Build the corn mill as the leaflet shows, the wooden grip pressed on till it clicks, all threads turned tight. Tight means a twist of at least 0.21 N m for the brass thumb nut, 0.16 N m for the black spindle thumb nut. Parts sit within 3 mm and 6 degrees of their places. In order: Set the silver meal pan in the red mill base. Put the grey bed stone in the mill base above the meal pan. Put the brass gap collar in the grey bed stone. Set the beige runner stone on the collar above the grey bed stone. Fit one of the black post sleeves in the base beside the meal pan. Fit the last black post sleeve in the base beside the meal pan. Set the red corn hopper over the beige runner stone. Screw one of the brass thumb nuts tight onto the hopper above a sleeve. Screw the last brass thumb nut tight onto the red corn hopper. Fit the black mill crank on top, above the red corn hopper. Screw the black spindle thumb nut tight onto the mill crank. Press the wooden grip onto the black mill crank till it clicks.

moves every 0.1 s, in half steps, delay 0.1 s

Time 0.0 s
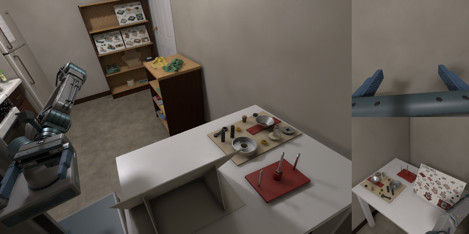C534 R416577306530507405405504471110e374565446

hold
R500496500
R500488500e500488500
R500476500e500474500
R500464500e502462499
R500454500e498454501
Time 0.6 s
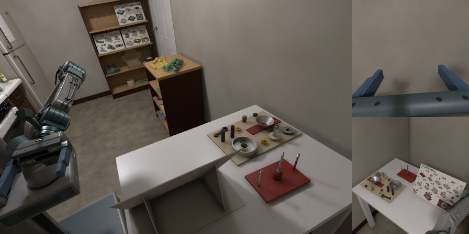C534 R416574306530507405405504471110e374560446

R500442500e495448498
R500446500e496450500
R500450500e497452499
R500454500e500456500
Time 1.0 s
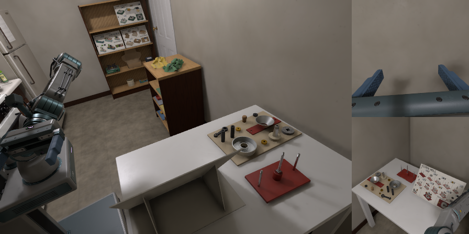C534 R416564306530507405405504471110e373553446

R500456500e502458499
R500458500e502458499
R500456500e500456500
R500458500e502456499
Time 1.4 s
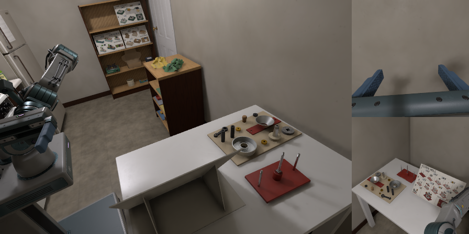C534 R416555306530507405405504471110e373544446

R500454500e500454500
R500456500e502456499
R499454498e500454500
R499456498e502456499
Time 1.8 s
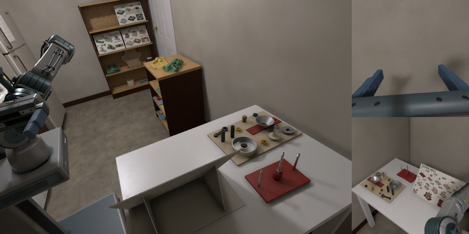C534 R416546306530507405405504471110e373535446

R500456500e500456500
R500458500e501458502
R500460500e503460501
R500470500e507464501
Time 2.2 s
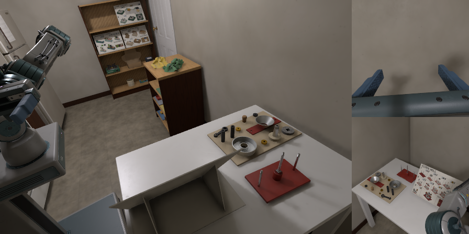C534 R416537306530507405405504470110e373526446

R500482500e505476502
hold
hold
hold
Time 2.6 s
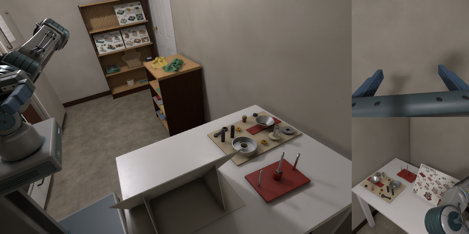C534 R416533306530507405405504471110e374521446

hold
hold
B500500502
B500500511
B500500524
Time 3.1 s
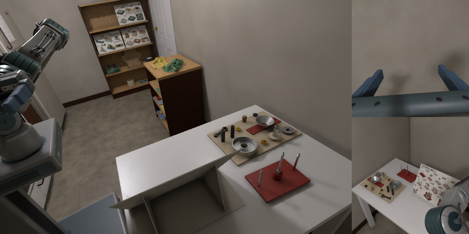C534 R416533306530507405405504470110e374521446

R501500502 B500500540
B500500553
B500500564
R501498502 B500500572
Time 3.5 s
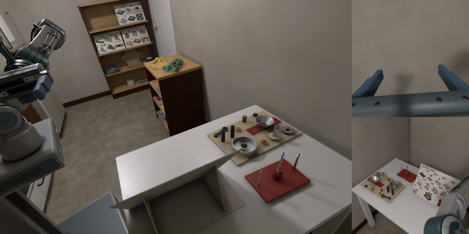C534 R424533319541507409409504460110e367521452

B500500577
B500500581
B500500583
R500500500 B500500582
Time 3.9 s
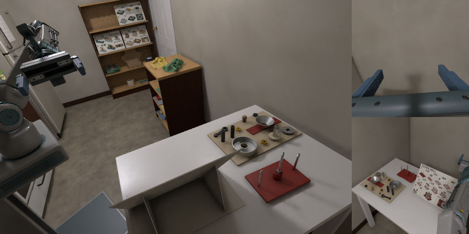C534 R434533344559507420419504441110e351521462

B500500578
B500500571
B500500562
R499500498 B500500551
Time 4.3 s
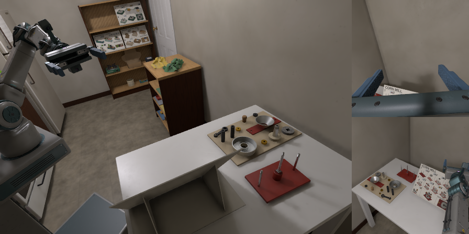C534 R438533371575507434433504426110e332521468

B500500538
R501500497 B500500525
hold
R501500497 B506500502
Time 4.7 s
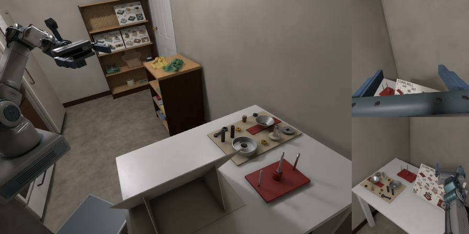C534 R438533383581507441441504419110e321521470

B517500498
B530500499
B542500499
B552500499
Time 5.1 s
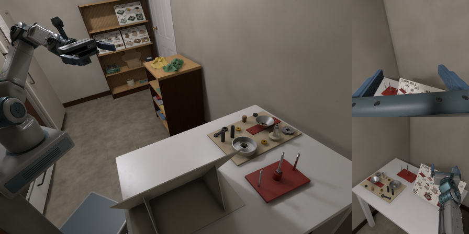C534 R442533392581507441441504419110e325521479

B561500499
B567500500
B570500500
B571500500
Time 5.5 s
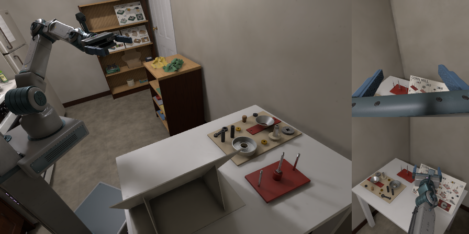C534 R451533412581507441441504419110e332521496

B570500499
B566500499
B559500500
B551500500
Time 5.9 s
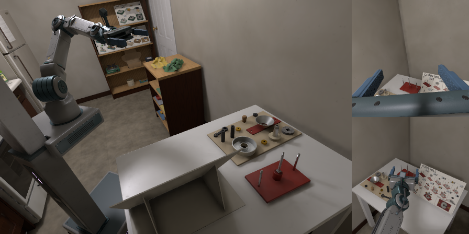C534 R463533437581507441441504420110e344521521

B541500500
B529500500
B516500500
B506500499
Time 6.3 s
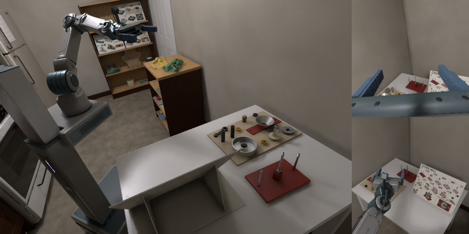C534 R469533451580507441441504420110e351521537

B503500494
B505500487
B510500479
R503500501 B515500472
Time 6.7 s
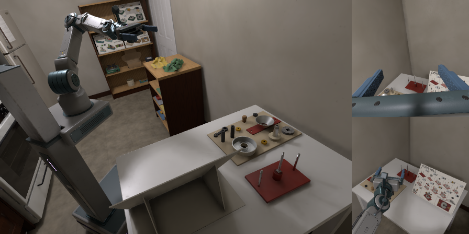C534 R469533450579507439439504421110e353521539

B519499465
R502500499 B522499458
B525499452
B528499448
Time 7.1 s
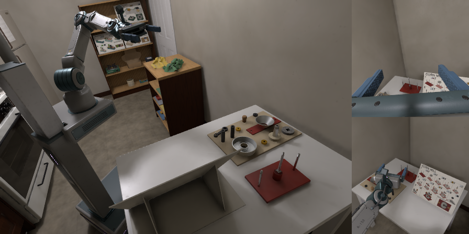C534 R473533443572507431430504428110e369521546

R500500500 B531498442
B534498436
B537498431
B539497427
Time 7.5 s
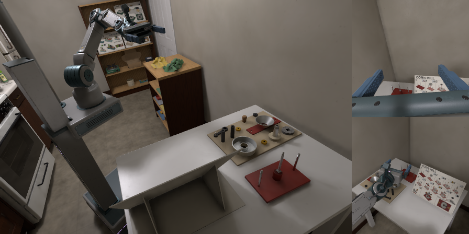C534 R476533433561507421420504440110e386521550

R500500500 B542497422
B544496418
B545496417
B546496413
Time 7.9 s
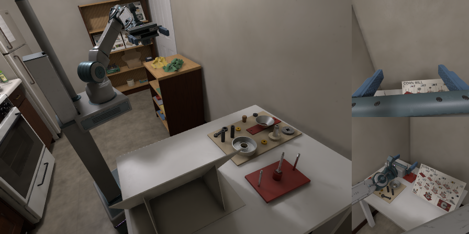C534 R479533417539507408408504461110e423521552

B547496413
R499500498 B549496410
B549495408
B549495408
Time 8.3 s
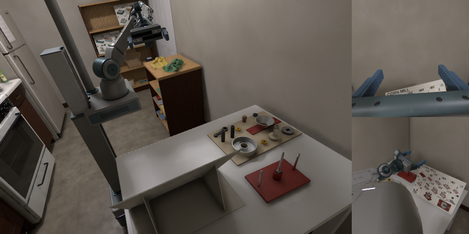C534 R477533403518507402402504482110e448521548

B549495409
B549496412
B548496412
B547496413
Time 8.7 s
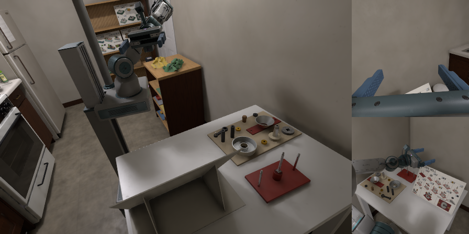C534 R471533385489507401401504511110e488521530

B546496414
B544496418
B543496421
B541496425
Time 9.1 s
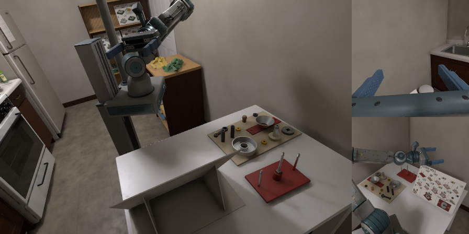C534 R462533372466507406406504534110e513521509

B538497430
B535497435
B533497440
R500500500 B530497444
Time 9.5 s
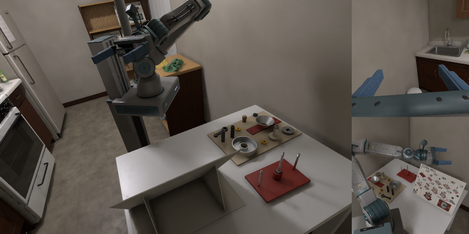C534 R454533364451507413413504550110e526521493

B527498451
R500500500 B524498459
B520498465
B516498471
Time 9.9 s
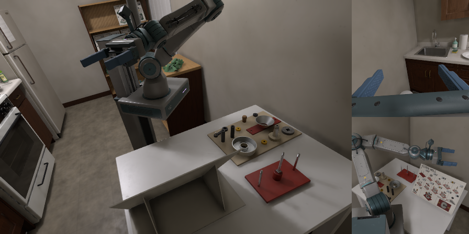C534 R446533358438507422422504562110e538521472

R500500500 B513499477
B510499484
R503500501 B506499490
hold
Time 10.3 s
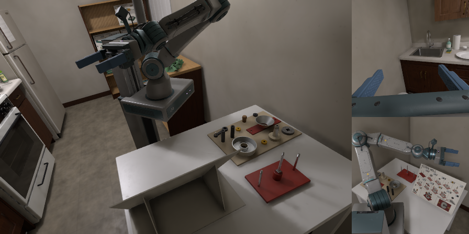C534 R444533356434507425425504566110e541521466

hold
hold
hold
B500500500
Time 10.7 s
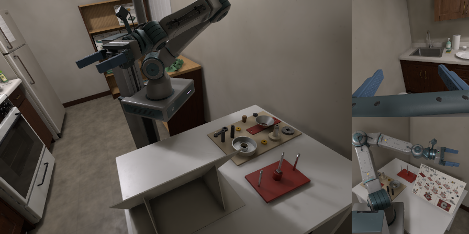C534 R444533357434507425425504566110e541521466

hold
R503498501498500496500
R505496502495500494500
R506492504493498490500
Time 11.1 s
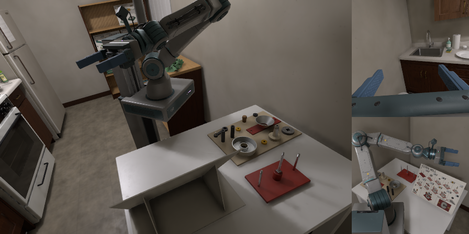C534 R444533357435507425425506566110e541521466

R510488506491498487500
R511486508487498482500
R515486508485496479500
R516486510483496475500
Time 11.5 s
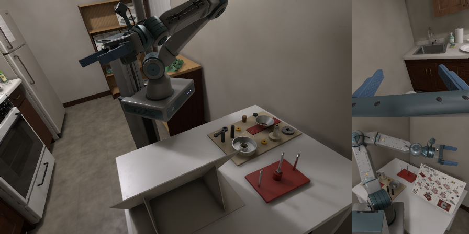C534 R446531358436508423425519564110e539518470

R517484512480496470500
R517484512480496465500
R519486511480496461500
R519488511478496455500
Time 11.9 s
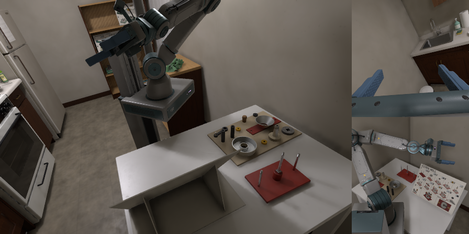C534 R450527360441512420430542558110e535513478

R521492512478496451500
R521494512479496448500
R521500510480496443500
R520506508483496439500
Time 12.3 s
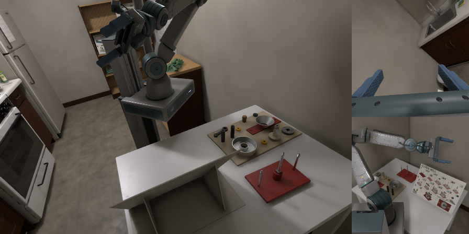C534 R454526363449519416449572547110e526505488

R522514504486496436500
R524520504488496432500
R528528502491498428500
R533536499495500427500
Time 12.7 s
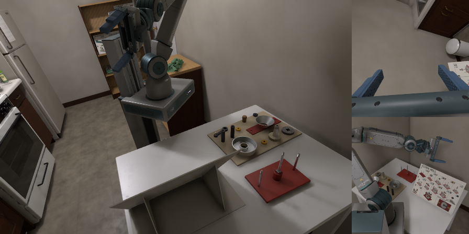C534 R460529364465533412492592538110e508494498

R538544496501500426500
R544552494506500423500
R547558495511502423500
R553566494515506423500e407468475
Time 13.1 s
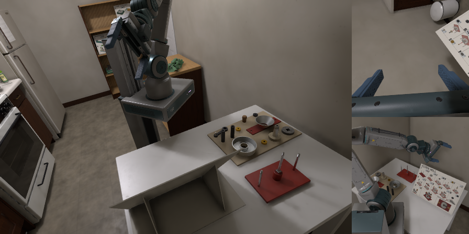C534 R467537364484548414535585540110e495489498

R563572496522506424500e411472464
R571576498528508426500e418476452
R575580503532510430500e428480442
R582584508539512434500e437484433
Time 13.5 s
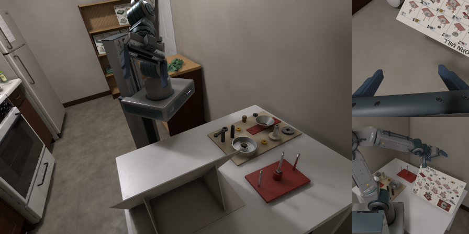C534 R479552363509563423573548548110e478483492

R587588513542512437500e449490425
R589588518545514442500e462494419
R591588526549516446500e473498415
R592588532552518452500
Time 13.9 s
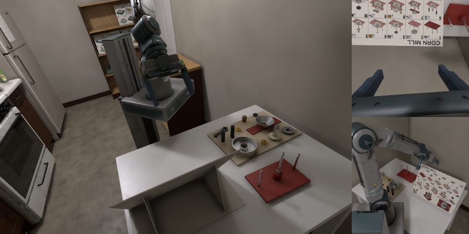C534 R497569366532575442588499547110e467481477

R590590538555520457500
R589588543554520464500e515512414
R586586551555522471500e529516419
R584586556555522477500e542520423
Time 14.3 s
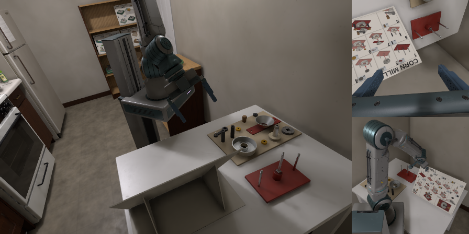C534 R514587374548581466587459526110e466482459

R577584560556522483500e549524428
R570582559552522488500e558526437
R564578562548524494500e565528447
R559576564546524497500e572530455
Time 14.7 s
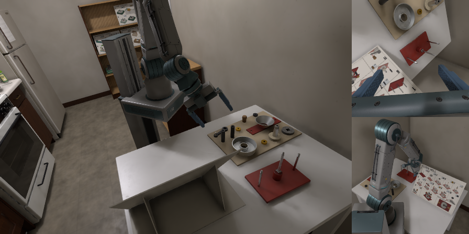C534 R530604386554584490584446493110e476486445

R552572564543524501500e576532464
R546568560539524503500e578534472
R539564556537522506500e579536483
R534560555533522508500e579536492
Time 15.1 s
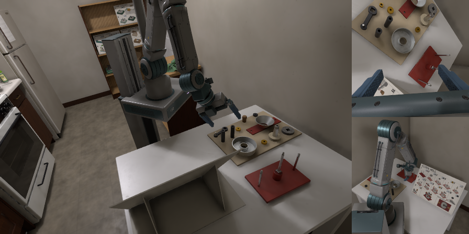C534 R540619398553585506580453464110e491493438

R529558553530522510500e578536499
R524554548525520510500e574534505
R520550544521520512500e571536512
R518544540519518511500e566534516
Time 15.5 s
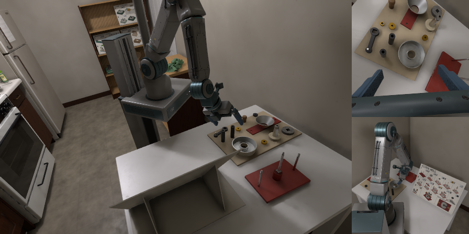C534 R546630409548586517577468445110e507500437

R514540538514516511500e562532521
R512536532513514512500e556530523
R509532527510514511500e550528524
R509528522509514509500e546528524
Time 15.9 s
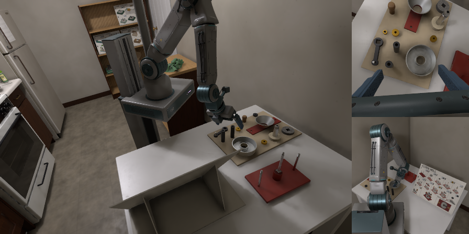C534 R549638416543588521572480433110e520507441

R506526521506512508500e541526524
R506522517505510506500e534522523
R504516513504508504500e529518521
R503514510503506505500e522516518
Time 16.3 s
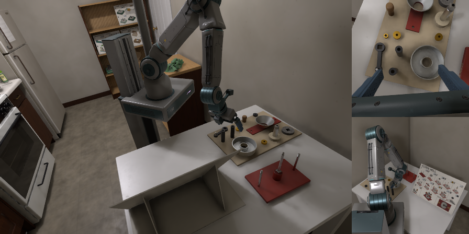C534 R550643420541589522567487427110e528512446

R503510510503506505500e519512515
R504508507e513508512
R502504504e508506507
R501502502500502500500
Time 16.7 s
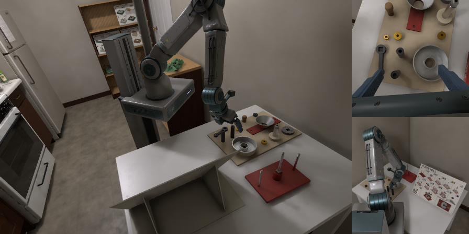C534 R551645422539590522565490424110e532515449

hold
hold
hold
R502512499500498500460
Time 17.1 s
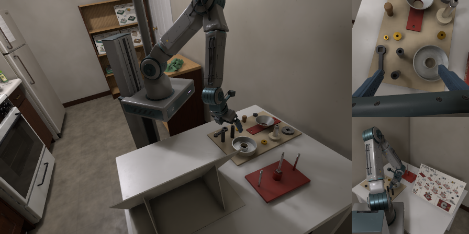C534 R551645422539590521564490424110e532515450

R505526497500498500460
R509534496500500500460
R509532496500500500460
R507530496500500500460
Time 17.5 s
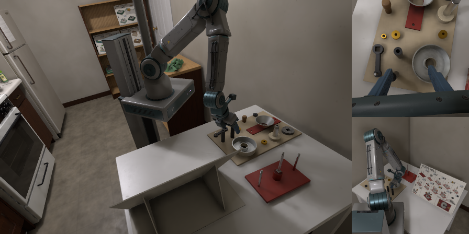C534 R552650422539590522565490424070e535518448

R508532498500500500460
R507534496
R511544495495500498471
R510554497
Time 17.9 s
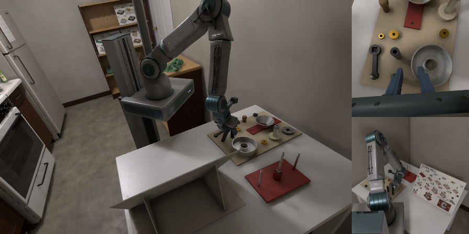C534 R554654421539589524565492424019e537523446

R509564500
R504502498500500500500
R502502499
hold
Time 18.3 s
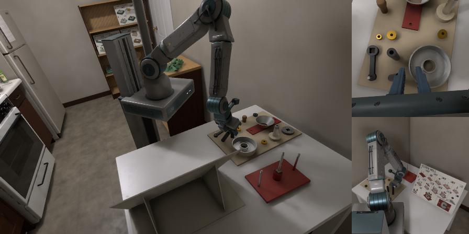C534 R555653420539589525564493424020e537523444

hold
hold
hold
hold
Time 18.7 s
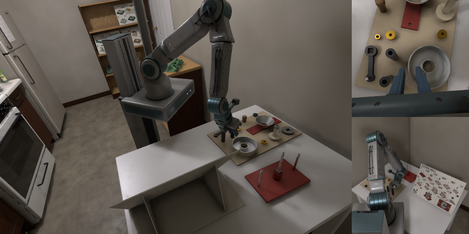C534 R555655420540589523564491424020e537524444

hold
hold
hold
hold
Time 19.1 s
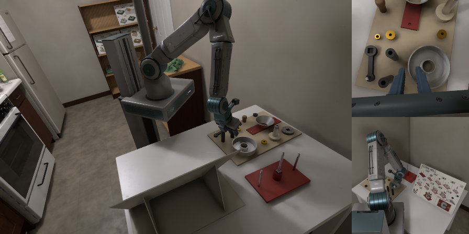C534 R555655420540589523564491424020e537524444

hold
hold
hold
hold
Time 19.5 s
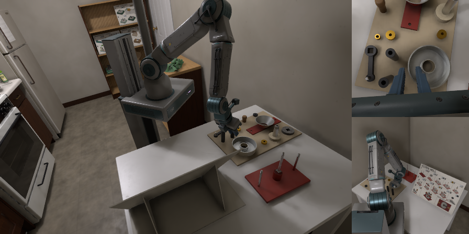C534 R555655420540589523564491424020e537524444

hold
R500522500
R502544504498500501500e527540496
R505560506496500502500
R512560510
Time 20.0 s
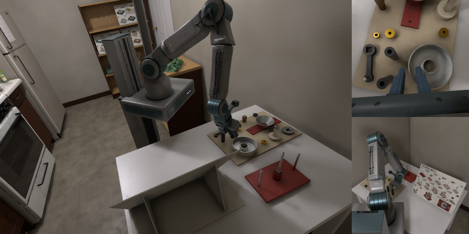C534 R555659420540589523564491424020e539527443

R511548508498500501500
R512530505
R508514503
hold
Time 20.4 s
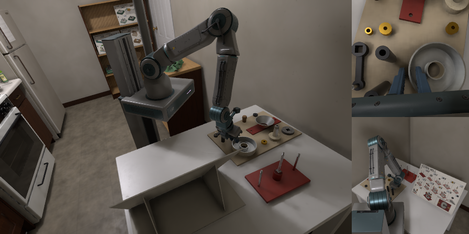C534 R558669422539590522564490424020e544536443

hold
hold
R500500500500500500480
hold
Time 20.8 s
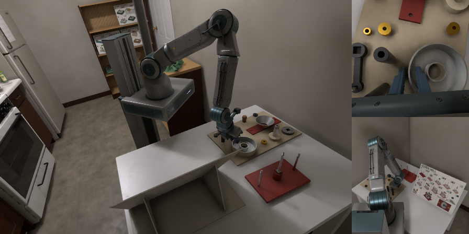C534 R558669422539590522564490424015e544536443

hold
hold
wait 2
R500478500
R501452497
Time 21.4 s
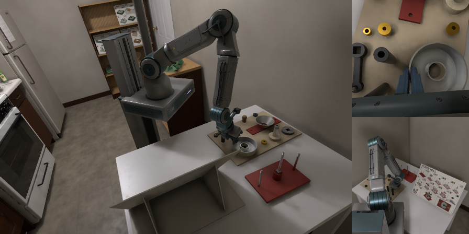C534 R558669422539590521564490424004e544536443

R507426487501504502500
R516414474499512503500
R529412454499520503500e466434526
R538416441498526501500
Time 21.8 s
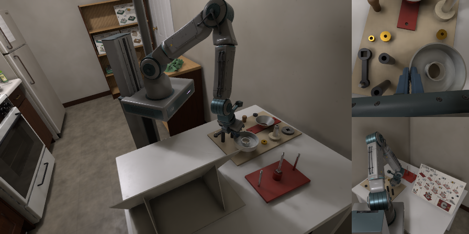C534 R559657420539590520562491422004e539525446

R544422431498532501500
R546424426498534501500
R547428425498536501500
R550432421498536501500
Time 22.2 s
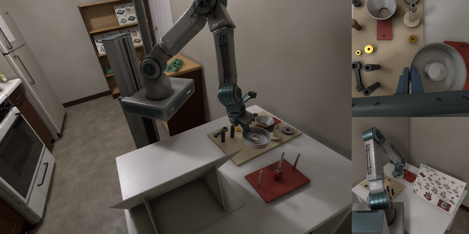C534 R568640407540591512545492411004e533515450

R552438416497538499500e504500512
R553442413496538497500e511510508
R554450415498540496500
R550462421498538496500
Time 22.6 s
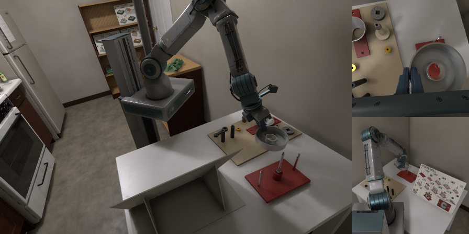C534 R579626389542591499518491402004e534516452

R538486441498528496500
R522508462498516496500
R510514484
hold
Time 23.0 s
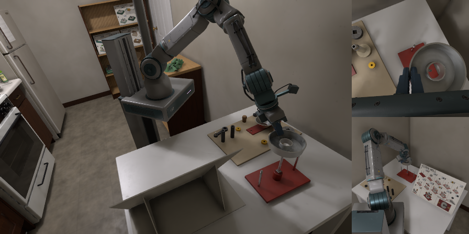C534 R586624379543590492501491400004e536519450

hold
R498498501500502500500
hold
hold
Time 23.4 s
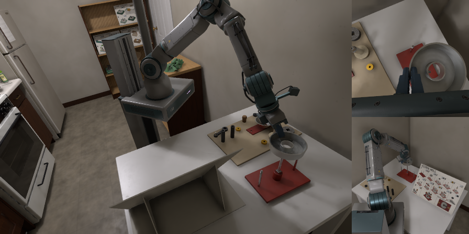C534 R586625378543590492500491400004e537520450

hold
R499514503498500501500
R498530505496500502500
R497552504
R498564501497500499500
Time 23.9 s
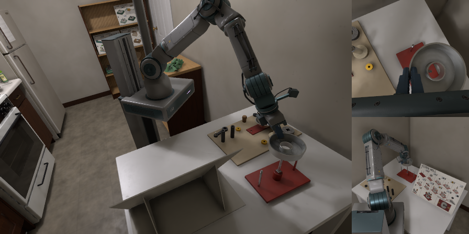C534 R586627378543590491500490401004e538521450

R497576499e521544480
R500578500498500501500
R501578502
R500572500
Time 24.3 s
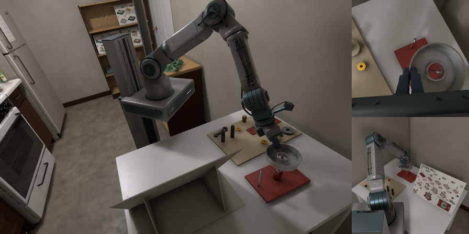C534 R586644379542590490500489401004e543531445

R497558499
R498542501
R500522500
R500508500
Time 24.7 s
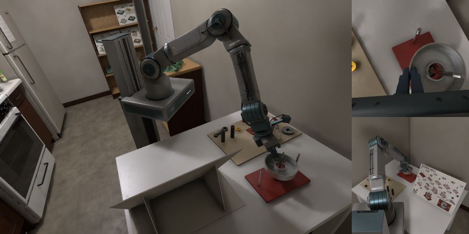C534 R586655379542590489500489401004e544537442

hold
hold
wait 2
R497504499
R497508499499500503500
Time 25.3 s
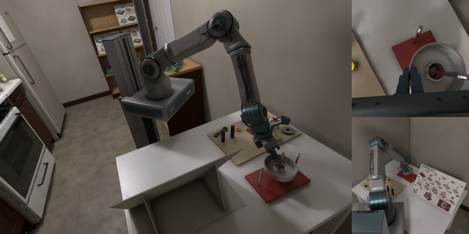C534 R586655379542590489499489401004e544538441

R497510499
R500510500
R500510500
R500508500
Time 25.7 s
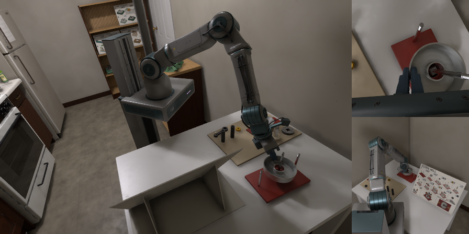C534 R586657378541590489500488401004e545539441

hold
hold
hold
R500512500
R500534500
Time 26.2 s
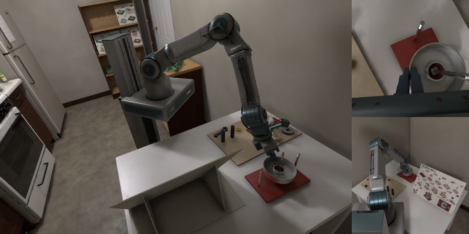C534 R586658378541590489500488401004e545540441

R500546500
R498540501
R500524500
hold
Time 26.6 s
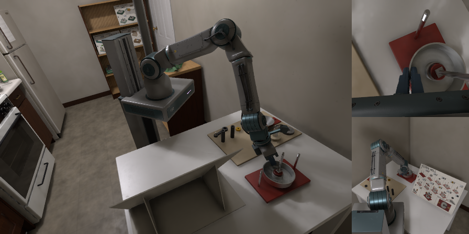C534 R586666378541590489500488401004e546545439

R500502500
hold
hold
R500500500500500500510
hold
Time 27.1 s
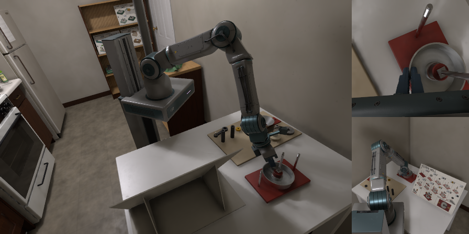C534 R586667378541590489500488401004e546546438

hold
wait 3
R498476501
R498448501
R498416501e485440523
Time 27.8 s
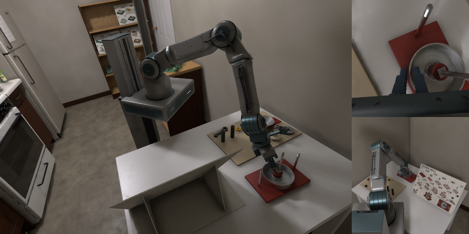C534 R586666379541590489500488401014e546545438

R498402501e481432529
R498390501e477428534
R498386501502500499505e472428534
R502388508502498499500e472434538
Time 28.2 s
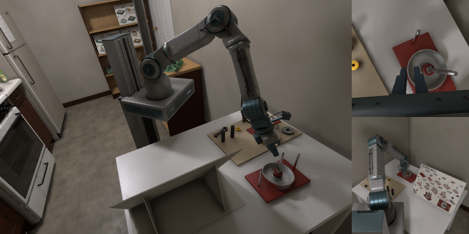C534 R585647379541590489500488401014e542531444

R512400519501496502523
R534444546502488504500
R555492571504482504518
R565528586506480504500
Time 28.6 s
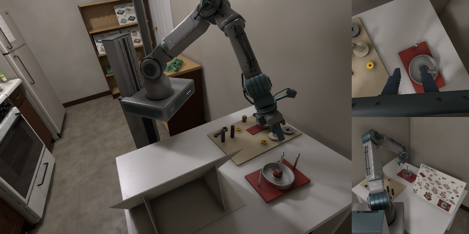C534 R589628385541591492505489401053e539521454

R566540588506480504511
R566542588506478504500e530532534
R566542588506478504505e532536533
R566542588505478502500e529536530
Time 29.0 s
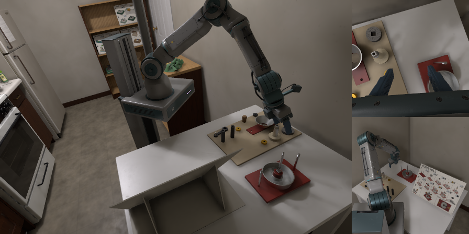C534 R600635400539592501518493402067e543525458

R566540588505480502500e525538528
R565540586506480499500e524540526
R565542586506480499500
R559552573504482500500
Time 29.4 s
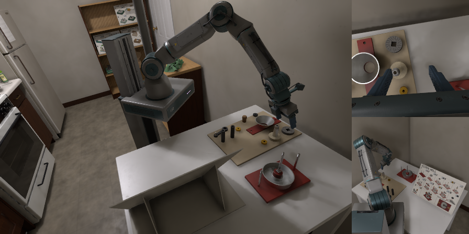C534 R613643418537592510532497405072e548533464

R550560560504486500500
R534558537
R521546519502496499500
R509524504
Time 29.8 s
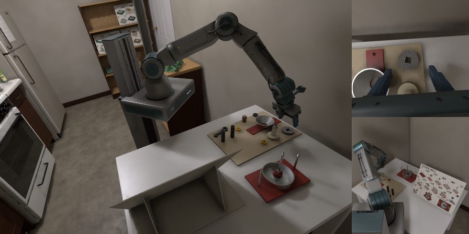C534 R623654431535592516541500409072e553543467

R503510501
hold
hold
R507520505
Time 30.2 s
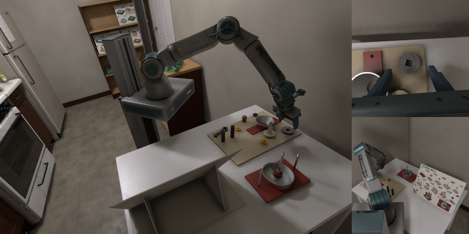C534 R625657432536592517542500409072e554546466

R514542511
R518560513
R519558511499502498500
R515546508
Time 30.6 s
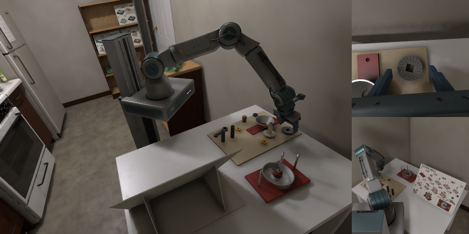C534 R627666434535592517542501409072e556552466

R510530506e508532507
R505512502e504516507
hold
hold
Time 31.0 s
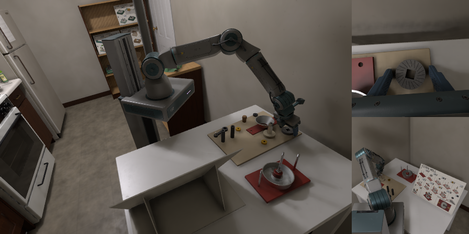C534 R629671435536592516541500409072e557559466

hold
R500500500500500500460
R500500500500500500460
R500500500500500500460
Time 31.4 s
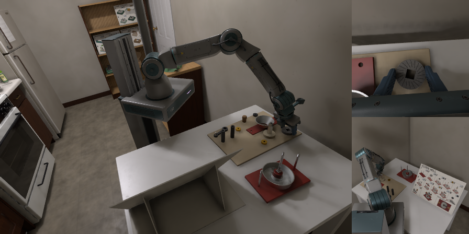C534 R629671435536592516541500409057e557558466

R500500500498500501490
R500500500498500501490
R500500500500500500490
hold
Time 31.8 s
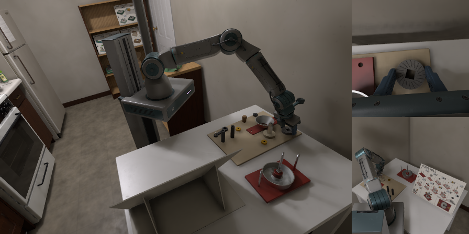C534 R629671435536592516541500409057e557558467

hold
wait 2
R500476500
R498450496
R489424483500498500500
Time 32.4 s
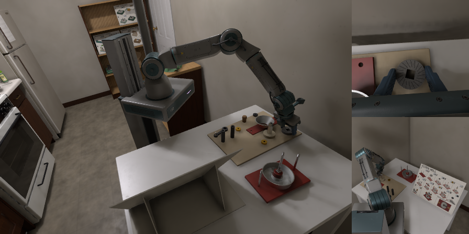C534 R629670435536592516541500409057e557558466

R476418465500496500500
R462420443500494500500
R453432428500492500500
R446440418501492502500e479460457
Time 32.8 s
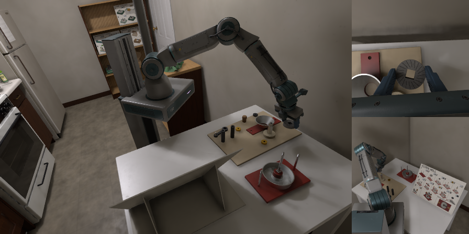C534 R625655429536592517543499410057e553545465

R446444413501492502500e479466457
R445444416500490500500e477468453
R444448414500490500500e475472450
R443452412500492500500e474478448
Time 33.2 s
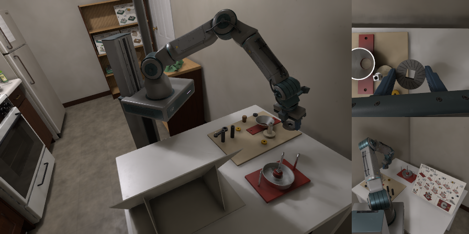C534 R615643412535592519549499413057e549537456

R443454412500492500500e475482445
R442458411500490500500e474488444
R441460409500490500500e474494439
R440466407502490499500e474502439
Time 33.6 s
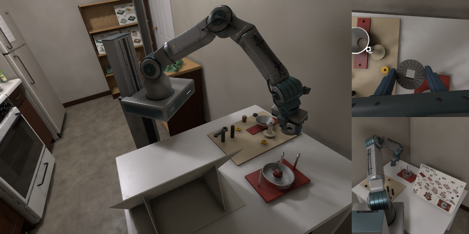C534 R603634394534592520554499416057e544533445

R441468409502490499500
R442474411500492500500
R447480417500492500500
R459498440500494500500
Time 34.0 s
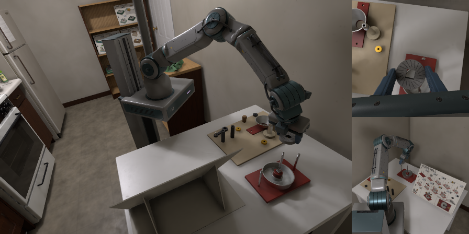C534 R591627375532592523559499420057e538534432

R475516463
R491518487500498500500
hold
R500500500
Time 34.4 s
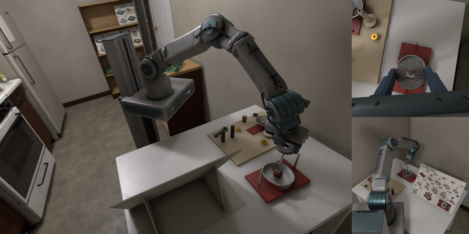C534 R586629366532592524562499421057e536538425

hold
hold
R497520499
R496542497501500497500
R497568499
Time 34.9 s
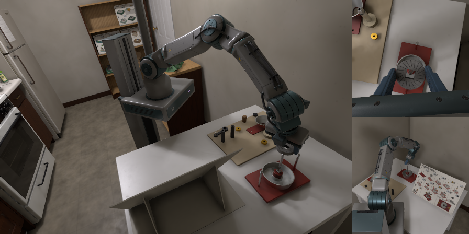C534 R586630366532592524562499422057e536538425

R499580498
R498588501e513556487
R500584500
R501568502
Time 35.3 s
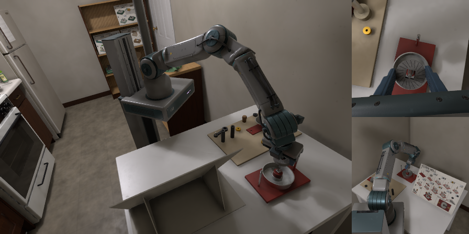C534 R585645366533591525562499422057e537547421

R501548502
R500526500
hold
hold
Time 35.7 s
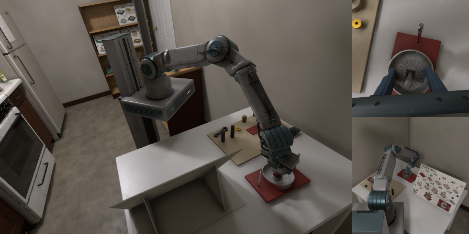C534 R586656366533591525562499422057e538555419

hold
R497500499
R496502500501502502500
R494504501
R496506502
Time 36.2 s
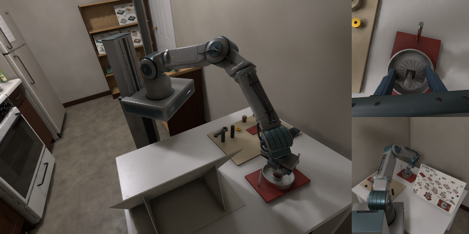C534 R585656366533591525562499421057e538555419

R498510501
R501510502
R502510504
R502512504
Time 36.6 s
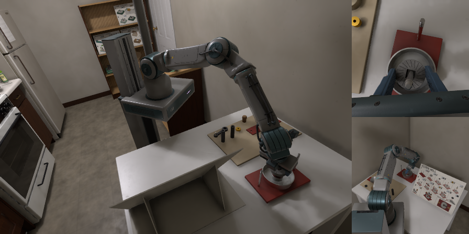C534 R585658366532591525561499421057e538556419

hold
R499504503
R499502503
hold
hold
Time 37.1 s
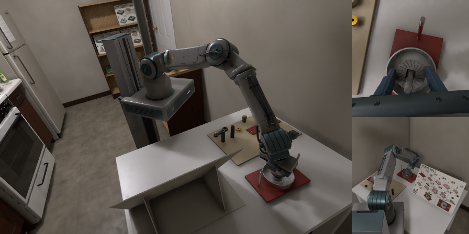C534 R585660366533591524561499421057e538556419

R500500500500500500500
hold
hold
hold
R500500500500500500510
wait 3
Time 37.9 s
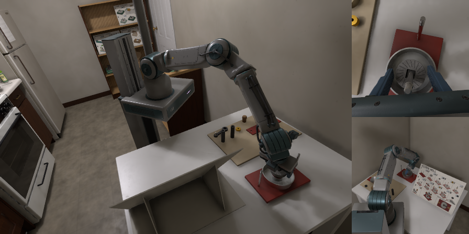C534 R585660366532591524561499421067e538557419

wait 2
R499476503
R499450503
R498416501
R497400499
R498386496
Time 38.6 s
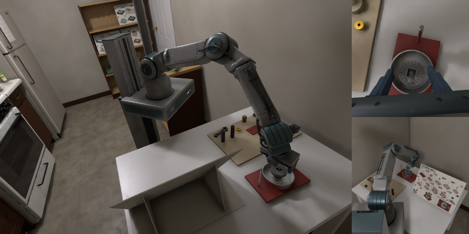C534 R585648366533591524561499421067e537546422

R496390504501502502493e489434528
R487414533501510502500e496426551
R478448567500520504491
R470486593498530505500
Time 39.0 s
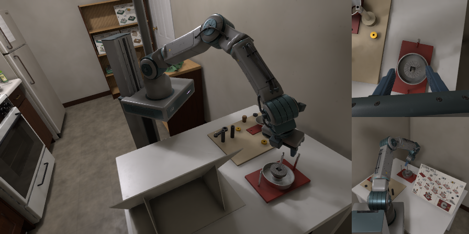C534 R583630368533592523559499419060e536536427

R468512601498534505492
R465526605497534504500
R465528605497534504493
R466528606499534503500
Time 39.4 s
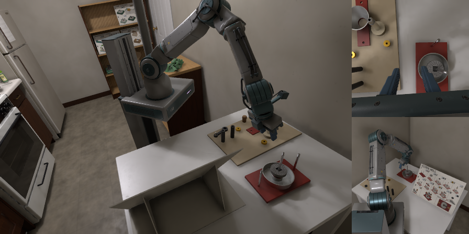C534 R577630387535593515540500408042e535521443

R468528606499534503496e490462565
R468528606498534501500e488466562
R468526606498534501497e488470557
R465526605500534500500e489474555
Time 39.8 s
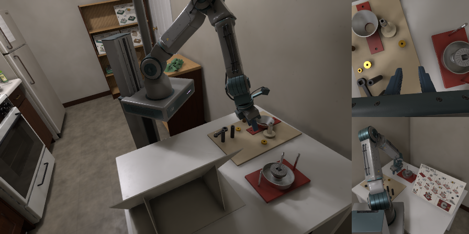C534 R571636408536593505517499401031e533512457

R467526604499534498500e495484561
R466528606499534498500e504496574
R466528606499534498500e512506592
R467528604500534496500
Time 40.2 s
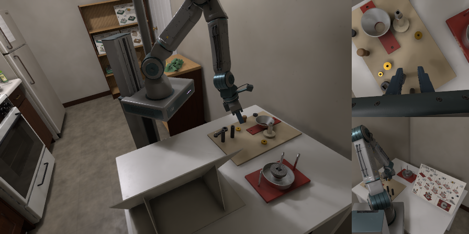C534 R564641430537593496493499400028e531508469

R469528598499534494500
R475538589499532494500
R485550572497526495500e526570628
R496554542498516496500e531582607
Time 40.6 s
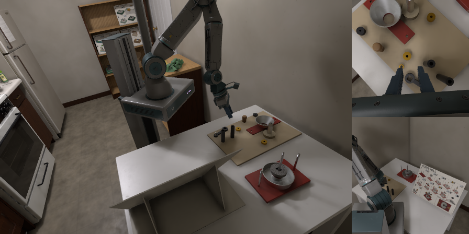C534 R557648450539591488470500405028e534513491

R506546517499508498500e528574573
R507528501e518544531
hold
hold
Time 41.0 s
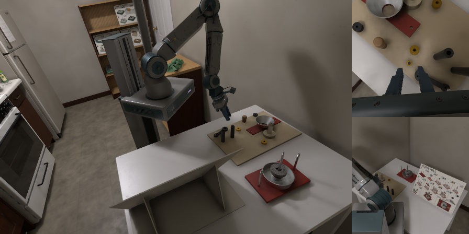C534 R558657456539591484463500407028e540528508

hold
hold
R508520498499500498500
R518542496
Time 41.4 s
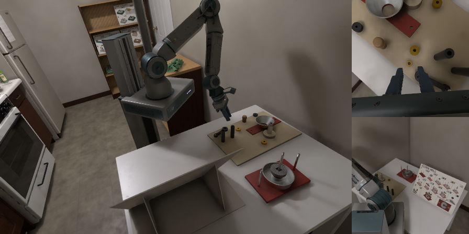C534 R557657456539591484463500407028e540527508

R523558493
R525556492500498500500
R519544493
R513530496
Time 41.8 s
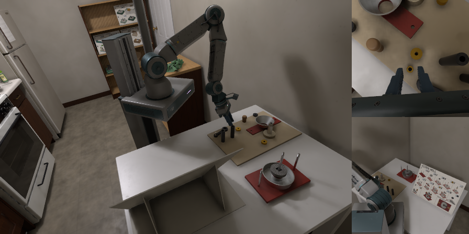C534 R561667455539591484463500407028e545538508

R506514499
hold
R500500500
R500500500500500500483
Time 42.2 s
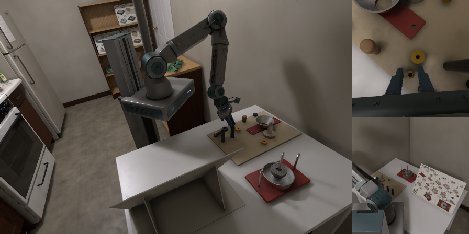C534 R563671454539591484464500407028e547543508

hold
hold
hold
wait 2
R499476498
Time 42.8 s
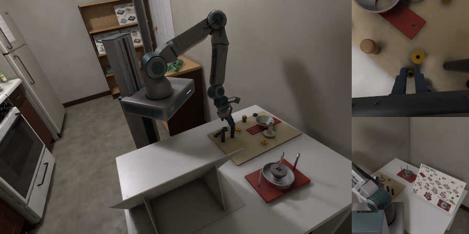C534 R563671454539591484464500407014e547543508

R500452496
R504430480502498499500
R510426457502494499500
R516436429500490500500
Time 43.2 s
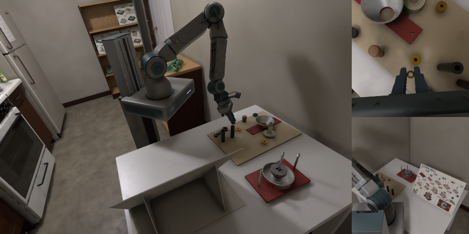C534 R564661452540590485465500407014e544534505

R520450410501488502500
R522460402501488502500
R524462396502488499500e492470399
R525462398500486500500e488478410
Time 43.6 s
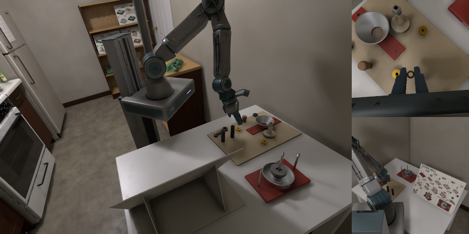C534 R568651434541591488472500404014e542522486

R525462398500486500500e487482415
R525460398500486500500e485486420
R523462399502486499500e488494428
R523460399501486497500
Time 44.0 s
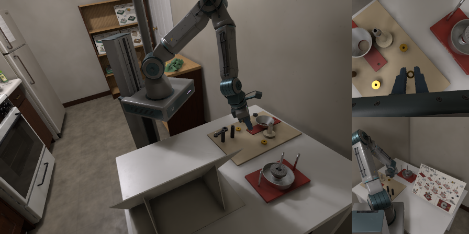C534 R574642410542591493483500401014e539518465

R523462399499486498500
R524462396499486498500
R525462398499486498500
R525462398499488498500
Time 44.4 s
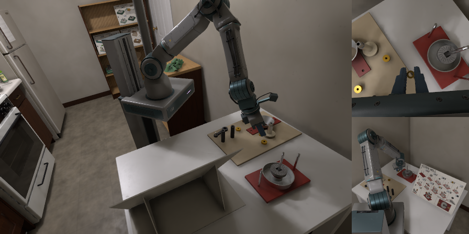C534 R578635392543590497492500400014e538519456

R525460398499488498500e504532445
R524464401499488498500e505538442
R523472408501488497500e502540441
R516494434501490497500e499536449
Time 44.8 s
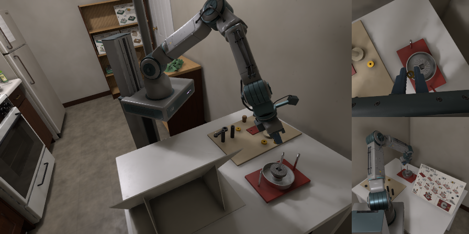C534 R583628372543590500501500400014e539525445

R509514460499494498500
R505516484
hold
R500500500
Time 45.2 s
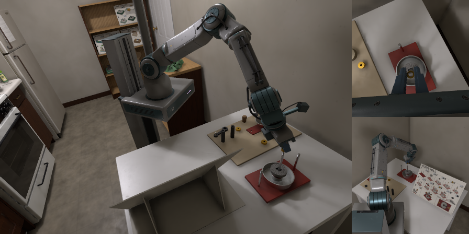C534 R585629365544590502504500400014e539531437

hold
hold
R500502500501500502500
R501506502
R504510503
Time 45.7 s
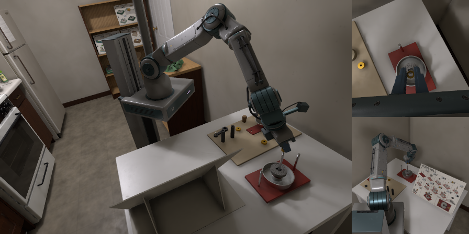C534 R585629365544590502504500400014e539532437

R504512503
R503512501499498503500
R501512502
R501512502500500500500
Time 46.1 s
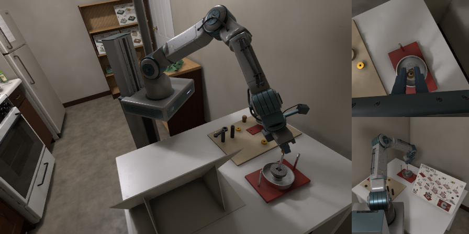C534 R586631365543590502504500400014e540533437

R500512500
R499512498
R500512500
R501512502
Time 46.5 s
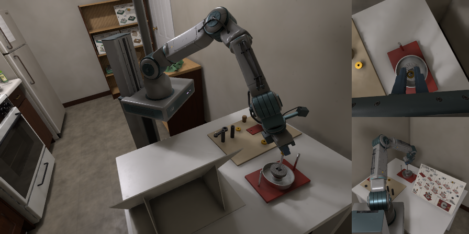C534 R586634365543590502504500400014e540534436

R500512500
R500512500
hold
hold
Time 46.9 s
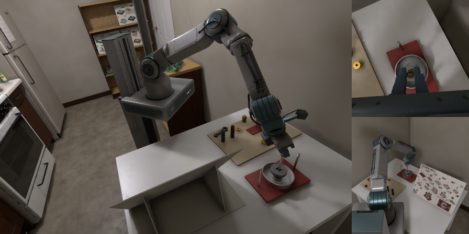C534 R586636365543590502504500400014e541536435

R498500501
hold
hold
R501512502
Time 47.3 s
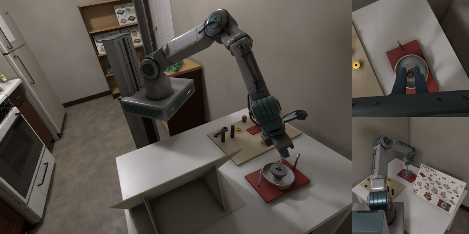C534 R586637365543590502504500400014e541536435

R501532502
R502552504
R500564504
R501566506
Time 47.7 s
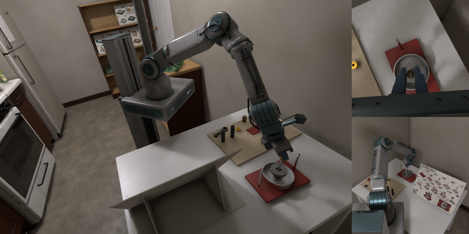C534 R586644365543590502504500400014e542540433

R501564506
R501550506
R500536504503498501500
R502520504
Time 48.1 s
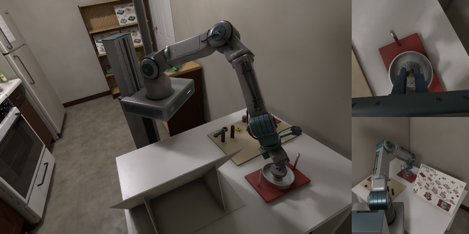C534 R586654365543590501504499400014e542546431

hold
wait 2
R500500500500500500500
hold
hold
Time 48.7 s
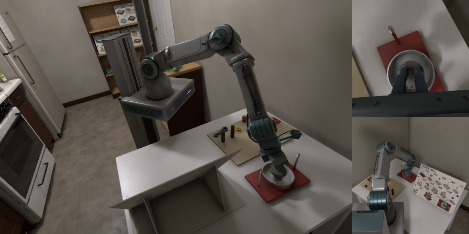C534 R586656365543590501505499400014e543547430

hold
R500500500
hold
hold
hold
R500500500500500500511
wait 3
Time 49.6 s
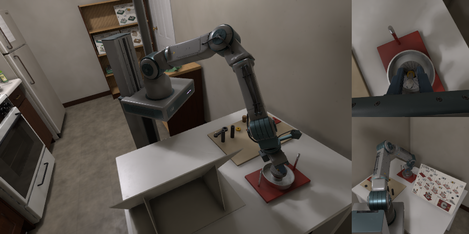C534 R586657365543590501505499400025e543548430

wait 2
R499474503
R499444503
R497410504
R498396501502500499500
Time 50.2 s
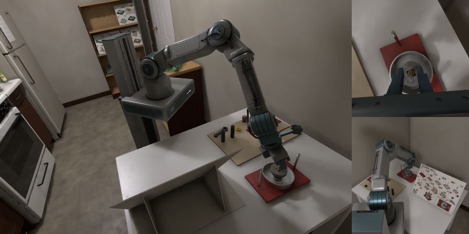C534 R586647366543590501505499400025e541541432

R505386502e485436532
R515388504502500499504e490448534
R549410513500498500500
R582436522500496500504
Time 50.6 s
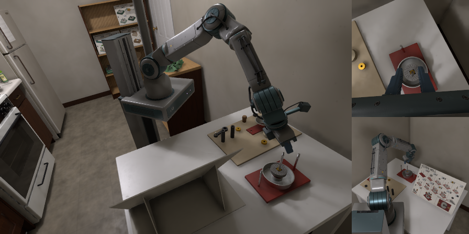C534 R587627366543590502505500400029e539531437

R605460531
R606470539500496500504
R589486563499494498500
R563502587501494497500
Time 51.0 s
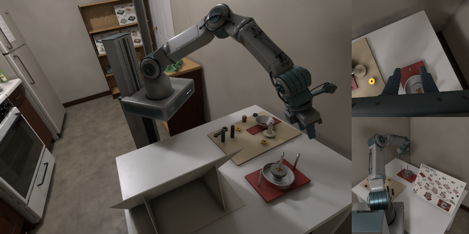C534 R609619375543590504508500400037e543533444

R525518604501494497500e511478566
R494528608501492497500
R469538607500492500500
R458540604500494500500
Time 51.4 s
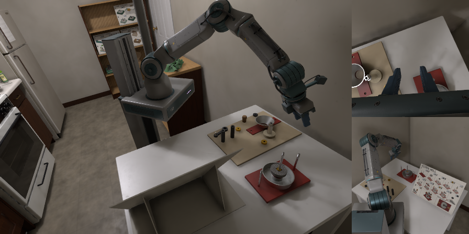C534 R611623394544589506513500401037e544529454

R451540603500494500500
R452544600500494500500e486468543
R461552591502494499500e495486534
R473562576
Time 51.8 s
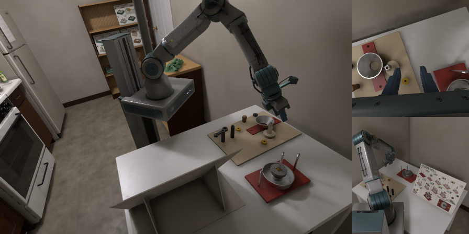C534 R601632414545589507516500401037e541521464

R491562549500496500500
R501550524
R505530506
hold
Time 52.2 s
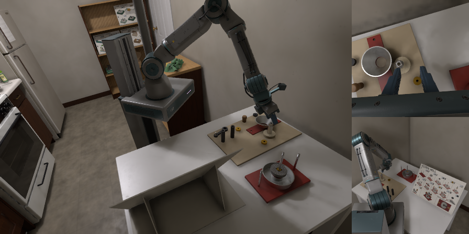C534 R600643423545589508518500402037e543523467

hold
hold
hold
R498500501501488502500
R497500504500472504500
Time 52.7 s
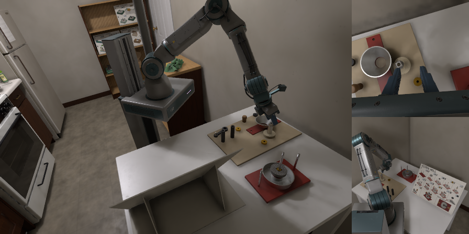C534 R600643423545589508519500402037e544524466

R495500503500454504500
R494500505499442503500
R492500506501438502500e509520473
R494500505502442499500e510522475
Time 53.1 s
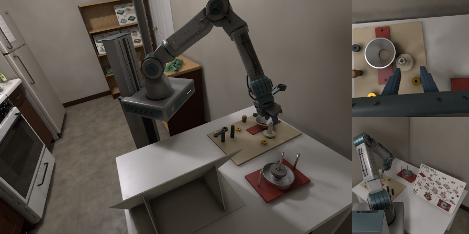C534 R599643424539590519545500411037e544526463

R496500504504454498500e507518479
R496500502504468498500
R498498501502482499500
hold
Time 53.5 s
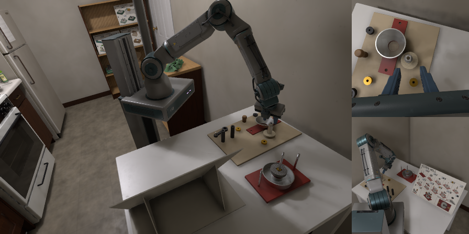C534 R598643425531590532572500430037e546529458

hold
hold
R505518506
R512538514
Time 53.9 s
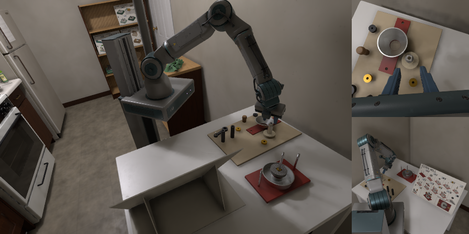C534 R598643425530589533574500432037e546530458

R518556522
R521562523
R518560522
R517554521
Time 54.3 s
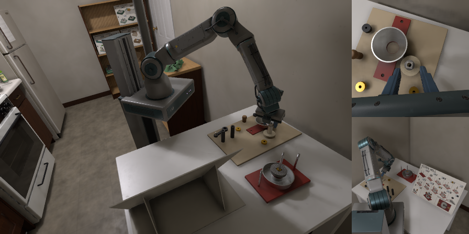C534 R602656430530589533574501432037e550538458

R513538513e513530503
R509524509e509522504
R504510503e504510503
R501502502e500500500
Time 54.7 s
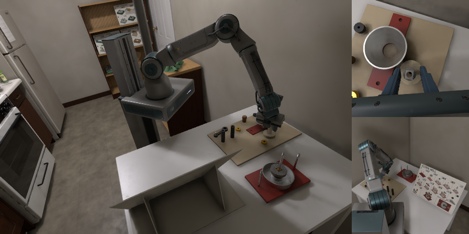C534 R604662432530589533574500432037e552543458

hold
hold
hold
R500500500502500499463
hold
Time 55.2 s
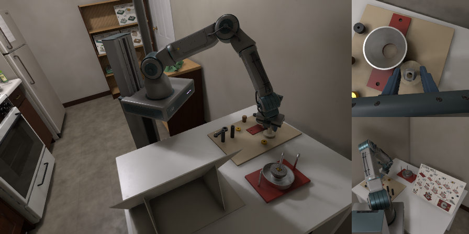C534 R604662432530589533574500432037e552543458

hold
hold
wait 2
R499476498
R500452496
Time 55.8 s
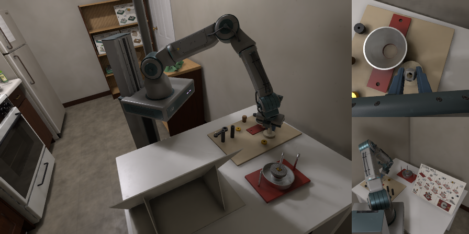C534 R604662432530589534574500432022e552543458

R496426479499502498500e482452509
R488420462500504500500e479452502
R480424434500508500500e476460483
R473436415500510500500e477472467
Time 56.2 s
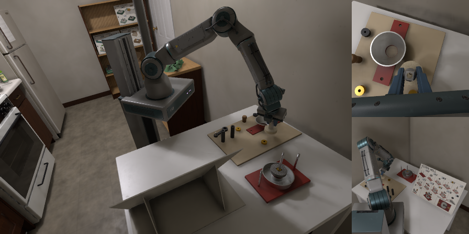C534 R603650428531589533573500431022e548535459

R470446403500510500500
R471448402500510500500
R471450402499512498500
R471450402499512498500
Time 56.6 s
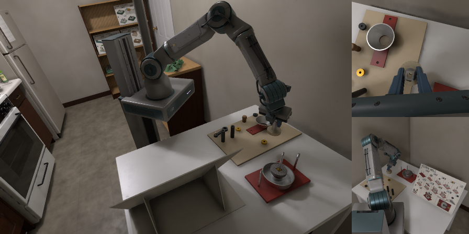C534 R598638410533589531568500427022e544530451

R471450402502512499500
R471448402500510500500e483502453
R471448401499510498500e481504453
R471450402499510498500e480506452
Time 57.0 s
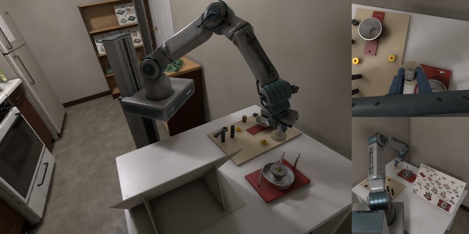C534 R592628390536589528562500421022e540529441

R472454404501512497500e478510446
R473460411502510499500
R481484436500508500500
R488506462
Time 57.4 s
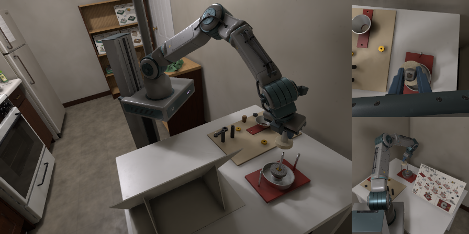C534 R586619371538589526556500417022e536531431

R495516485
hold
R500498500
hold
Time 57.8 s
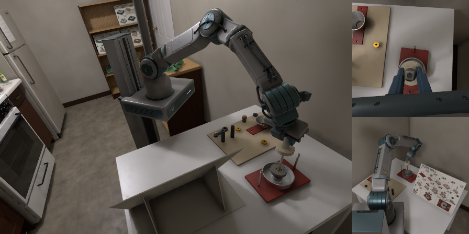C534 R585620366539589525555500416022e535534427

hold
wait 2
R500502500
R500508500
R500512500502500499500
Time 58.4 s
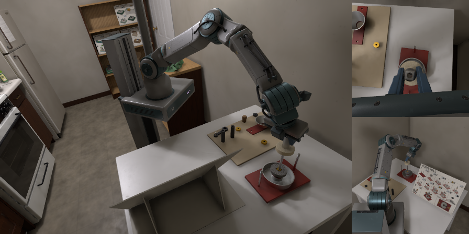C534 R585620366539589525555500416022e535534427

R500512500
R500510500
R500510500
R500510500
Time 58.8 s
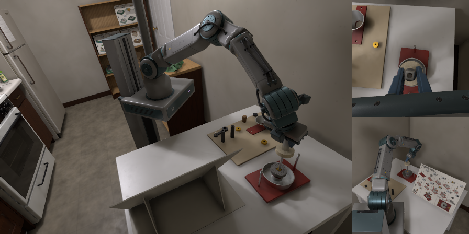C534 R585623366539589525555500416022e535535426

R500514500
R500512500
R500510500
R500510500
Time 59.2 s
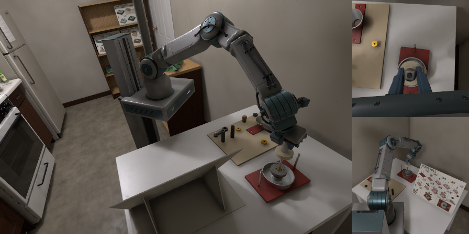C534 R585626366539589525555500416022e535537426

R500508500
R500500500
hold
hold
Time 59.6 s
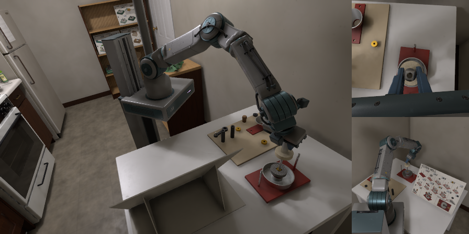C534 R585626366539588526555500416022e535537425

hold
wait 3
R498500501
R497500504
R496500502
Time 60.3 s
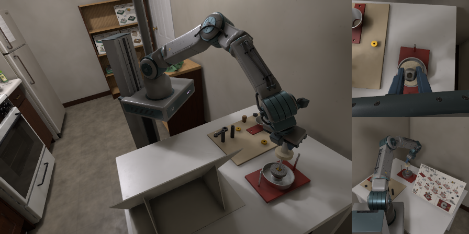C534 R585626366539588525555500416022e535537426

R499500498
hold
R503498496
R504498500
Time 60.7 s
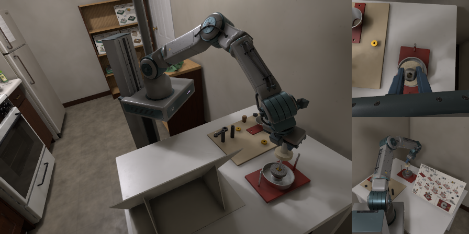C534 R585626366539589526555500416022e535537425

hold
R504498503
R503498505
R500500504
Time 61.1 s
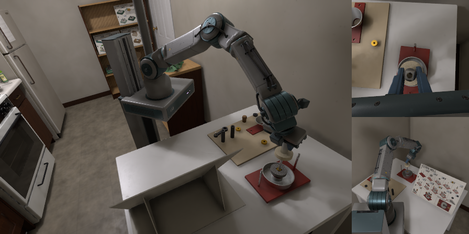C534 R585626366538589525555500416022e535537426

R499500503
R500502500
R502504499
R502504499
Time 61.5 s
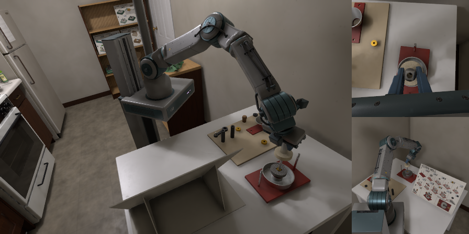C534 R585627366539589525554500416022e535537425

hold
hold
R501506502
R501522502
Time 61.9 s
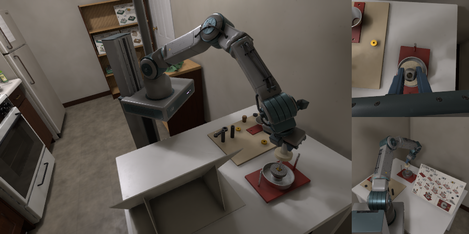C534 R585628366539589525555500416022e535537425

R501542502
R501556502
R503562501
R501562502
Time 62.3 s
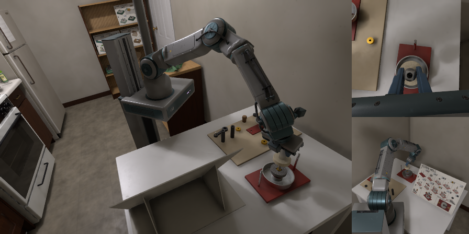C534 R585638366539589525555500416022e537543423

R501554502
R500538500
R500524500
hold
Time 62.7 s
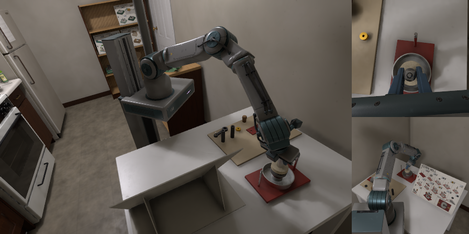C534 R585646366539589525554500416022e537547421

hold
R500498500
hold
hold
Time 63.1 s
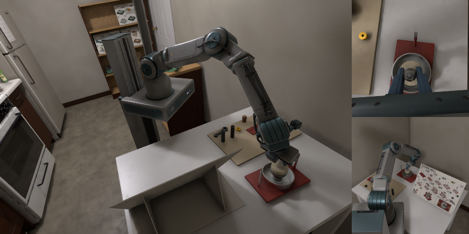C534 R585646366539589525554500416022e537548421

hold
R500500500500500500511
hold
hold
hold
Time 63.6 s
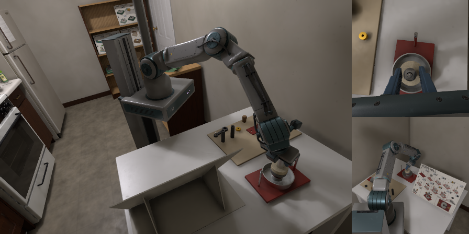C534 R585646366539589525554500416033e537548421

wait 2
R500478500
R498452501
R496420500
R490408507
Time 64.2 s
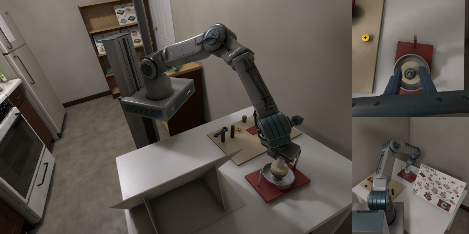C534 R585640366539589525554500416033e537545422

R478420536499504503500
R465450569496508506500e500418572
R455484594497512508500e504424585
R454504601498512510500
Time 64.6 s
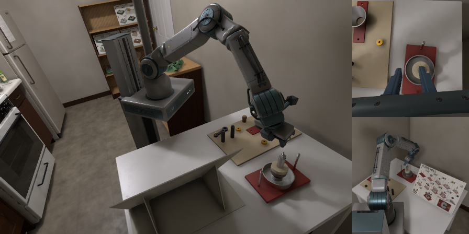C534 R580627374538590522551500414033e535530430

R451514603496512511500
R451516603496510511500
R452516605496512509500
R453516602497512508500
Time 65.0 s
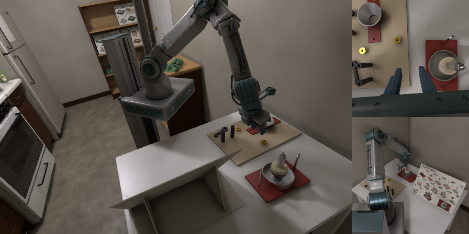C534 R570629395534592517544501410033e534518446

R453516602497512508500e485460568
R451514603496512511500
R452516605496512509500
R454518601497512508500
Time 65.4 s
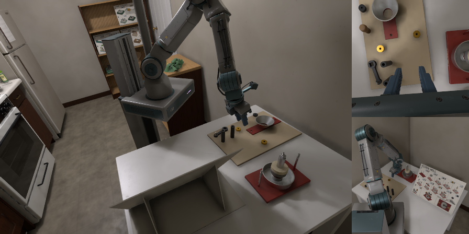C534 R559633418530595511535500406033e529507462

R461532591497510508500
R471544577496508506500
R485550550
R496544522499502503500e533530508
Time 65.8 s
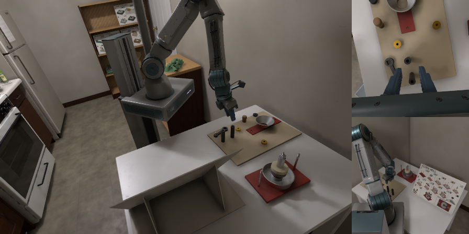C534 R553640433527596507529499404033e528505468

R500528504
R503512501
hold
hold
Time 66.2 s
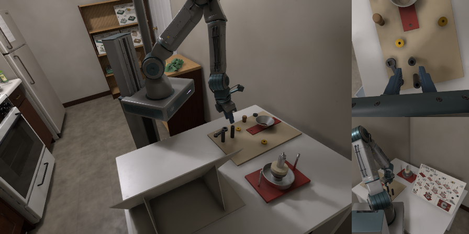C534 R553645434526596507529499404033e532509469

R508522498502500499500
R514544497
R519564497
R521564501
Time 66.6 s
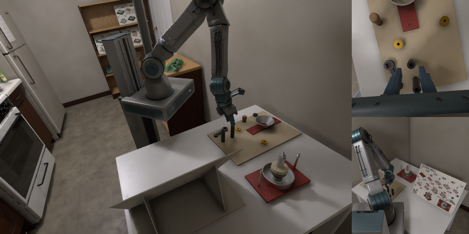C534 R555650434526596508529500404033e536513468

R514552502
R510534502
R504516500
R503506501
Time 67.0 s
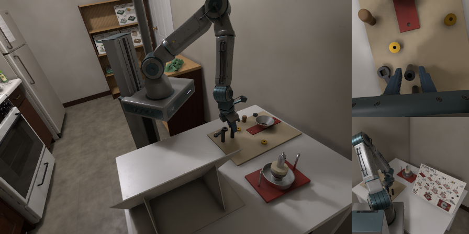C534 R558660434526596508529500404033e543523466

hold
R500500500
R498500501502500499467
hold
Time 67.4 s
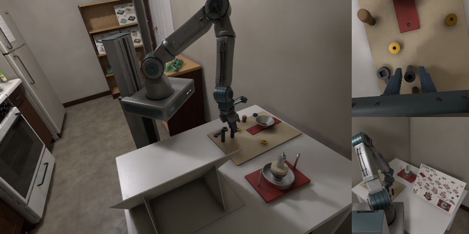C534 R558660434527596508529500404033e544524466

R500500500500500500500
hold
hold
hold
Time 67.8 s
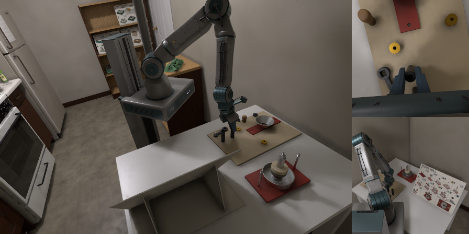C534 R558660435527596508529500404019e544524466

R500474500
R501448497e468454507
R509424487500502500500e452436506
R521420470e452440502
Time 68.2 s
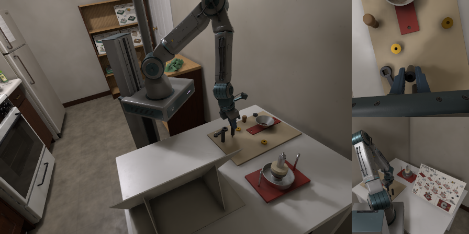C534 R558654434527596508529500404019e541520467

R541432444500506500500e470464493
R555452421500508500500e495494485
R564468408500510500500e514518479
R568472403499510498500e520530477
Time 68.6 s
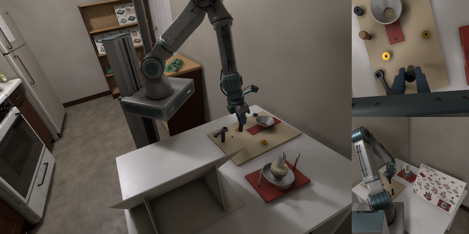C534 R567641422527596507525501403019e534512466

R568472403499510498500e523536475
R566472404499510498500e523538471
R566472404499510498500e525542465
R566472404499510498500
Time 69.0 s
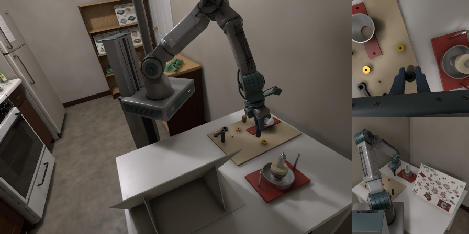C534 R582635401527596505517500401019e540521459

R566472404499510498500
R566472404499510498500
R565476407499510498500
R562482413499508498500
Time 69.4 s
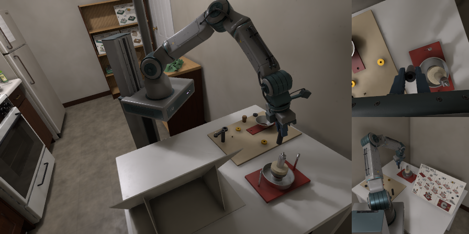C534 R594630384528596504511500401019e543529452

R547500437499506498500
R528518462
R511518486
hold
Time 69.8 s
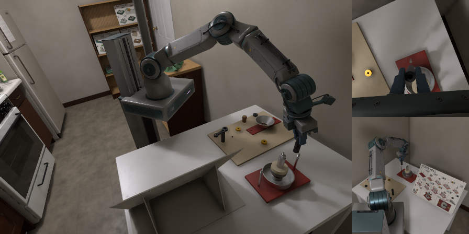C534 R602631373528596502507500400019e546539442

R500500500
hold
hold
R503500501
R505502502
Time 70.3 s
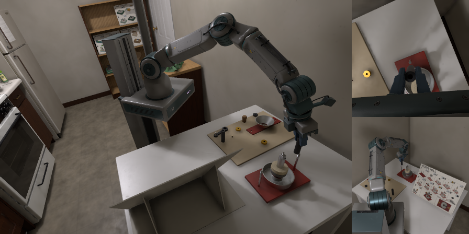C534 R602631373528596502508500400019e546540442

R510506502
R510508502
R510508502502500499500
R509506500
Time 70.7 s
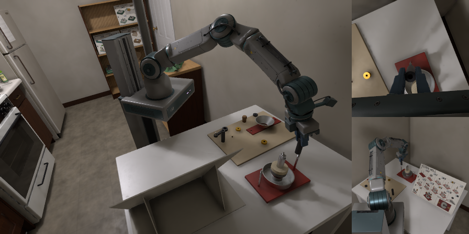C534 R604632373528596502508500400019e546541442

R509506500
R510506502
R508508503
R504510500
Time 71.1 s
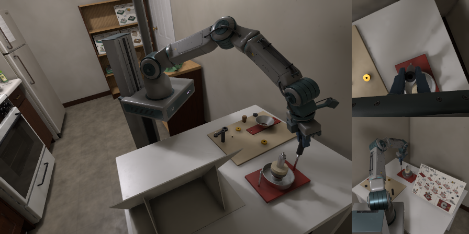C534 R605633373529596503507501400019e547543441

R500512500
R500516500e506514504
R500500500e500498500
hold
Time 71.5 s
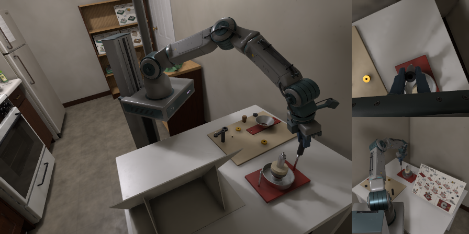C534 R606634373529596503508501400019e547544441

hold
hold
hold
hold
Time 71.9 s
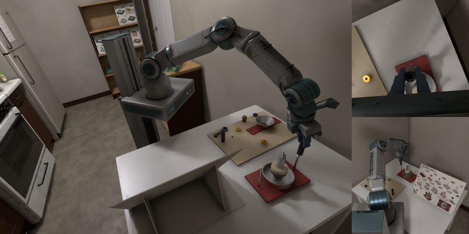C534 R606634373529596503507501400019e547544441

R500502500
R500506500
R500510500
R502512499500502500500
R502510499
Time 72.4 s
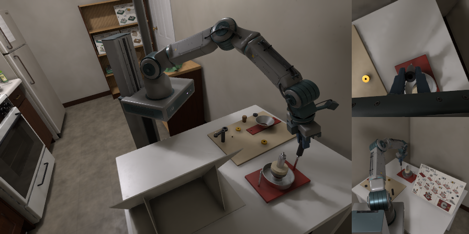C534 R606635373529596503507501400019e547544441

R502510499500500500500
R500512500
R500512500
R500512500
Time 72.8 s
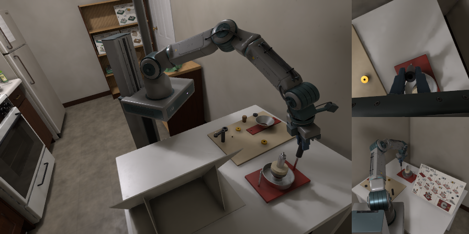C534 R606637373528596503507501400019e547546440

R500512500
R500512500
R502500499
hold
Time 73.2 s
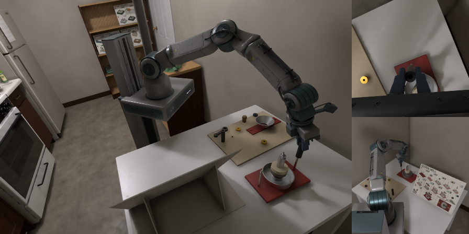C534 R606638373528596503507501400019e547546440

hold
hold
hold
hold
R500500500
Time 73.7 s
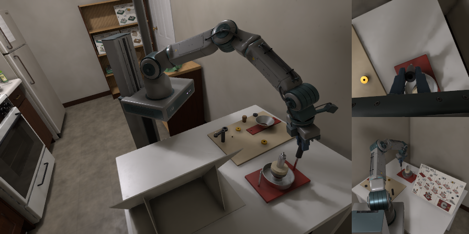C534 R606638373528596503507501400019e547546440

R496502502
R495502503
R495502503
hold
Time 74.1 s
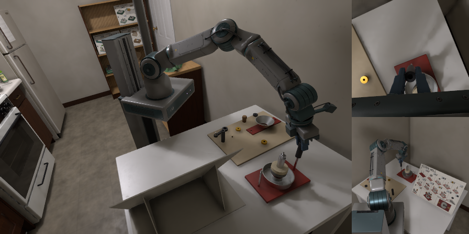C534 R605638374529596503507501400019e547545440

R497502499
R499502498
R501502497
R504504498
R503504501
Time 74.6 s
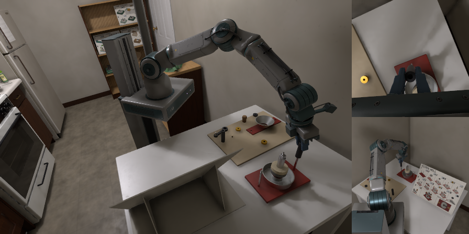C534 R605638373529596503507501400019e547545440

hold
R499498503
R497498504
hold
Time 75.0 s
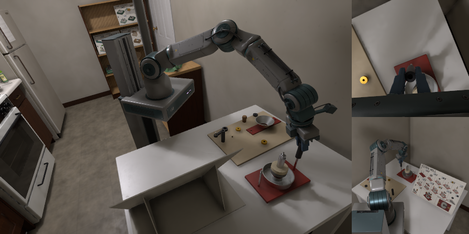C534 R605639373528596503507501400019e547546440

R496500502
R498504501
R500508500
hold
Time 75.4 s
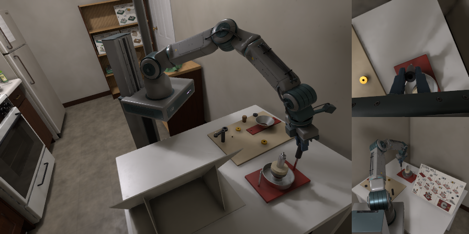C534 R605639374529596502507500400019e547545440

hold
hold
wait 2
R500510500
R500528500
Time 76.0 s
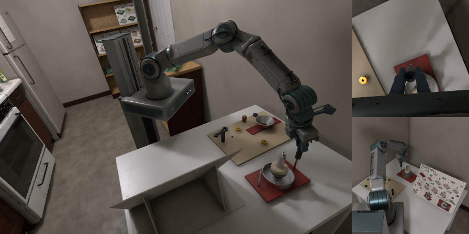C534 R605640373528596503507501400019e547546440

R500546500
R500558500
R498562501
R498560501
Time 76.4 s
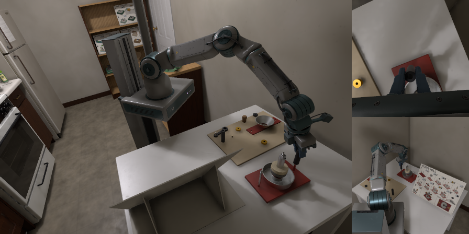C534 R606651373528596503507501400019e548553438

R498550501
R498534501
R498518501
hold
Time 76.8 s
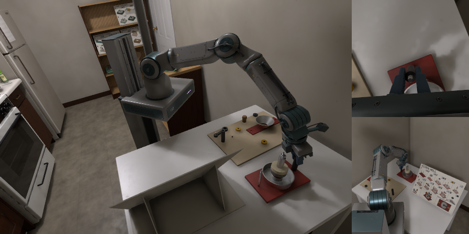C534 R606658373529596503507501400019e549557436

hold
R498504501501500502510
hold
R500502500500500500500
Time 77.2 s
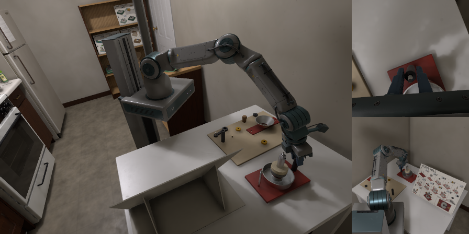C534 R605659374528596503507501400029e549558436

hold
R500498500
hold
hold
hold
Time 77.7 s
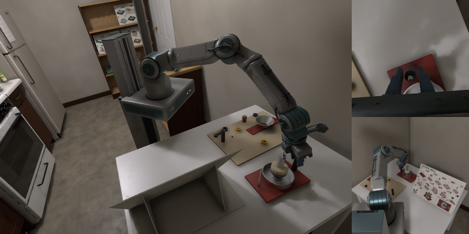C534 R606659373528596503507501400029e549558436

R498474501
R498448501
R493416504
R485406510500498500503
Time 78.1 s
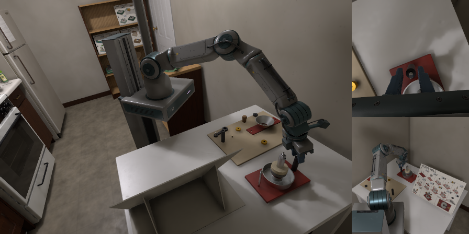C534 R605650374528596503507501400029e548551438

R463418534501492497500
R438446560502486495500e476402541
R422472577503482492500e471406541
R418486581501482493500
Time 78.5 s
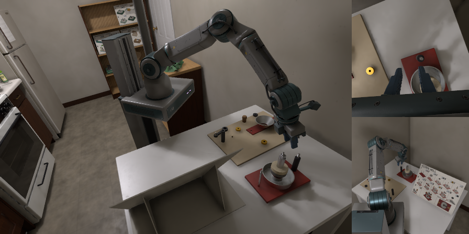C534 R594637384532595506515501401032e543532445

R414494583500482496500
R413496586498480501503
R412496584496480506500
R413496581495482512500
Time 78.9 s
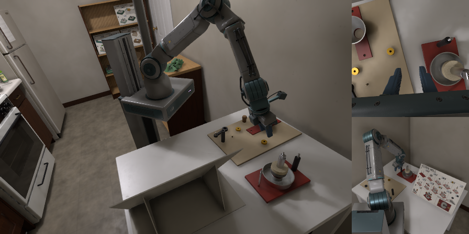C534 R579636398533594508526499403035e537520449

R410496580493482517500
R410496579491482522500e480460563
R407496578489482528500e487468576
R409498577488482530500
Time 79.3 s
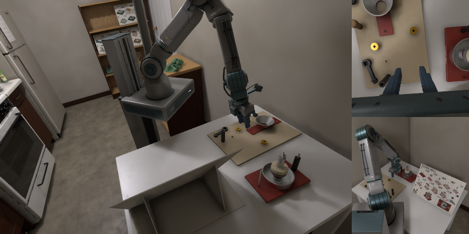C534 R561635414521598506538497407035e531510459

R414512570490482530500
R427530559491484527500
R453542537495490521500
R478544518
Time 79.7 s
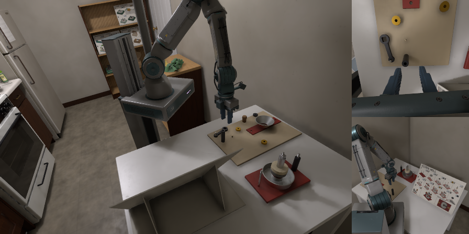C534 R545639427502600500548499413035e530506472

R493528504
R497512499
hold
hold
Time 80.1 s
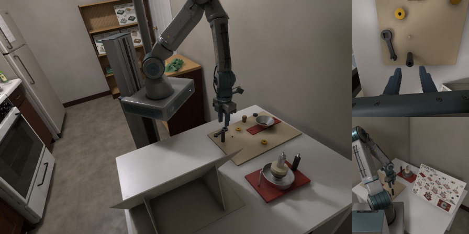C534 R544644428500600500549500413035e533510472

hold
R500516500
R500534500
R500552500
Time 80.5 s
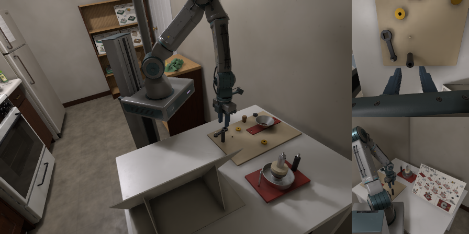C534 R544646428500600500549500413035e533510471

R502558499
R500556500e523538462
R498548501e519532466
R498534501e513524476
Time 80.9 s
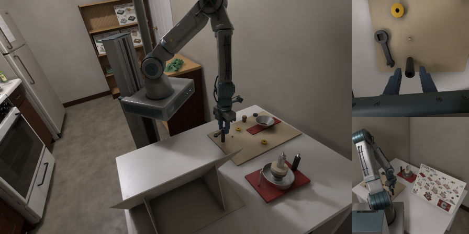C534 R544657428500600500549500413035e539517464

R500522500e507514483
Re504508489
hold
hold
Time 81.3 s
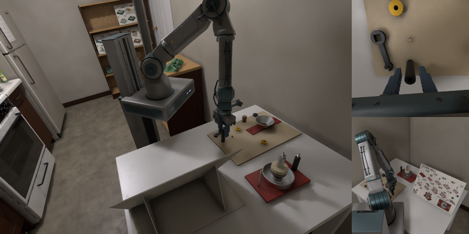C534 R544661428500600500549500413035e541521460

R500500500
R500500500500498500465
hold
hold
hold
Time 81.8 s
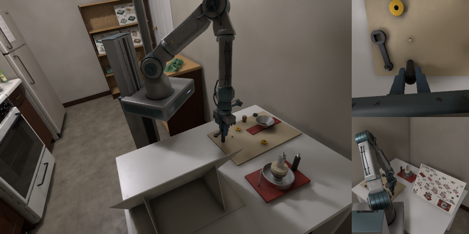C534 R544661428500600500550500413019e541521460

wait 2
R500476500
R501450497502502499500
R504426485
R506420468500504500500
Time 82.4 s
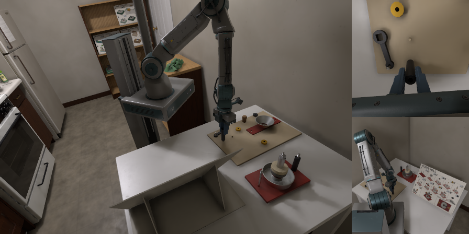C534 R544657428500600501549500413019e539518463

R514432439500508500500
R522452413500514500500
R524468392500516500500
R527472388500514500500
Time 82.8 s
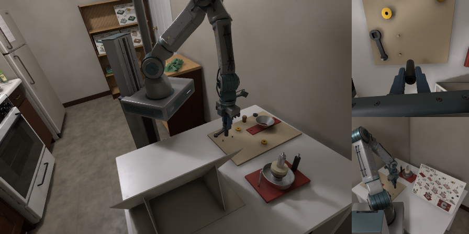C534 R547643417500600501545500410019e535513466

R525474389500514500500
R526474391499514498500
R525476389497516499500e516540452
R525474389499516498500e514542448
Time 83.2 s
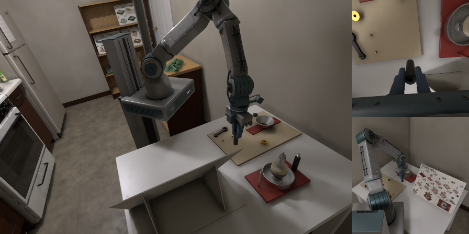C534 R552637395500600501535501406019e538519457

R526474391500514500500
R525474389499514498500
R525478394499514498500
R522484402499514498500
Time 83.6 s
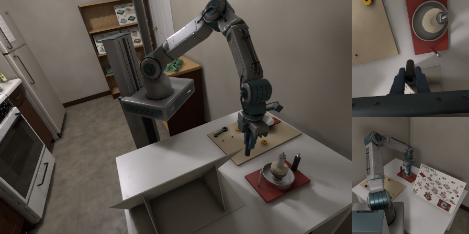C534 R557632373500600501525501403019e541528446

R515502428500510500500
R510518457499506498500
R505518484
hold
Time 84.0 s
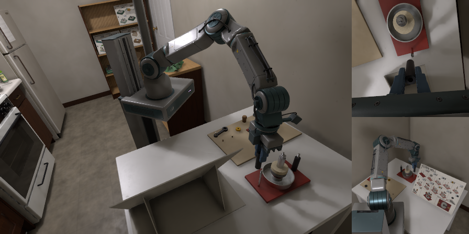C534 R561632358501600501518501402019e541536434

hold
hold
hold
R504502500
R507506501
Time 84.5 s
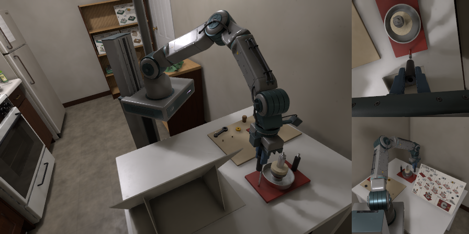C534 R561633357501600501518500402019e541537434

R509508500499500503500
R509508500
R512506501
R510508502
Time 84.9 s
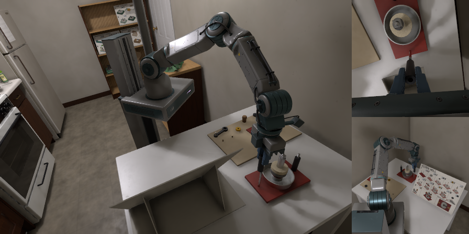C534 R563634357500600500518500402019e541539434

R505510502
R500510500
R499510498
R500512500
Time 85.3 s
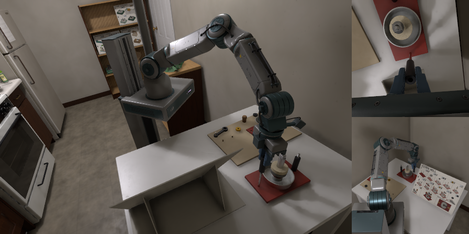C534 R564636357500600500518500402019e542540434

R500512500
R500512500
R500510500
R500512500
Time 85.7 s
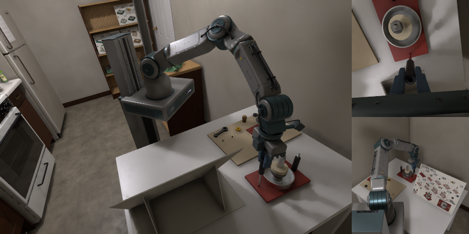C534 R564638357500600500518500402019e542541433

R500512500
R500512500
hold
hold
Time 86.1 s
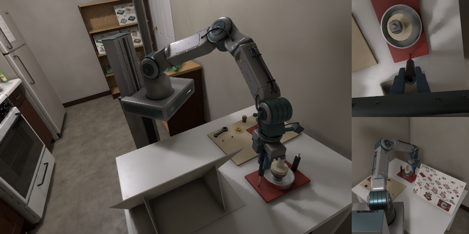C534 R564641357500600500518500402019e543543433

hold
R500502500
R500518500
R500538500
R498554501
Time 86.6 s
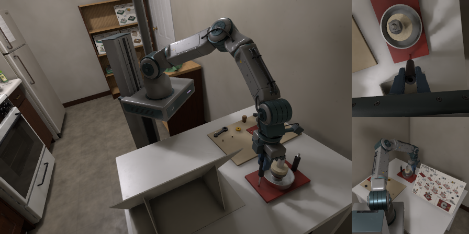C534 R564643357500600500518500402019e543545432

R498562501
R498562501
R500556500
R497540499
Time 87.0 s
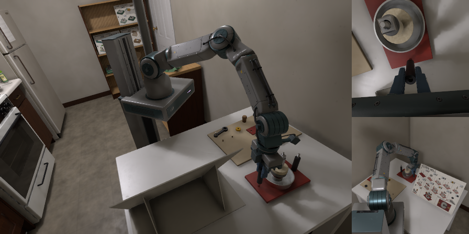C534 R564654357500600500518500402019e544550430

R497526499
hold
R498506501
hold
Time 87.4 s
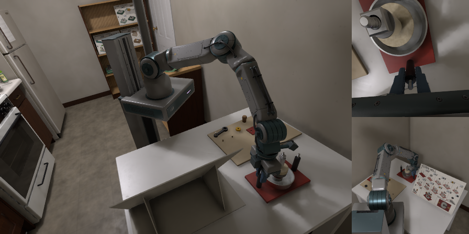C534 R564659357500600500518500402019e544554429

hold
R500506500
R503504501
R504504503
hold
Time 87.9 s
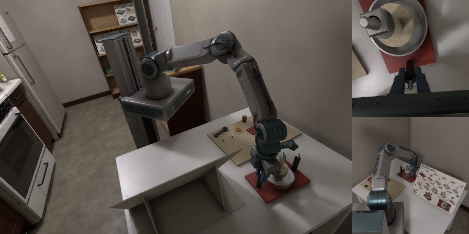C534 R564659357500600500518500402019e544554429

hold
R499504503
hold
R496504502
R496504500
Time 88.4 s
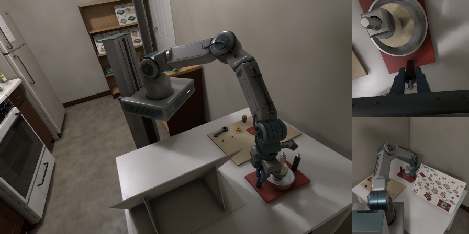C534 R564659357500600500518500402019e544553429

R497506499
R499506498
R501506497
R502506499
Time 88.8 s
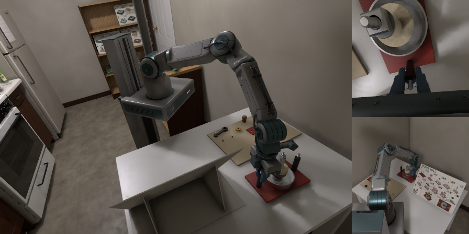C534 R564659357500600500518500402019e544554428

R503506501
R502508504
R501512502
R498514501
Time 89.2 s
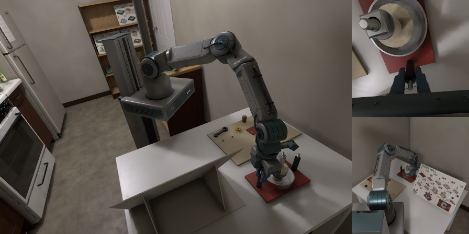C534 R564659357500600500518500402019e544554429

hold
hold
R501502502
R501492502
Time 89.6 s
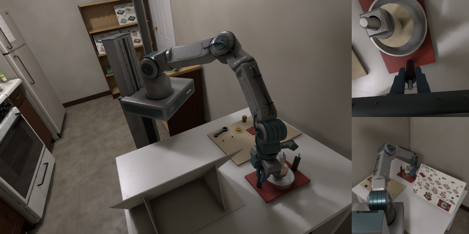C534 R564659357500600500518500402019e544554428

R501490502
hold
hold
hold
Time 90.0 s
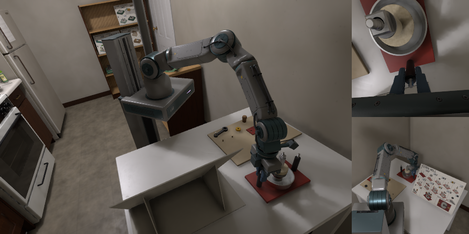C534 R564658357500600500518500402019e544553429

R500500500
R500508500
R500514500
R500512500
hold
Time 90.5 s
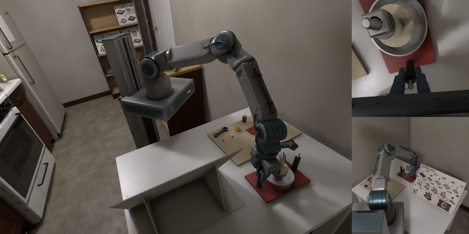C534 R564659357500600500518500402019e544553429

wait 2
R497506504
R496506502
hold
R497506499
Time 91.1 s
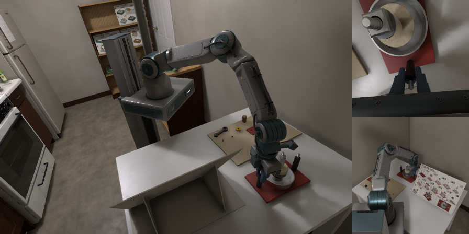C534 R564659357501600500518500402019e544553429

R499506498
R502506499
R503508501
hold
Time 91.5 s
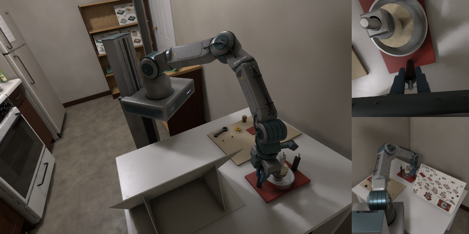C534 R564659357500600500518500402019e544554428

R500508504
hold
R497508504
R496510502
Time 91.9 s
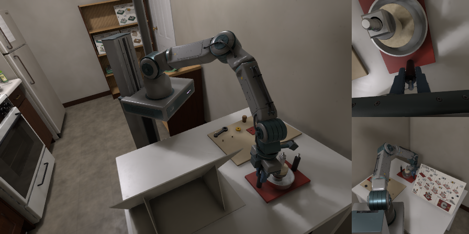C534 R564659357500600500518499402019e544553429

R498514501
R500516500
hold
R502502499
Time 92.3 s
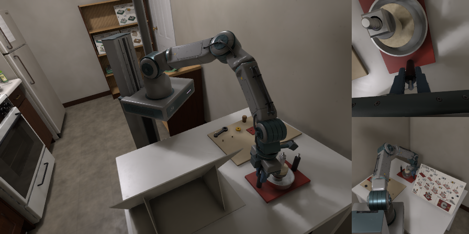C534 R564659357500600500518500402019e544554428

hold
hold
R500502500
hold
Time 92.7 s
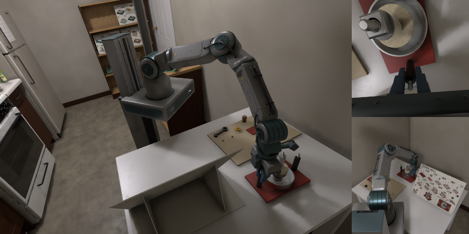C534 R564659357500600500518500402019e544554428

hold
R500494500
R497488499
R497486499
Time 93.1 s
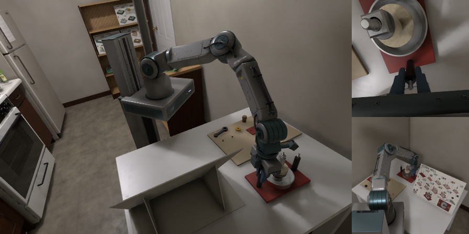C534 R564659357500600500518500402019e544553429

hold
R500498500
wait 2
R500504500
R500510500
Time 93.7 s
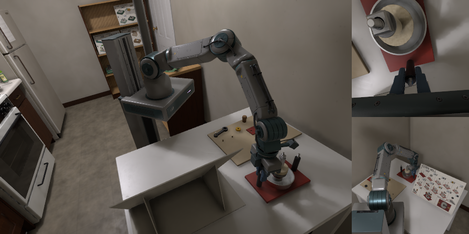C534 R564657357500600500518500402019e544552429

R500514500
R500514500
hold
hold
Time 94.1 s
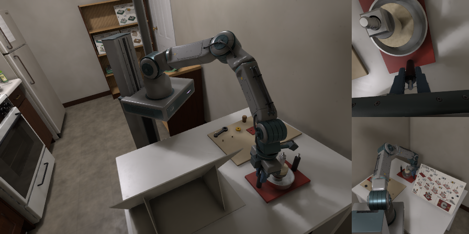C534 R564659357500600500518500402019e544553428

R498508501
hold
R497506504
R496506502
R495506498
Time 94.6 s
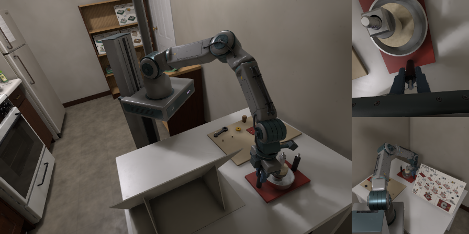C534 R564659357501600500518500402019e544553428

R496506497
R497508495
R500508496
R504508498
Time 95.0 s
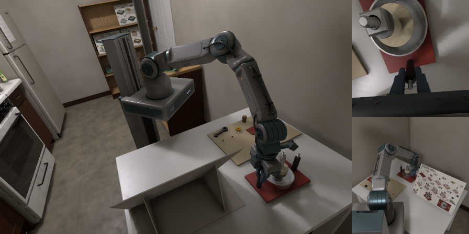C534 R564659357500600501518501402019e544553428

R503508501
R502508504
R498508505
R496510504
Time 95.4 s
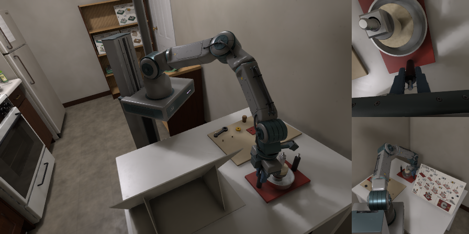C534 R564659357500600500518500402019e544554428

R496512502
R497516499
hold
hold
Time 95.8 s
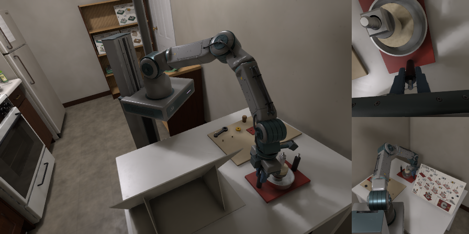C534 R564659357501600500518500402019e544553428

R502502499
hold
hold
hold
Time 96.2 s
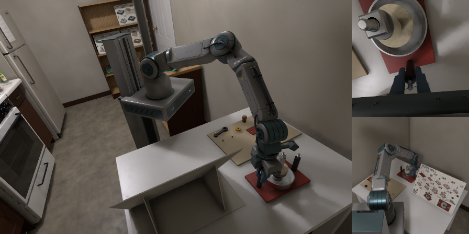C534 R564659357500600500518500402019e544553428

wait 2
R501494497
R501488497
R501486497
hold
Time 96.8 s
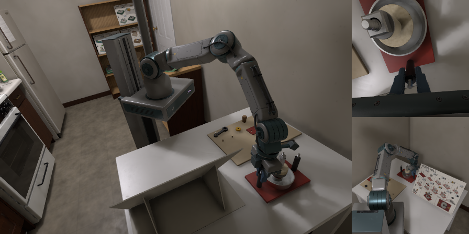C534 R564658357500600501518501402019e544553428

hold
hold
R501504497
R501514497
R503518496
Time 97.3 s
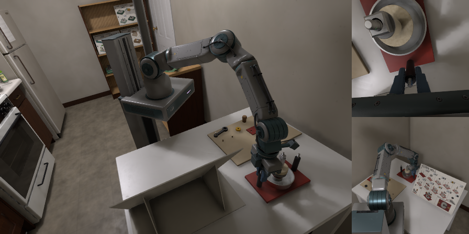C534 R564659357500600501518501402019e544553428

hold
hold
R501506497
R498504501
R496504504
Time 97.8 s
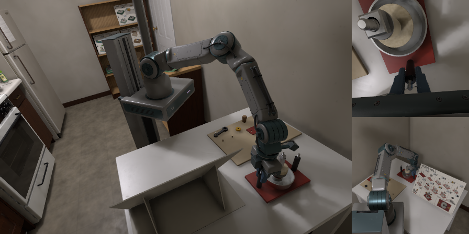C534 R564659357500600501518501402019e544554428

hold
hold
R496504502
R496504497
R497506495
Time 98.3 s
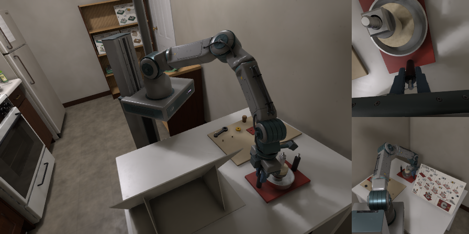C534 R564659357501600500518500402019e544553428

R501506493
R504506496
R506506499
R505506502
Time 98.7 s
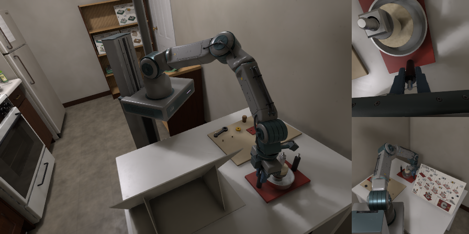C534 R564659357500600500518501402019e544554428

R503506505
R498506505
R496508504
R496510502
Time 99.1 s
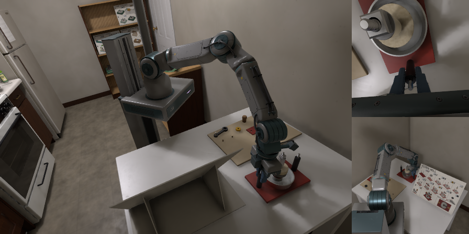C534 R564659357500600500518500402019e544553428

R499514498
hold
R500500500500500500500
hold
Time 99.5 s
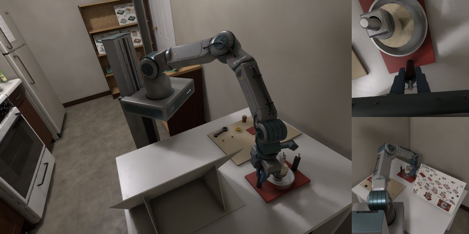C534 R564659357500600500518500402019e544553428

hold
hold
hold
hold
R500494500
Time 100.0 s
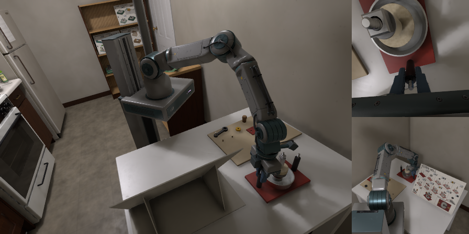C534 R564659357500600500518500402019e544553428

R501486502
hold
R501494502
hold
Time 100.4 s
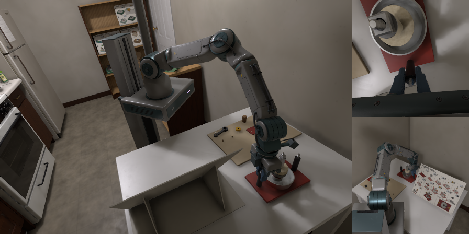C534 R564657357500600500518500402019e543551429

hold
R500502500
R500506500
R500510500
R499510498
R499506498
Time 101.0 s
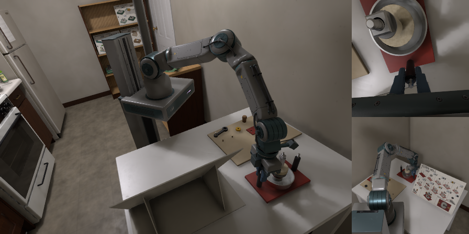C534 R564659357500600500518500402019e544552428

hold
hold
R498502501500500500510
hold
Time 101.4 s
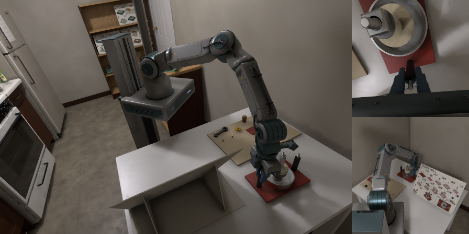C534 R564659357500600500518500402020e543553428

hold
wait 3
R500474500
R501446502500500500503
R503412505499500498500
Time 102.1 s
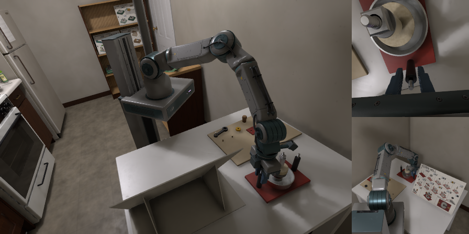C534 R564658357500600500518500402029e543552428

R506404517500500496519
R519420551503500487500
R529450586504500480520
R538478608505500475500e487424558
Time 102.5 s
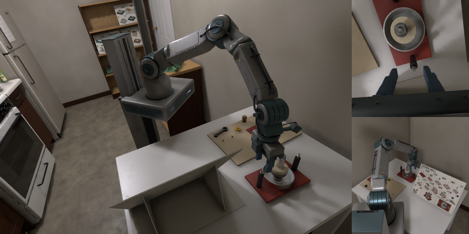C534 R566641361505600500518499402051e541538434

R539490615506500472518e483432551
R540496616506500472500
R539496615505500475512
R537496615504500478500
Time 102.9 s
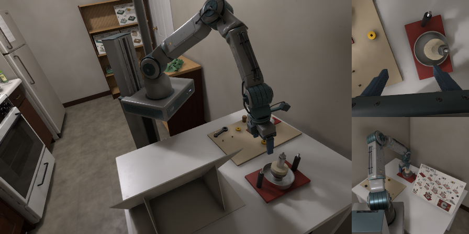C534 R573638384523597504518500402089e538523444

R537496615504500480507
R537496615503500483500
R537496615503500487500e487470542
R535496615502500490500e492476547
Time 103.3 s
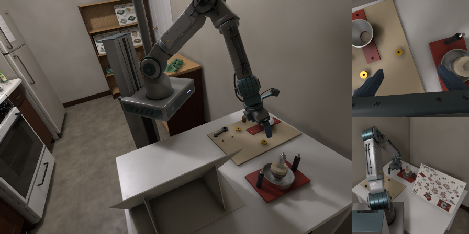C534 R581637407537593506517499402108e533514451

R535496615503500492500e495480549
R535496615
R536500612502498495500
R536512603
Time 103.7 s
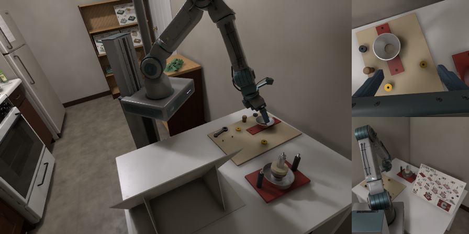C534 R588636430542591507517500401108e531509461

R535528588501500497500
R529540557
R521542530
R512528505499500498500
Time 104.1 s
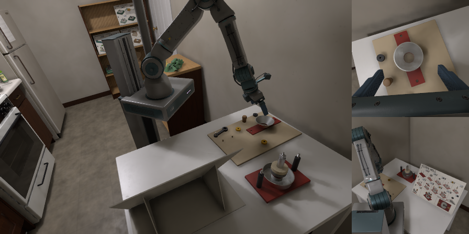C534 R594641448543590508517500402108e534511468

R504510500
hold
hold
hold
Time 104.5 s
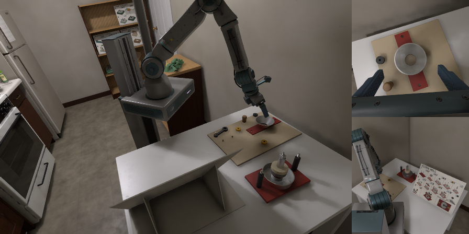C534 R596644449544589507517500402108e537514469

R507520501
R516542501
R523562502
R526568503
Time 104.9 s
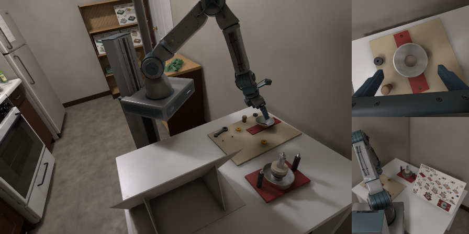C534 R598650449544589507517500402108e540518470

R524566504502500499500
R524558504
R521542501
R513526503500500500500
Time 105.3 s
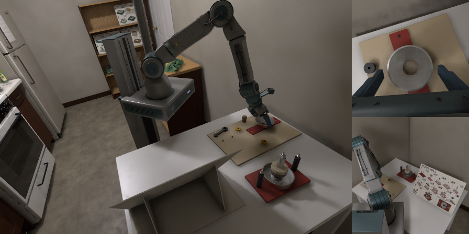C534 R603662450544589508517501402108e547530470

R505512502
hold
hold
hold
R500498500500500500460
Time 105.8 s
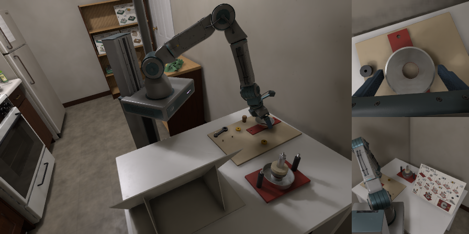C534 R604665451544589508517501402108e549533470

R500498500500500500460
R500500500500500500460
R500500500500500500490
R500500500500500500490
R500500500500500500490
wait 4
R500474500e490480503
R499448494
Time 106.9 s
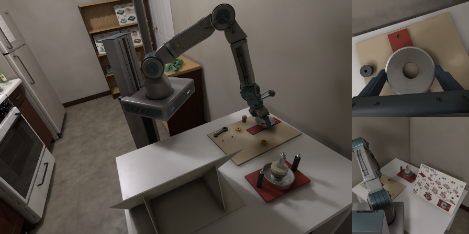C534 R604665451544589508517500402094e549533470

R496424473
R488420448
R481430422500502500500
R476444402e469468455
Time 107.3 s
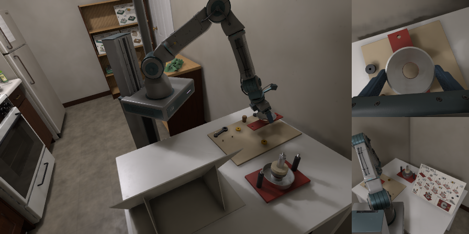C534 R603652446544589508517500402094e543523466

R473454393502502499500e477482458
R475456392502502499500
R475456392500504500500
R474456390
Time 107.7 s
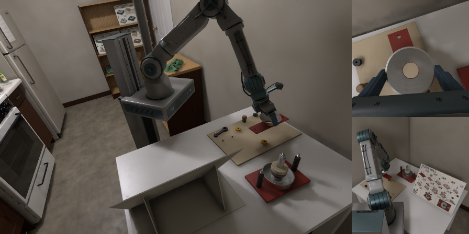C534 R598642425544589508516501401094e538518457

R474456390499504498500
R474456390
R475456392
R475456392500502500500
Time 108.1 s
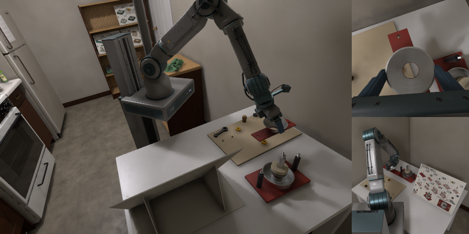C534 R593634403545589507514500401094e534516448

R475456392500504500500
R475458392e492516457
R476460394e493520454
R478466402500502500500e492522453
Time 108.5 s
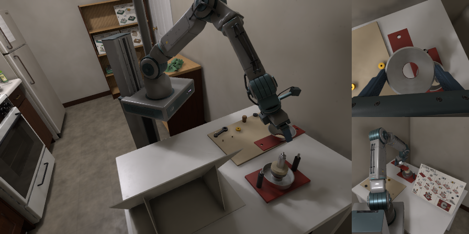C534 R588625381544589506512500401094e531518440

R482488424e493524459
R488510454499502498500e498524470
R496516482
hold
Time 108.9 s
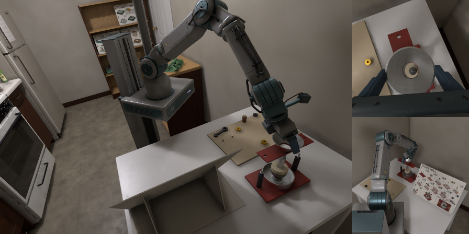C534 R585623365545589506511500401094e531524431

hold
hold
hold
R497514499
R496532500501502502500
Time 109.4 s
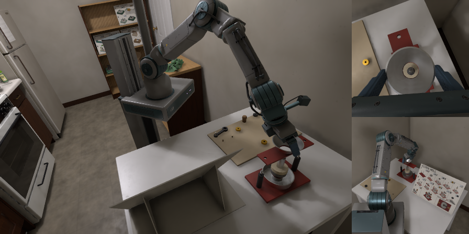C534 R585623365545589505511500401094e531524431

R496552500
R498556501
R498548501
R498534501
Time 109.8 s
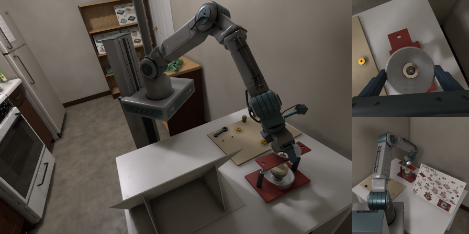C534 R584632365544590505510501401094e532528428

R501518502
hold
hold
hold
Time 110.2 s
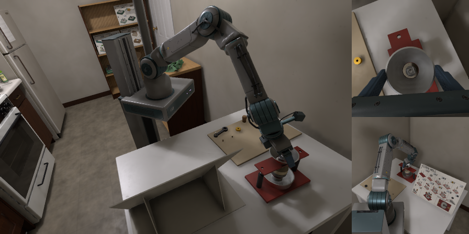C534 R584637365544590505510501401094e533531427

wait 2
R497502499
R497504499498498501500
R497508499
R500508500
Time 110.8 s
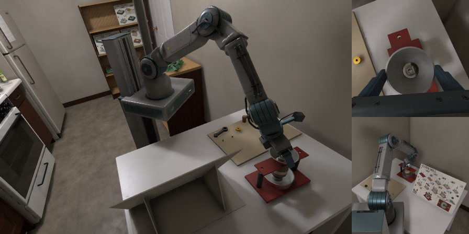C534 R584638365544590505511500401094e533531427

R500510500
R500510500
R500512500
R500512500
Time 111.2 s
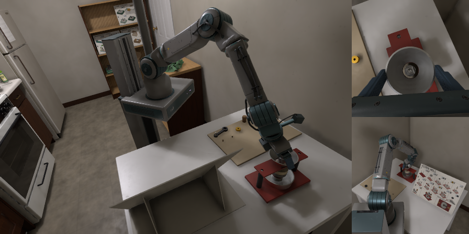C534 R584640365544590505511500401094e533533426

R501510502
R501508502
R499506503
hold
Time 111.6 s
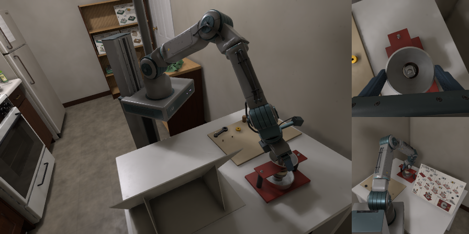C534 R584642365544590505511500401094e534534426

R497500499
R497500499
R499502498
hold
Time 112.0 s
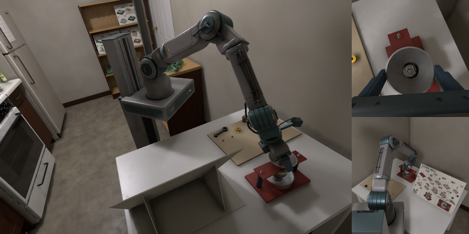C534 R584643365544590505511500401094e534534425

R502500499
R502500499
R503500501
R501502502
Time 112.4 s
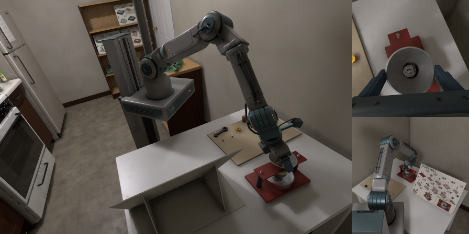C534 R584643365544590505511500401094e534535425

R499504503
R498506501
hold
R499502498
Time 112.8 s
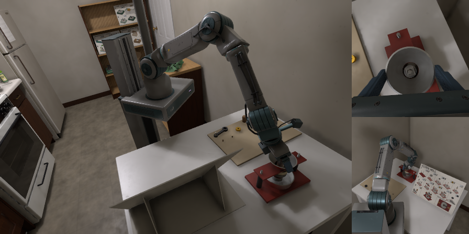C534 R584644365544590505511500401094e534535425

hold
hold
R500498500
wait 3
R500500500500500500511
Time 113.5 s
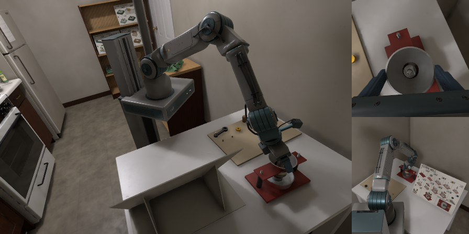C534 R584644365544590505511500401094e534535425

hold
hold
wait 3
R497480499
R496454500500500500497
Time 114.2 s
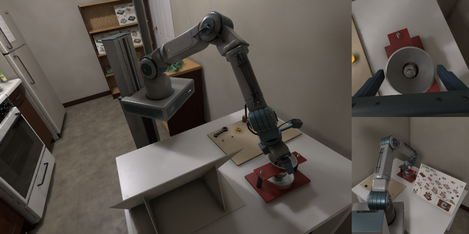C534 R584644365544590505511500401105e534535425

R496424504498496501500
R498414514495488503476
R504440540485468510500
R510482569477446516480
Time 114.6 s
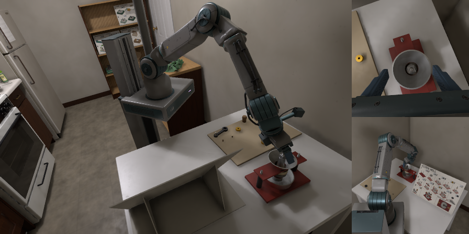C534 R583632366543590505514498401079e532527429

R517520588472432521500
R518534589474426520487
R516538590477426521500e531504558
R515538589479426520495e532508560
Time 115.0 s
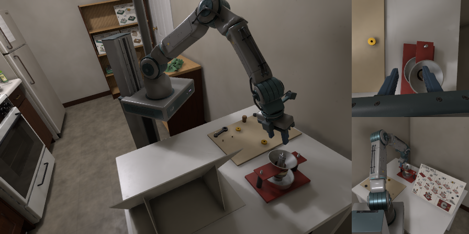C534 R586632381530595503555486417046e535522440

R518538589481426521500
R517538588484424521500
R517538588488424521500
R516540586491426522500
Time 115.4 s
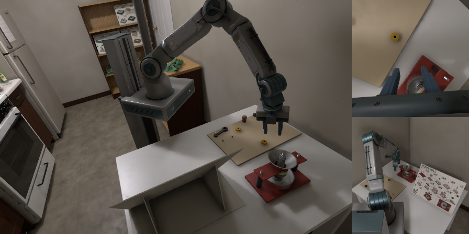C534 R589640399516599502590487458041e541524452

R514552578494436519500
R512562564496446515500
R505562538498468510500
R503548514500486504500
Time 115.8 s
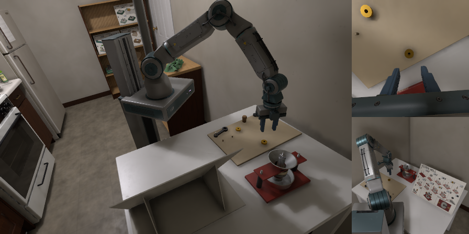C534 R592650415502600500600498503041e546530460

R501526502
hold
R500500500500500500500
hold
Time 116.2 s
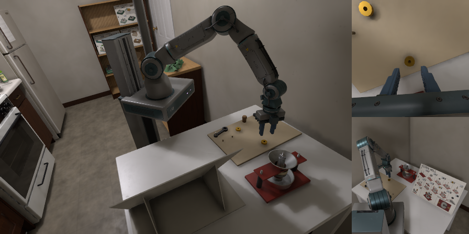C534 R592657417500600500600500509041e549535460

hold
R498522501
R496546502
R496564502
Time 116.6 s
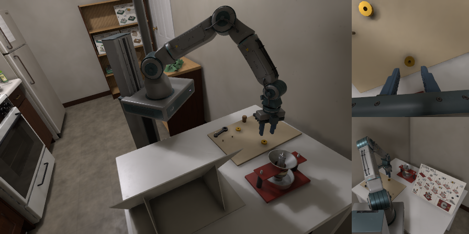C534 R592658417500600500600500509041e549536460

R501560502
R500548500
R500532500
R500516500
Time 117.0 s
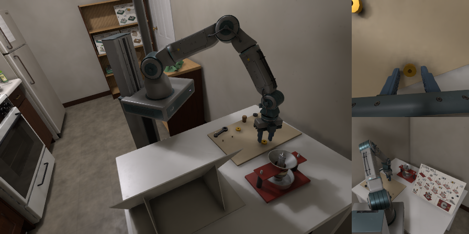C534 R592670417500600500600500509041e552544457

hold
hold
hold
R500498500500498500460
hold
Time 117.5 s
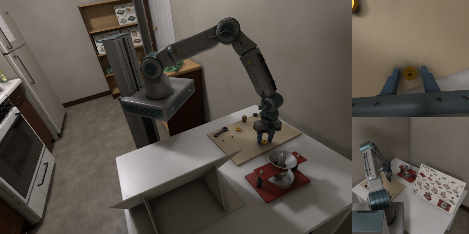C534 R592672417500600500600500509041e552545457

hold
hold
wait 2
R500476500
R501452497500496500500
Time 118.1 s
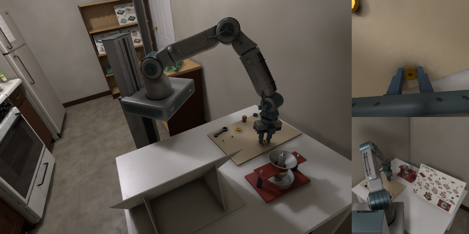C534 R592672417500600500599500510026e552545457

R504430487500478500500
R507428474500458500500
R513442462500438500500e480470474
R516462456501426502500e486490462
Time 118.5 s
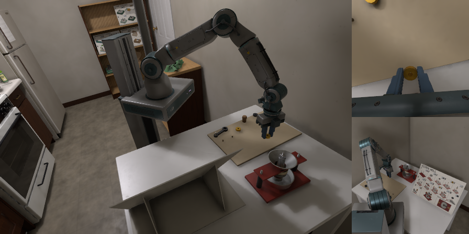C534 R593658414500600500596500529026e549537456

R517476454501420502500e487500455
R516478452502418499500e485500452
R513476451502418499500e485502452
R516476452500418500500e485504452
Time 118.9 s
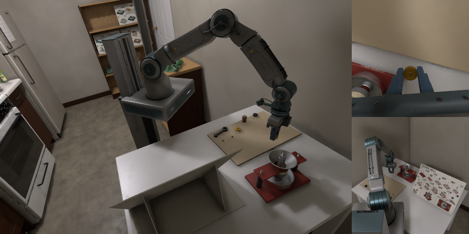C534 R596652403501600500560500580026e545536446

R517476454500420500500
R517478454500420500500
R516476452500420500500
R516476452500418500500
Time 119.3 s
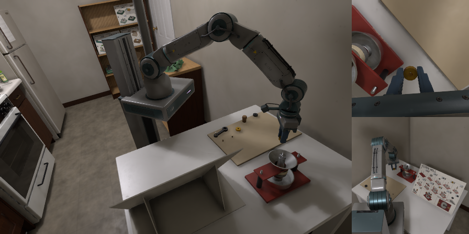C534 R600647394500600500508500600026e542537436

R516476452500418500500
R516476452500418500500
R517476454500418500500
R517476454500420500500
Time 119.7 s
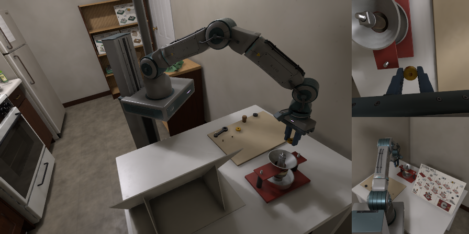C534 R603643385501600500459501591026e540540429

R515480454500422500500
R514486457500428500500
R512504470500446500500
R509518482499466498500
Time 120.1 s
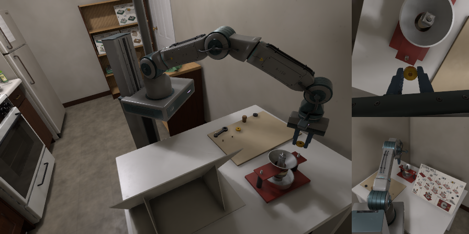C534 R606639376501600500419501559026e538547422

R504520494
hold
R498500501500500500500
R500500500
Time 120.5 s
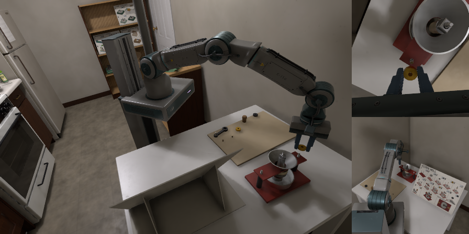C534 R606642375501600499414502551026e538551420

R500500500
R499502498
R496502496501500502500
R493506495
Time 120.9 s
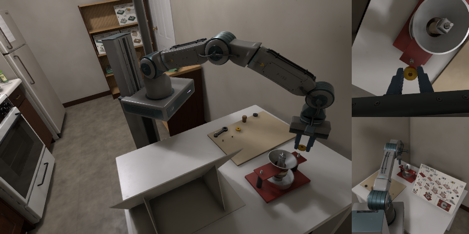C534 R606642374501600499414501550026e538551420

R492508493501498502500
R492508493
R492506493
R493506495
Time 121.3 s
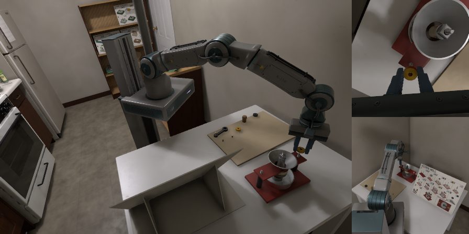C534 R605644373500600500413500550026e537552419

R496508496501500502500
R497510499
R500514500
R500512500
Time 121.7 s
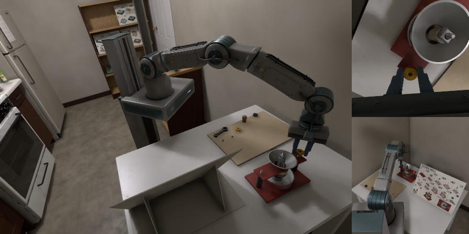C534 R604646372499600500413499550026e537554418

R500512500
R500510500
R500512500
R500512500
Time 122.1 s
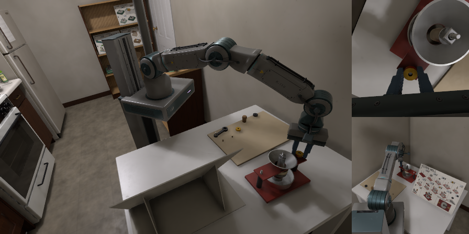C534 R604648372499600500413499550026e538556418

R500500500
hold
hold
hold
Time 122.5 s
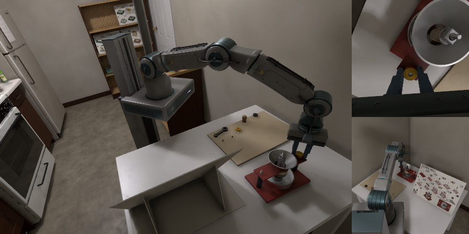C534 R604648372500600500413499550026e538556418

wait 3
R500500500500524500500
R500500500500562500500
R500500500497590499500
R500500500497598499500
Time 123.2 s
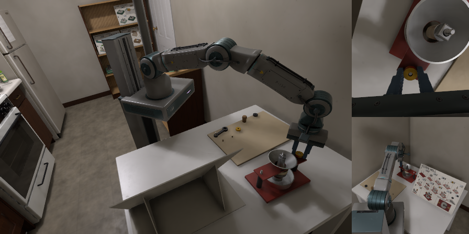C534 R604648372500600500424499565026e538556419

R500498500498600501500
R499498498498600501500
R501498497497600499500
R501498497497600499500
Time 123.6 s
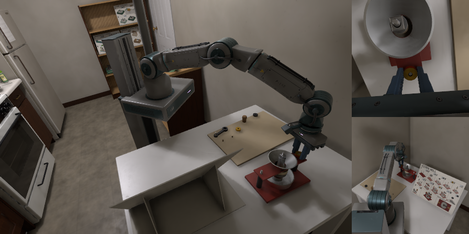C534 R604649373499600501482499598026e540556421

R501498497497600499500
R501498497497600499500
R501498497497600499500
R499498498498602501500
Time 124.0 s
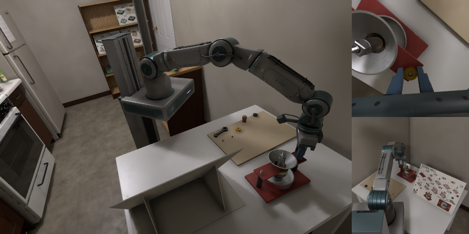C534 R604649373500600501549499587026e542556424

R499498498498602501500
R499498498496600502500
R497498499496600502500
R497498499496600500500
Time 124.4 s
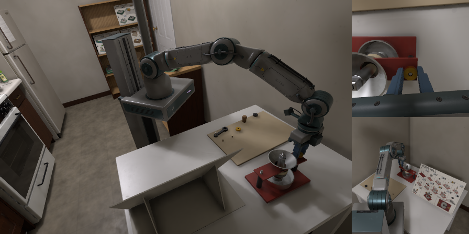C534 R604649373500600501594500535026e543556427

R497498499497600499500
R497498499497600499500
R497498499497600499500
R497498499497600499500
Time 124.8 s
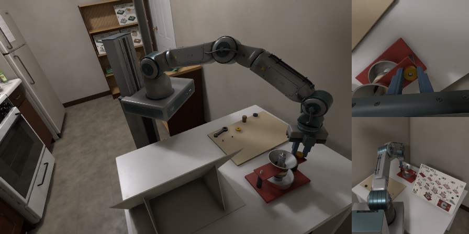C534 R604649373500600500595500467026e545557430

R498498501497602499500
R498498501497602499500
R498498501498600501500
R498498501496600502500
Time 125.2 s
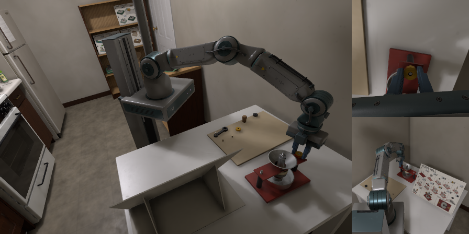C534 R604649373500600499551499414025e547558432

R498498501496600502500
R498498501496586500500
R499498503497550499500
hold
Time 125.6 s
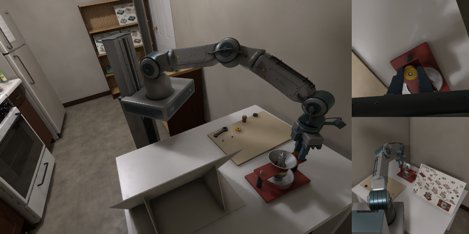C534 R604649373499600500487499401025e548561434

hold
R498496501501450502510
R496494502504402503500
R498494501504374503500
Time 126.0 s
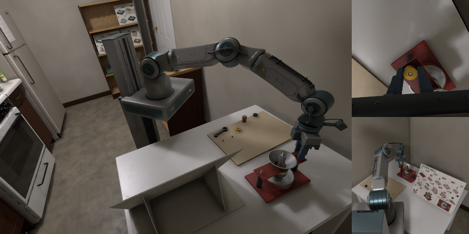C534 R604649373499600499489499401035e548560434

R497498499503372501500
R500500500503372501500
R500500500503372501500
R500502500504374503500
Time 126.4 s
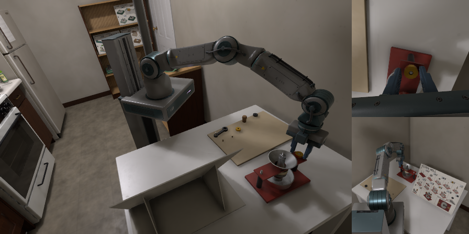C534 R604648373499600499570500428035e546558431

R500500500504374503500
R500500500503374501500
R500500500504372500500
R497500499504372500500e491496487
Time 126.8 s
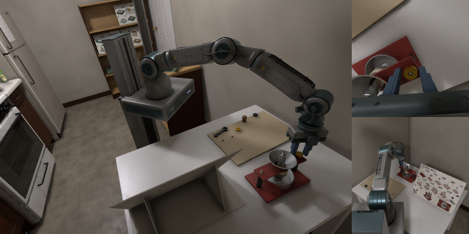C534 R604648373499600499600501508035e544556428

R500500500503372501500
R500500500503374501500
R501500502503374501500
R500500500503374501500
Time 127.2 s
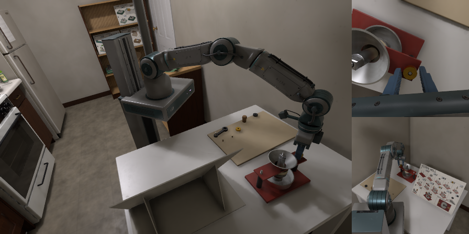C534 R604648373499600500557501582035e542556425

R500500500503372501500
R500500500503372501500
R500500500503372501500
R500500500503374501500
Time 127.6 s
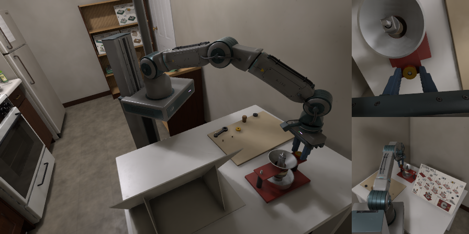C534 R604648373499600500473500596035e540555421

R500500500503390501465
R500500500500470500500
R500500500498560501500
R498500501497616499500
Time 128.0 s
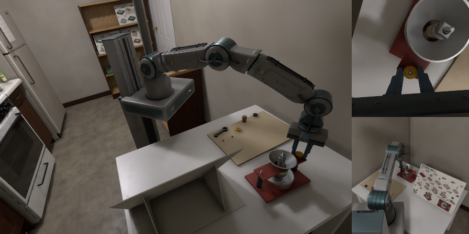C534 R604648373499600500421499561027e538556418

R498500501497628499500
R498500501497628499500
R498500501496628500500
R496500502496628500500
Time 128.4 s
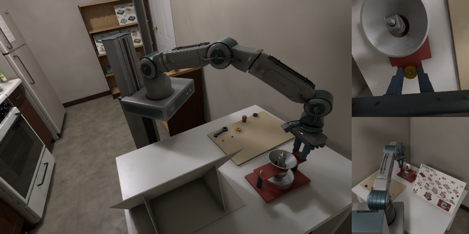C534 R604648373499600500502500600027e540556422

R496500502496628500500
R496500502496628500500
R496500502496628502500
R496500502498628501500
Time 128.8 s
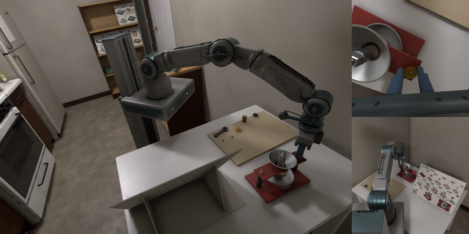C534 R604648373499600500578501562027e543556425

R496498502496628502500
R499498503496628502500
R499498503496628500500
R499498503497628499500
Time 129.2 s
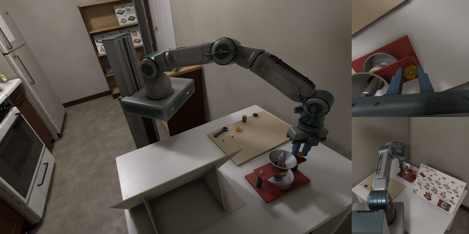C534 R604648373499600500600501490027e544557428

R499498503497628499500
R499498503497628499500
R499498503496628500500
R499498503496628500500
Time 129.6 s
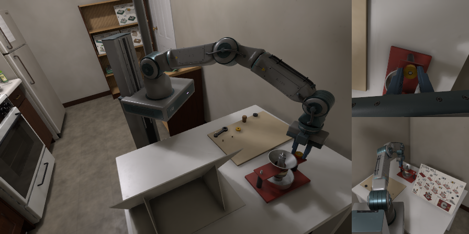C534 R604649373499600500556501417027e546559431

R499498503495620498500e515508521
R499498503496580497500
R498498501497534499500
hold
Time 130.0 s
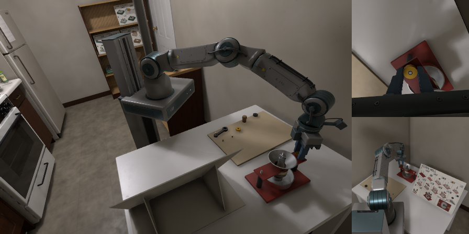C534 R604649373499600500483500401027e548560434

hold
R501498502501450502510
R501498502501402502509
R500498500503374501500
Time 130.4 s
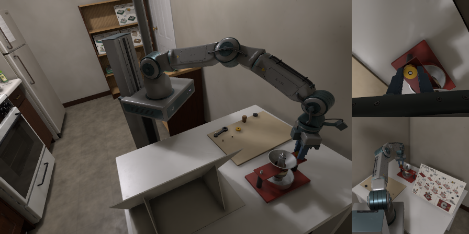C534 R604649373499600500500500400036e548560433

R497500499503372501500
R499500498503372501500
R500500500503374501500
R500500500504374503500
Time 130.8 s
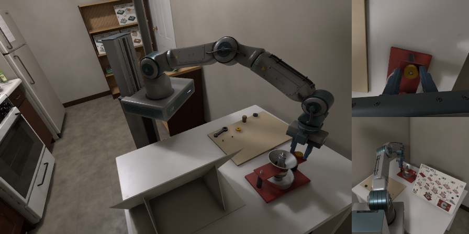C534 R604648373499600499570500428036e546558431

R500500500504374503500
R500500500503372501500
R501500502504372500500
R500500500504374500500e490496489
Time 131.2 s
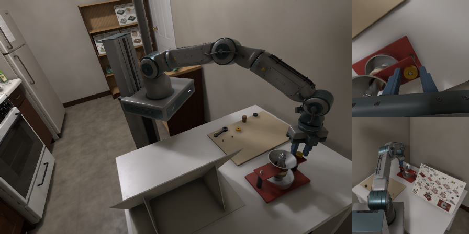C534 R604649373499600499598501519036e543556427

R500500500503374501500
R500500500503374501500
R500500500503372501500
R499500498503372501500
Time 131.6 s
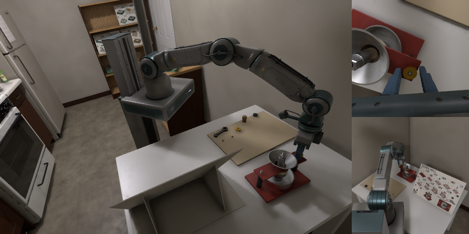C534 R604648373499600500558501582036e542556425

R498500501503372501500
R499500503503374501500
R500500500503374501500
R502500499503374501500
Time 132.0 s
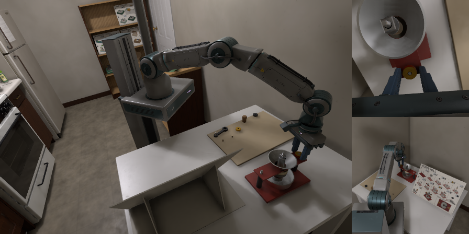C534 R604649373499600500463500593036e539555420

R499500498503388501464
R498500501500470500500
R498500501498562501500
R498500501498616501500
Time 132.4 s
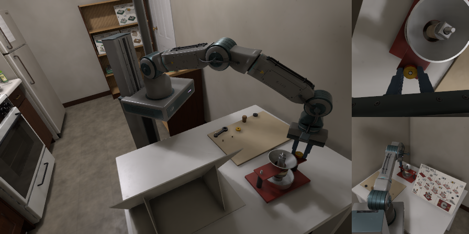C534 R604648373499600500421500561027e538556418

R498500501497628499500
R498500501497630499500
R498500501496630500500
R498500501496630500500
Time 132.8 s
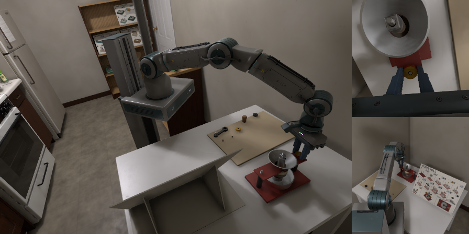C534 R604649373499600500502500600027e540556422

R498498501496628500500
R498498501496628500500
R498498501496628502500
R498498501496628502500
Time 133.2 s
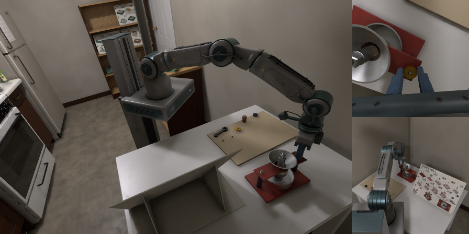C534 R604649373500600500571500571027e542556425

R498498501496628502500
R498498501496628502500
R498498501496628500500
R499498503496628500500
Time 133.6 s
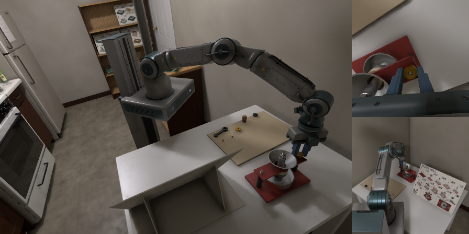C534 R604649373499600500599501490027e544557428

R499498503497628499500
R499498503497626499500
R498498501496626497500
R500496500495628498500
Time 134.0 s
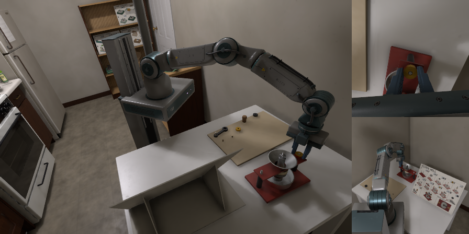C534 R604649373498600500555501417027e546559431

R500496500496620500500e512512519
R500496500497578499500
R500496500497532499500
hold
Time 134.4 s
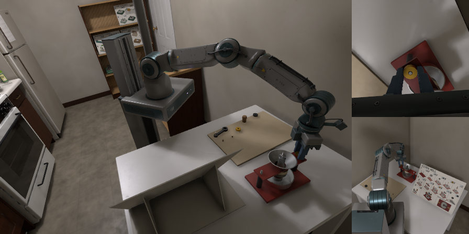C534 R604649373499600500481500402027e548561434

hold
R500496500498500501500
hold
R500496500498474501510
R500498500501426502509
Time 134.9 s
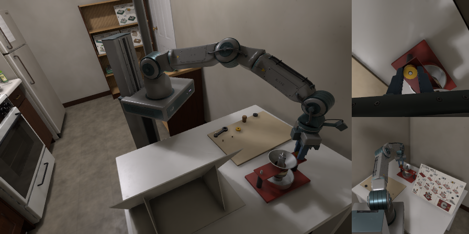C534 R604649373499600500485500401037e548560434

R498500501503390501500
R498502501503376501500
R498500501503374501500
R500500500503372501500
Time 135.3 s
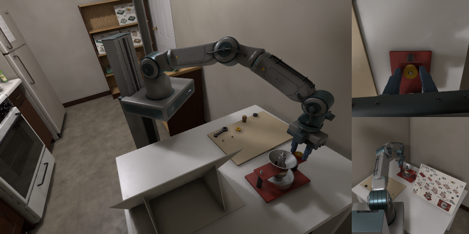C534 R604649373499600500552500415035e547559432

R499502498504372503500
R500500500504372503500
R500500500503374501500
R500500500503374501500
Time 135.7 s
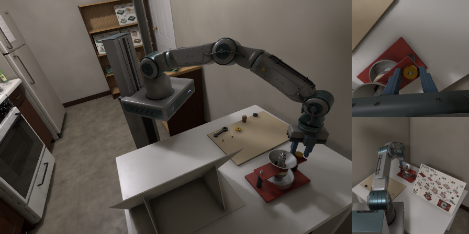C534 R604649373498600500599502486035e545558429

R498500501503374501500e495494489
R501500502504372500500
R501500502504372500500
R499500498503374501500
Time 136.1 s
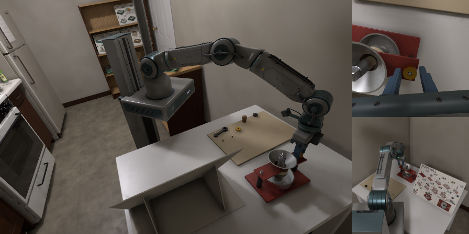C534 R604649373499600500574501568035e543556426

R499500498503374501500
R498500501503374501500
R500500500503372501500
R500500500503372501500
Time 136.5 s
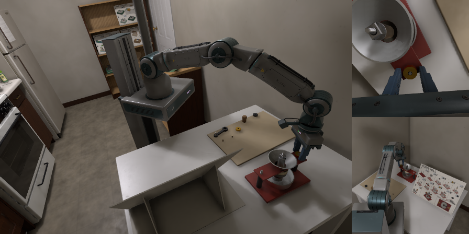C534 R604649373499600500495500600035e541556422

R501500502503372501500
R498502501503374501500
R500500500503426501464
R500500500500520500500
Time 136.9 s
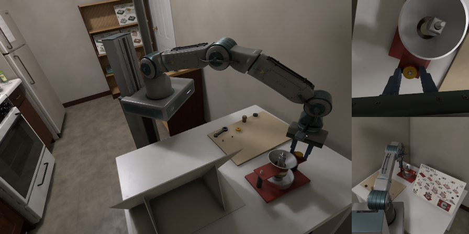C534 R604649373499600500421499561035e538556419

R501500502497594499500
R499500503496624500500
R500500500497628499500
R500500500497628499500
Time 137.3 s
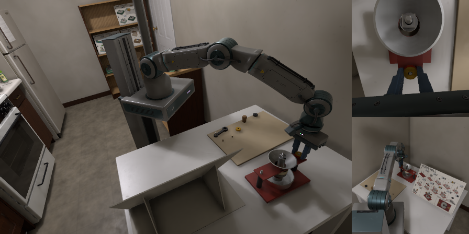C534 R604649373498600500469500595025e539556420

R500500500496628500500
R500498500496628500500
R500498500496628500500
R500498500494628501500
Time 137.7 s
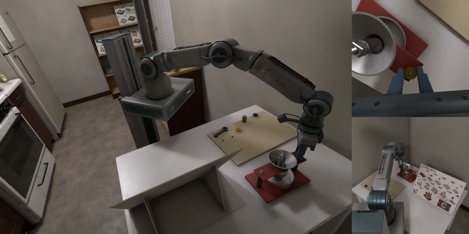C534 R604649373499600501554500584025e541557423

R500498500494628501500
R500498500494626501500
R500498500496626500500
R500498500496626500500e516508523
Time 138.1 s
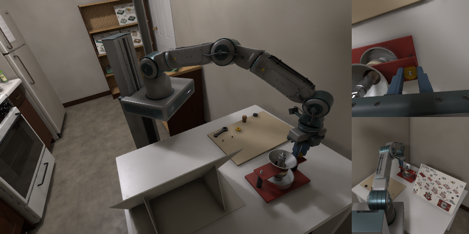C534 R604649373499600500600501501025e544557427

R500498500496628500500
R500498500496628500500
R498498501496628500500
R498496501496626500500
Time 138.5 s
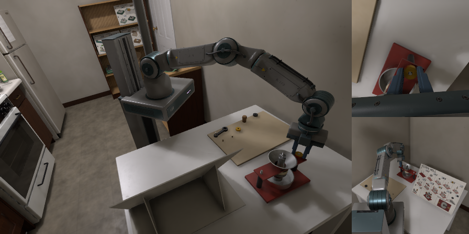C534 R604649373499600500572501431025e546559430

R498496501496626500500
R498496501495628498500
R498496501495602498500
R498496501497554499500
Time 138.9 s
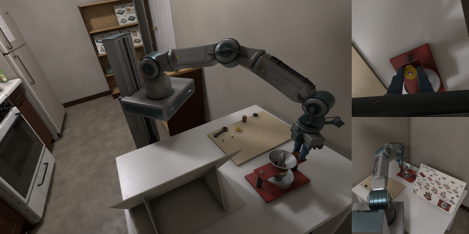C534 R604649373499600500487500401025e548561434

hold
hold
hold
R500496500500454500510
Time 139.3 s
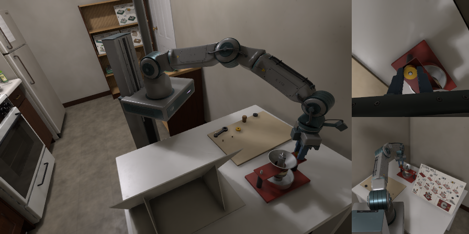C534 R604649373499600500480500402025e548561434

R500496500501406502500
R499498498503380501500
R497502499504378503500
R498502501503380501500
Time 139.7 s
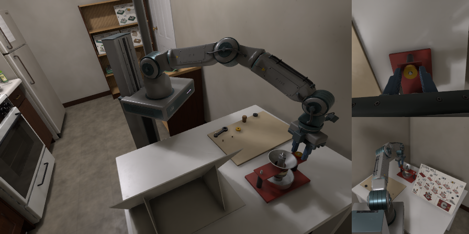C534 R604649373499600500549501413035e547559431

R500500500503380501500
R500500500503380501500e494496487
R500500500503378501500
R498500501503378501500
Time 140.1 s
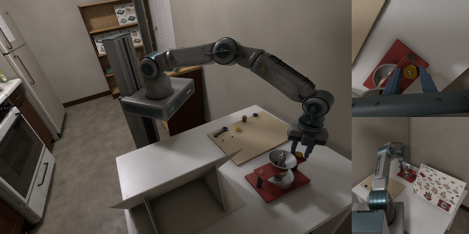C534 R604649373499600499598501478035e545558429

R500500500503380501500
R500500500504380503500
R500500500504380503500
R500500500503380501500
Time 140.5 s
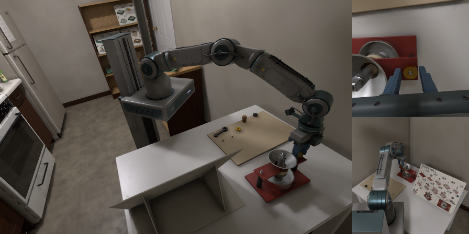C534 R604649373498600499587502549035e544557427

R500500500504380500500
R498500501503378501500
R498500501503394501465
R500500500500472500500
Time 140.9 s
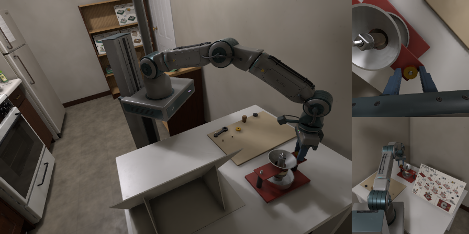C534 R604649373499600499522501598033e541556423

R500500500500558500500
R500500500497610499500e514504520
R500500500497622499500
R500500500496622500500
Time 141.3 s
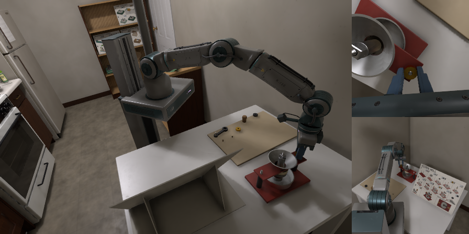C534 R604649373499600500557501582025e542556424

R500500500496620500500
R500500500496620500500
R499498498496622500500
R499498498496622500500
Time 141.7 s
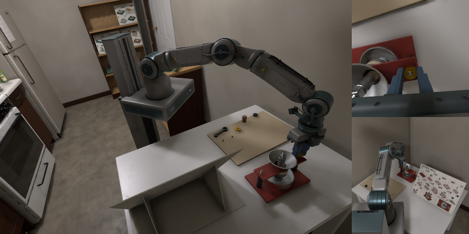C534 R604649373499600500599501513025e544557427

R499498498496620500500
R499498498496620500500
R500498500496616500500
R500500500500476500500
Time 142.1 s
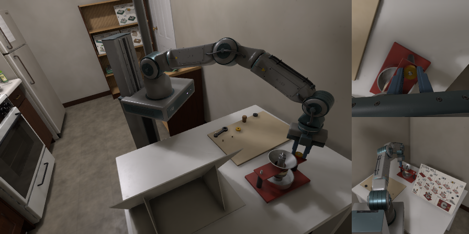C534 R604649373499600500577501436025e546559430

hold
hold
hold
hold
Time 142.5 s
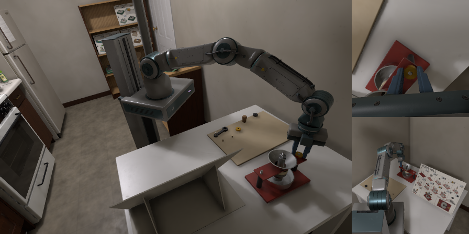C534 R604649373499600500588501453025e546558430

R500500500500530500500
R500500500500558500500
R500500500500550500500
hold
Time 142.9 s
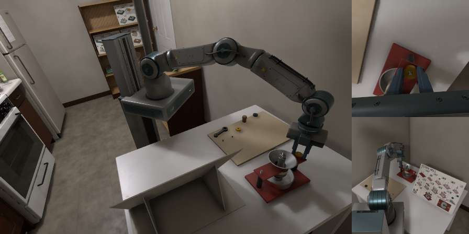C534 R604649373499600500575501434025e546559430

R498500501500506500500
hold
hold
R497500499500504500512
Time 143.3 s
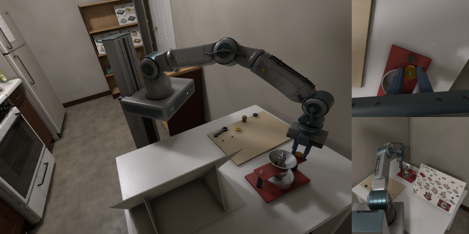C534 R604649373499600500573501431025e546559430

hold
R500498500
hold
hold
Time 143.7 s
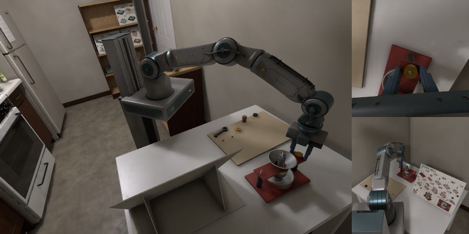C534 R604649373499600500571501430037e546559430

hold
R500476500
R499452503
R494428519504500496500
R485426541509500491500
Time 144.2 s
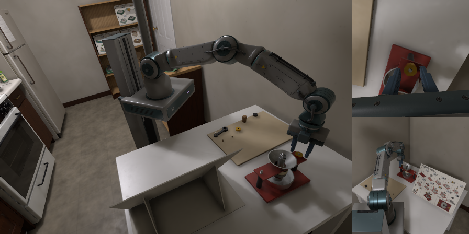C534 R604645373499600500571501430037e546556431

R473452572514500484500
R462488595519502479503
R455514607521502480500
R456518609521502480500
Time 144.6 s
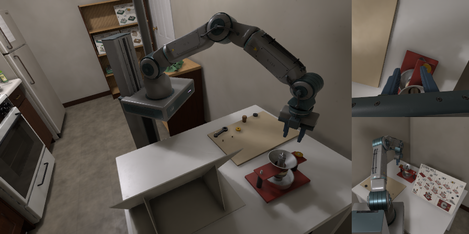C534 R599636386509599509571500430040e541535437

R456518609517502485500
R454518606511502490500e474446524
R453518604
R451518603499500503500
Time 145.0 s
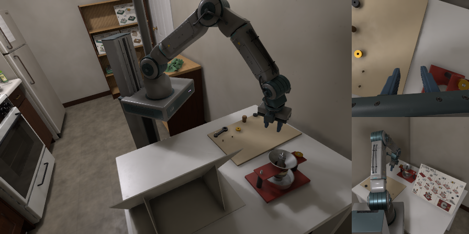C534 R591639407520596520570500429040e534522440

R450518601492500511500
R448520597486502516500
R448520597481502521500
R449522595479502521500
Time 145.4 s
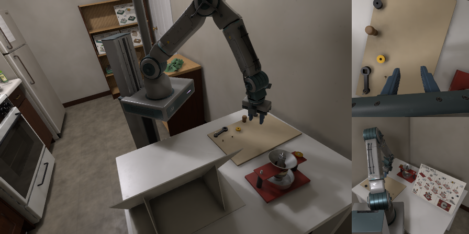C534 R580643428515598515570500428040e533514452

R454534583481500521500
R462548568484500517500
R476554541490500512500
R488546517494500505500
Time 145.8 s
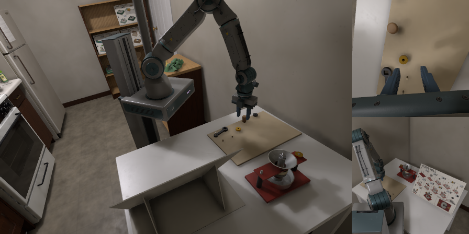C534 R571650445502600502569500428040e538515472

R497528504
hold
hold
hold
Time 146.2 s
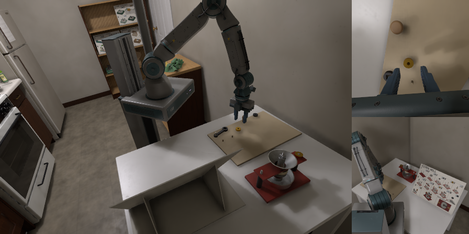C534 R570657447500600500569500428040e541519474

hold
R496522500
R491546500502498499500
R488566499
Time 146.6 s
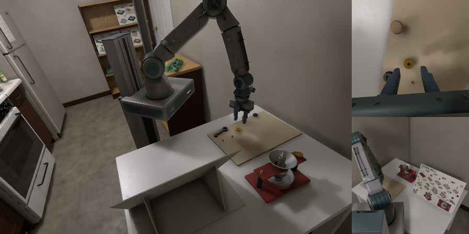C534 R569661447500600500569500428040e543522472

R493564499
R496552500
R500534500
R500516500
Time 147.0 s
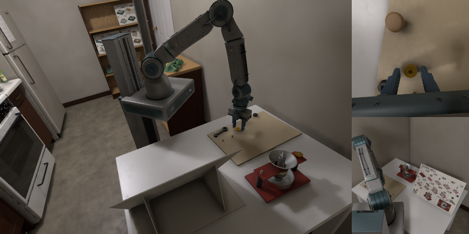C534 R568671447500600500570500428040e546528466

hold
hold
R500500500500498500460
hold
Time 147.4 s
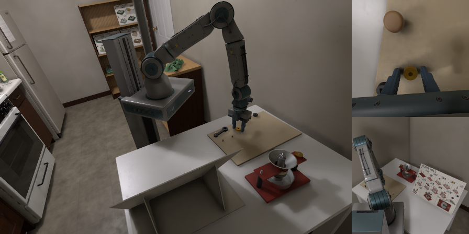C534 R568672447500600501570500428040e547530465

R500500500500500500500
hold
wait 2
R499474498
R499448494500496500500
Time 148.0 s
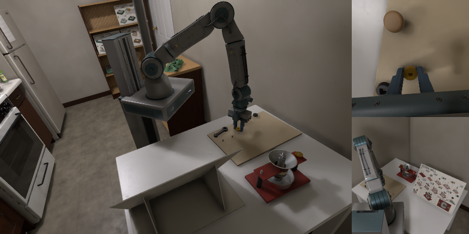C534 R568672447500600501570500429027e547529466

R499428471500480500500
R498428443501462502500
R497442414501444502500
R495460395501430502500
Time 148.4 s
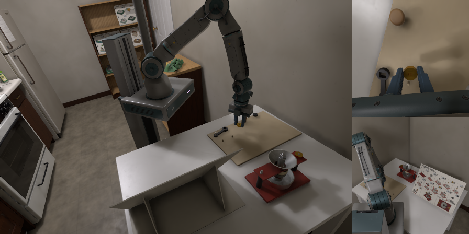C534 R568660442500600500579500438027e542521466

R495472386500424500500
R497474386502422499500
R497474386502422499500
R495474386501422502500
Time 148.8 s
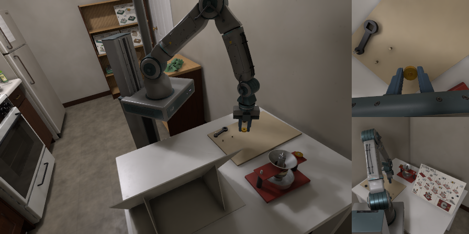C534 R567653420500600500599500484027e536518450

R494474385501424502500
R497474386500424500500
R496474384502422499500
R497472386500422500500
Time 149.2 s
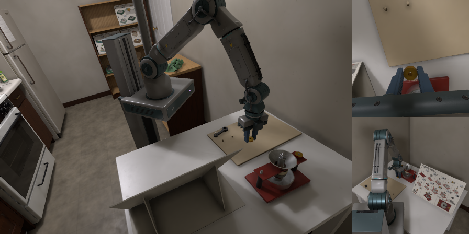C534 R567647396499600500593500537027e529519433

R497472386500422500500
R497474387500422500500
R496476388502424499500
R497484394502430499500
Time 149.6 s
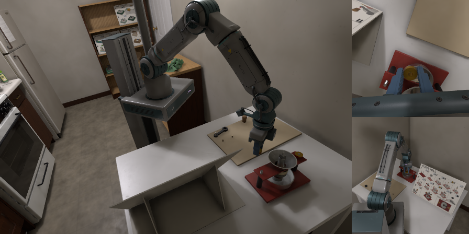C534 R566642373499600500560501580027e521524419

R497500423500448500500
R500518455500468500500
R501518484500486500500
hold
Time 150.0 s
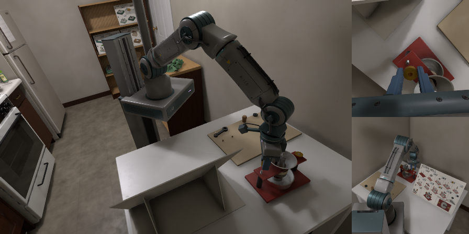C534 R565641357499600500526500596027e516532408

R500500500
hold
hold
hold
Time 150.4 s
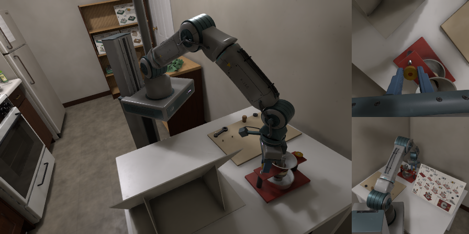C534 R565642356499600500525500597027e516533408

hold
R496502502
R494506501500498500500
R492508502
R492508502
R490508503
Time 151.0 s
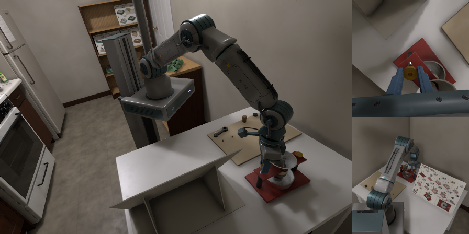C534 R564643356499600500524500597027e516533408

R492508502
R496510500
R498512501
R500512500
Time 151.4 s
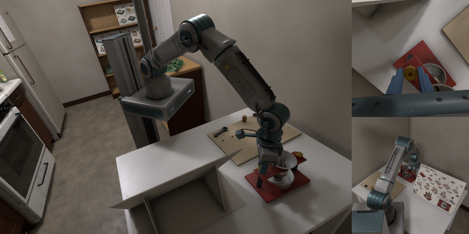C534 R563645357499600500524500597027e515533407

R500512500
R500512500
R500512500
R500510500
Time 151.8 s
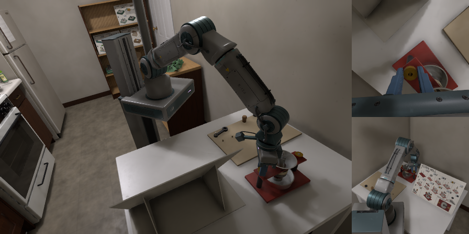C534 R563648357499600500524500597027e516535407

R500508500
R500500500
hold
hold
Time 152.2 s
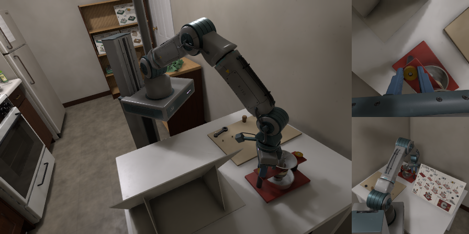C534 R563649357499600500524500597027e516535406

hold
hold
hold
R501500502500512500500
R501500502500546500500
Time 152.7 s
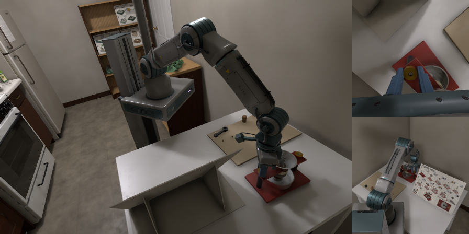C534 R563649357499600500524500597027e516535406

R500498500500580500500
R500498500498598501500
R500498500498600501500
R497498499498600501500
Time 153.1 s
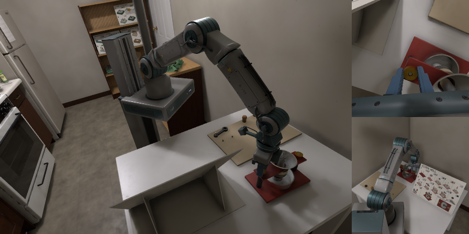C534 R563649357500600501577499564027e521535410

R497498499496600502500
R497498499496600502500
R497498499496600502500
R497500499498602501500
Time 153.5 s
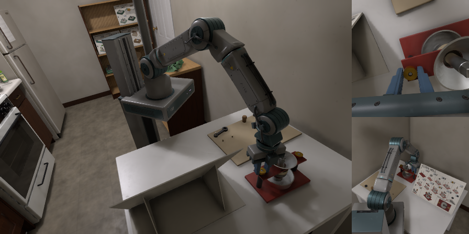C534 R563649357500600501600500509027e524535413

R497500499499602503500
R497500499499600503500
R499500498496600502500
R499500498496600502500
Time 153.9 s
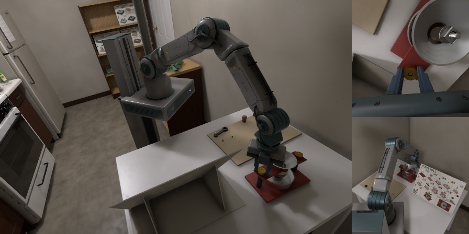C534 R564649357501600501577500436027e530537419

R500500500496600502500
R498500501498600501500
R497500499498600501500
R497500499498600501500
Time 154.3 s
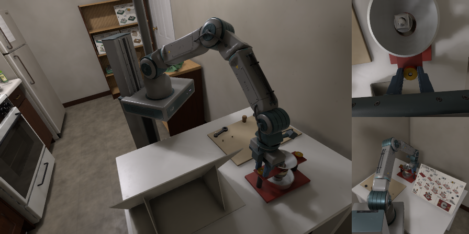C534 R564649357500600501526500403027e534539422

R498500501497600499500
R498500501497602499500
R500500500498602501500
R500500500498600501500
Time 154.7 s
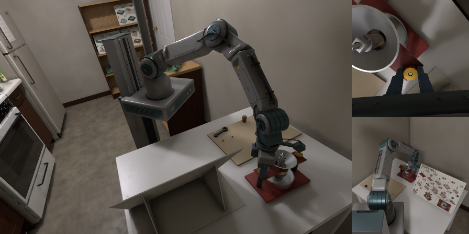C534 R564649357501600501457501410027e538542426

R500500500498600501500
R500500500498600501500
R500500500498588501500
R500498500498554501500
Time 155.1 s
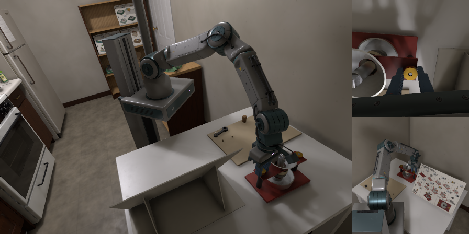C534 R564649357501600501410501457027e542546429

hold
hold
R501496502501454502510e506508504
R499494503502406504509
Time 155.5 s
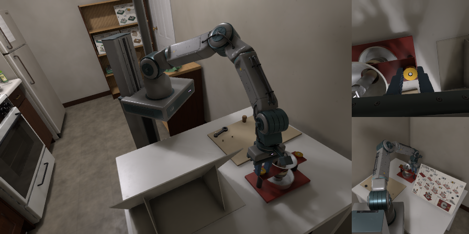C534 R564649357501600501407501463029e543547430

R498494501502380504500
R497498499501380502500
R497500499503380501500
R498500501503380501500
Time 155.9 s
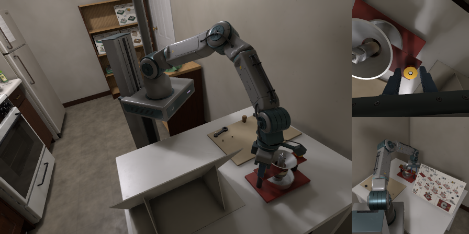C534 R564649357499600500455500411036e541545429

R500500500503378501500
R500500500503380501500
R500500500504380500500
R498500501504380498500
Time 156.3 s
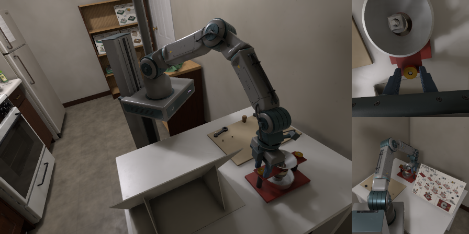C534 R564649357499600500536501407036e537541424

R498500501504378498500
R500500500502380499500
R500500500503380501500
R500500500503380501500
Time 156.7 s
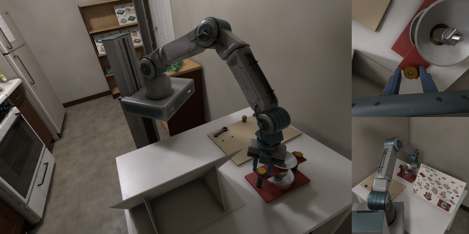C534 R563649357499600500593501464036e531537419

R500500500504378500500
R501502502504378500500e476496479
R500502500504380498500
R500500500502380499500
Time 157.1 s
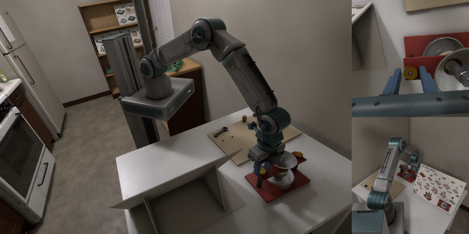C534 R563649357499600501589501546036e525536414

R498500501502380499500
R501500502502394499464
R500500500502472499500
R501498502500558500500
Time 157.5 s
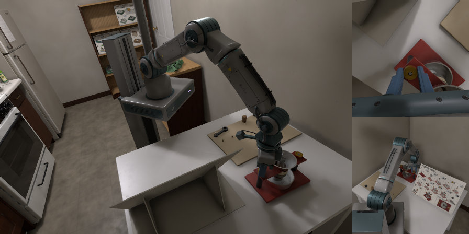C534 R563649357499600500533500594027e520535409

R500498500498610501500
R500498500498622501500
R500498500496624502500
R500498500496622502500
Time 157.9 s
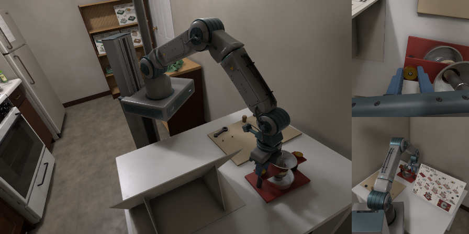C534 R563649357500600501592500539027e525536414

R500498500496620502500
R500498500496620502500
R500498500496620502500
R499498498496622502500
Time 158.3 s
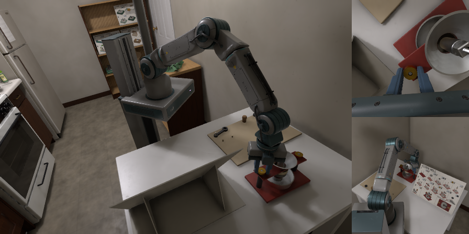C534 R563649357500600501595500468027e530537418

R499496498496622502500
R499496498496620502500
R500496500496620502500
R500496500496620502500
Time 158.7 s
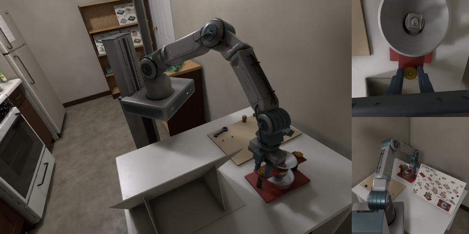C534 R564649357499600501540501408027e535540423

R500496500496622502500
R500496500496622500500
R500496500496620500500
R500494500494620501500
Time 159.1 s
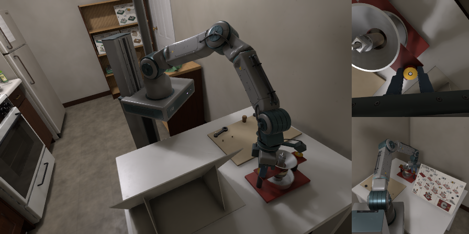C534 R564649357499600501449501414027e541545428

R500494500495620503500
R500494500496614502500e525528528
R500494500496574502500
R500494500498532501500
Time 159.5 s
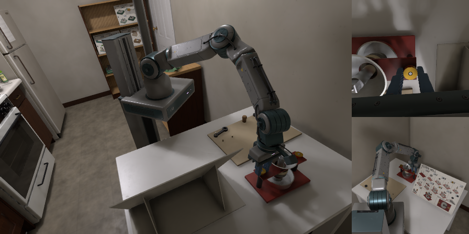C534 R564649357499600501405500470027e545550432

R500494500498506501500
hold
hold
R500500500500500500500
hold
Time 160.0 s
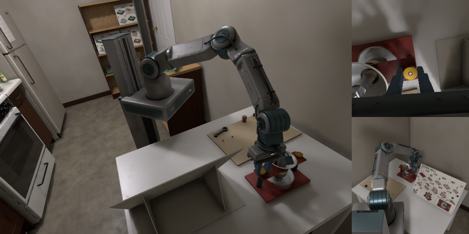C534 R564649357499600501404499473027e545550432

hold
hold
R500500500500500500500
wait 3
R500498500500450500510
R500496500502404499509
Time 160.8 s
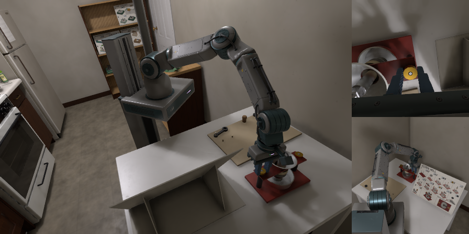C534 R564649357499600501404499472027e545550432

R498496501503378501500
R498500501503378501500
R498502501503378501500
R498500501504380500500
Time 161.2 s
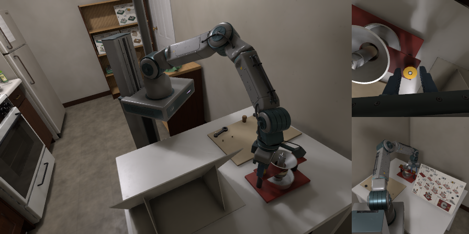C534 R564649357499600500446500416036e542546429

R498500501504380500500e482484482
R500500500504380498500
R501502502502378499500
R500500500502378499500
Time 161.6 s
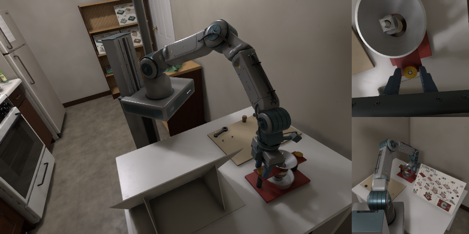C534 R564649357499600501526501403036e538542425

R500500500503378501500
R500500500504380500500
R500500500504380500500
R498500501504380498500
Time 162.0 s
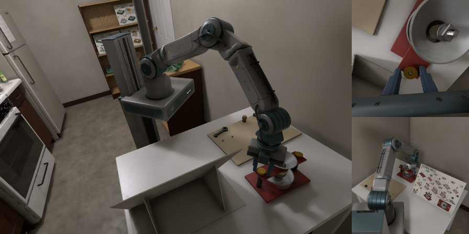C534 R564649357499600500589501455036e533539421

R498500501502380499500
R500500500502380499500
R501500502503380501500
R500502500503380501500
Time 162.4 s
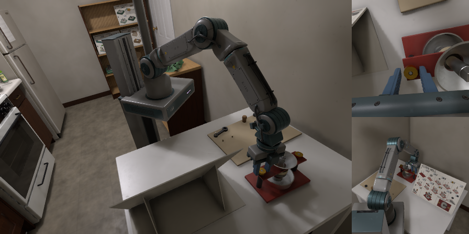C534 R563649357499600500589501546036e525536414

R500500500504380500500
R500500500504394498464
R500500500500472500500
R500500500498558501500
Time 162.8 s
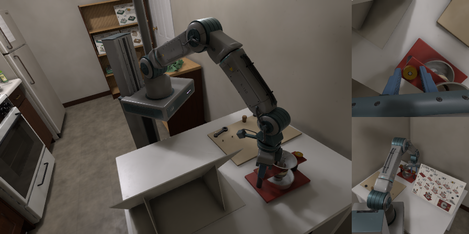C534 R563649357499600501538500592027e521535410

R500500500498610501500
R500500500497622499500
R500500500496622502500
R500500500496620502500
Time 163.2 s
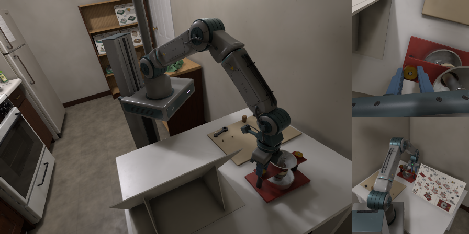C534 R563649357499600501582500558027e525536413

R500498500496620502500
R500498500496622502500
R499498498496622502500
R499498498496620502500
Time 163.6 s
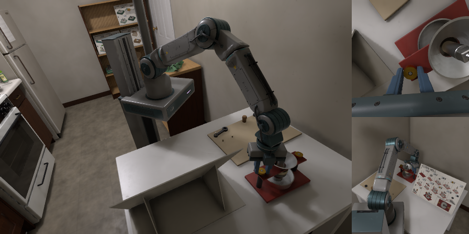C534 R563649357500600501597500478027e530538418

R499498498496620502500
R499498498496620502500e533522530
R499496498496622502500
R499496498496622502500
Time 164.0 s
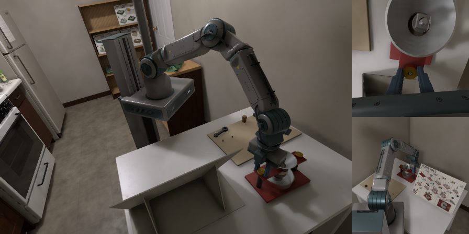C534 R564649357499600501549501413027e536541424

R500496500496620500500
R500496500494620501500
R500496500495620503500
R499496498496620502500
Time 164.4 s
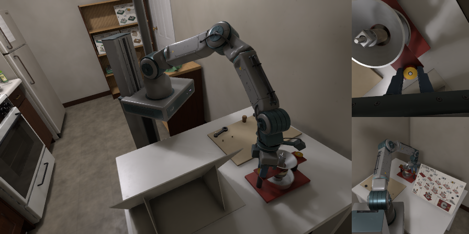C534 R564649357499600501468501405027e541545428

R499496498496620500500
R499496498494614501500
R500496500496576502500
hold
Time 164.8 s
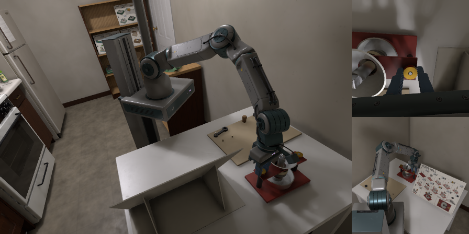C534 R564650357500600501406500467027e545550432

hold
hold
R500500500500500500500
hold
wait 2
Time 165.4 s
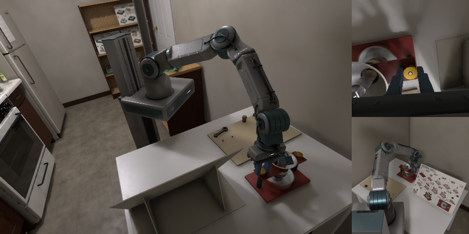C534 R564650357499600501404500472027e545550432

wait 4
R500498500501454502510
R500496500501406502509
R500496500503380501500
R498498501502380499500
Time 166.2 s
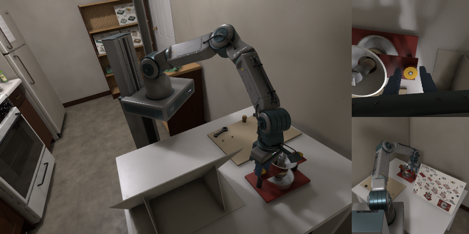C534 R564649357499600500423499437036e544548431

R498502501504380498500
R500500500504378500500
R499500498503378501500
R500500500502380499500e482484482
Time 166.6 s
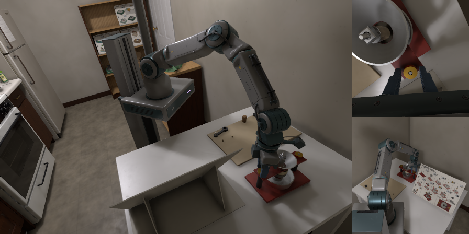C534 R564649357499600501496501400036e540543427

R499500503504380500500
R500500500504380500500
R499500498503378501500
R498502501502380499500
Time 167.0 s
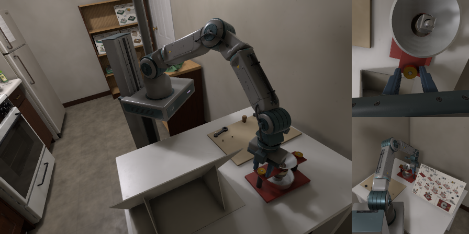C534 R563649357499600501571501430036e535540423

R501500502504380498500
R501500502504380500500
R500500500503378501500
R500500500502378499500
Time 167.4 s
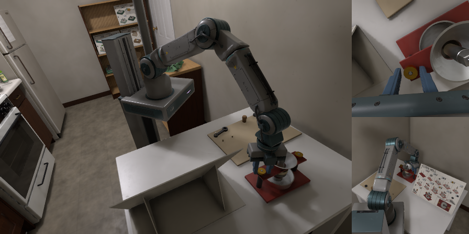C534 R563649357499600500600501506036e530537418

R500500500504380498500
R500500500504380500500
R500500500503380501500
R501500502502394499464
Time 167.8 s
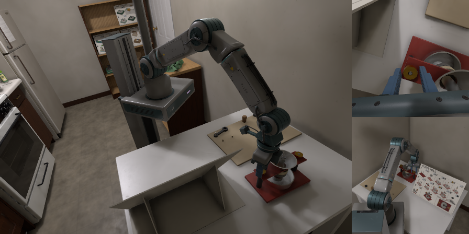C534 R563649357499600501562500578036e524536412

R498500501500472500500
R500500500500560500500
R500500500498612501500
R500500500496622502500
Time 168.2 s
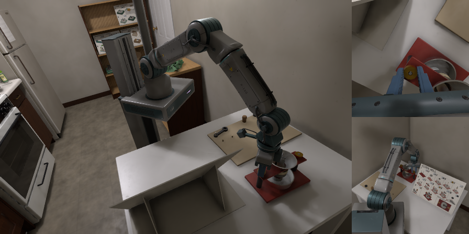C534 R563649357499600501560500580026e522536411

R500500500496622502500
R500500500496620502500
R500498500496620502500
R500498500496620502500
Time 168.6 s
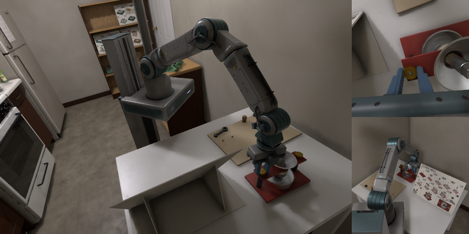C534 R563649357499600501600501509026e528537416

R500498500496622502500
R500498500496622502500
R500498500497620499500
R499498498497620499500
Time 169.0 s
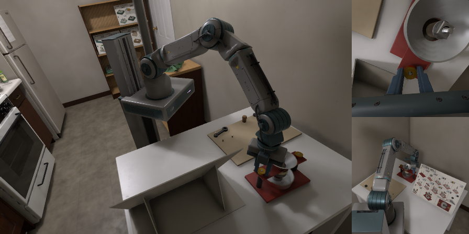C534 R563649357499600501573501432025e534539421

R499498498496620500500
R499498498496622502500
R500496500496622502500
R500496500494620501500e528520529
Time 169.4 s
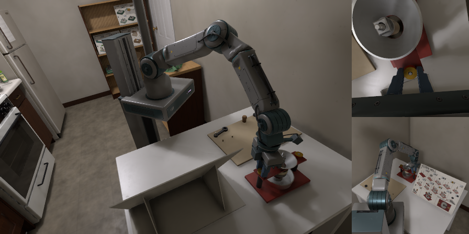C534 R564649357499600502498502400025e538543425

R500496500494620501500
R500496500495620503500
R500496500496620502500
R500496500496614502500
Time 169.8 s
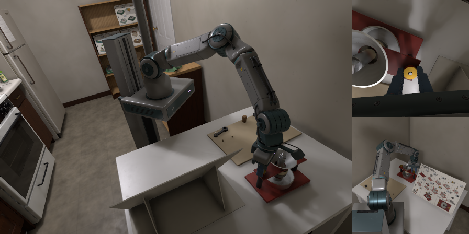C534 R564650357499600501425500434025e543547430

R500496500496574502500
R500496500496532502500
hold
hold
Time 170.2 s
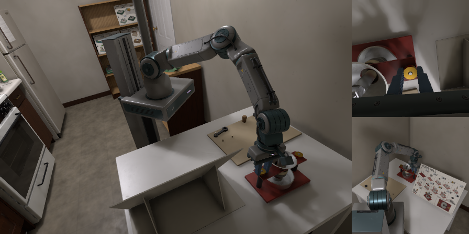C534 R564650357499600501404499473025e545550432

R500500500500500500500
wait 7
R500500500500492500510
R500498500501452502500
R499496498503410501500
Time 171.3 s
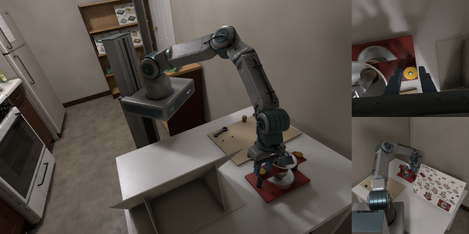C534 R564650357499600500405499469035e545550432

R499496498503384501500
R497498499504380500500
R499502503504378500500
R500500500504380498500
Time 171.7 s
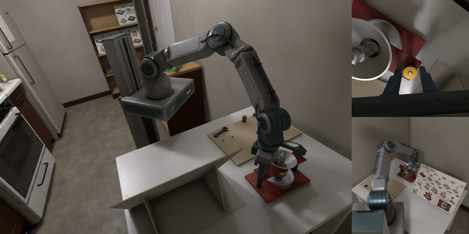C534 R563649357498600501455500411035e542546429

R500500500502380499500
R500500500502380499500e480482483
R499502503503378501500
R500500500504378500500
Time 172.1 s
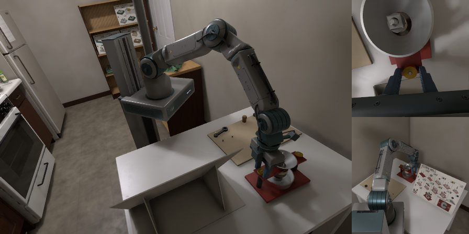C534 R563649357499600500536500407035e537541425

R498500501504380500500
R500500500504380500500
R501500502502380499500
R500500500502380499500
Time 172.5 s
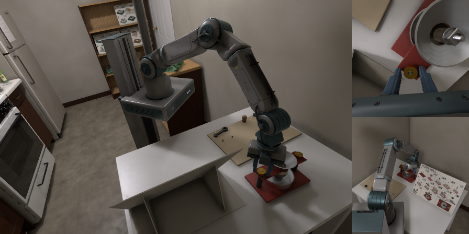C534 R563649357499600500597501475035e531538419

R498500501504380498500
R500500500504378500500
R500500500503378501500
R501500502502380499500
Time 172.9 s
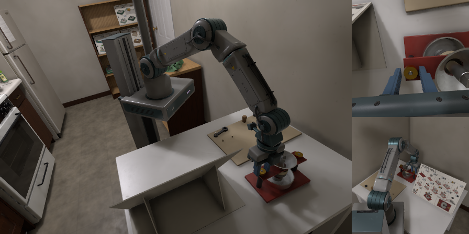C534 R563649357499600501589501546035e526536414

R501500502504380498500
R500500500503394501465
R500500500500472500500
R500500500498560501500
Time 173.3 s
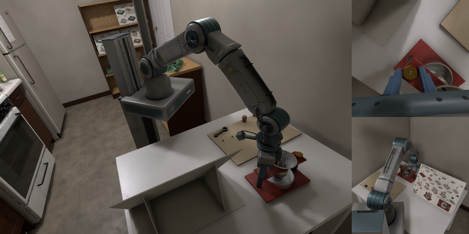C534 R563649357499600500533500594026e520536409

R500500500498610501500
R500500500498616501500
R500500500497592499500
R500500500496562502500
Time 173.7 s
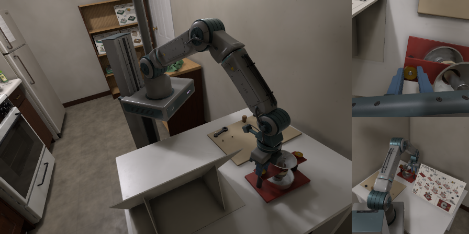C534 R563649357499600501586500551025e524536413

R500500500496544502500
R500500500498540501500
R500500500498540501500
R499500498498544501500
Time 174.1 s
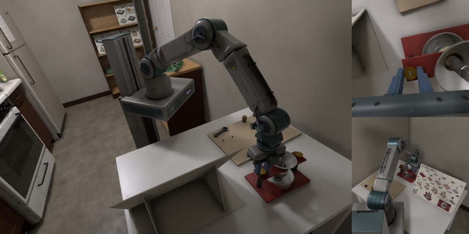C534 R563649357499600501598500521025e527536415

R499500498496570502500
R499500498496600502500
R499498498496616502500
R499498498496620502500
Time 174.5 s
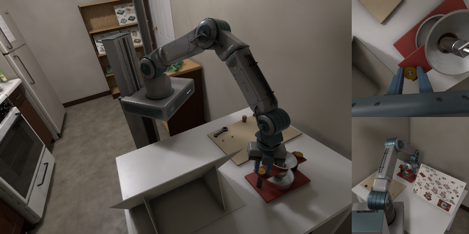C534 R563649357500600501595501467025e530538418

R499498498496620502500
R499498498496616502500
R499498498496590502500e526516525
R499498498496562502500
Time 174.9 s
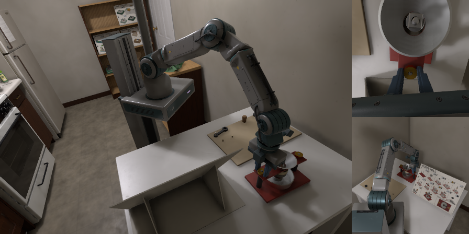C534 R564650357500600501537501407025e536541424

R499498498496544502500
R499498498498540501500
R497498499498540501500
R497496499498540501500
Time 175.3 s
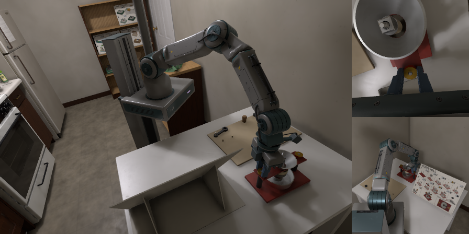C534 R564650357499600501508501400025e539543426

R500500500500500500500
hold
hold
hold
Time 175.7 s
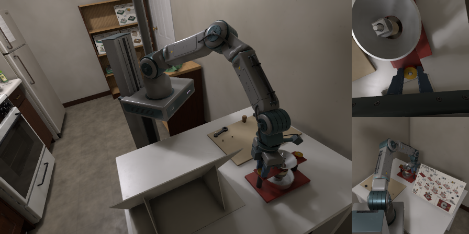C534 R564650357499600501507501400025e538543425

hold
R500500500500504500500
R500500500500530500500
R500500500498554501500
R500498500498546501500
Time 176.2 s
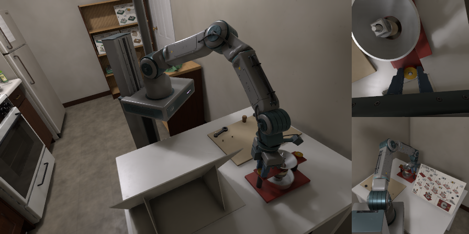C534 R564650357499600501495501400025e539544426

R500498500498522501500
hold
hold
hold
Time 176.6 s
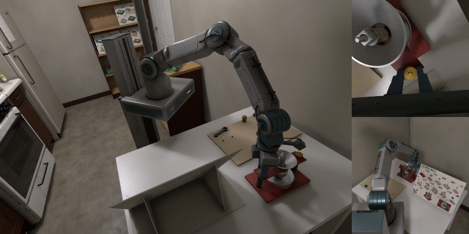C534 R564650357499600501481501402025e540544427

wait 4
R500498500500512500500
R500498500500520500500
R500498500500518500500
hold
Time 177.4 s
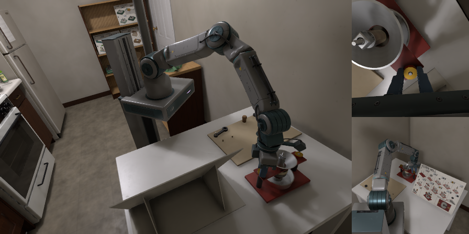C534 R564650357499600501474501404025e540545427

hold
R500498500500502500512
hold
hold
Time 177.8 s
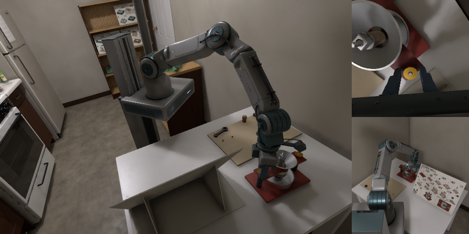C534 R564649357499600501472501404037e540545427

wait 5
R498500501
hold
hold
R500500500
hold
hold
R500478500
R499452503
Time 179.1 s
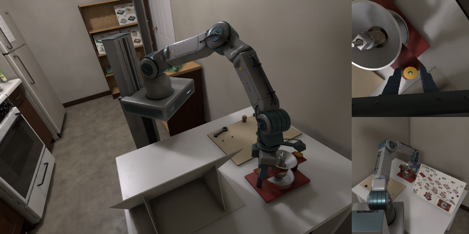C534 R564650357499600502472501404037e540545427

R499426516500496496500
R494424537500490491503
R489450568500482482500
R485486595501474475500
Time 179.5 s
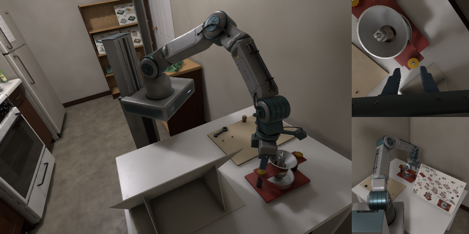C534 R563637360502600501474502403040e538534431

R481510610502470472500
R481516610499468471500
R479518611498470474500e442436500
R479518611497470477503e442448491
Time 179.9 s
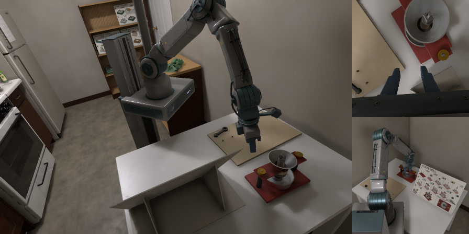C534 R559637383523597503497504400040e525513436

R480518613499468480500e443460484
R479518611500468482500e445470478
R478518612500468487500
R476518613499468489500
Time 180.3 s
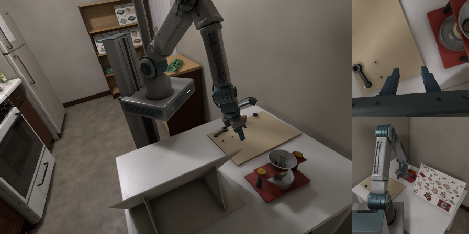C534 R556641402534594507516502401043e516507433

R476518613501468493500
R475518611502468495500
R475518611503468496500
R475522611503468496500
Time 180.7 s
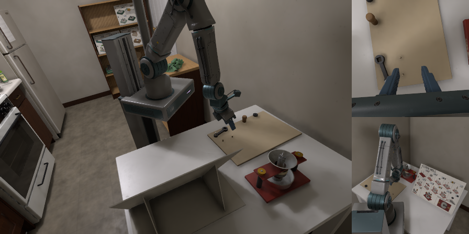C534 R550645427537592515539500408043e513506433

R481534601503472496500
R490546583501478497500
R500550554500486500500
R504544527
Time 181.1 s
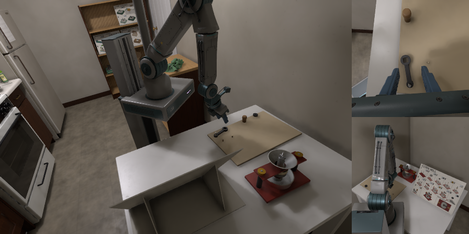C534 R547651445536591522553500415043e522510437

R504526509
R501510502
hold
hold
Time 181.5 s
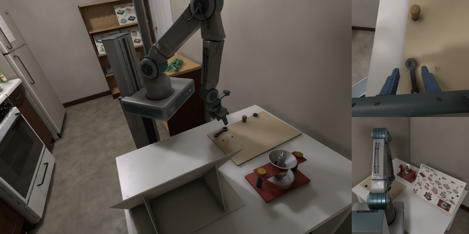C534 R547657448535591523555499417043e528516438

R505522502502498499500
R513544504
R520560508502496499500
R521558510
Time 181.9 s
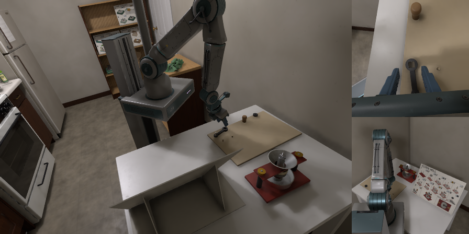C534 R549662449535591524556500417043e534523437

R515546508
R510530506
R505514502
hold
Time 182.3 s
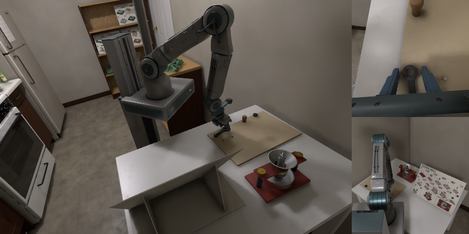C534 R552671451535590524557500418043e539531438

R500500500
R500500500500500500460
R500500500500500500460
R500500500500500500469
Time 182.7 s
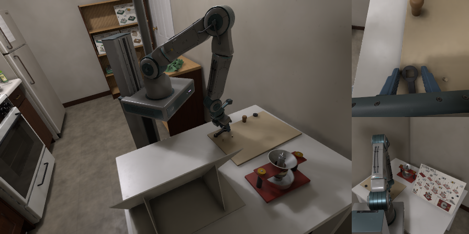C534 R552671451535590524557500418031e539531438

hold
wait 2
R500478500
R501454497
R507430479500502500500
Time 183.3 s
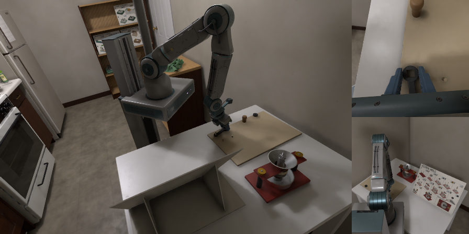C534 R552669451535590524557500418031e539529438

R513424460500504500500
R522432431500506500500
R528448412500506500500
R532458399500508500500
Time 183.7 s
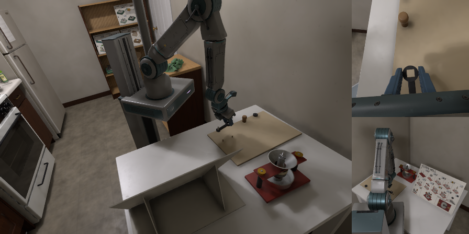C534 R555655441536591523555500416031e526516435

R533462396500508500500
R531462397500510500500
R532460399500510500500
R532460399500508500500
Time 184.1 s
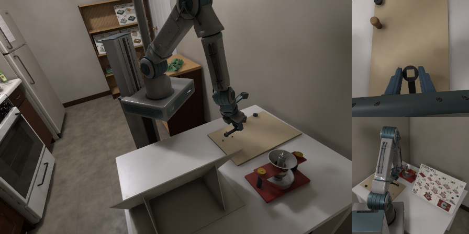C534 R562647420537591521550500413031e517512428

R531460400500508500500
R530462398500508500500
R531460397500510500500
R531460397500510500500
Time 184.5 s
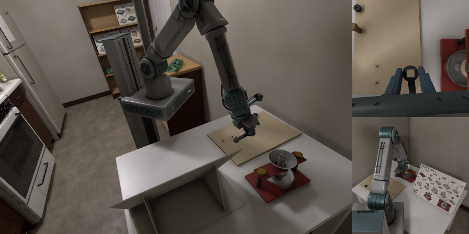C534 R568639400538591520545501411031e518512429

R532460399498508501500
R531462400497508499500
R532462399499508498500
R530466403499508498500
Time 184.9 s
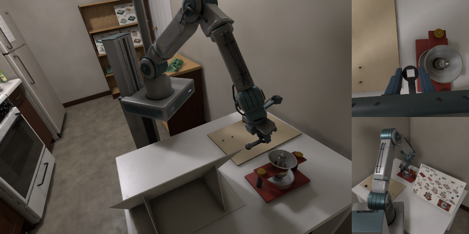C534 R575630378539591517539501408031e521518425

R528472408500508500500
R521492434
R512512461499504498500
R505516484499502498500
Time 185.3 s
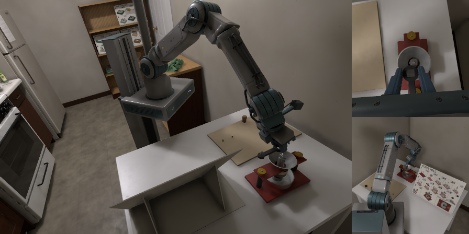C534 R579628364539591516535501406031e523526419

hold
hold
hold
R503500501
R506502504
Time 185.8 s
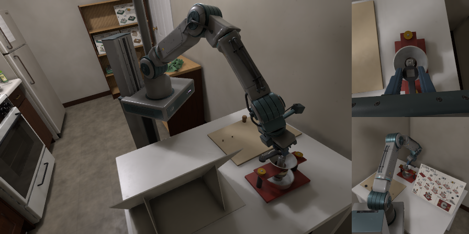C534 R580629363540590516535501406031e523527419

R509502504
R510502506
R511502504
R511504504497500499500
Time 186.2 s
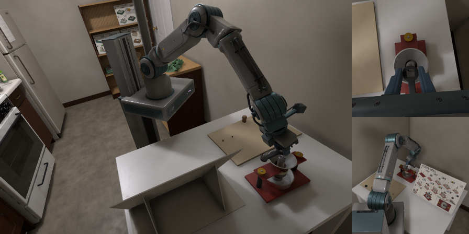C534 R582629364540590516535501406031e524527419

R511504504
R510504506
R510502506
R512504505
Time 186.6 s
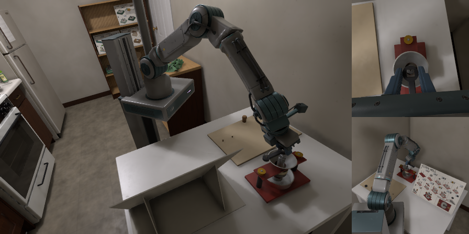C534 R584630365540590515535500406031e525528420

R508506503
R503510501
R500510500
R500510500
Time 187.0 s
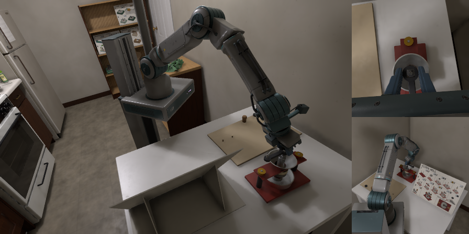C534 R585632365540590515535500406031e526529420

R500510500
R500512500500498500500
R498512501
R498512501
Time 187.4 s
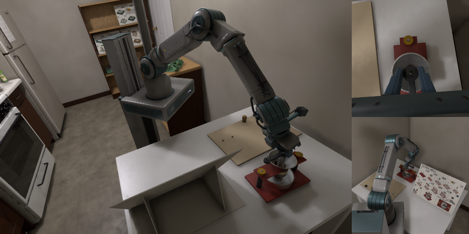C534 R585634365540590515536500407031e526530419

R500510500
R500510500
R500510500
R498512501
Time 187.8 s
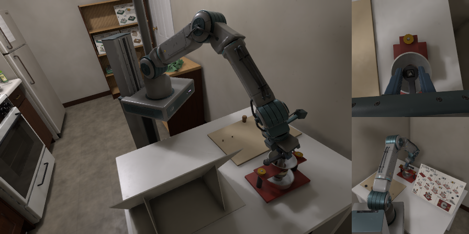C534 R585636365540590515536500407031e526531418

R500510500
R500508500
hold
hold
R500504500500500500510
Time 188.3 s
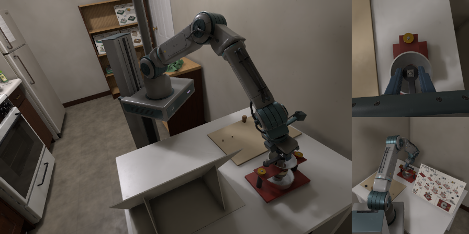C534 R585638365540590515536500407031e527533418

hold
hold
hold
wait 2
R497476499
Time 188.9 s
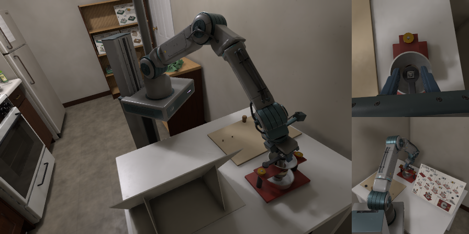C534 R585639365540590515536500407041e527533417

R496452502
R498434523498490501500
R504440552497480504500
R512466581496468504500e512460550
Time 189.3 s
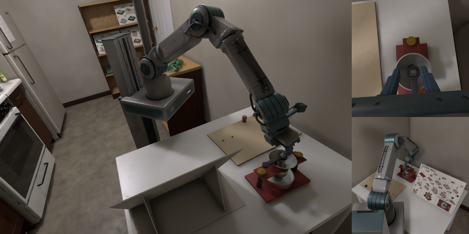C534 R584629368539591516540499408041e525528420

R514498600496462506500
R518520612498456505500
R518522612500456504500
R517520610499456503500
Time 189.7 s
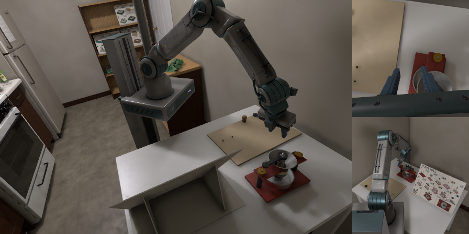C534 R588630391530592524565499424041e529521431

R517522610497456504500
R518522612496456502500
R519522609494458501500
R518520607493458499500
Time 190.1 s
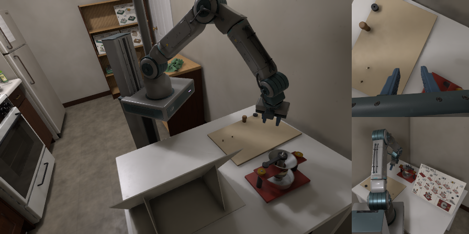C534 R591633410522593529583498444041e531519438

R520522606491458500500
R520522606487458500500
R519522605484458499500
R517522606482458500500
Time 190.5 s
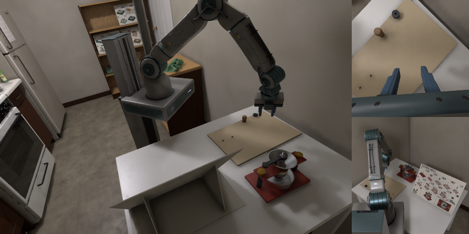C534 R594638432514596526595494471041e535518448

R518522603480458501500
R520522602479456502500
R520522602479456502500
R520522602478458504500
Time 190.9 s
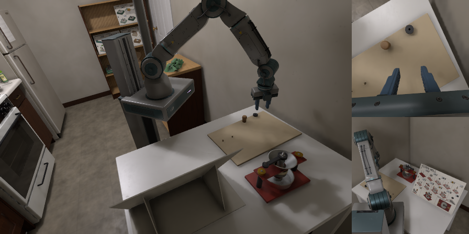C534 R598643453507599516600493501041e539518463

R519524600479458506500
R517536588480462505500
R512552570485470505500
R507554541490482503500
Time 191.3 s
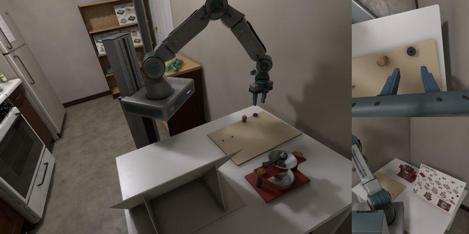C534 R601649472501600503596498529041e543523482

R505546520
R500526504500498500500
R500510500
hold
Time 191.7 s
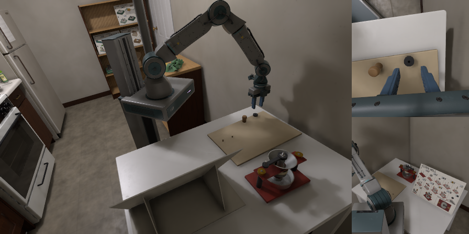C534 R602657476500600500594500535041e547530488

hold
R497522499
R496546500
R494564501
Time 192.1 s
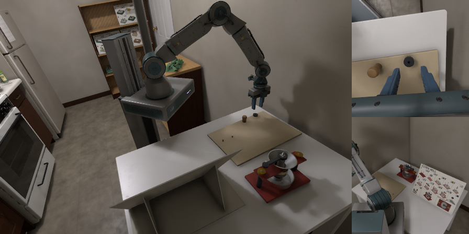C534 R601659476500600500594500535041e548531487

R496562500
R497548499
R500532500
hold
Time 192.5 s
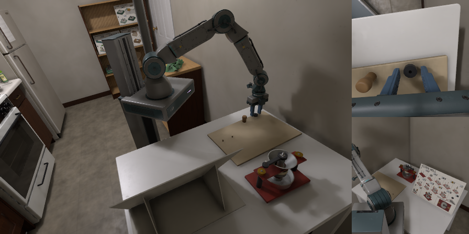C534 R601671476500600500594500535041e551540487

R500504500
hold
R498500501500500500460
R498500501
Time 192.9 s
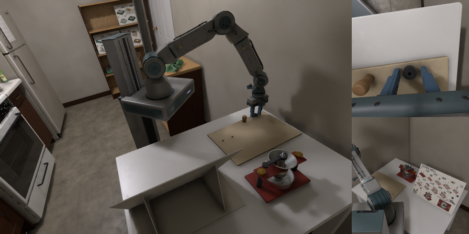C534 R601672476500600500594500535040e552541486

hold
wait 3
R499476498
R499450494500498500500
R498428474500486500500
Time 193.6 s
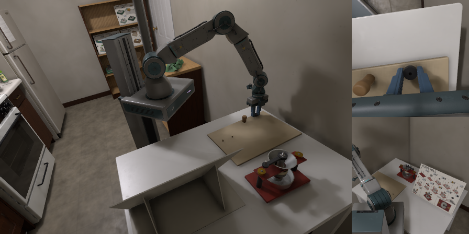C534 R601669476500600500594500535026e551537486

R492426448500470500500
R488438419500454500500
R484452401501444502500
R483464390501440502500
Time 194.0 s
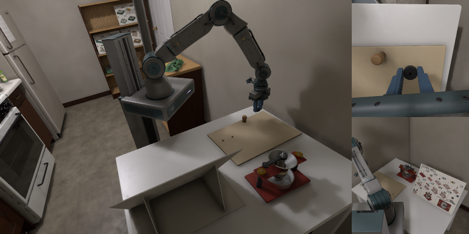C534 R600657467501600500586500551026e547529479

R482466388501438502500
R483466390502438499500
R483466390502436499500
R483466390500436500500
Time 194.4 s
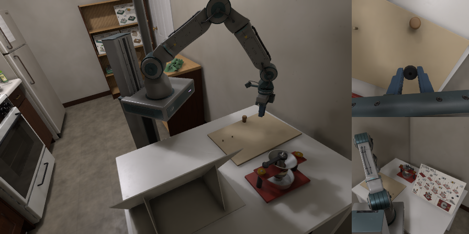C534 R596649442501600500552499585026e541522456

R483466390500438500500
R486464391500438500500
R485466389500438500500
R485466389500436500500
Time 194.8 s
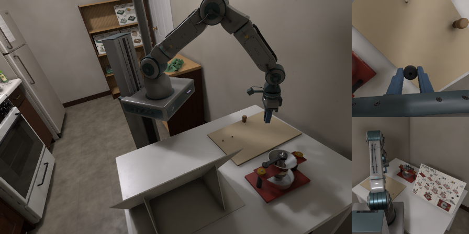C534 R594642422501600500516500599026e536521444

R483466390500436500500
R482466388500436500500e464508437
R484468387500438500500
R485468389500438500500
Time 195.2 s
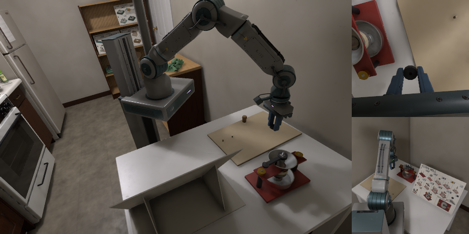C534 R590635400501600500472500596026e528522429

R486468391499438498500
R484468392499438498500
R486474400499442498500
R490496427500458500500
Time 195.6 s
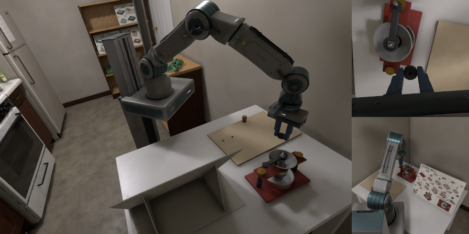C534 R587629378501600500435501576026e521527417

R494516456498474501500
R498518483498488501500
hold
R500500500
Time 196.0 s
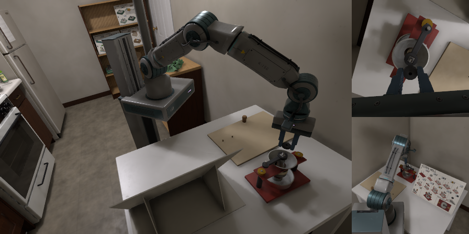C534 R586630367501600500420501560026e520533411

hold
hold
R497502499
R496504496
R493506495
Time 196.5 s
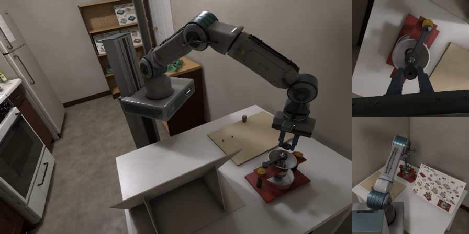C534 R586630367501600500420501560026e520533411

R493508495500498500500
R493508495
R492508493
R493508495
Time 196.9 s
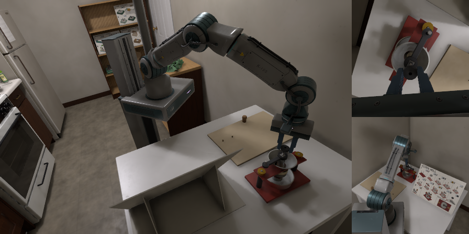C534 R584631365501600500419501559026e519533410

R496510497
R499510498
R500510500
R500500500
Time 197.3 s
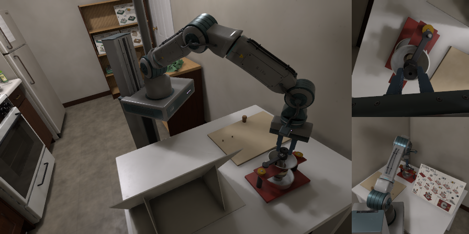C534 R584633365501600500419501559026e519534409

hold
hold
hold
hold
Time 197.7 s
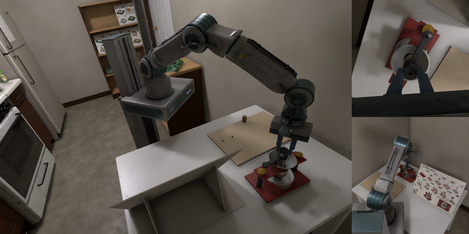C534 R584633365501600500419501559026e519534409

hold
R501500502
R501504502
R501508502
R501510502
R503512501
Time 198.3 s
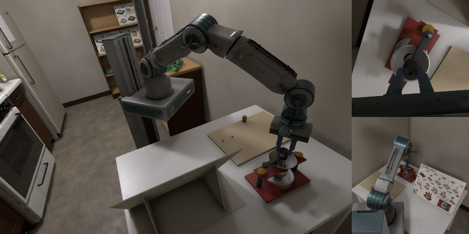C534 R584633365501600499419501559026e519534409

R503512501
R501510502
R501500502
hold
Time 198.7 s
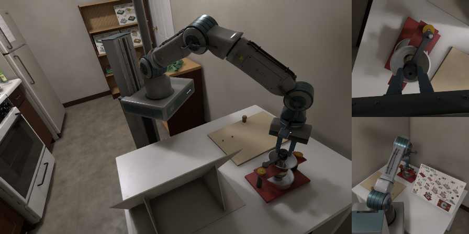C534 R583635365501600499420501559026e519535409

hold
hold
hold
hold
R503500501501518502500
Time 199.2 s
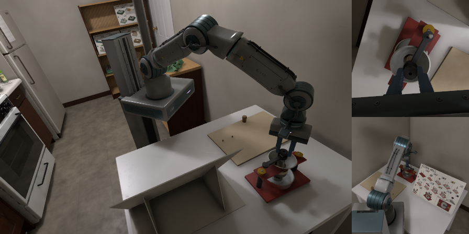C534 R583635365501600499420501559026e519535409

R503500501500554500500
R503500501500584500500
R501500502500598500500
R501500502502600499500
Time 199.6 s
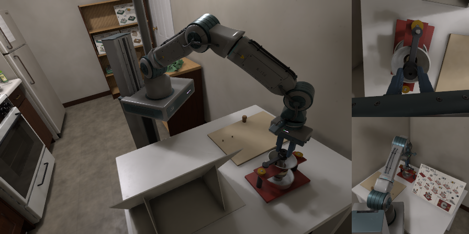C534 R583635365501600500449501586026e521534411

R501500502500602500500
R501500502500602500500
R501498502500600500500
R500498500500600500500
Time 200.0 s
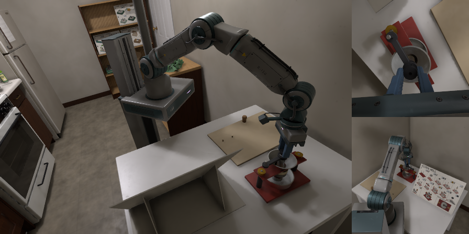C534 R584635365501600500516500599026e525534415

R500498500500600500500
R500498500500600500500
R500498500500600500500
R501500502500600500500
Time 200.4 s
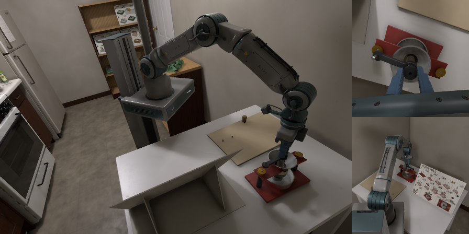C534 R584635365501600500575500566026e529534419

R501500502498600501500
R501500502498600501500
R501500502497600499500
R501500502497600499500
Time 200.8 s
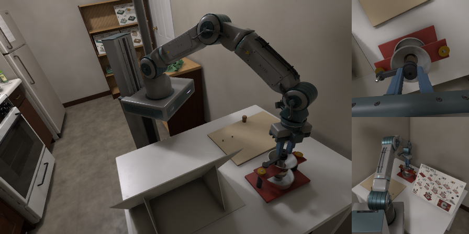C534 R584635365500600500600500502026e532535423

R500498500498600501500
R499500503500600500500
R499500503500600500500
R499498503498602501500
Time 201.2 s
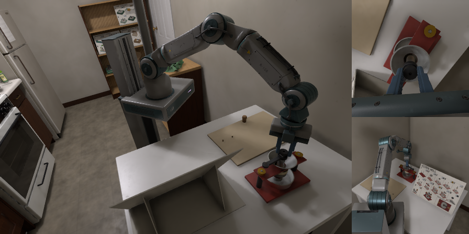C534 R584635365500600500578499438026e536536427

R499498503498600501500
R501500502497600499500
R501500502499600498500
R501500502499600498500
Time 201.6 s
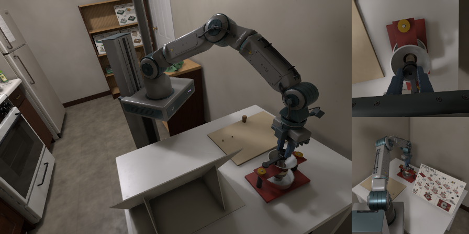C534 R584635365500600500520500402026e540538431

R501500502500592500500
R501500502498558501500
hold
hold
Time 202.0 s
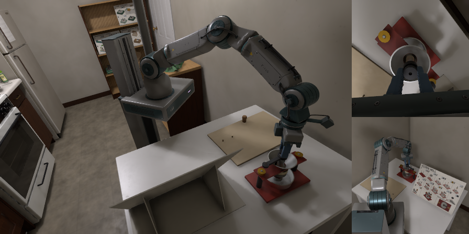C534 R584635365499600500468500405026e542541433

R501498502500492500510
R501496502499450498500
R499492498499404498500
R496494497499378498500
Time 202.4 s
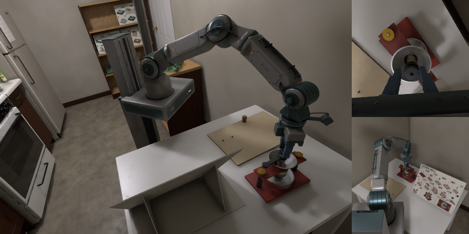C534 R584635366500600500489500401036e542540433

R499496498500374500500
R497500499500374500500
R499500498501374502500
R497500499501374502500
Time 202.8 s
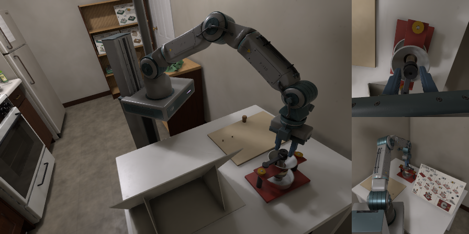C534 R584634365501600499576499436036e536535428

R500502500501372502500
R500500500500372500500
R501500502500372500500
R501500502500374500500
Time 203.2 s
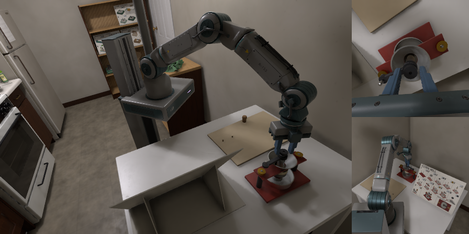C534 R584634365501600499600499507036e533534424

R501502502501374502500
R499500498501374502500
R499500498501372502500
R498500501500372500500
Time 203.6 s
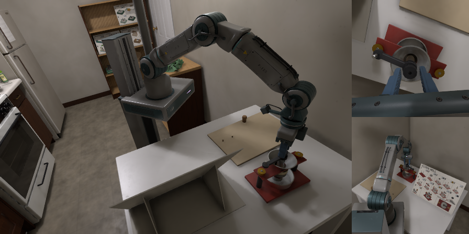C534 R584634365501600500558500581036e528533419

R499500503500374500500
R500500500500374500500
R500500500500374500500
R500502500498374501500
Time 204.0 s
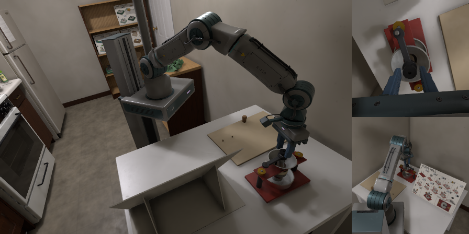C534 R583634365501600499474501597036e523533413

R500500500498390501464
R500500500500470500500
R498500501502560499500
R498500501500616500500
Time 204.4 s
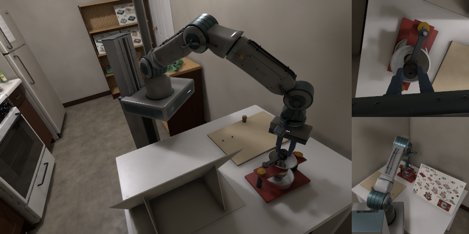C534 R583634365501600499434501575027e519534410

R498500501500628500500
R498500501500630500500
R499500503500628500500
R499500503500628500500
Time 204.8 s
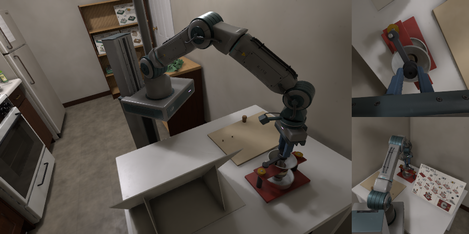C534 R584634365501600499514501599027e524533414

R499498503499628498500
R499498503499628498500
R499498503499628498500
R499498503502628499500
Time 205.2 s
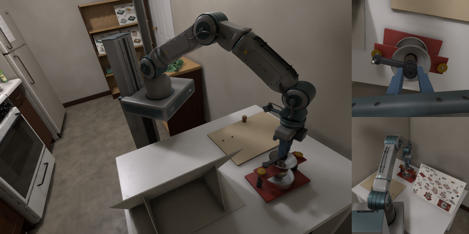C534 R584634365501600499585500552027e529533420

R501498502501628497500
R501498502501628497500
R501498502499628498500
R501498502499628498500
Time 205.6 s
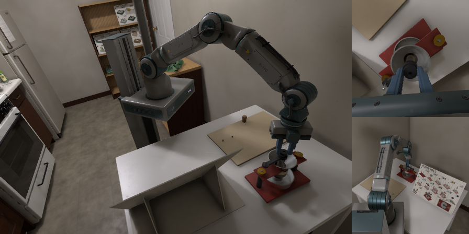C534 R584635365501600500595499467027e534534425

R501496502498626496500
R501496502498626496500
R501496502498628496500
R503496501499628498500
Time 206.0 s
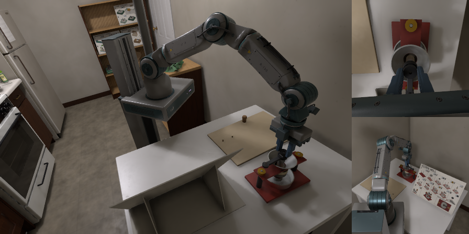C534 R584635365501600500535500406027e538537430

R503496501497620499500
R503496501497578499500
R503496501497532499500
hold
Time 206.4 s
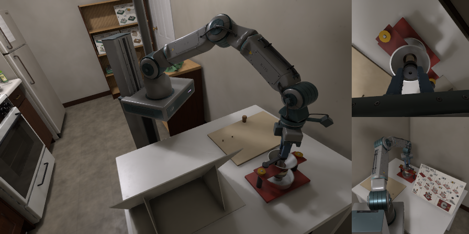C534 R584635365501600500469500405027e542539433

hold
R500500500500500500500
hold
hold
hold
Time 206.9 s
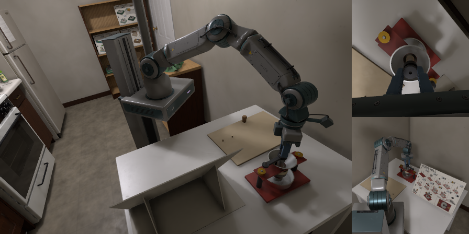C534 R584635365501600500468500405027e542540433

R501498502498450501510
R503496501498400501509
R500496500498374501500
R499500498500372500500
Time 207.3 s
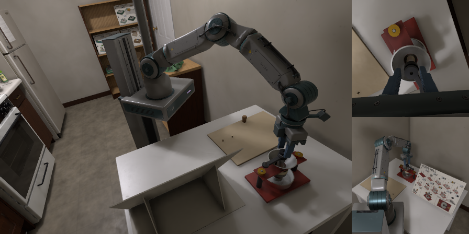C534 R584634366501600499510499401036e540538432

R497502499501372502500
R500500500501374502500
R500500500501374502500
R500500500501374502500
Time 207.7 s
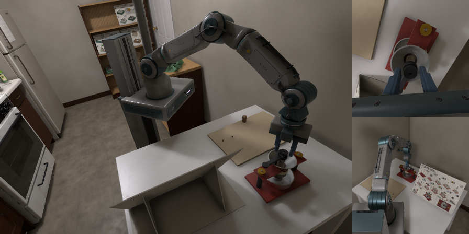C534 R584634365501600499583499444036e536535428

R499500498501372502500
R500500500500372500500
R500500500500374500500
R498500501501374502500
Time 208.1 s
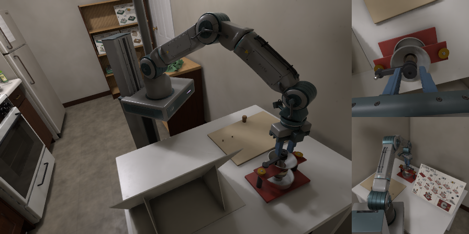C534 R584634365501600499596499529036e531534422

R498500501501374502500
R500500500501374502500
R500500500500374500500
R500500500500372500500
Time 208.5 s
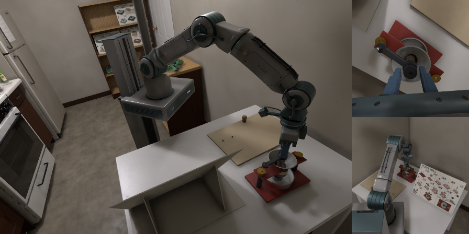C534 R584634365501600499539500592036e526533417

R500500500500372500500
R500500500501372502500
R500502500501374502500
R500502500500390500464
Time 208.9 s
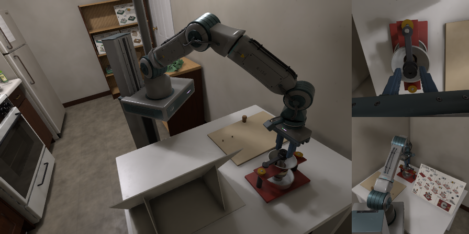C534 R583634365501600500453501589036e522534412

R498500501499472498500
R500498500499562498500
R500498500500616500500
R501498502500628500500
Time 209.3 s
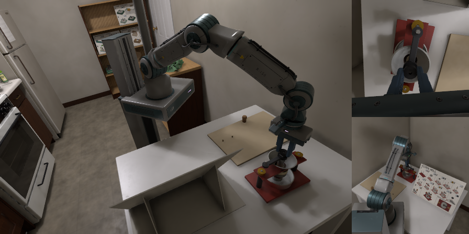C534 R583635365501600499450501587025e520534410

R500498500499628498500
R498498501499628498500
R498498501499628498500
R498498501500628500500
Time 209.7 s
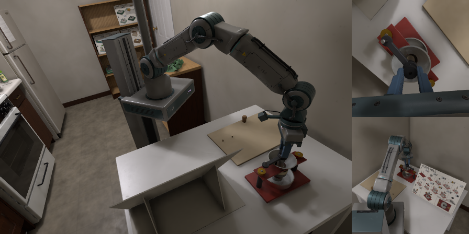C534 R584635365501600499536500593025e525533415

R501498502500626500500
R501498502499626498500
R501498502499626498500
R501496502499628498500
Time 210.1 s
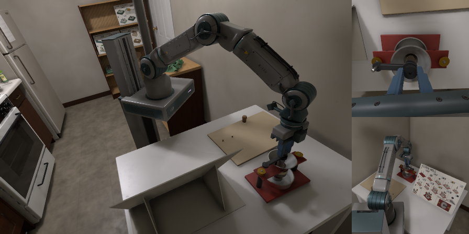C534 R584635365501600500598499522025e531534422

R500496500499628498500
R500496500499628498500
R501496502499626498500
R501496502497626499500
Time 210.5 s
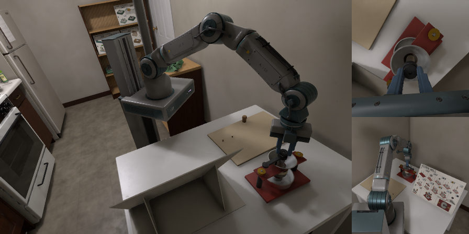C534 R584635365501600500585499447025e535535426

R501496502497626499500
R501496502499628498500
R501494502498628496500
R503494501497618499500
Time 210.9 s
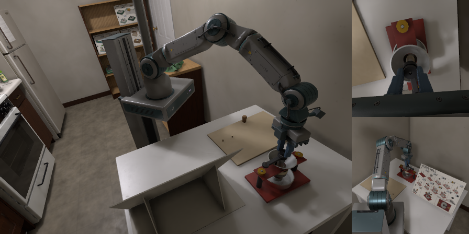C534 R584635365501600500513500401025e539538430

R503494501497578499500
hold
hold
hold
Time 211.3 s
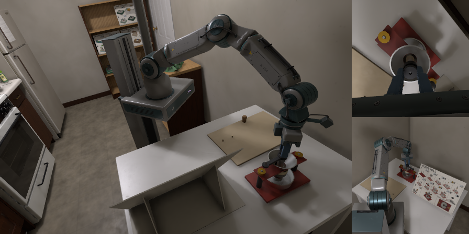C534 R584635365501600500468500405025e542540433

R500500500500500500500
hold
hold
hold
R500500500500500500500
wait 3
R500498500497450499511
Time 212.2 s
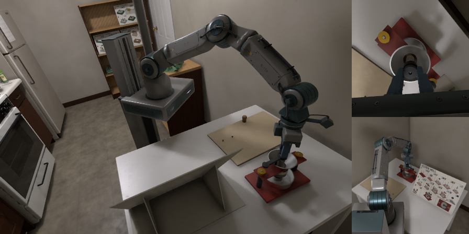C534 R584635365501600500468501405025e542540433

R501496502497400499500
R501496502498372501500
R500498500499372503500
R499500498501374502500
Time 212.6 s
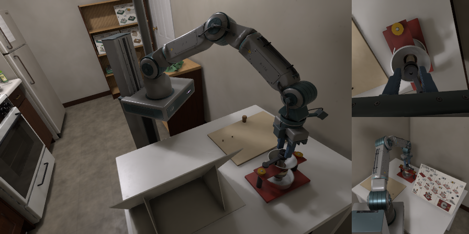C534 R584635366501600499521499402036e539537431

R499500498501374502500
R497500499501374502500
R500500500501372502500
R500500500501372502500
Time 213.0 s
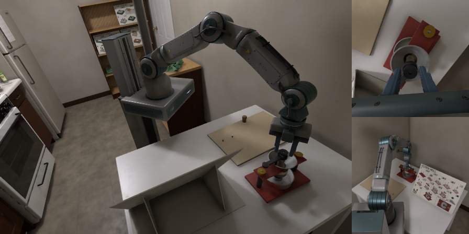C534 R584635365501600499593499464036e533534425

R500500500500374500500
R500500500500374500500
R498500501501374502500
R498500501501372502500
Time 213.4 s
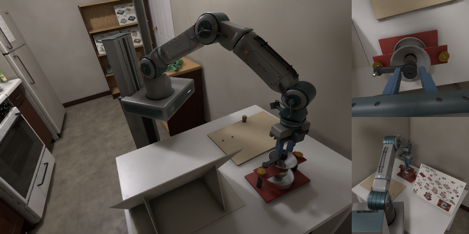C534 R584634365501600499592499539036e530533421

R500500500501372502500
R500500500500374500500
R500502500500374500500
R500500500500374500500
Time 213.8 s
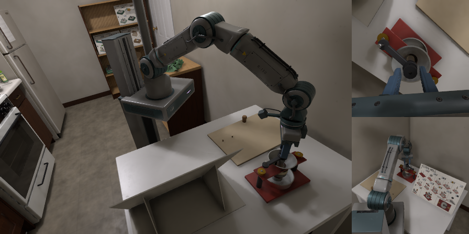C534 R584634365501600499528500596036e525533415

R500500500499372503500
R500500500499372503500
R500502500500390500464
R500500500500472500500
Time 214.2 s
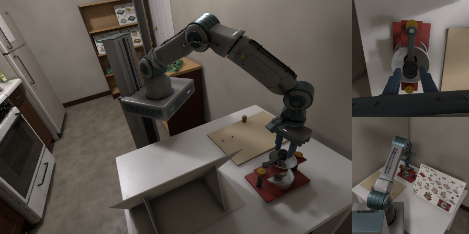C534 R583635365500600499444501583036e520534410

R498500501500562500500
R498500501500616500500
R500498500499622498500
R500498500499596498500
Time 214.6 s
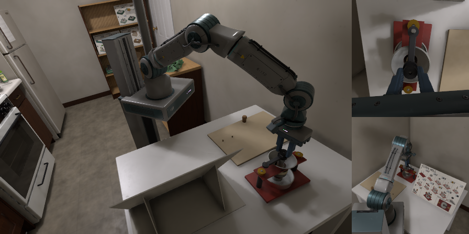C534 R584635365501600499460501592027e521534411

R500498500500566500500
R500498500500548500500
R498498501499542498500
R498498501499542498500
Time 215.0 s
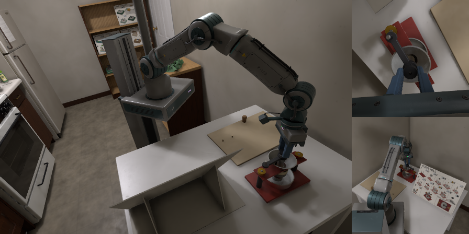C534 R584635365501600500512500599026e524534414

R498498501500548500500
R498498501500574500500
R498498501500604500500
R498498501500622500500
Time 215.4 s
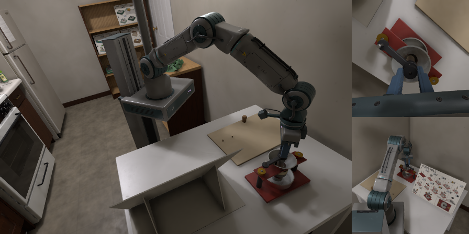C534 R584635365501600500547500588026e526533417

R500498500500622500500
R500498500500594500500
R500498500500564500500
R501498502500546500500
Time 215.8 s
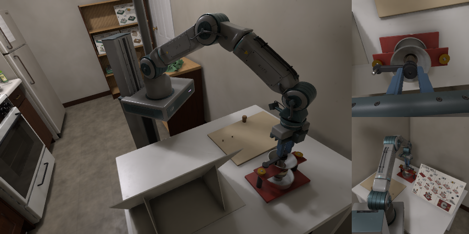C534 R584635365501600500596499529026e531534421

R500498500499542498500
R500498500499542498500
R500498500500548500500
R500496500500574500500
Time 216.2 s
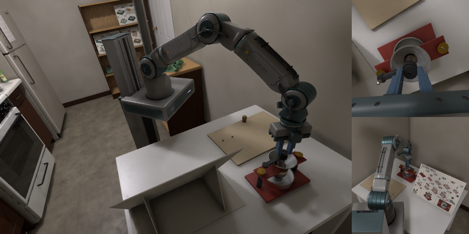C534 R584635365501600499600499498026e532534423

R500496500499604498500
R501496502499622498500
R501496502499626498500
R501496502499628498500
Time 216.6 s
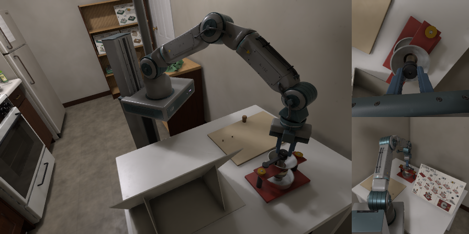C534 R584635365501600500579499439026e536536427

R500496500499628498500
R500496500497626499500
R500496500497618499500
R502494499497578499500
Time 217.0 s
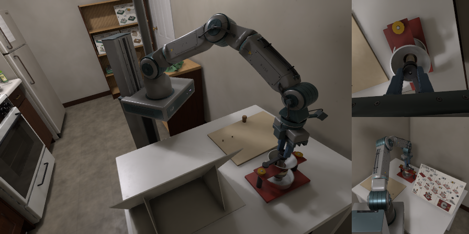C534 R584635365500600500503500400026e540538431

R503494501497534499500
hold
hold
R500500500500500500500
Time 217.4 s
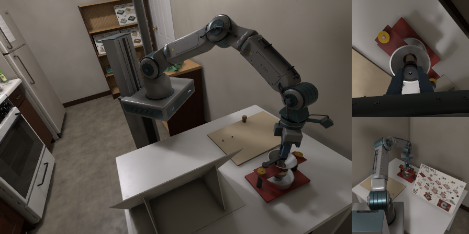C534 R584635365500600500468500405026e542540433

hold
hold
hold
R500500500500500500500
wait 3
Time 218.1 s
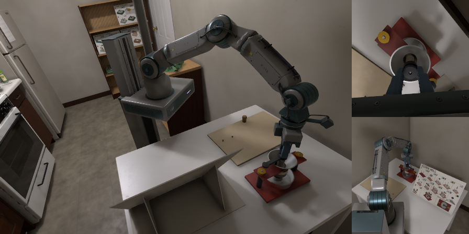C534 R584635365500600500468500405026e542540433

R500500500499492498510
R500498500497452499509
R500496500498408501500
R500496500498384501500
R500498500501380502500
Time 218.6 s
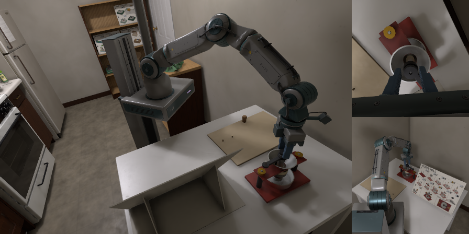C534 R584635365501600499498499400035e540538432

R500500500501380502500
R500500500501380502500
R500500500500380500500
R498500501501380502500
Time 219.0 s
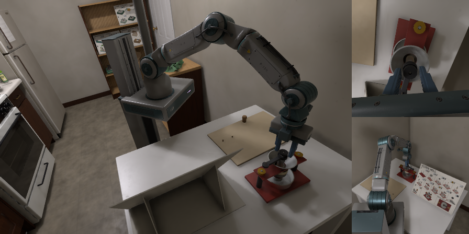C534 R584635365501600499572499431035e536535428

R500500500501380502500
R500500500501380502500
R500500500500380500500
R498500501501380502500
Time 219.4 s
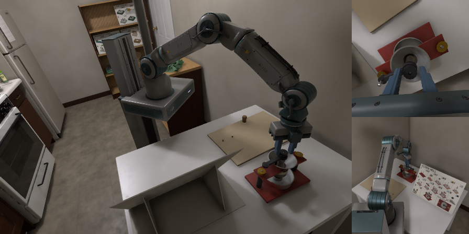C534 R584635365501600499600499507035e532534423

R498500501501380502500
R500500500501396502465
R500500500500472500500
R500500500499558498500
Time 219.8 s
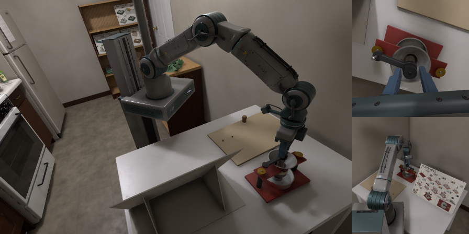C534 R584635365501600499564500577026e527533418

R500500500499610498500
R500500500500620500500
R500500500500620500500
R500500500499620498500
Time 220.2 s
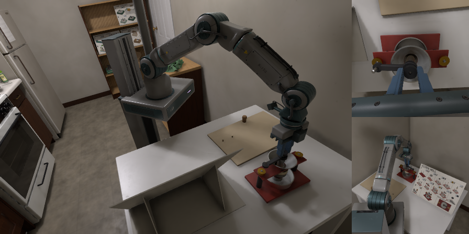C534 R584635365501600499595500531026e530534421

R500500500499622498500
R500500500499620498500
R500498500499620498500
R500498500498620496500
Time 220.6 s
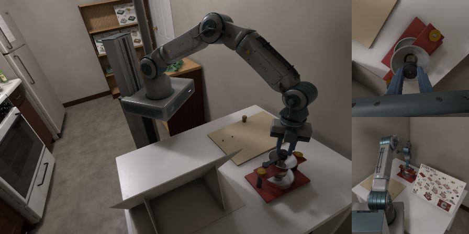C534 R584635365500600500587500450026e535535426

R500500500500500500500
hold
hold
hold
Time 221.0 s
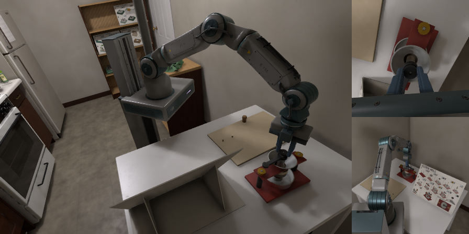C534 R584635365500600500574500433025e536536427

hold
R498500501500502500500
R498500501500526500500
R500498500500548500500
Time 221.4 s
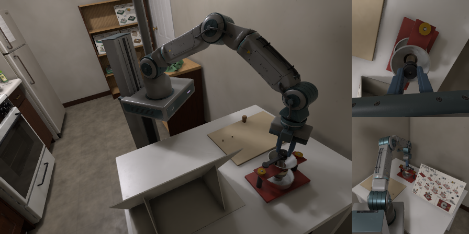C534 R584635365500600500574500433025e536536427

R500498500500542500500
hold
hold
hold
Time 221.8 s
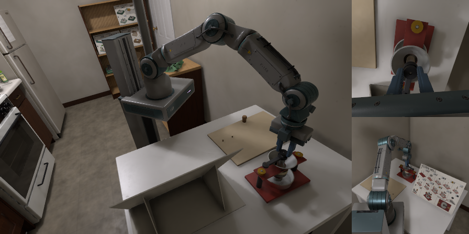C534 R584635365500600500558500419026e537537428

hold
hold
R497498499
hold
hold
R497498499498506501511
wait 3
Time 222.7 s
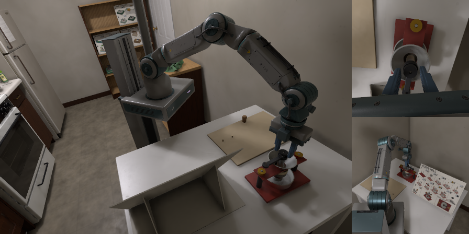C534 R584635365500600500556500417037e537536428

hold
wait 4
R503500501
hold
hold
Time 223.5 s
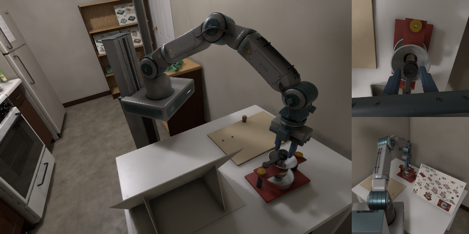C534 R584635365500600500556500417037e537536428

hold
R498476501
R500454509502498499500
R500446540505498493500
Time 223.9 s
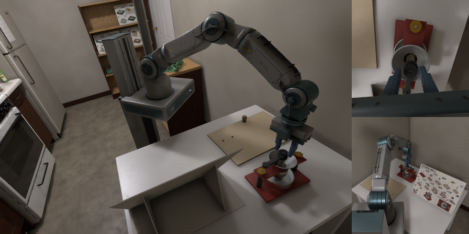C534 R584630366500600500556500417037e536534429

R499462574511498486503
R499488601513498482500
R497510611514498479500
R498522617516498479500
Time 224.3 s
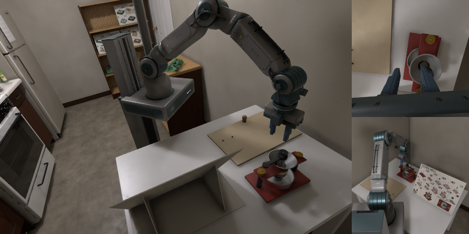C534 R584627384512599508557500418040e531520436

R498522617514496479500
R497522615513496482500
R497524615511498486500
R496524614508498489500
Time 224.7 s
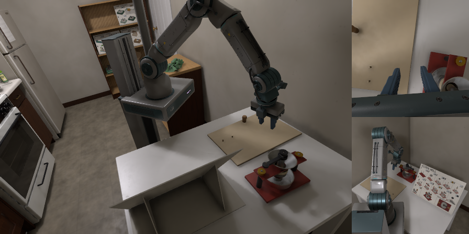C534 R583631404523596516559500419040e527514438

R496522614507496492503
R495522614504496496500
R494524613
R494524613499498503500
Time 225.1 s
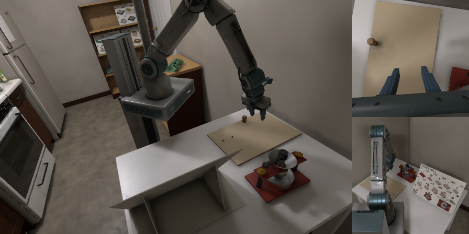C534 R582636427527594520561500420043e524509442

R493526611497496504500
R492524609496496504500
R493528606495496507500
R496538596
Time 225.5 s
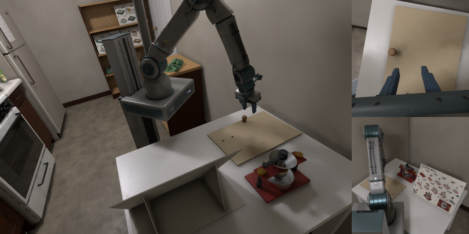C534 R580642452524595518562499422043e528508453

R500552580496498506500
R503554550
R504546527
R503526510
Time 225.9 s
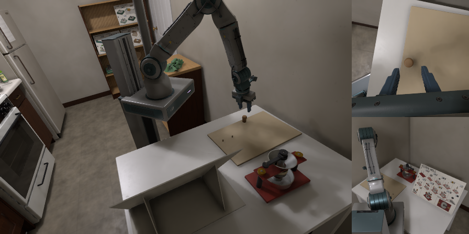C534 R581651464521596517563500422043e534513457

R500510500
hold
hold
hold
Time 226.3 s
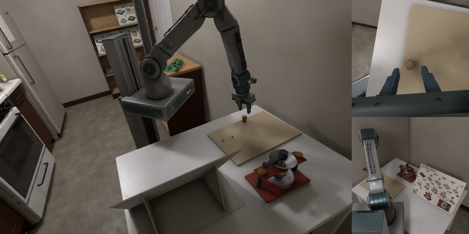C534 R581653464521596517563500422043e535515455

hold
R502522504500498500500
R504546507502496499500
R506564508502496499500
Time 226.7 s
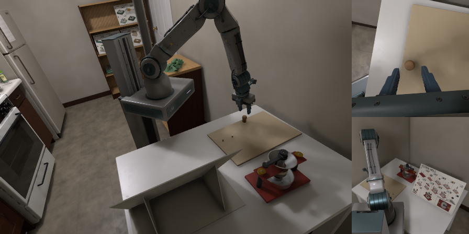C534 R581656464521596517564500423043e536516455

R508562507501496497500
R506548508
R505530506
R504512503
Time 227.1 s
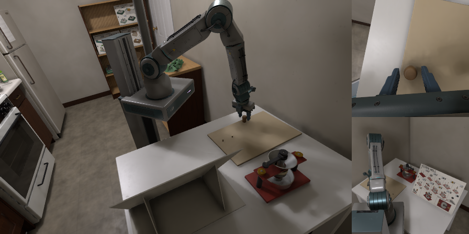C534 R583667466521596518565500424043e541528445

R501504502
hold
R500500500500500500460
R500500500500500500460
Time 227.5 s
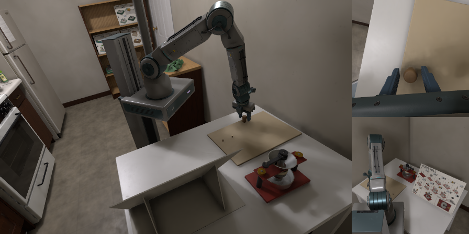C534 R583668466522596518565500424034e542529445

R500500500500500500466
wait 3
R499476498
R499450494
R496428473500504500500
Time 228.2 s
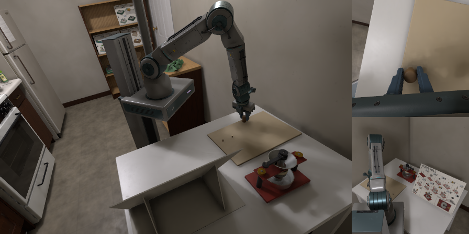C534 R583667466522596518565500424025e541528445

R490426449500506500500
R484438419500510500500
R480454401501512497500
R478466393501512497500
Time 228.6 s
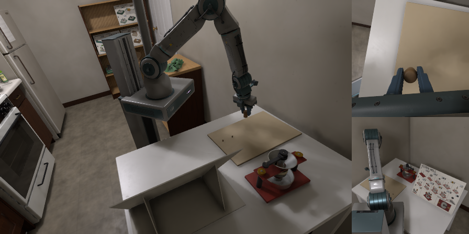C534 R581653457523596517562499422025e534516450

R478468388501512497500
R478468388501512497500
R479468390501514497500
R479468390501514497500
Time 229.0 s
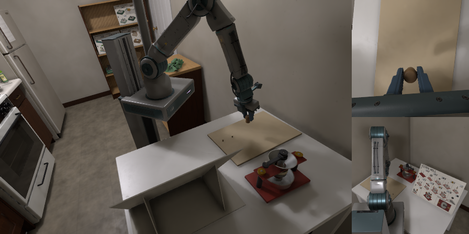C534 R577646435526595516555499417025e526511441

R479468390502514499500
R478466388501512497500
R478466388501512497500
R476466389503512496500
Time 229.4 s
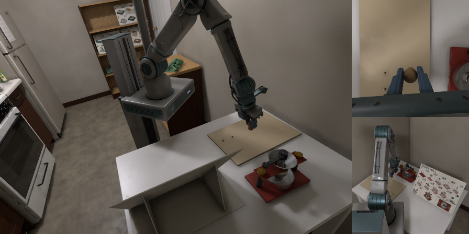C534 R573639412529595514548499412025e520510435

R479468390503512496500
R479468390501514497500
R479468390501514497500
R479468390503512496500
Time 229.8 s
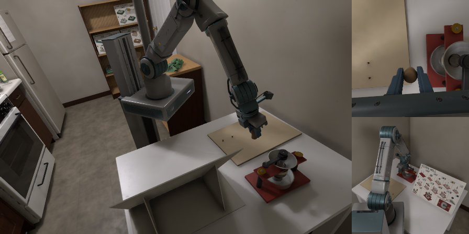C534 R568632387532594513539499408025e515511427

R478468388503512496500
R479470390501512497500
R481478400501512497500
R486498427501508497500
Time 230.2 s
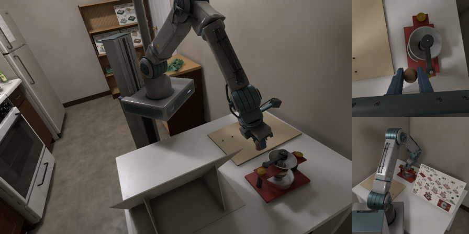C534 R564626367535593512532500405025e513515420

R491516455501506497500
R497518481
hold
hold
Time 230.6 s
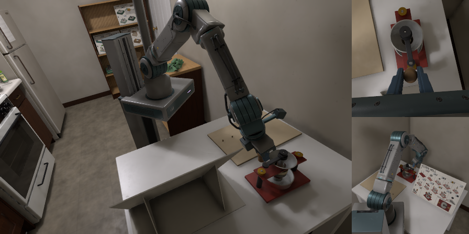C534 R562627357537592511527501404025e512520414

hold
R501500502
R506502504
R511504504
R513504503
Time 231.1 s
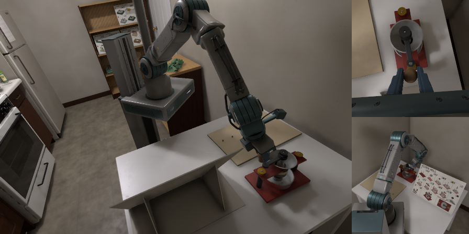C534 R562627357537592511527500404025e512520414

R510504502
R510504502
R511504504499500503500
R513504503
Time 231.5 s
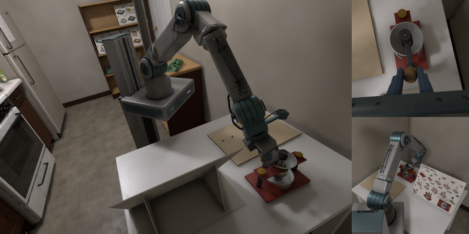C534 R565628357537592511527500404025e514521414

R510504502
R504508500
R503510501
R503512501
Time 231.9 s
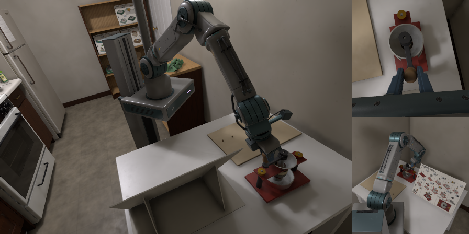C534 R567630358536593511527500404025e515523415

R503512501
R500514500
R500514500
R500512500
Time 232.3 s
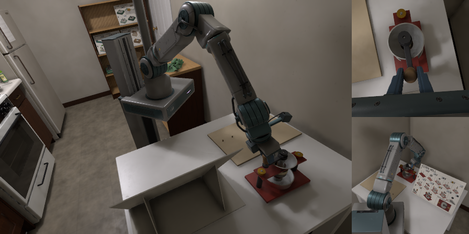C534 R567632358536593510527500404025e516524414

R501510502
R501512502
R500510500
R500506500
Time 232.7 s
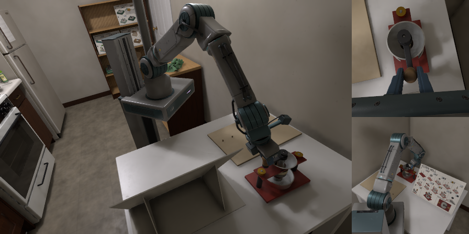C534 R567634358536593510527500404025e516525413

hold
hold
R500500500
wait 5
R500506500
R502510499
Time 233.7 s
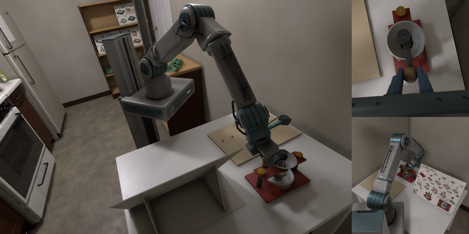C534 R567634358536593510527500404025e516525413

R503512501
R503514501
R503518501
R503520501
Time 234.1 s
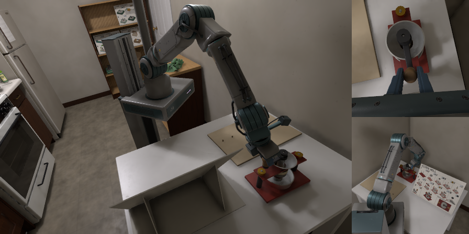C534 R567635358536593510527500404025e516526413

hold
hold
hold
R501506502
R501496502
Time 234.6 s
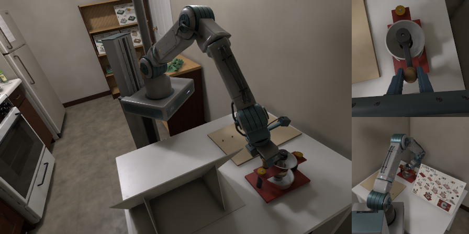C534 R567636358536593510527500404026e516526413

R501490502
R501488502
R500490500
hold
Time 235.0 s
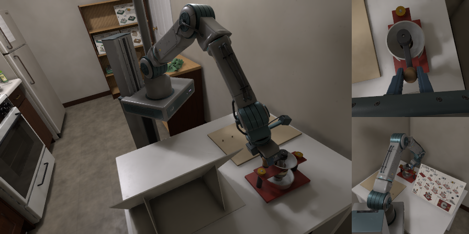C534 R567634358535593510527500404026e516525414

hold
R498496501
hold
hold
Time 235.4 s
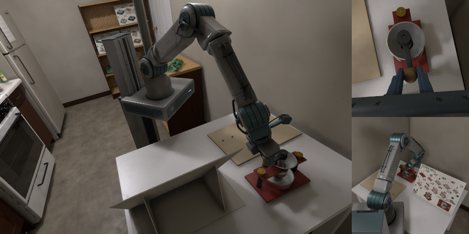C534 R567634358535593510527500404026e516525414

R499498498500500500511
hold
hold
hold
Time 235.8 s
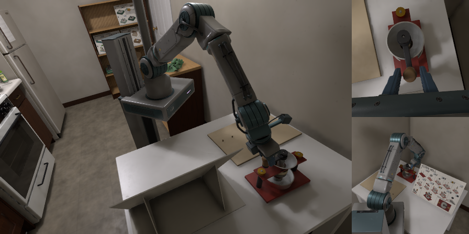C534 R567633358535593510527500404036e516524414

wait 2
R491480500
R485458501496500500510
R478428504483502506500
R476414514472504512518
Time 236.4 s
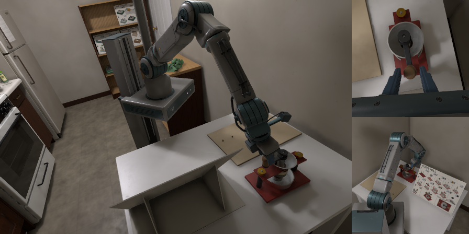C534 R565628358535593508527498404047e514518418

R479406520462506514500
R479412521459506516504
R484430517464506513500
R489450514474504511500
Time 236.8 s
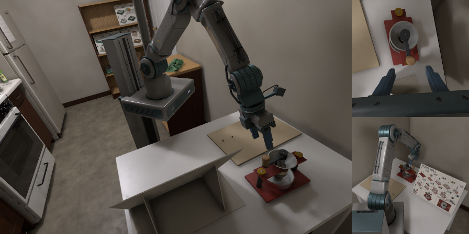C534 R561612361528595486525479405060e514506433

R494476505
R498492501495500503500
R499500498
hold
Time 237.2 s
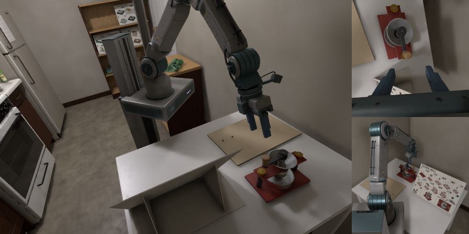C534 R559606363523594475524469408060e514501442

hold
hold
hold
hold
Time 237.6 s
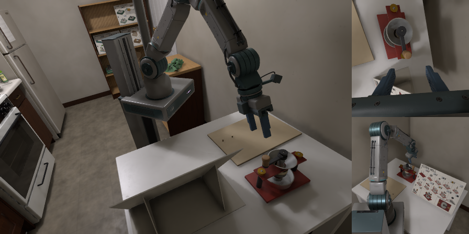C534 R559606363523594474524469408060e514501442

hold
hold
hold
hold
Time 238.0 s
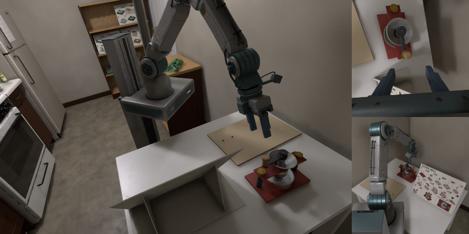C534 R559606363523594474524469408060e514501442

hold
hold
hold
hold
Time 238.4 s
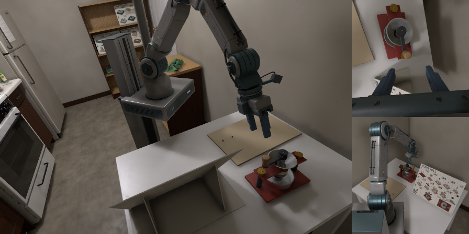C534 R559606363523594474524469408060e514501442

done
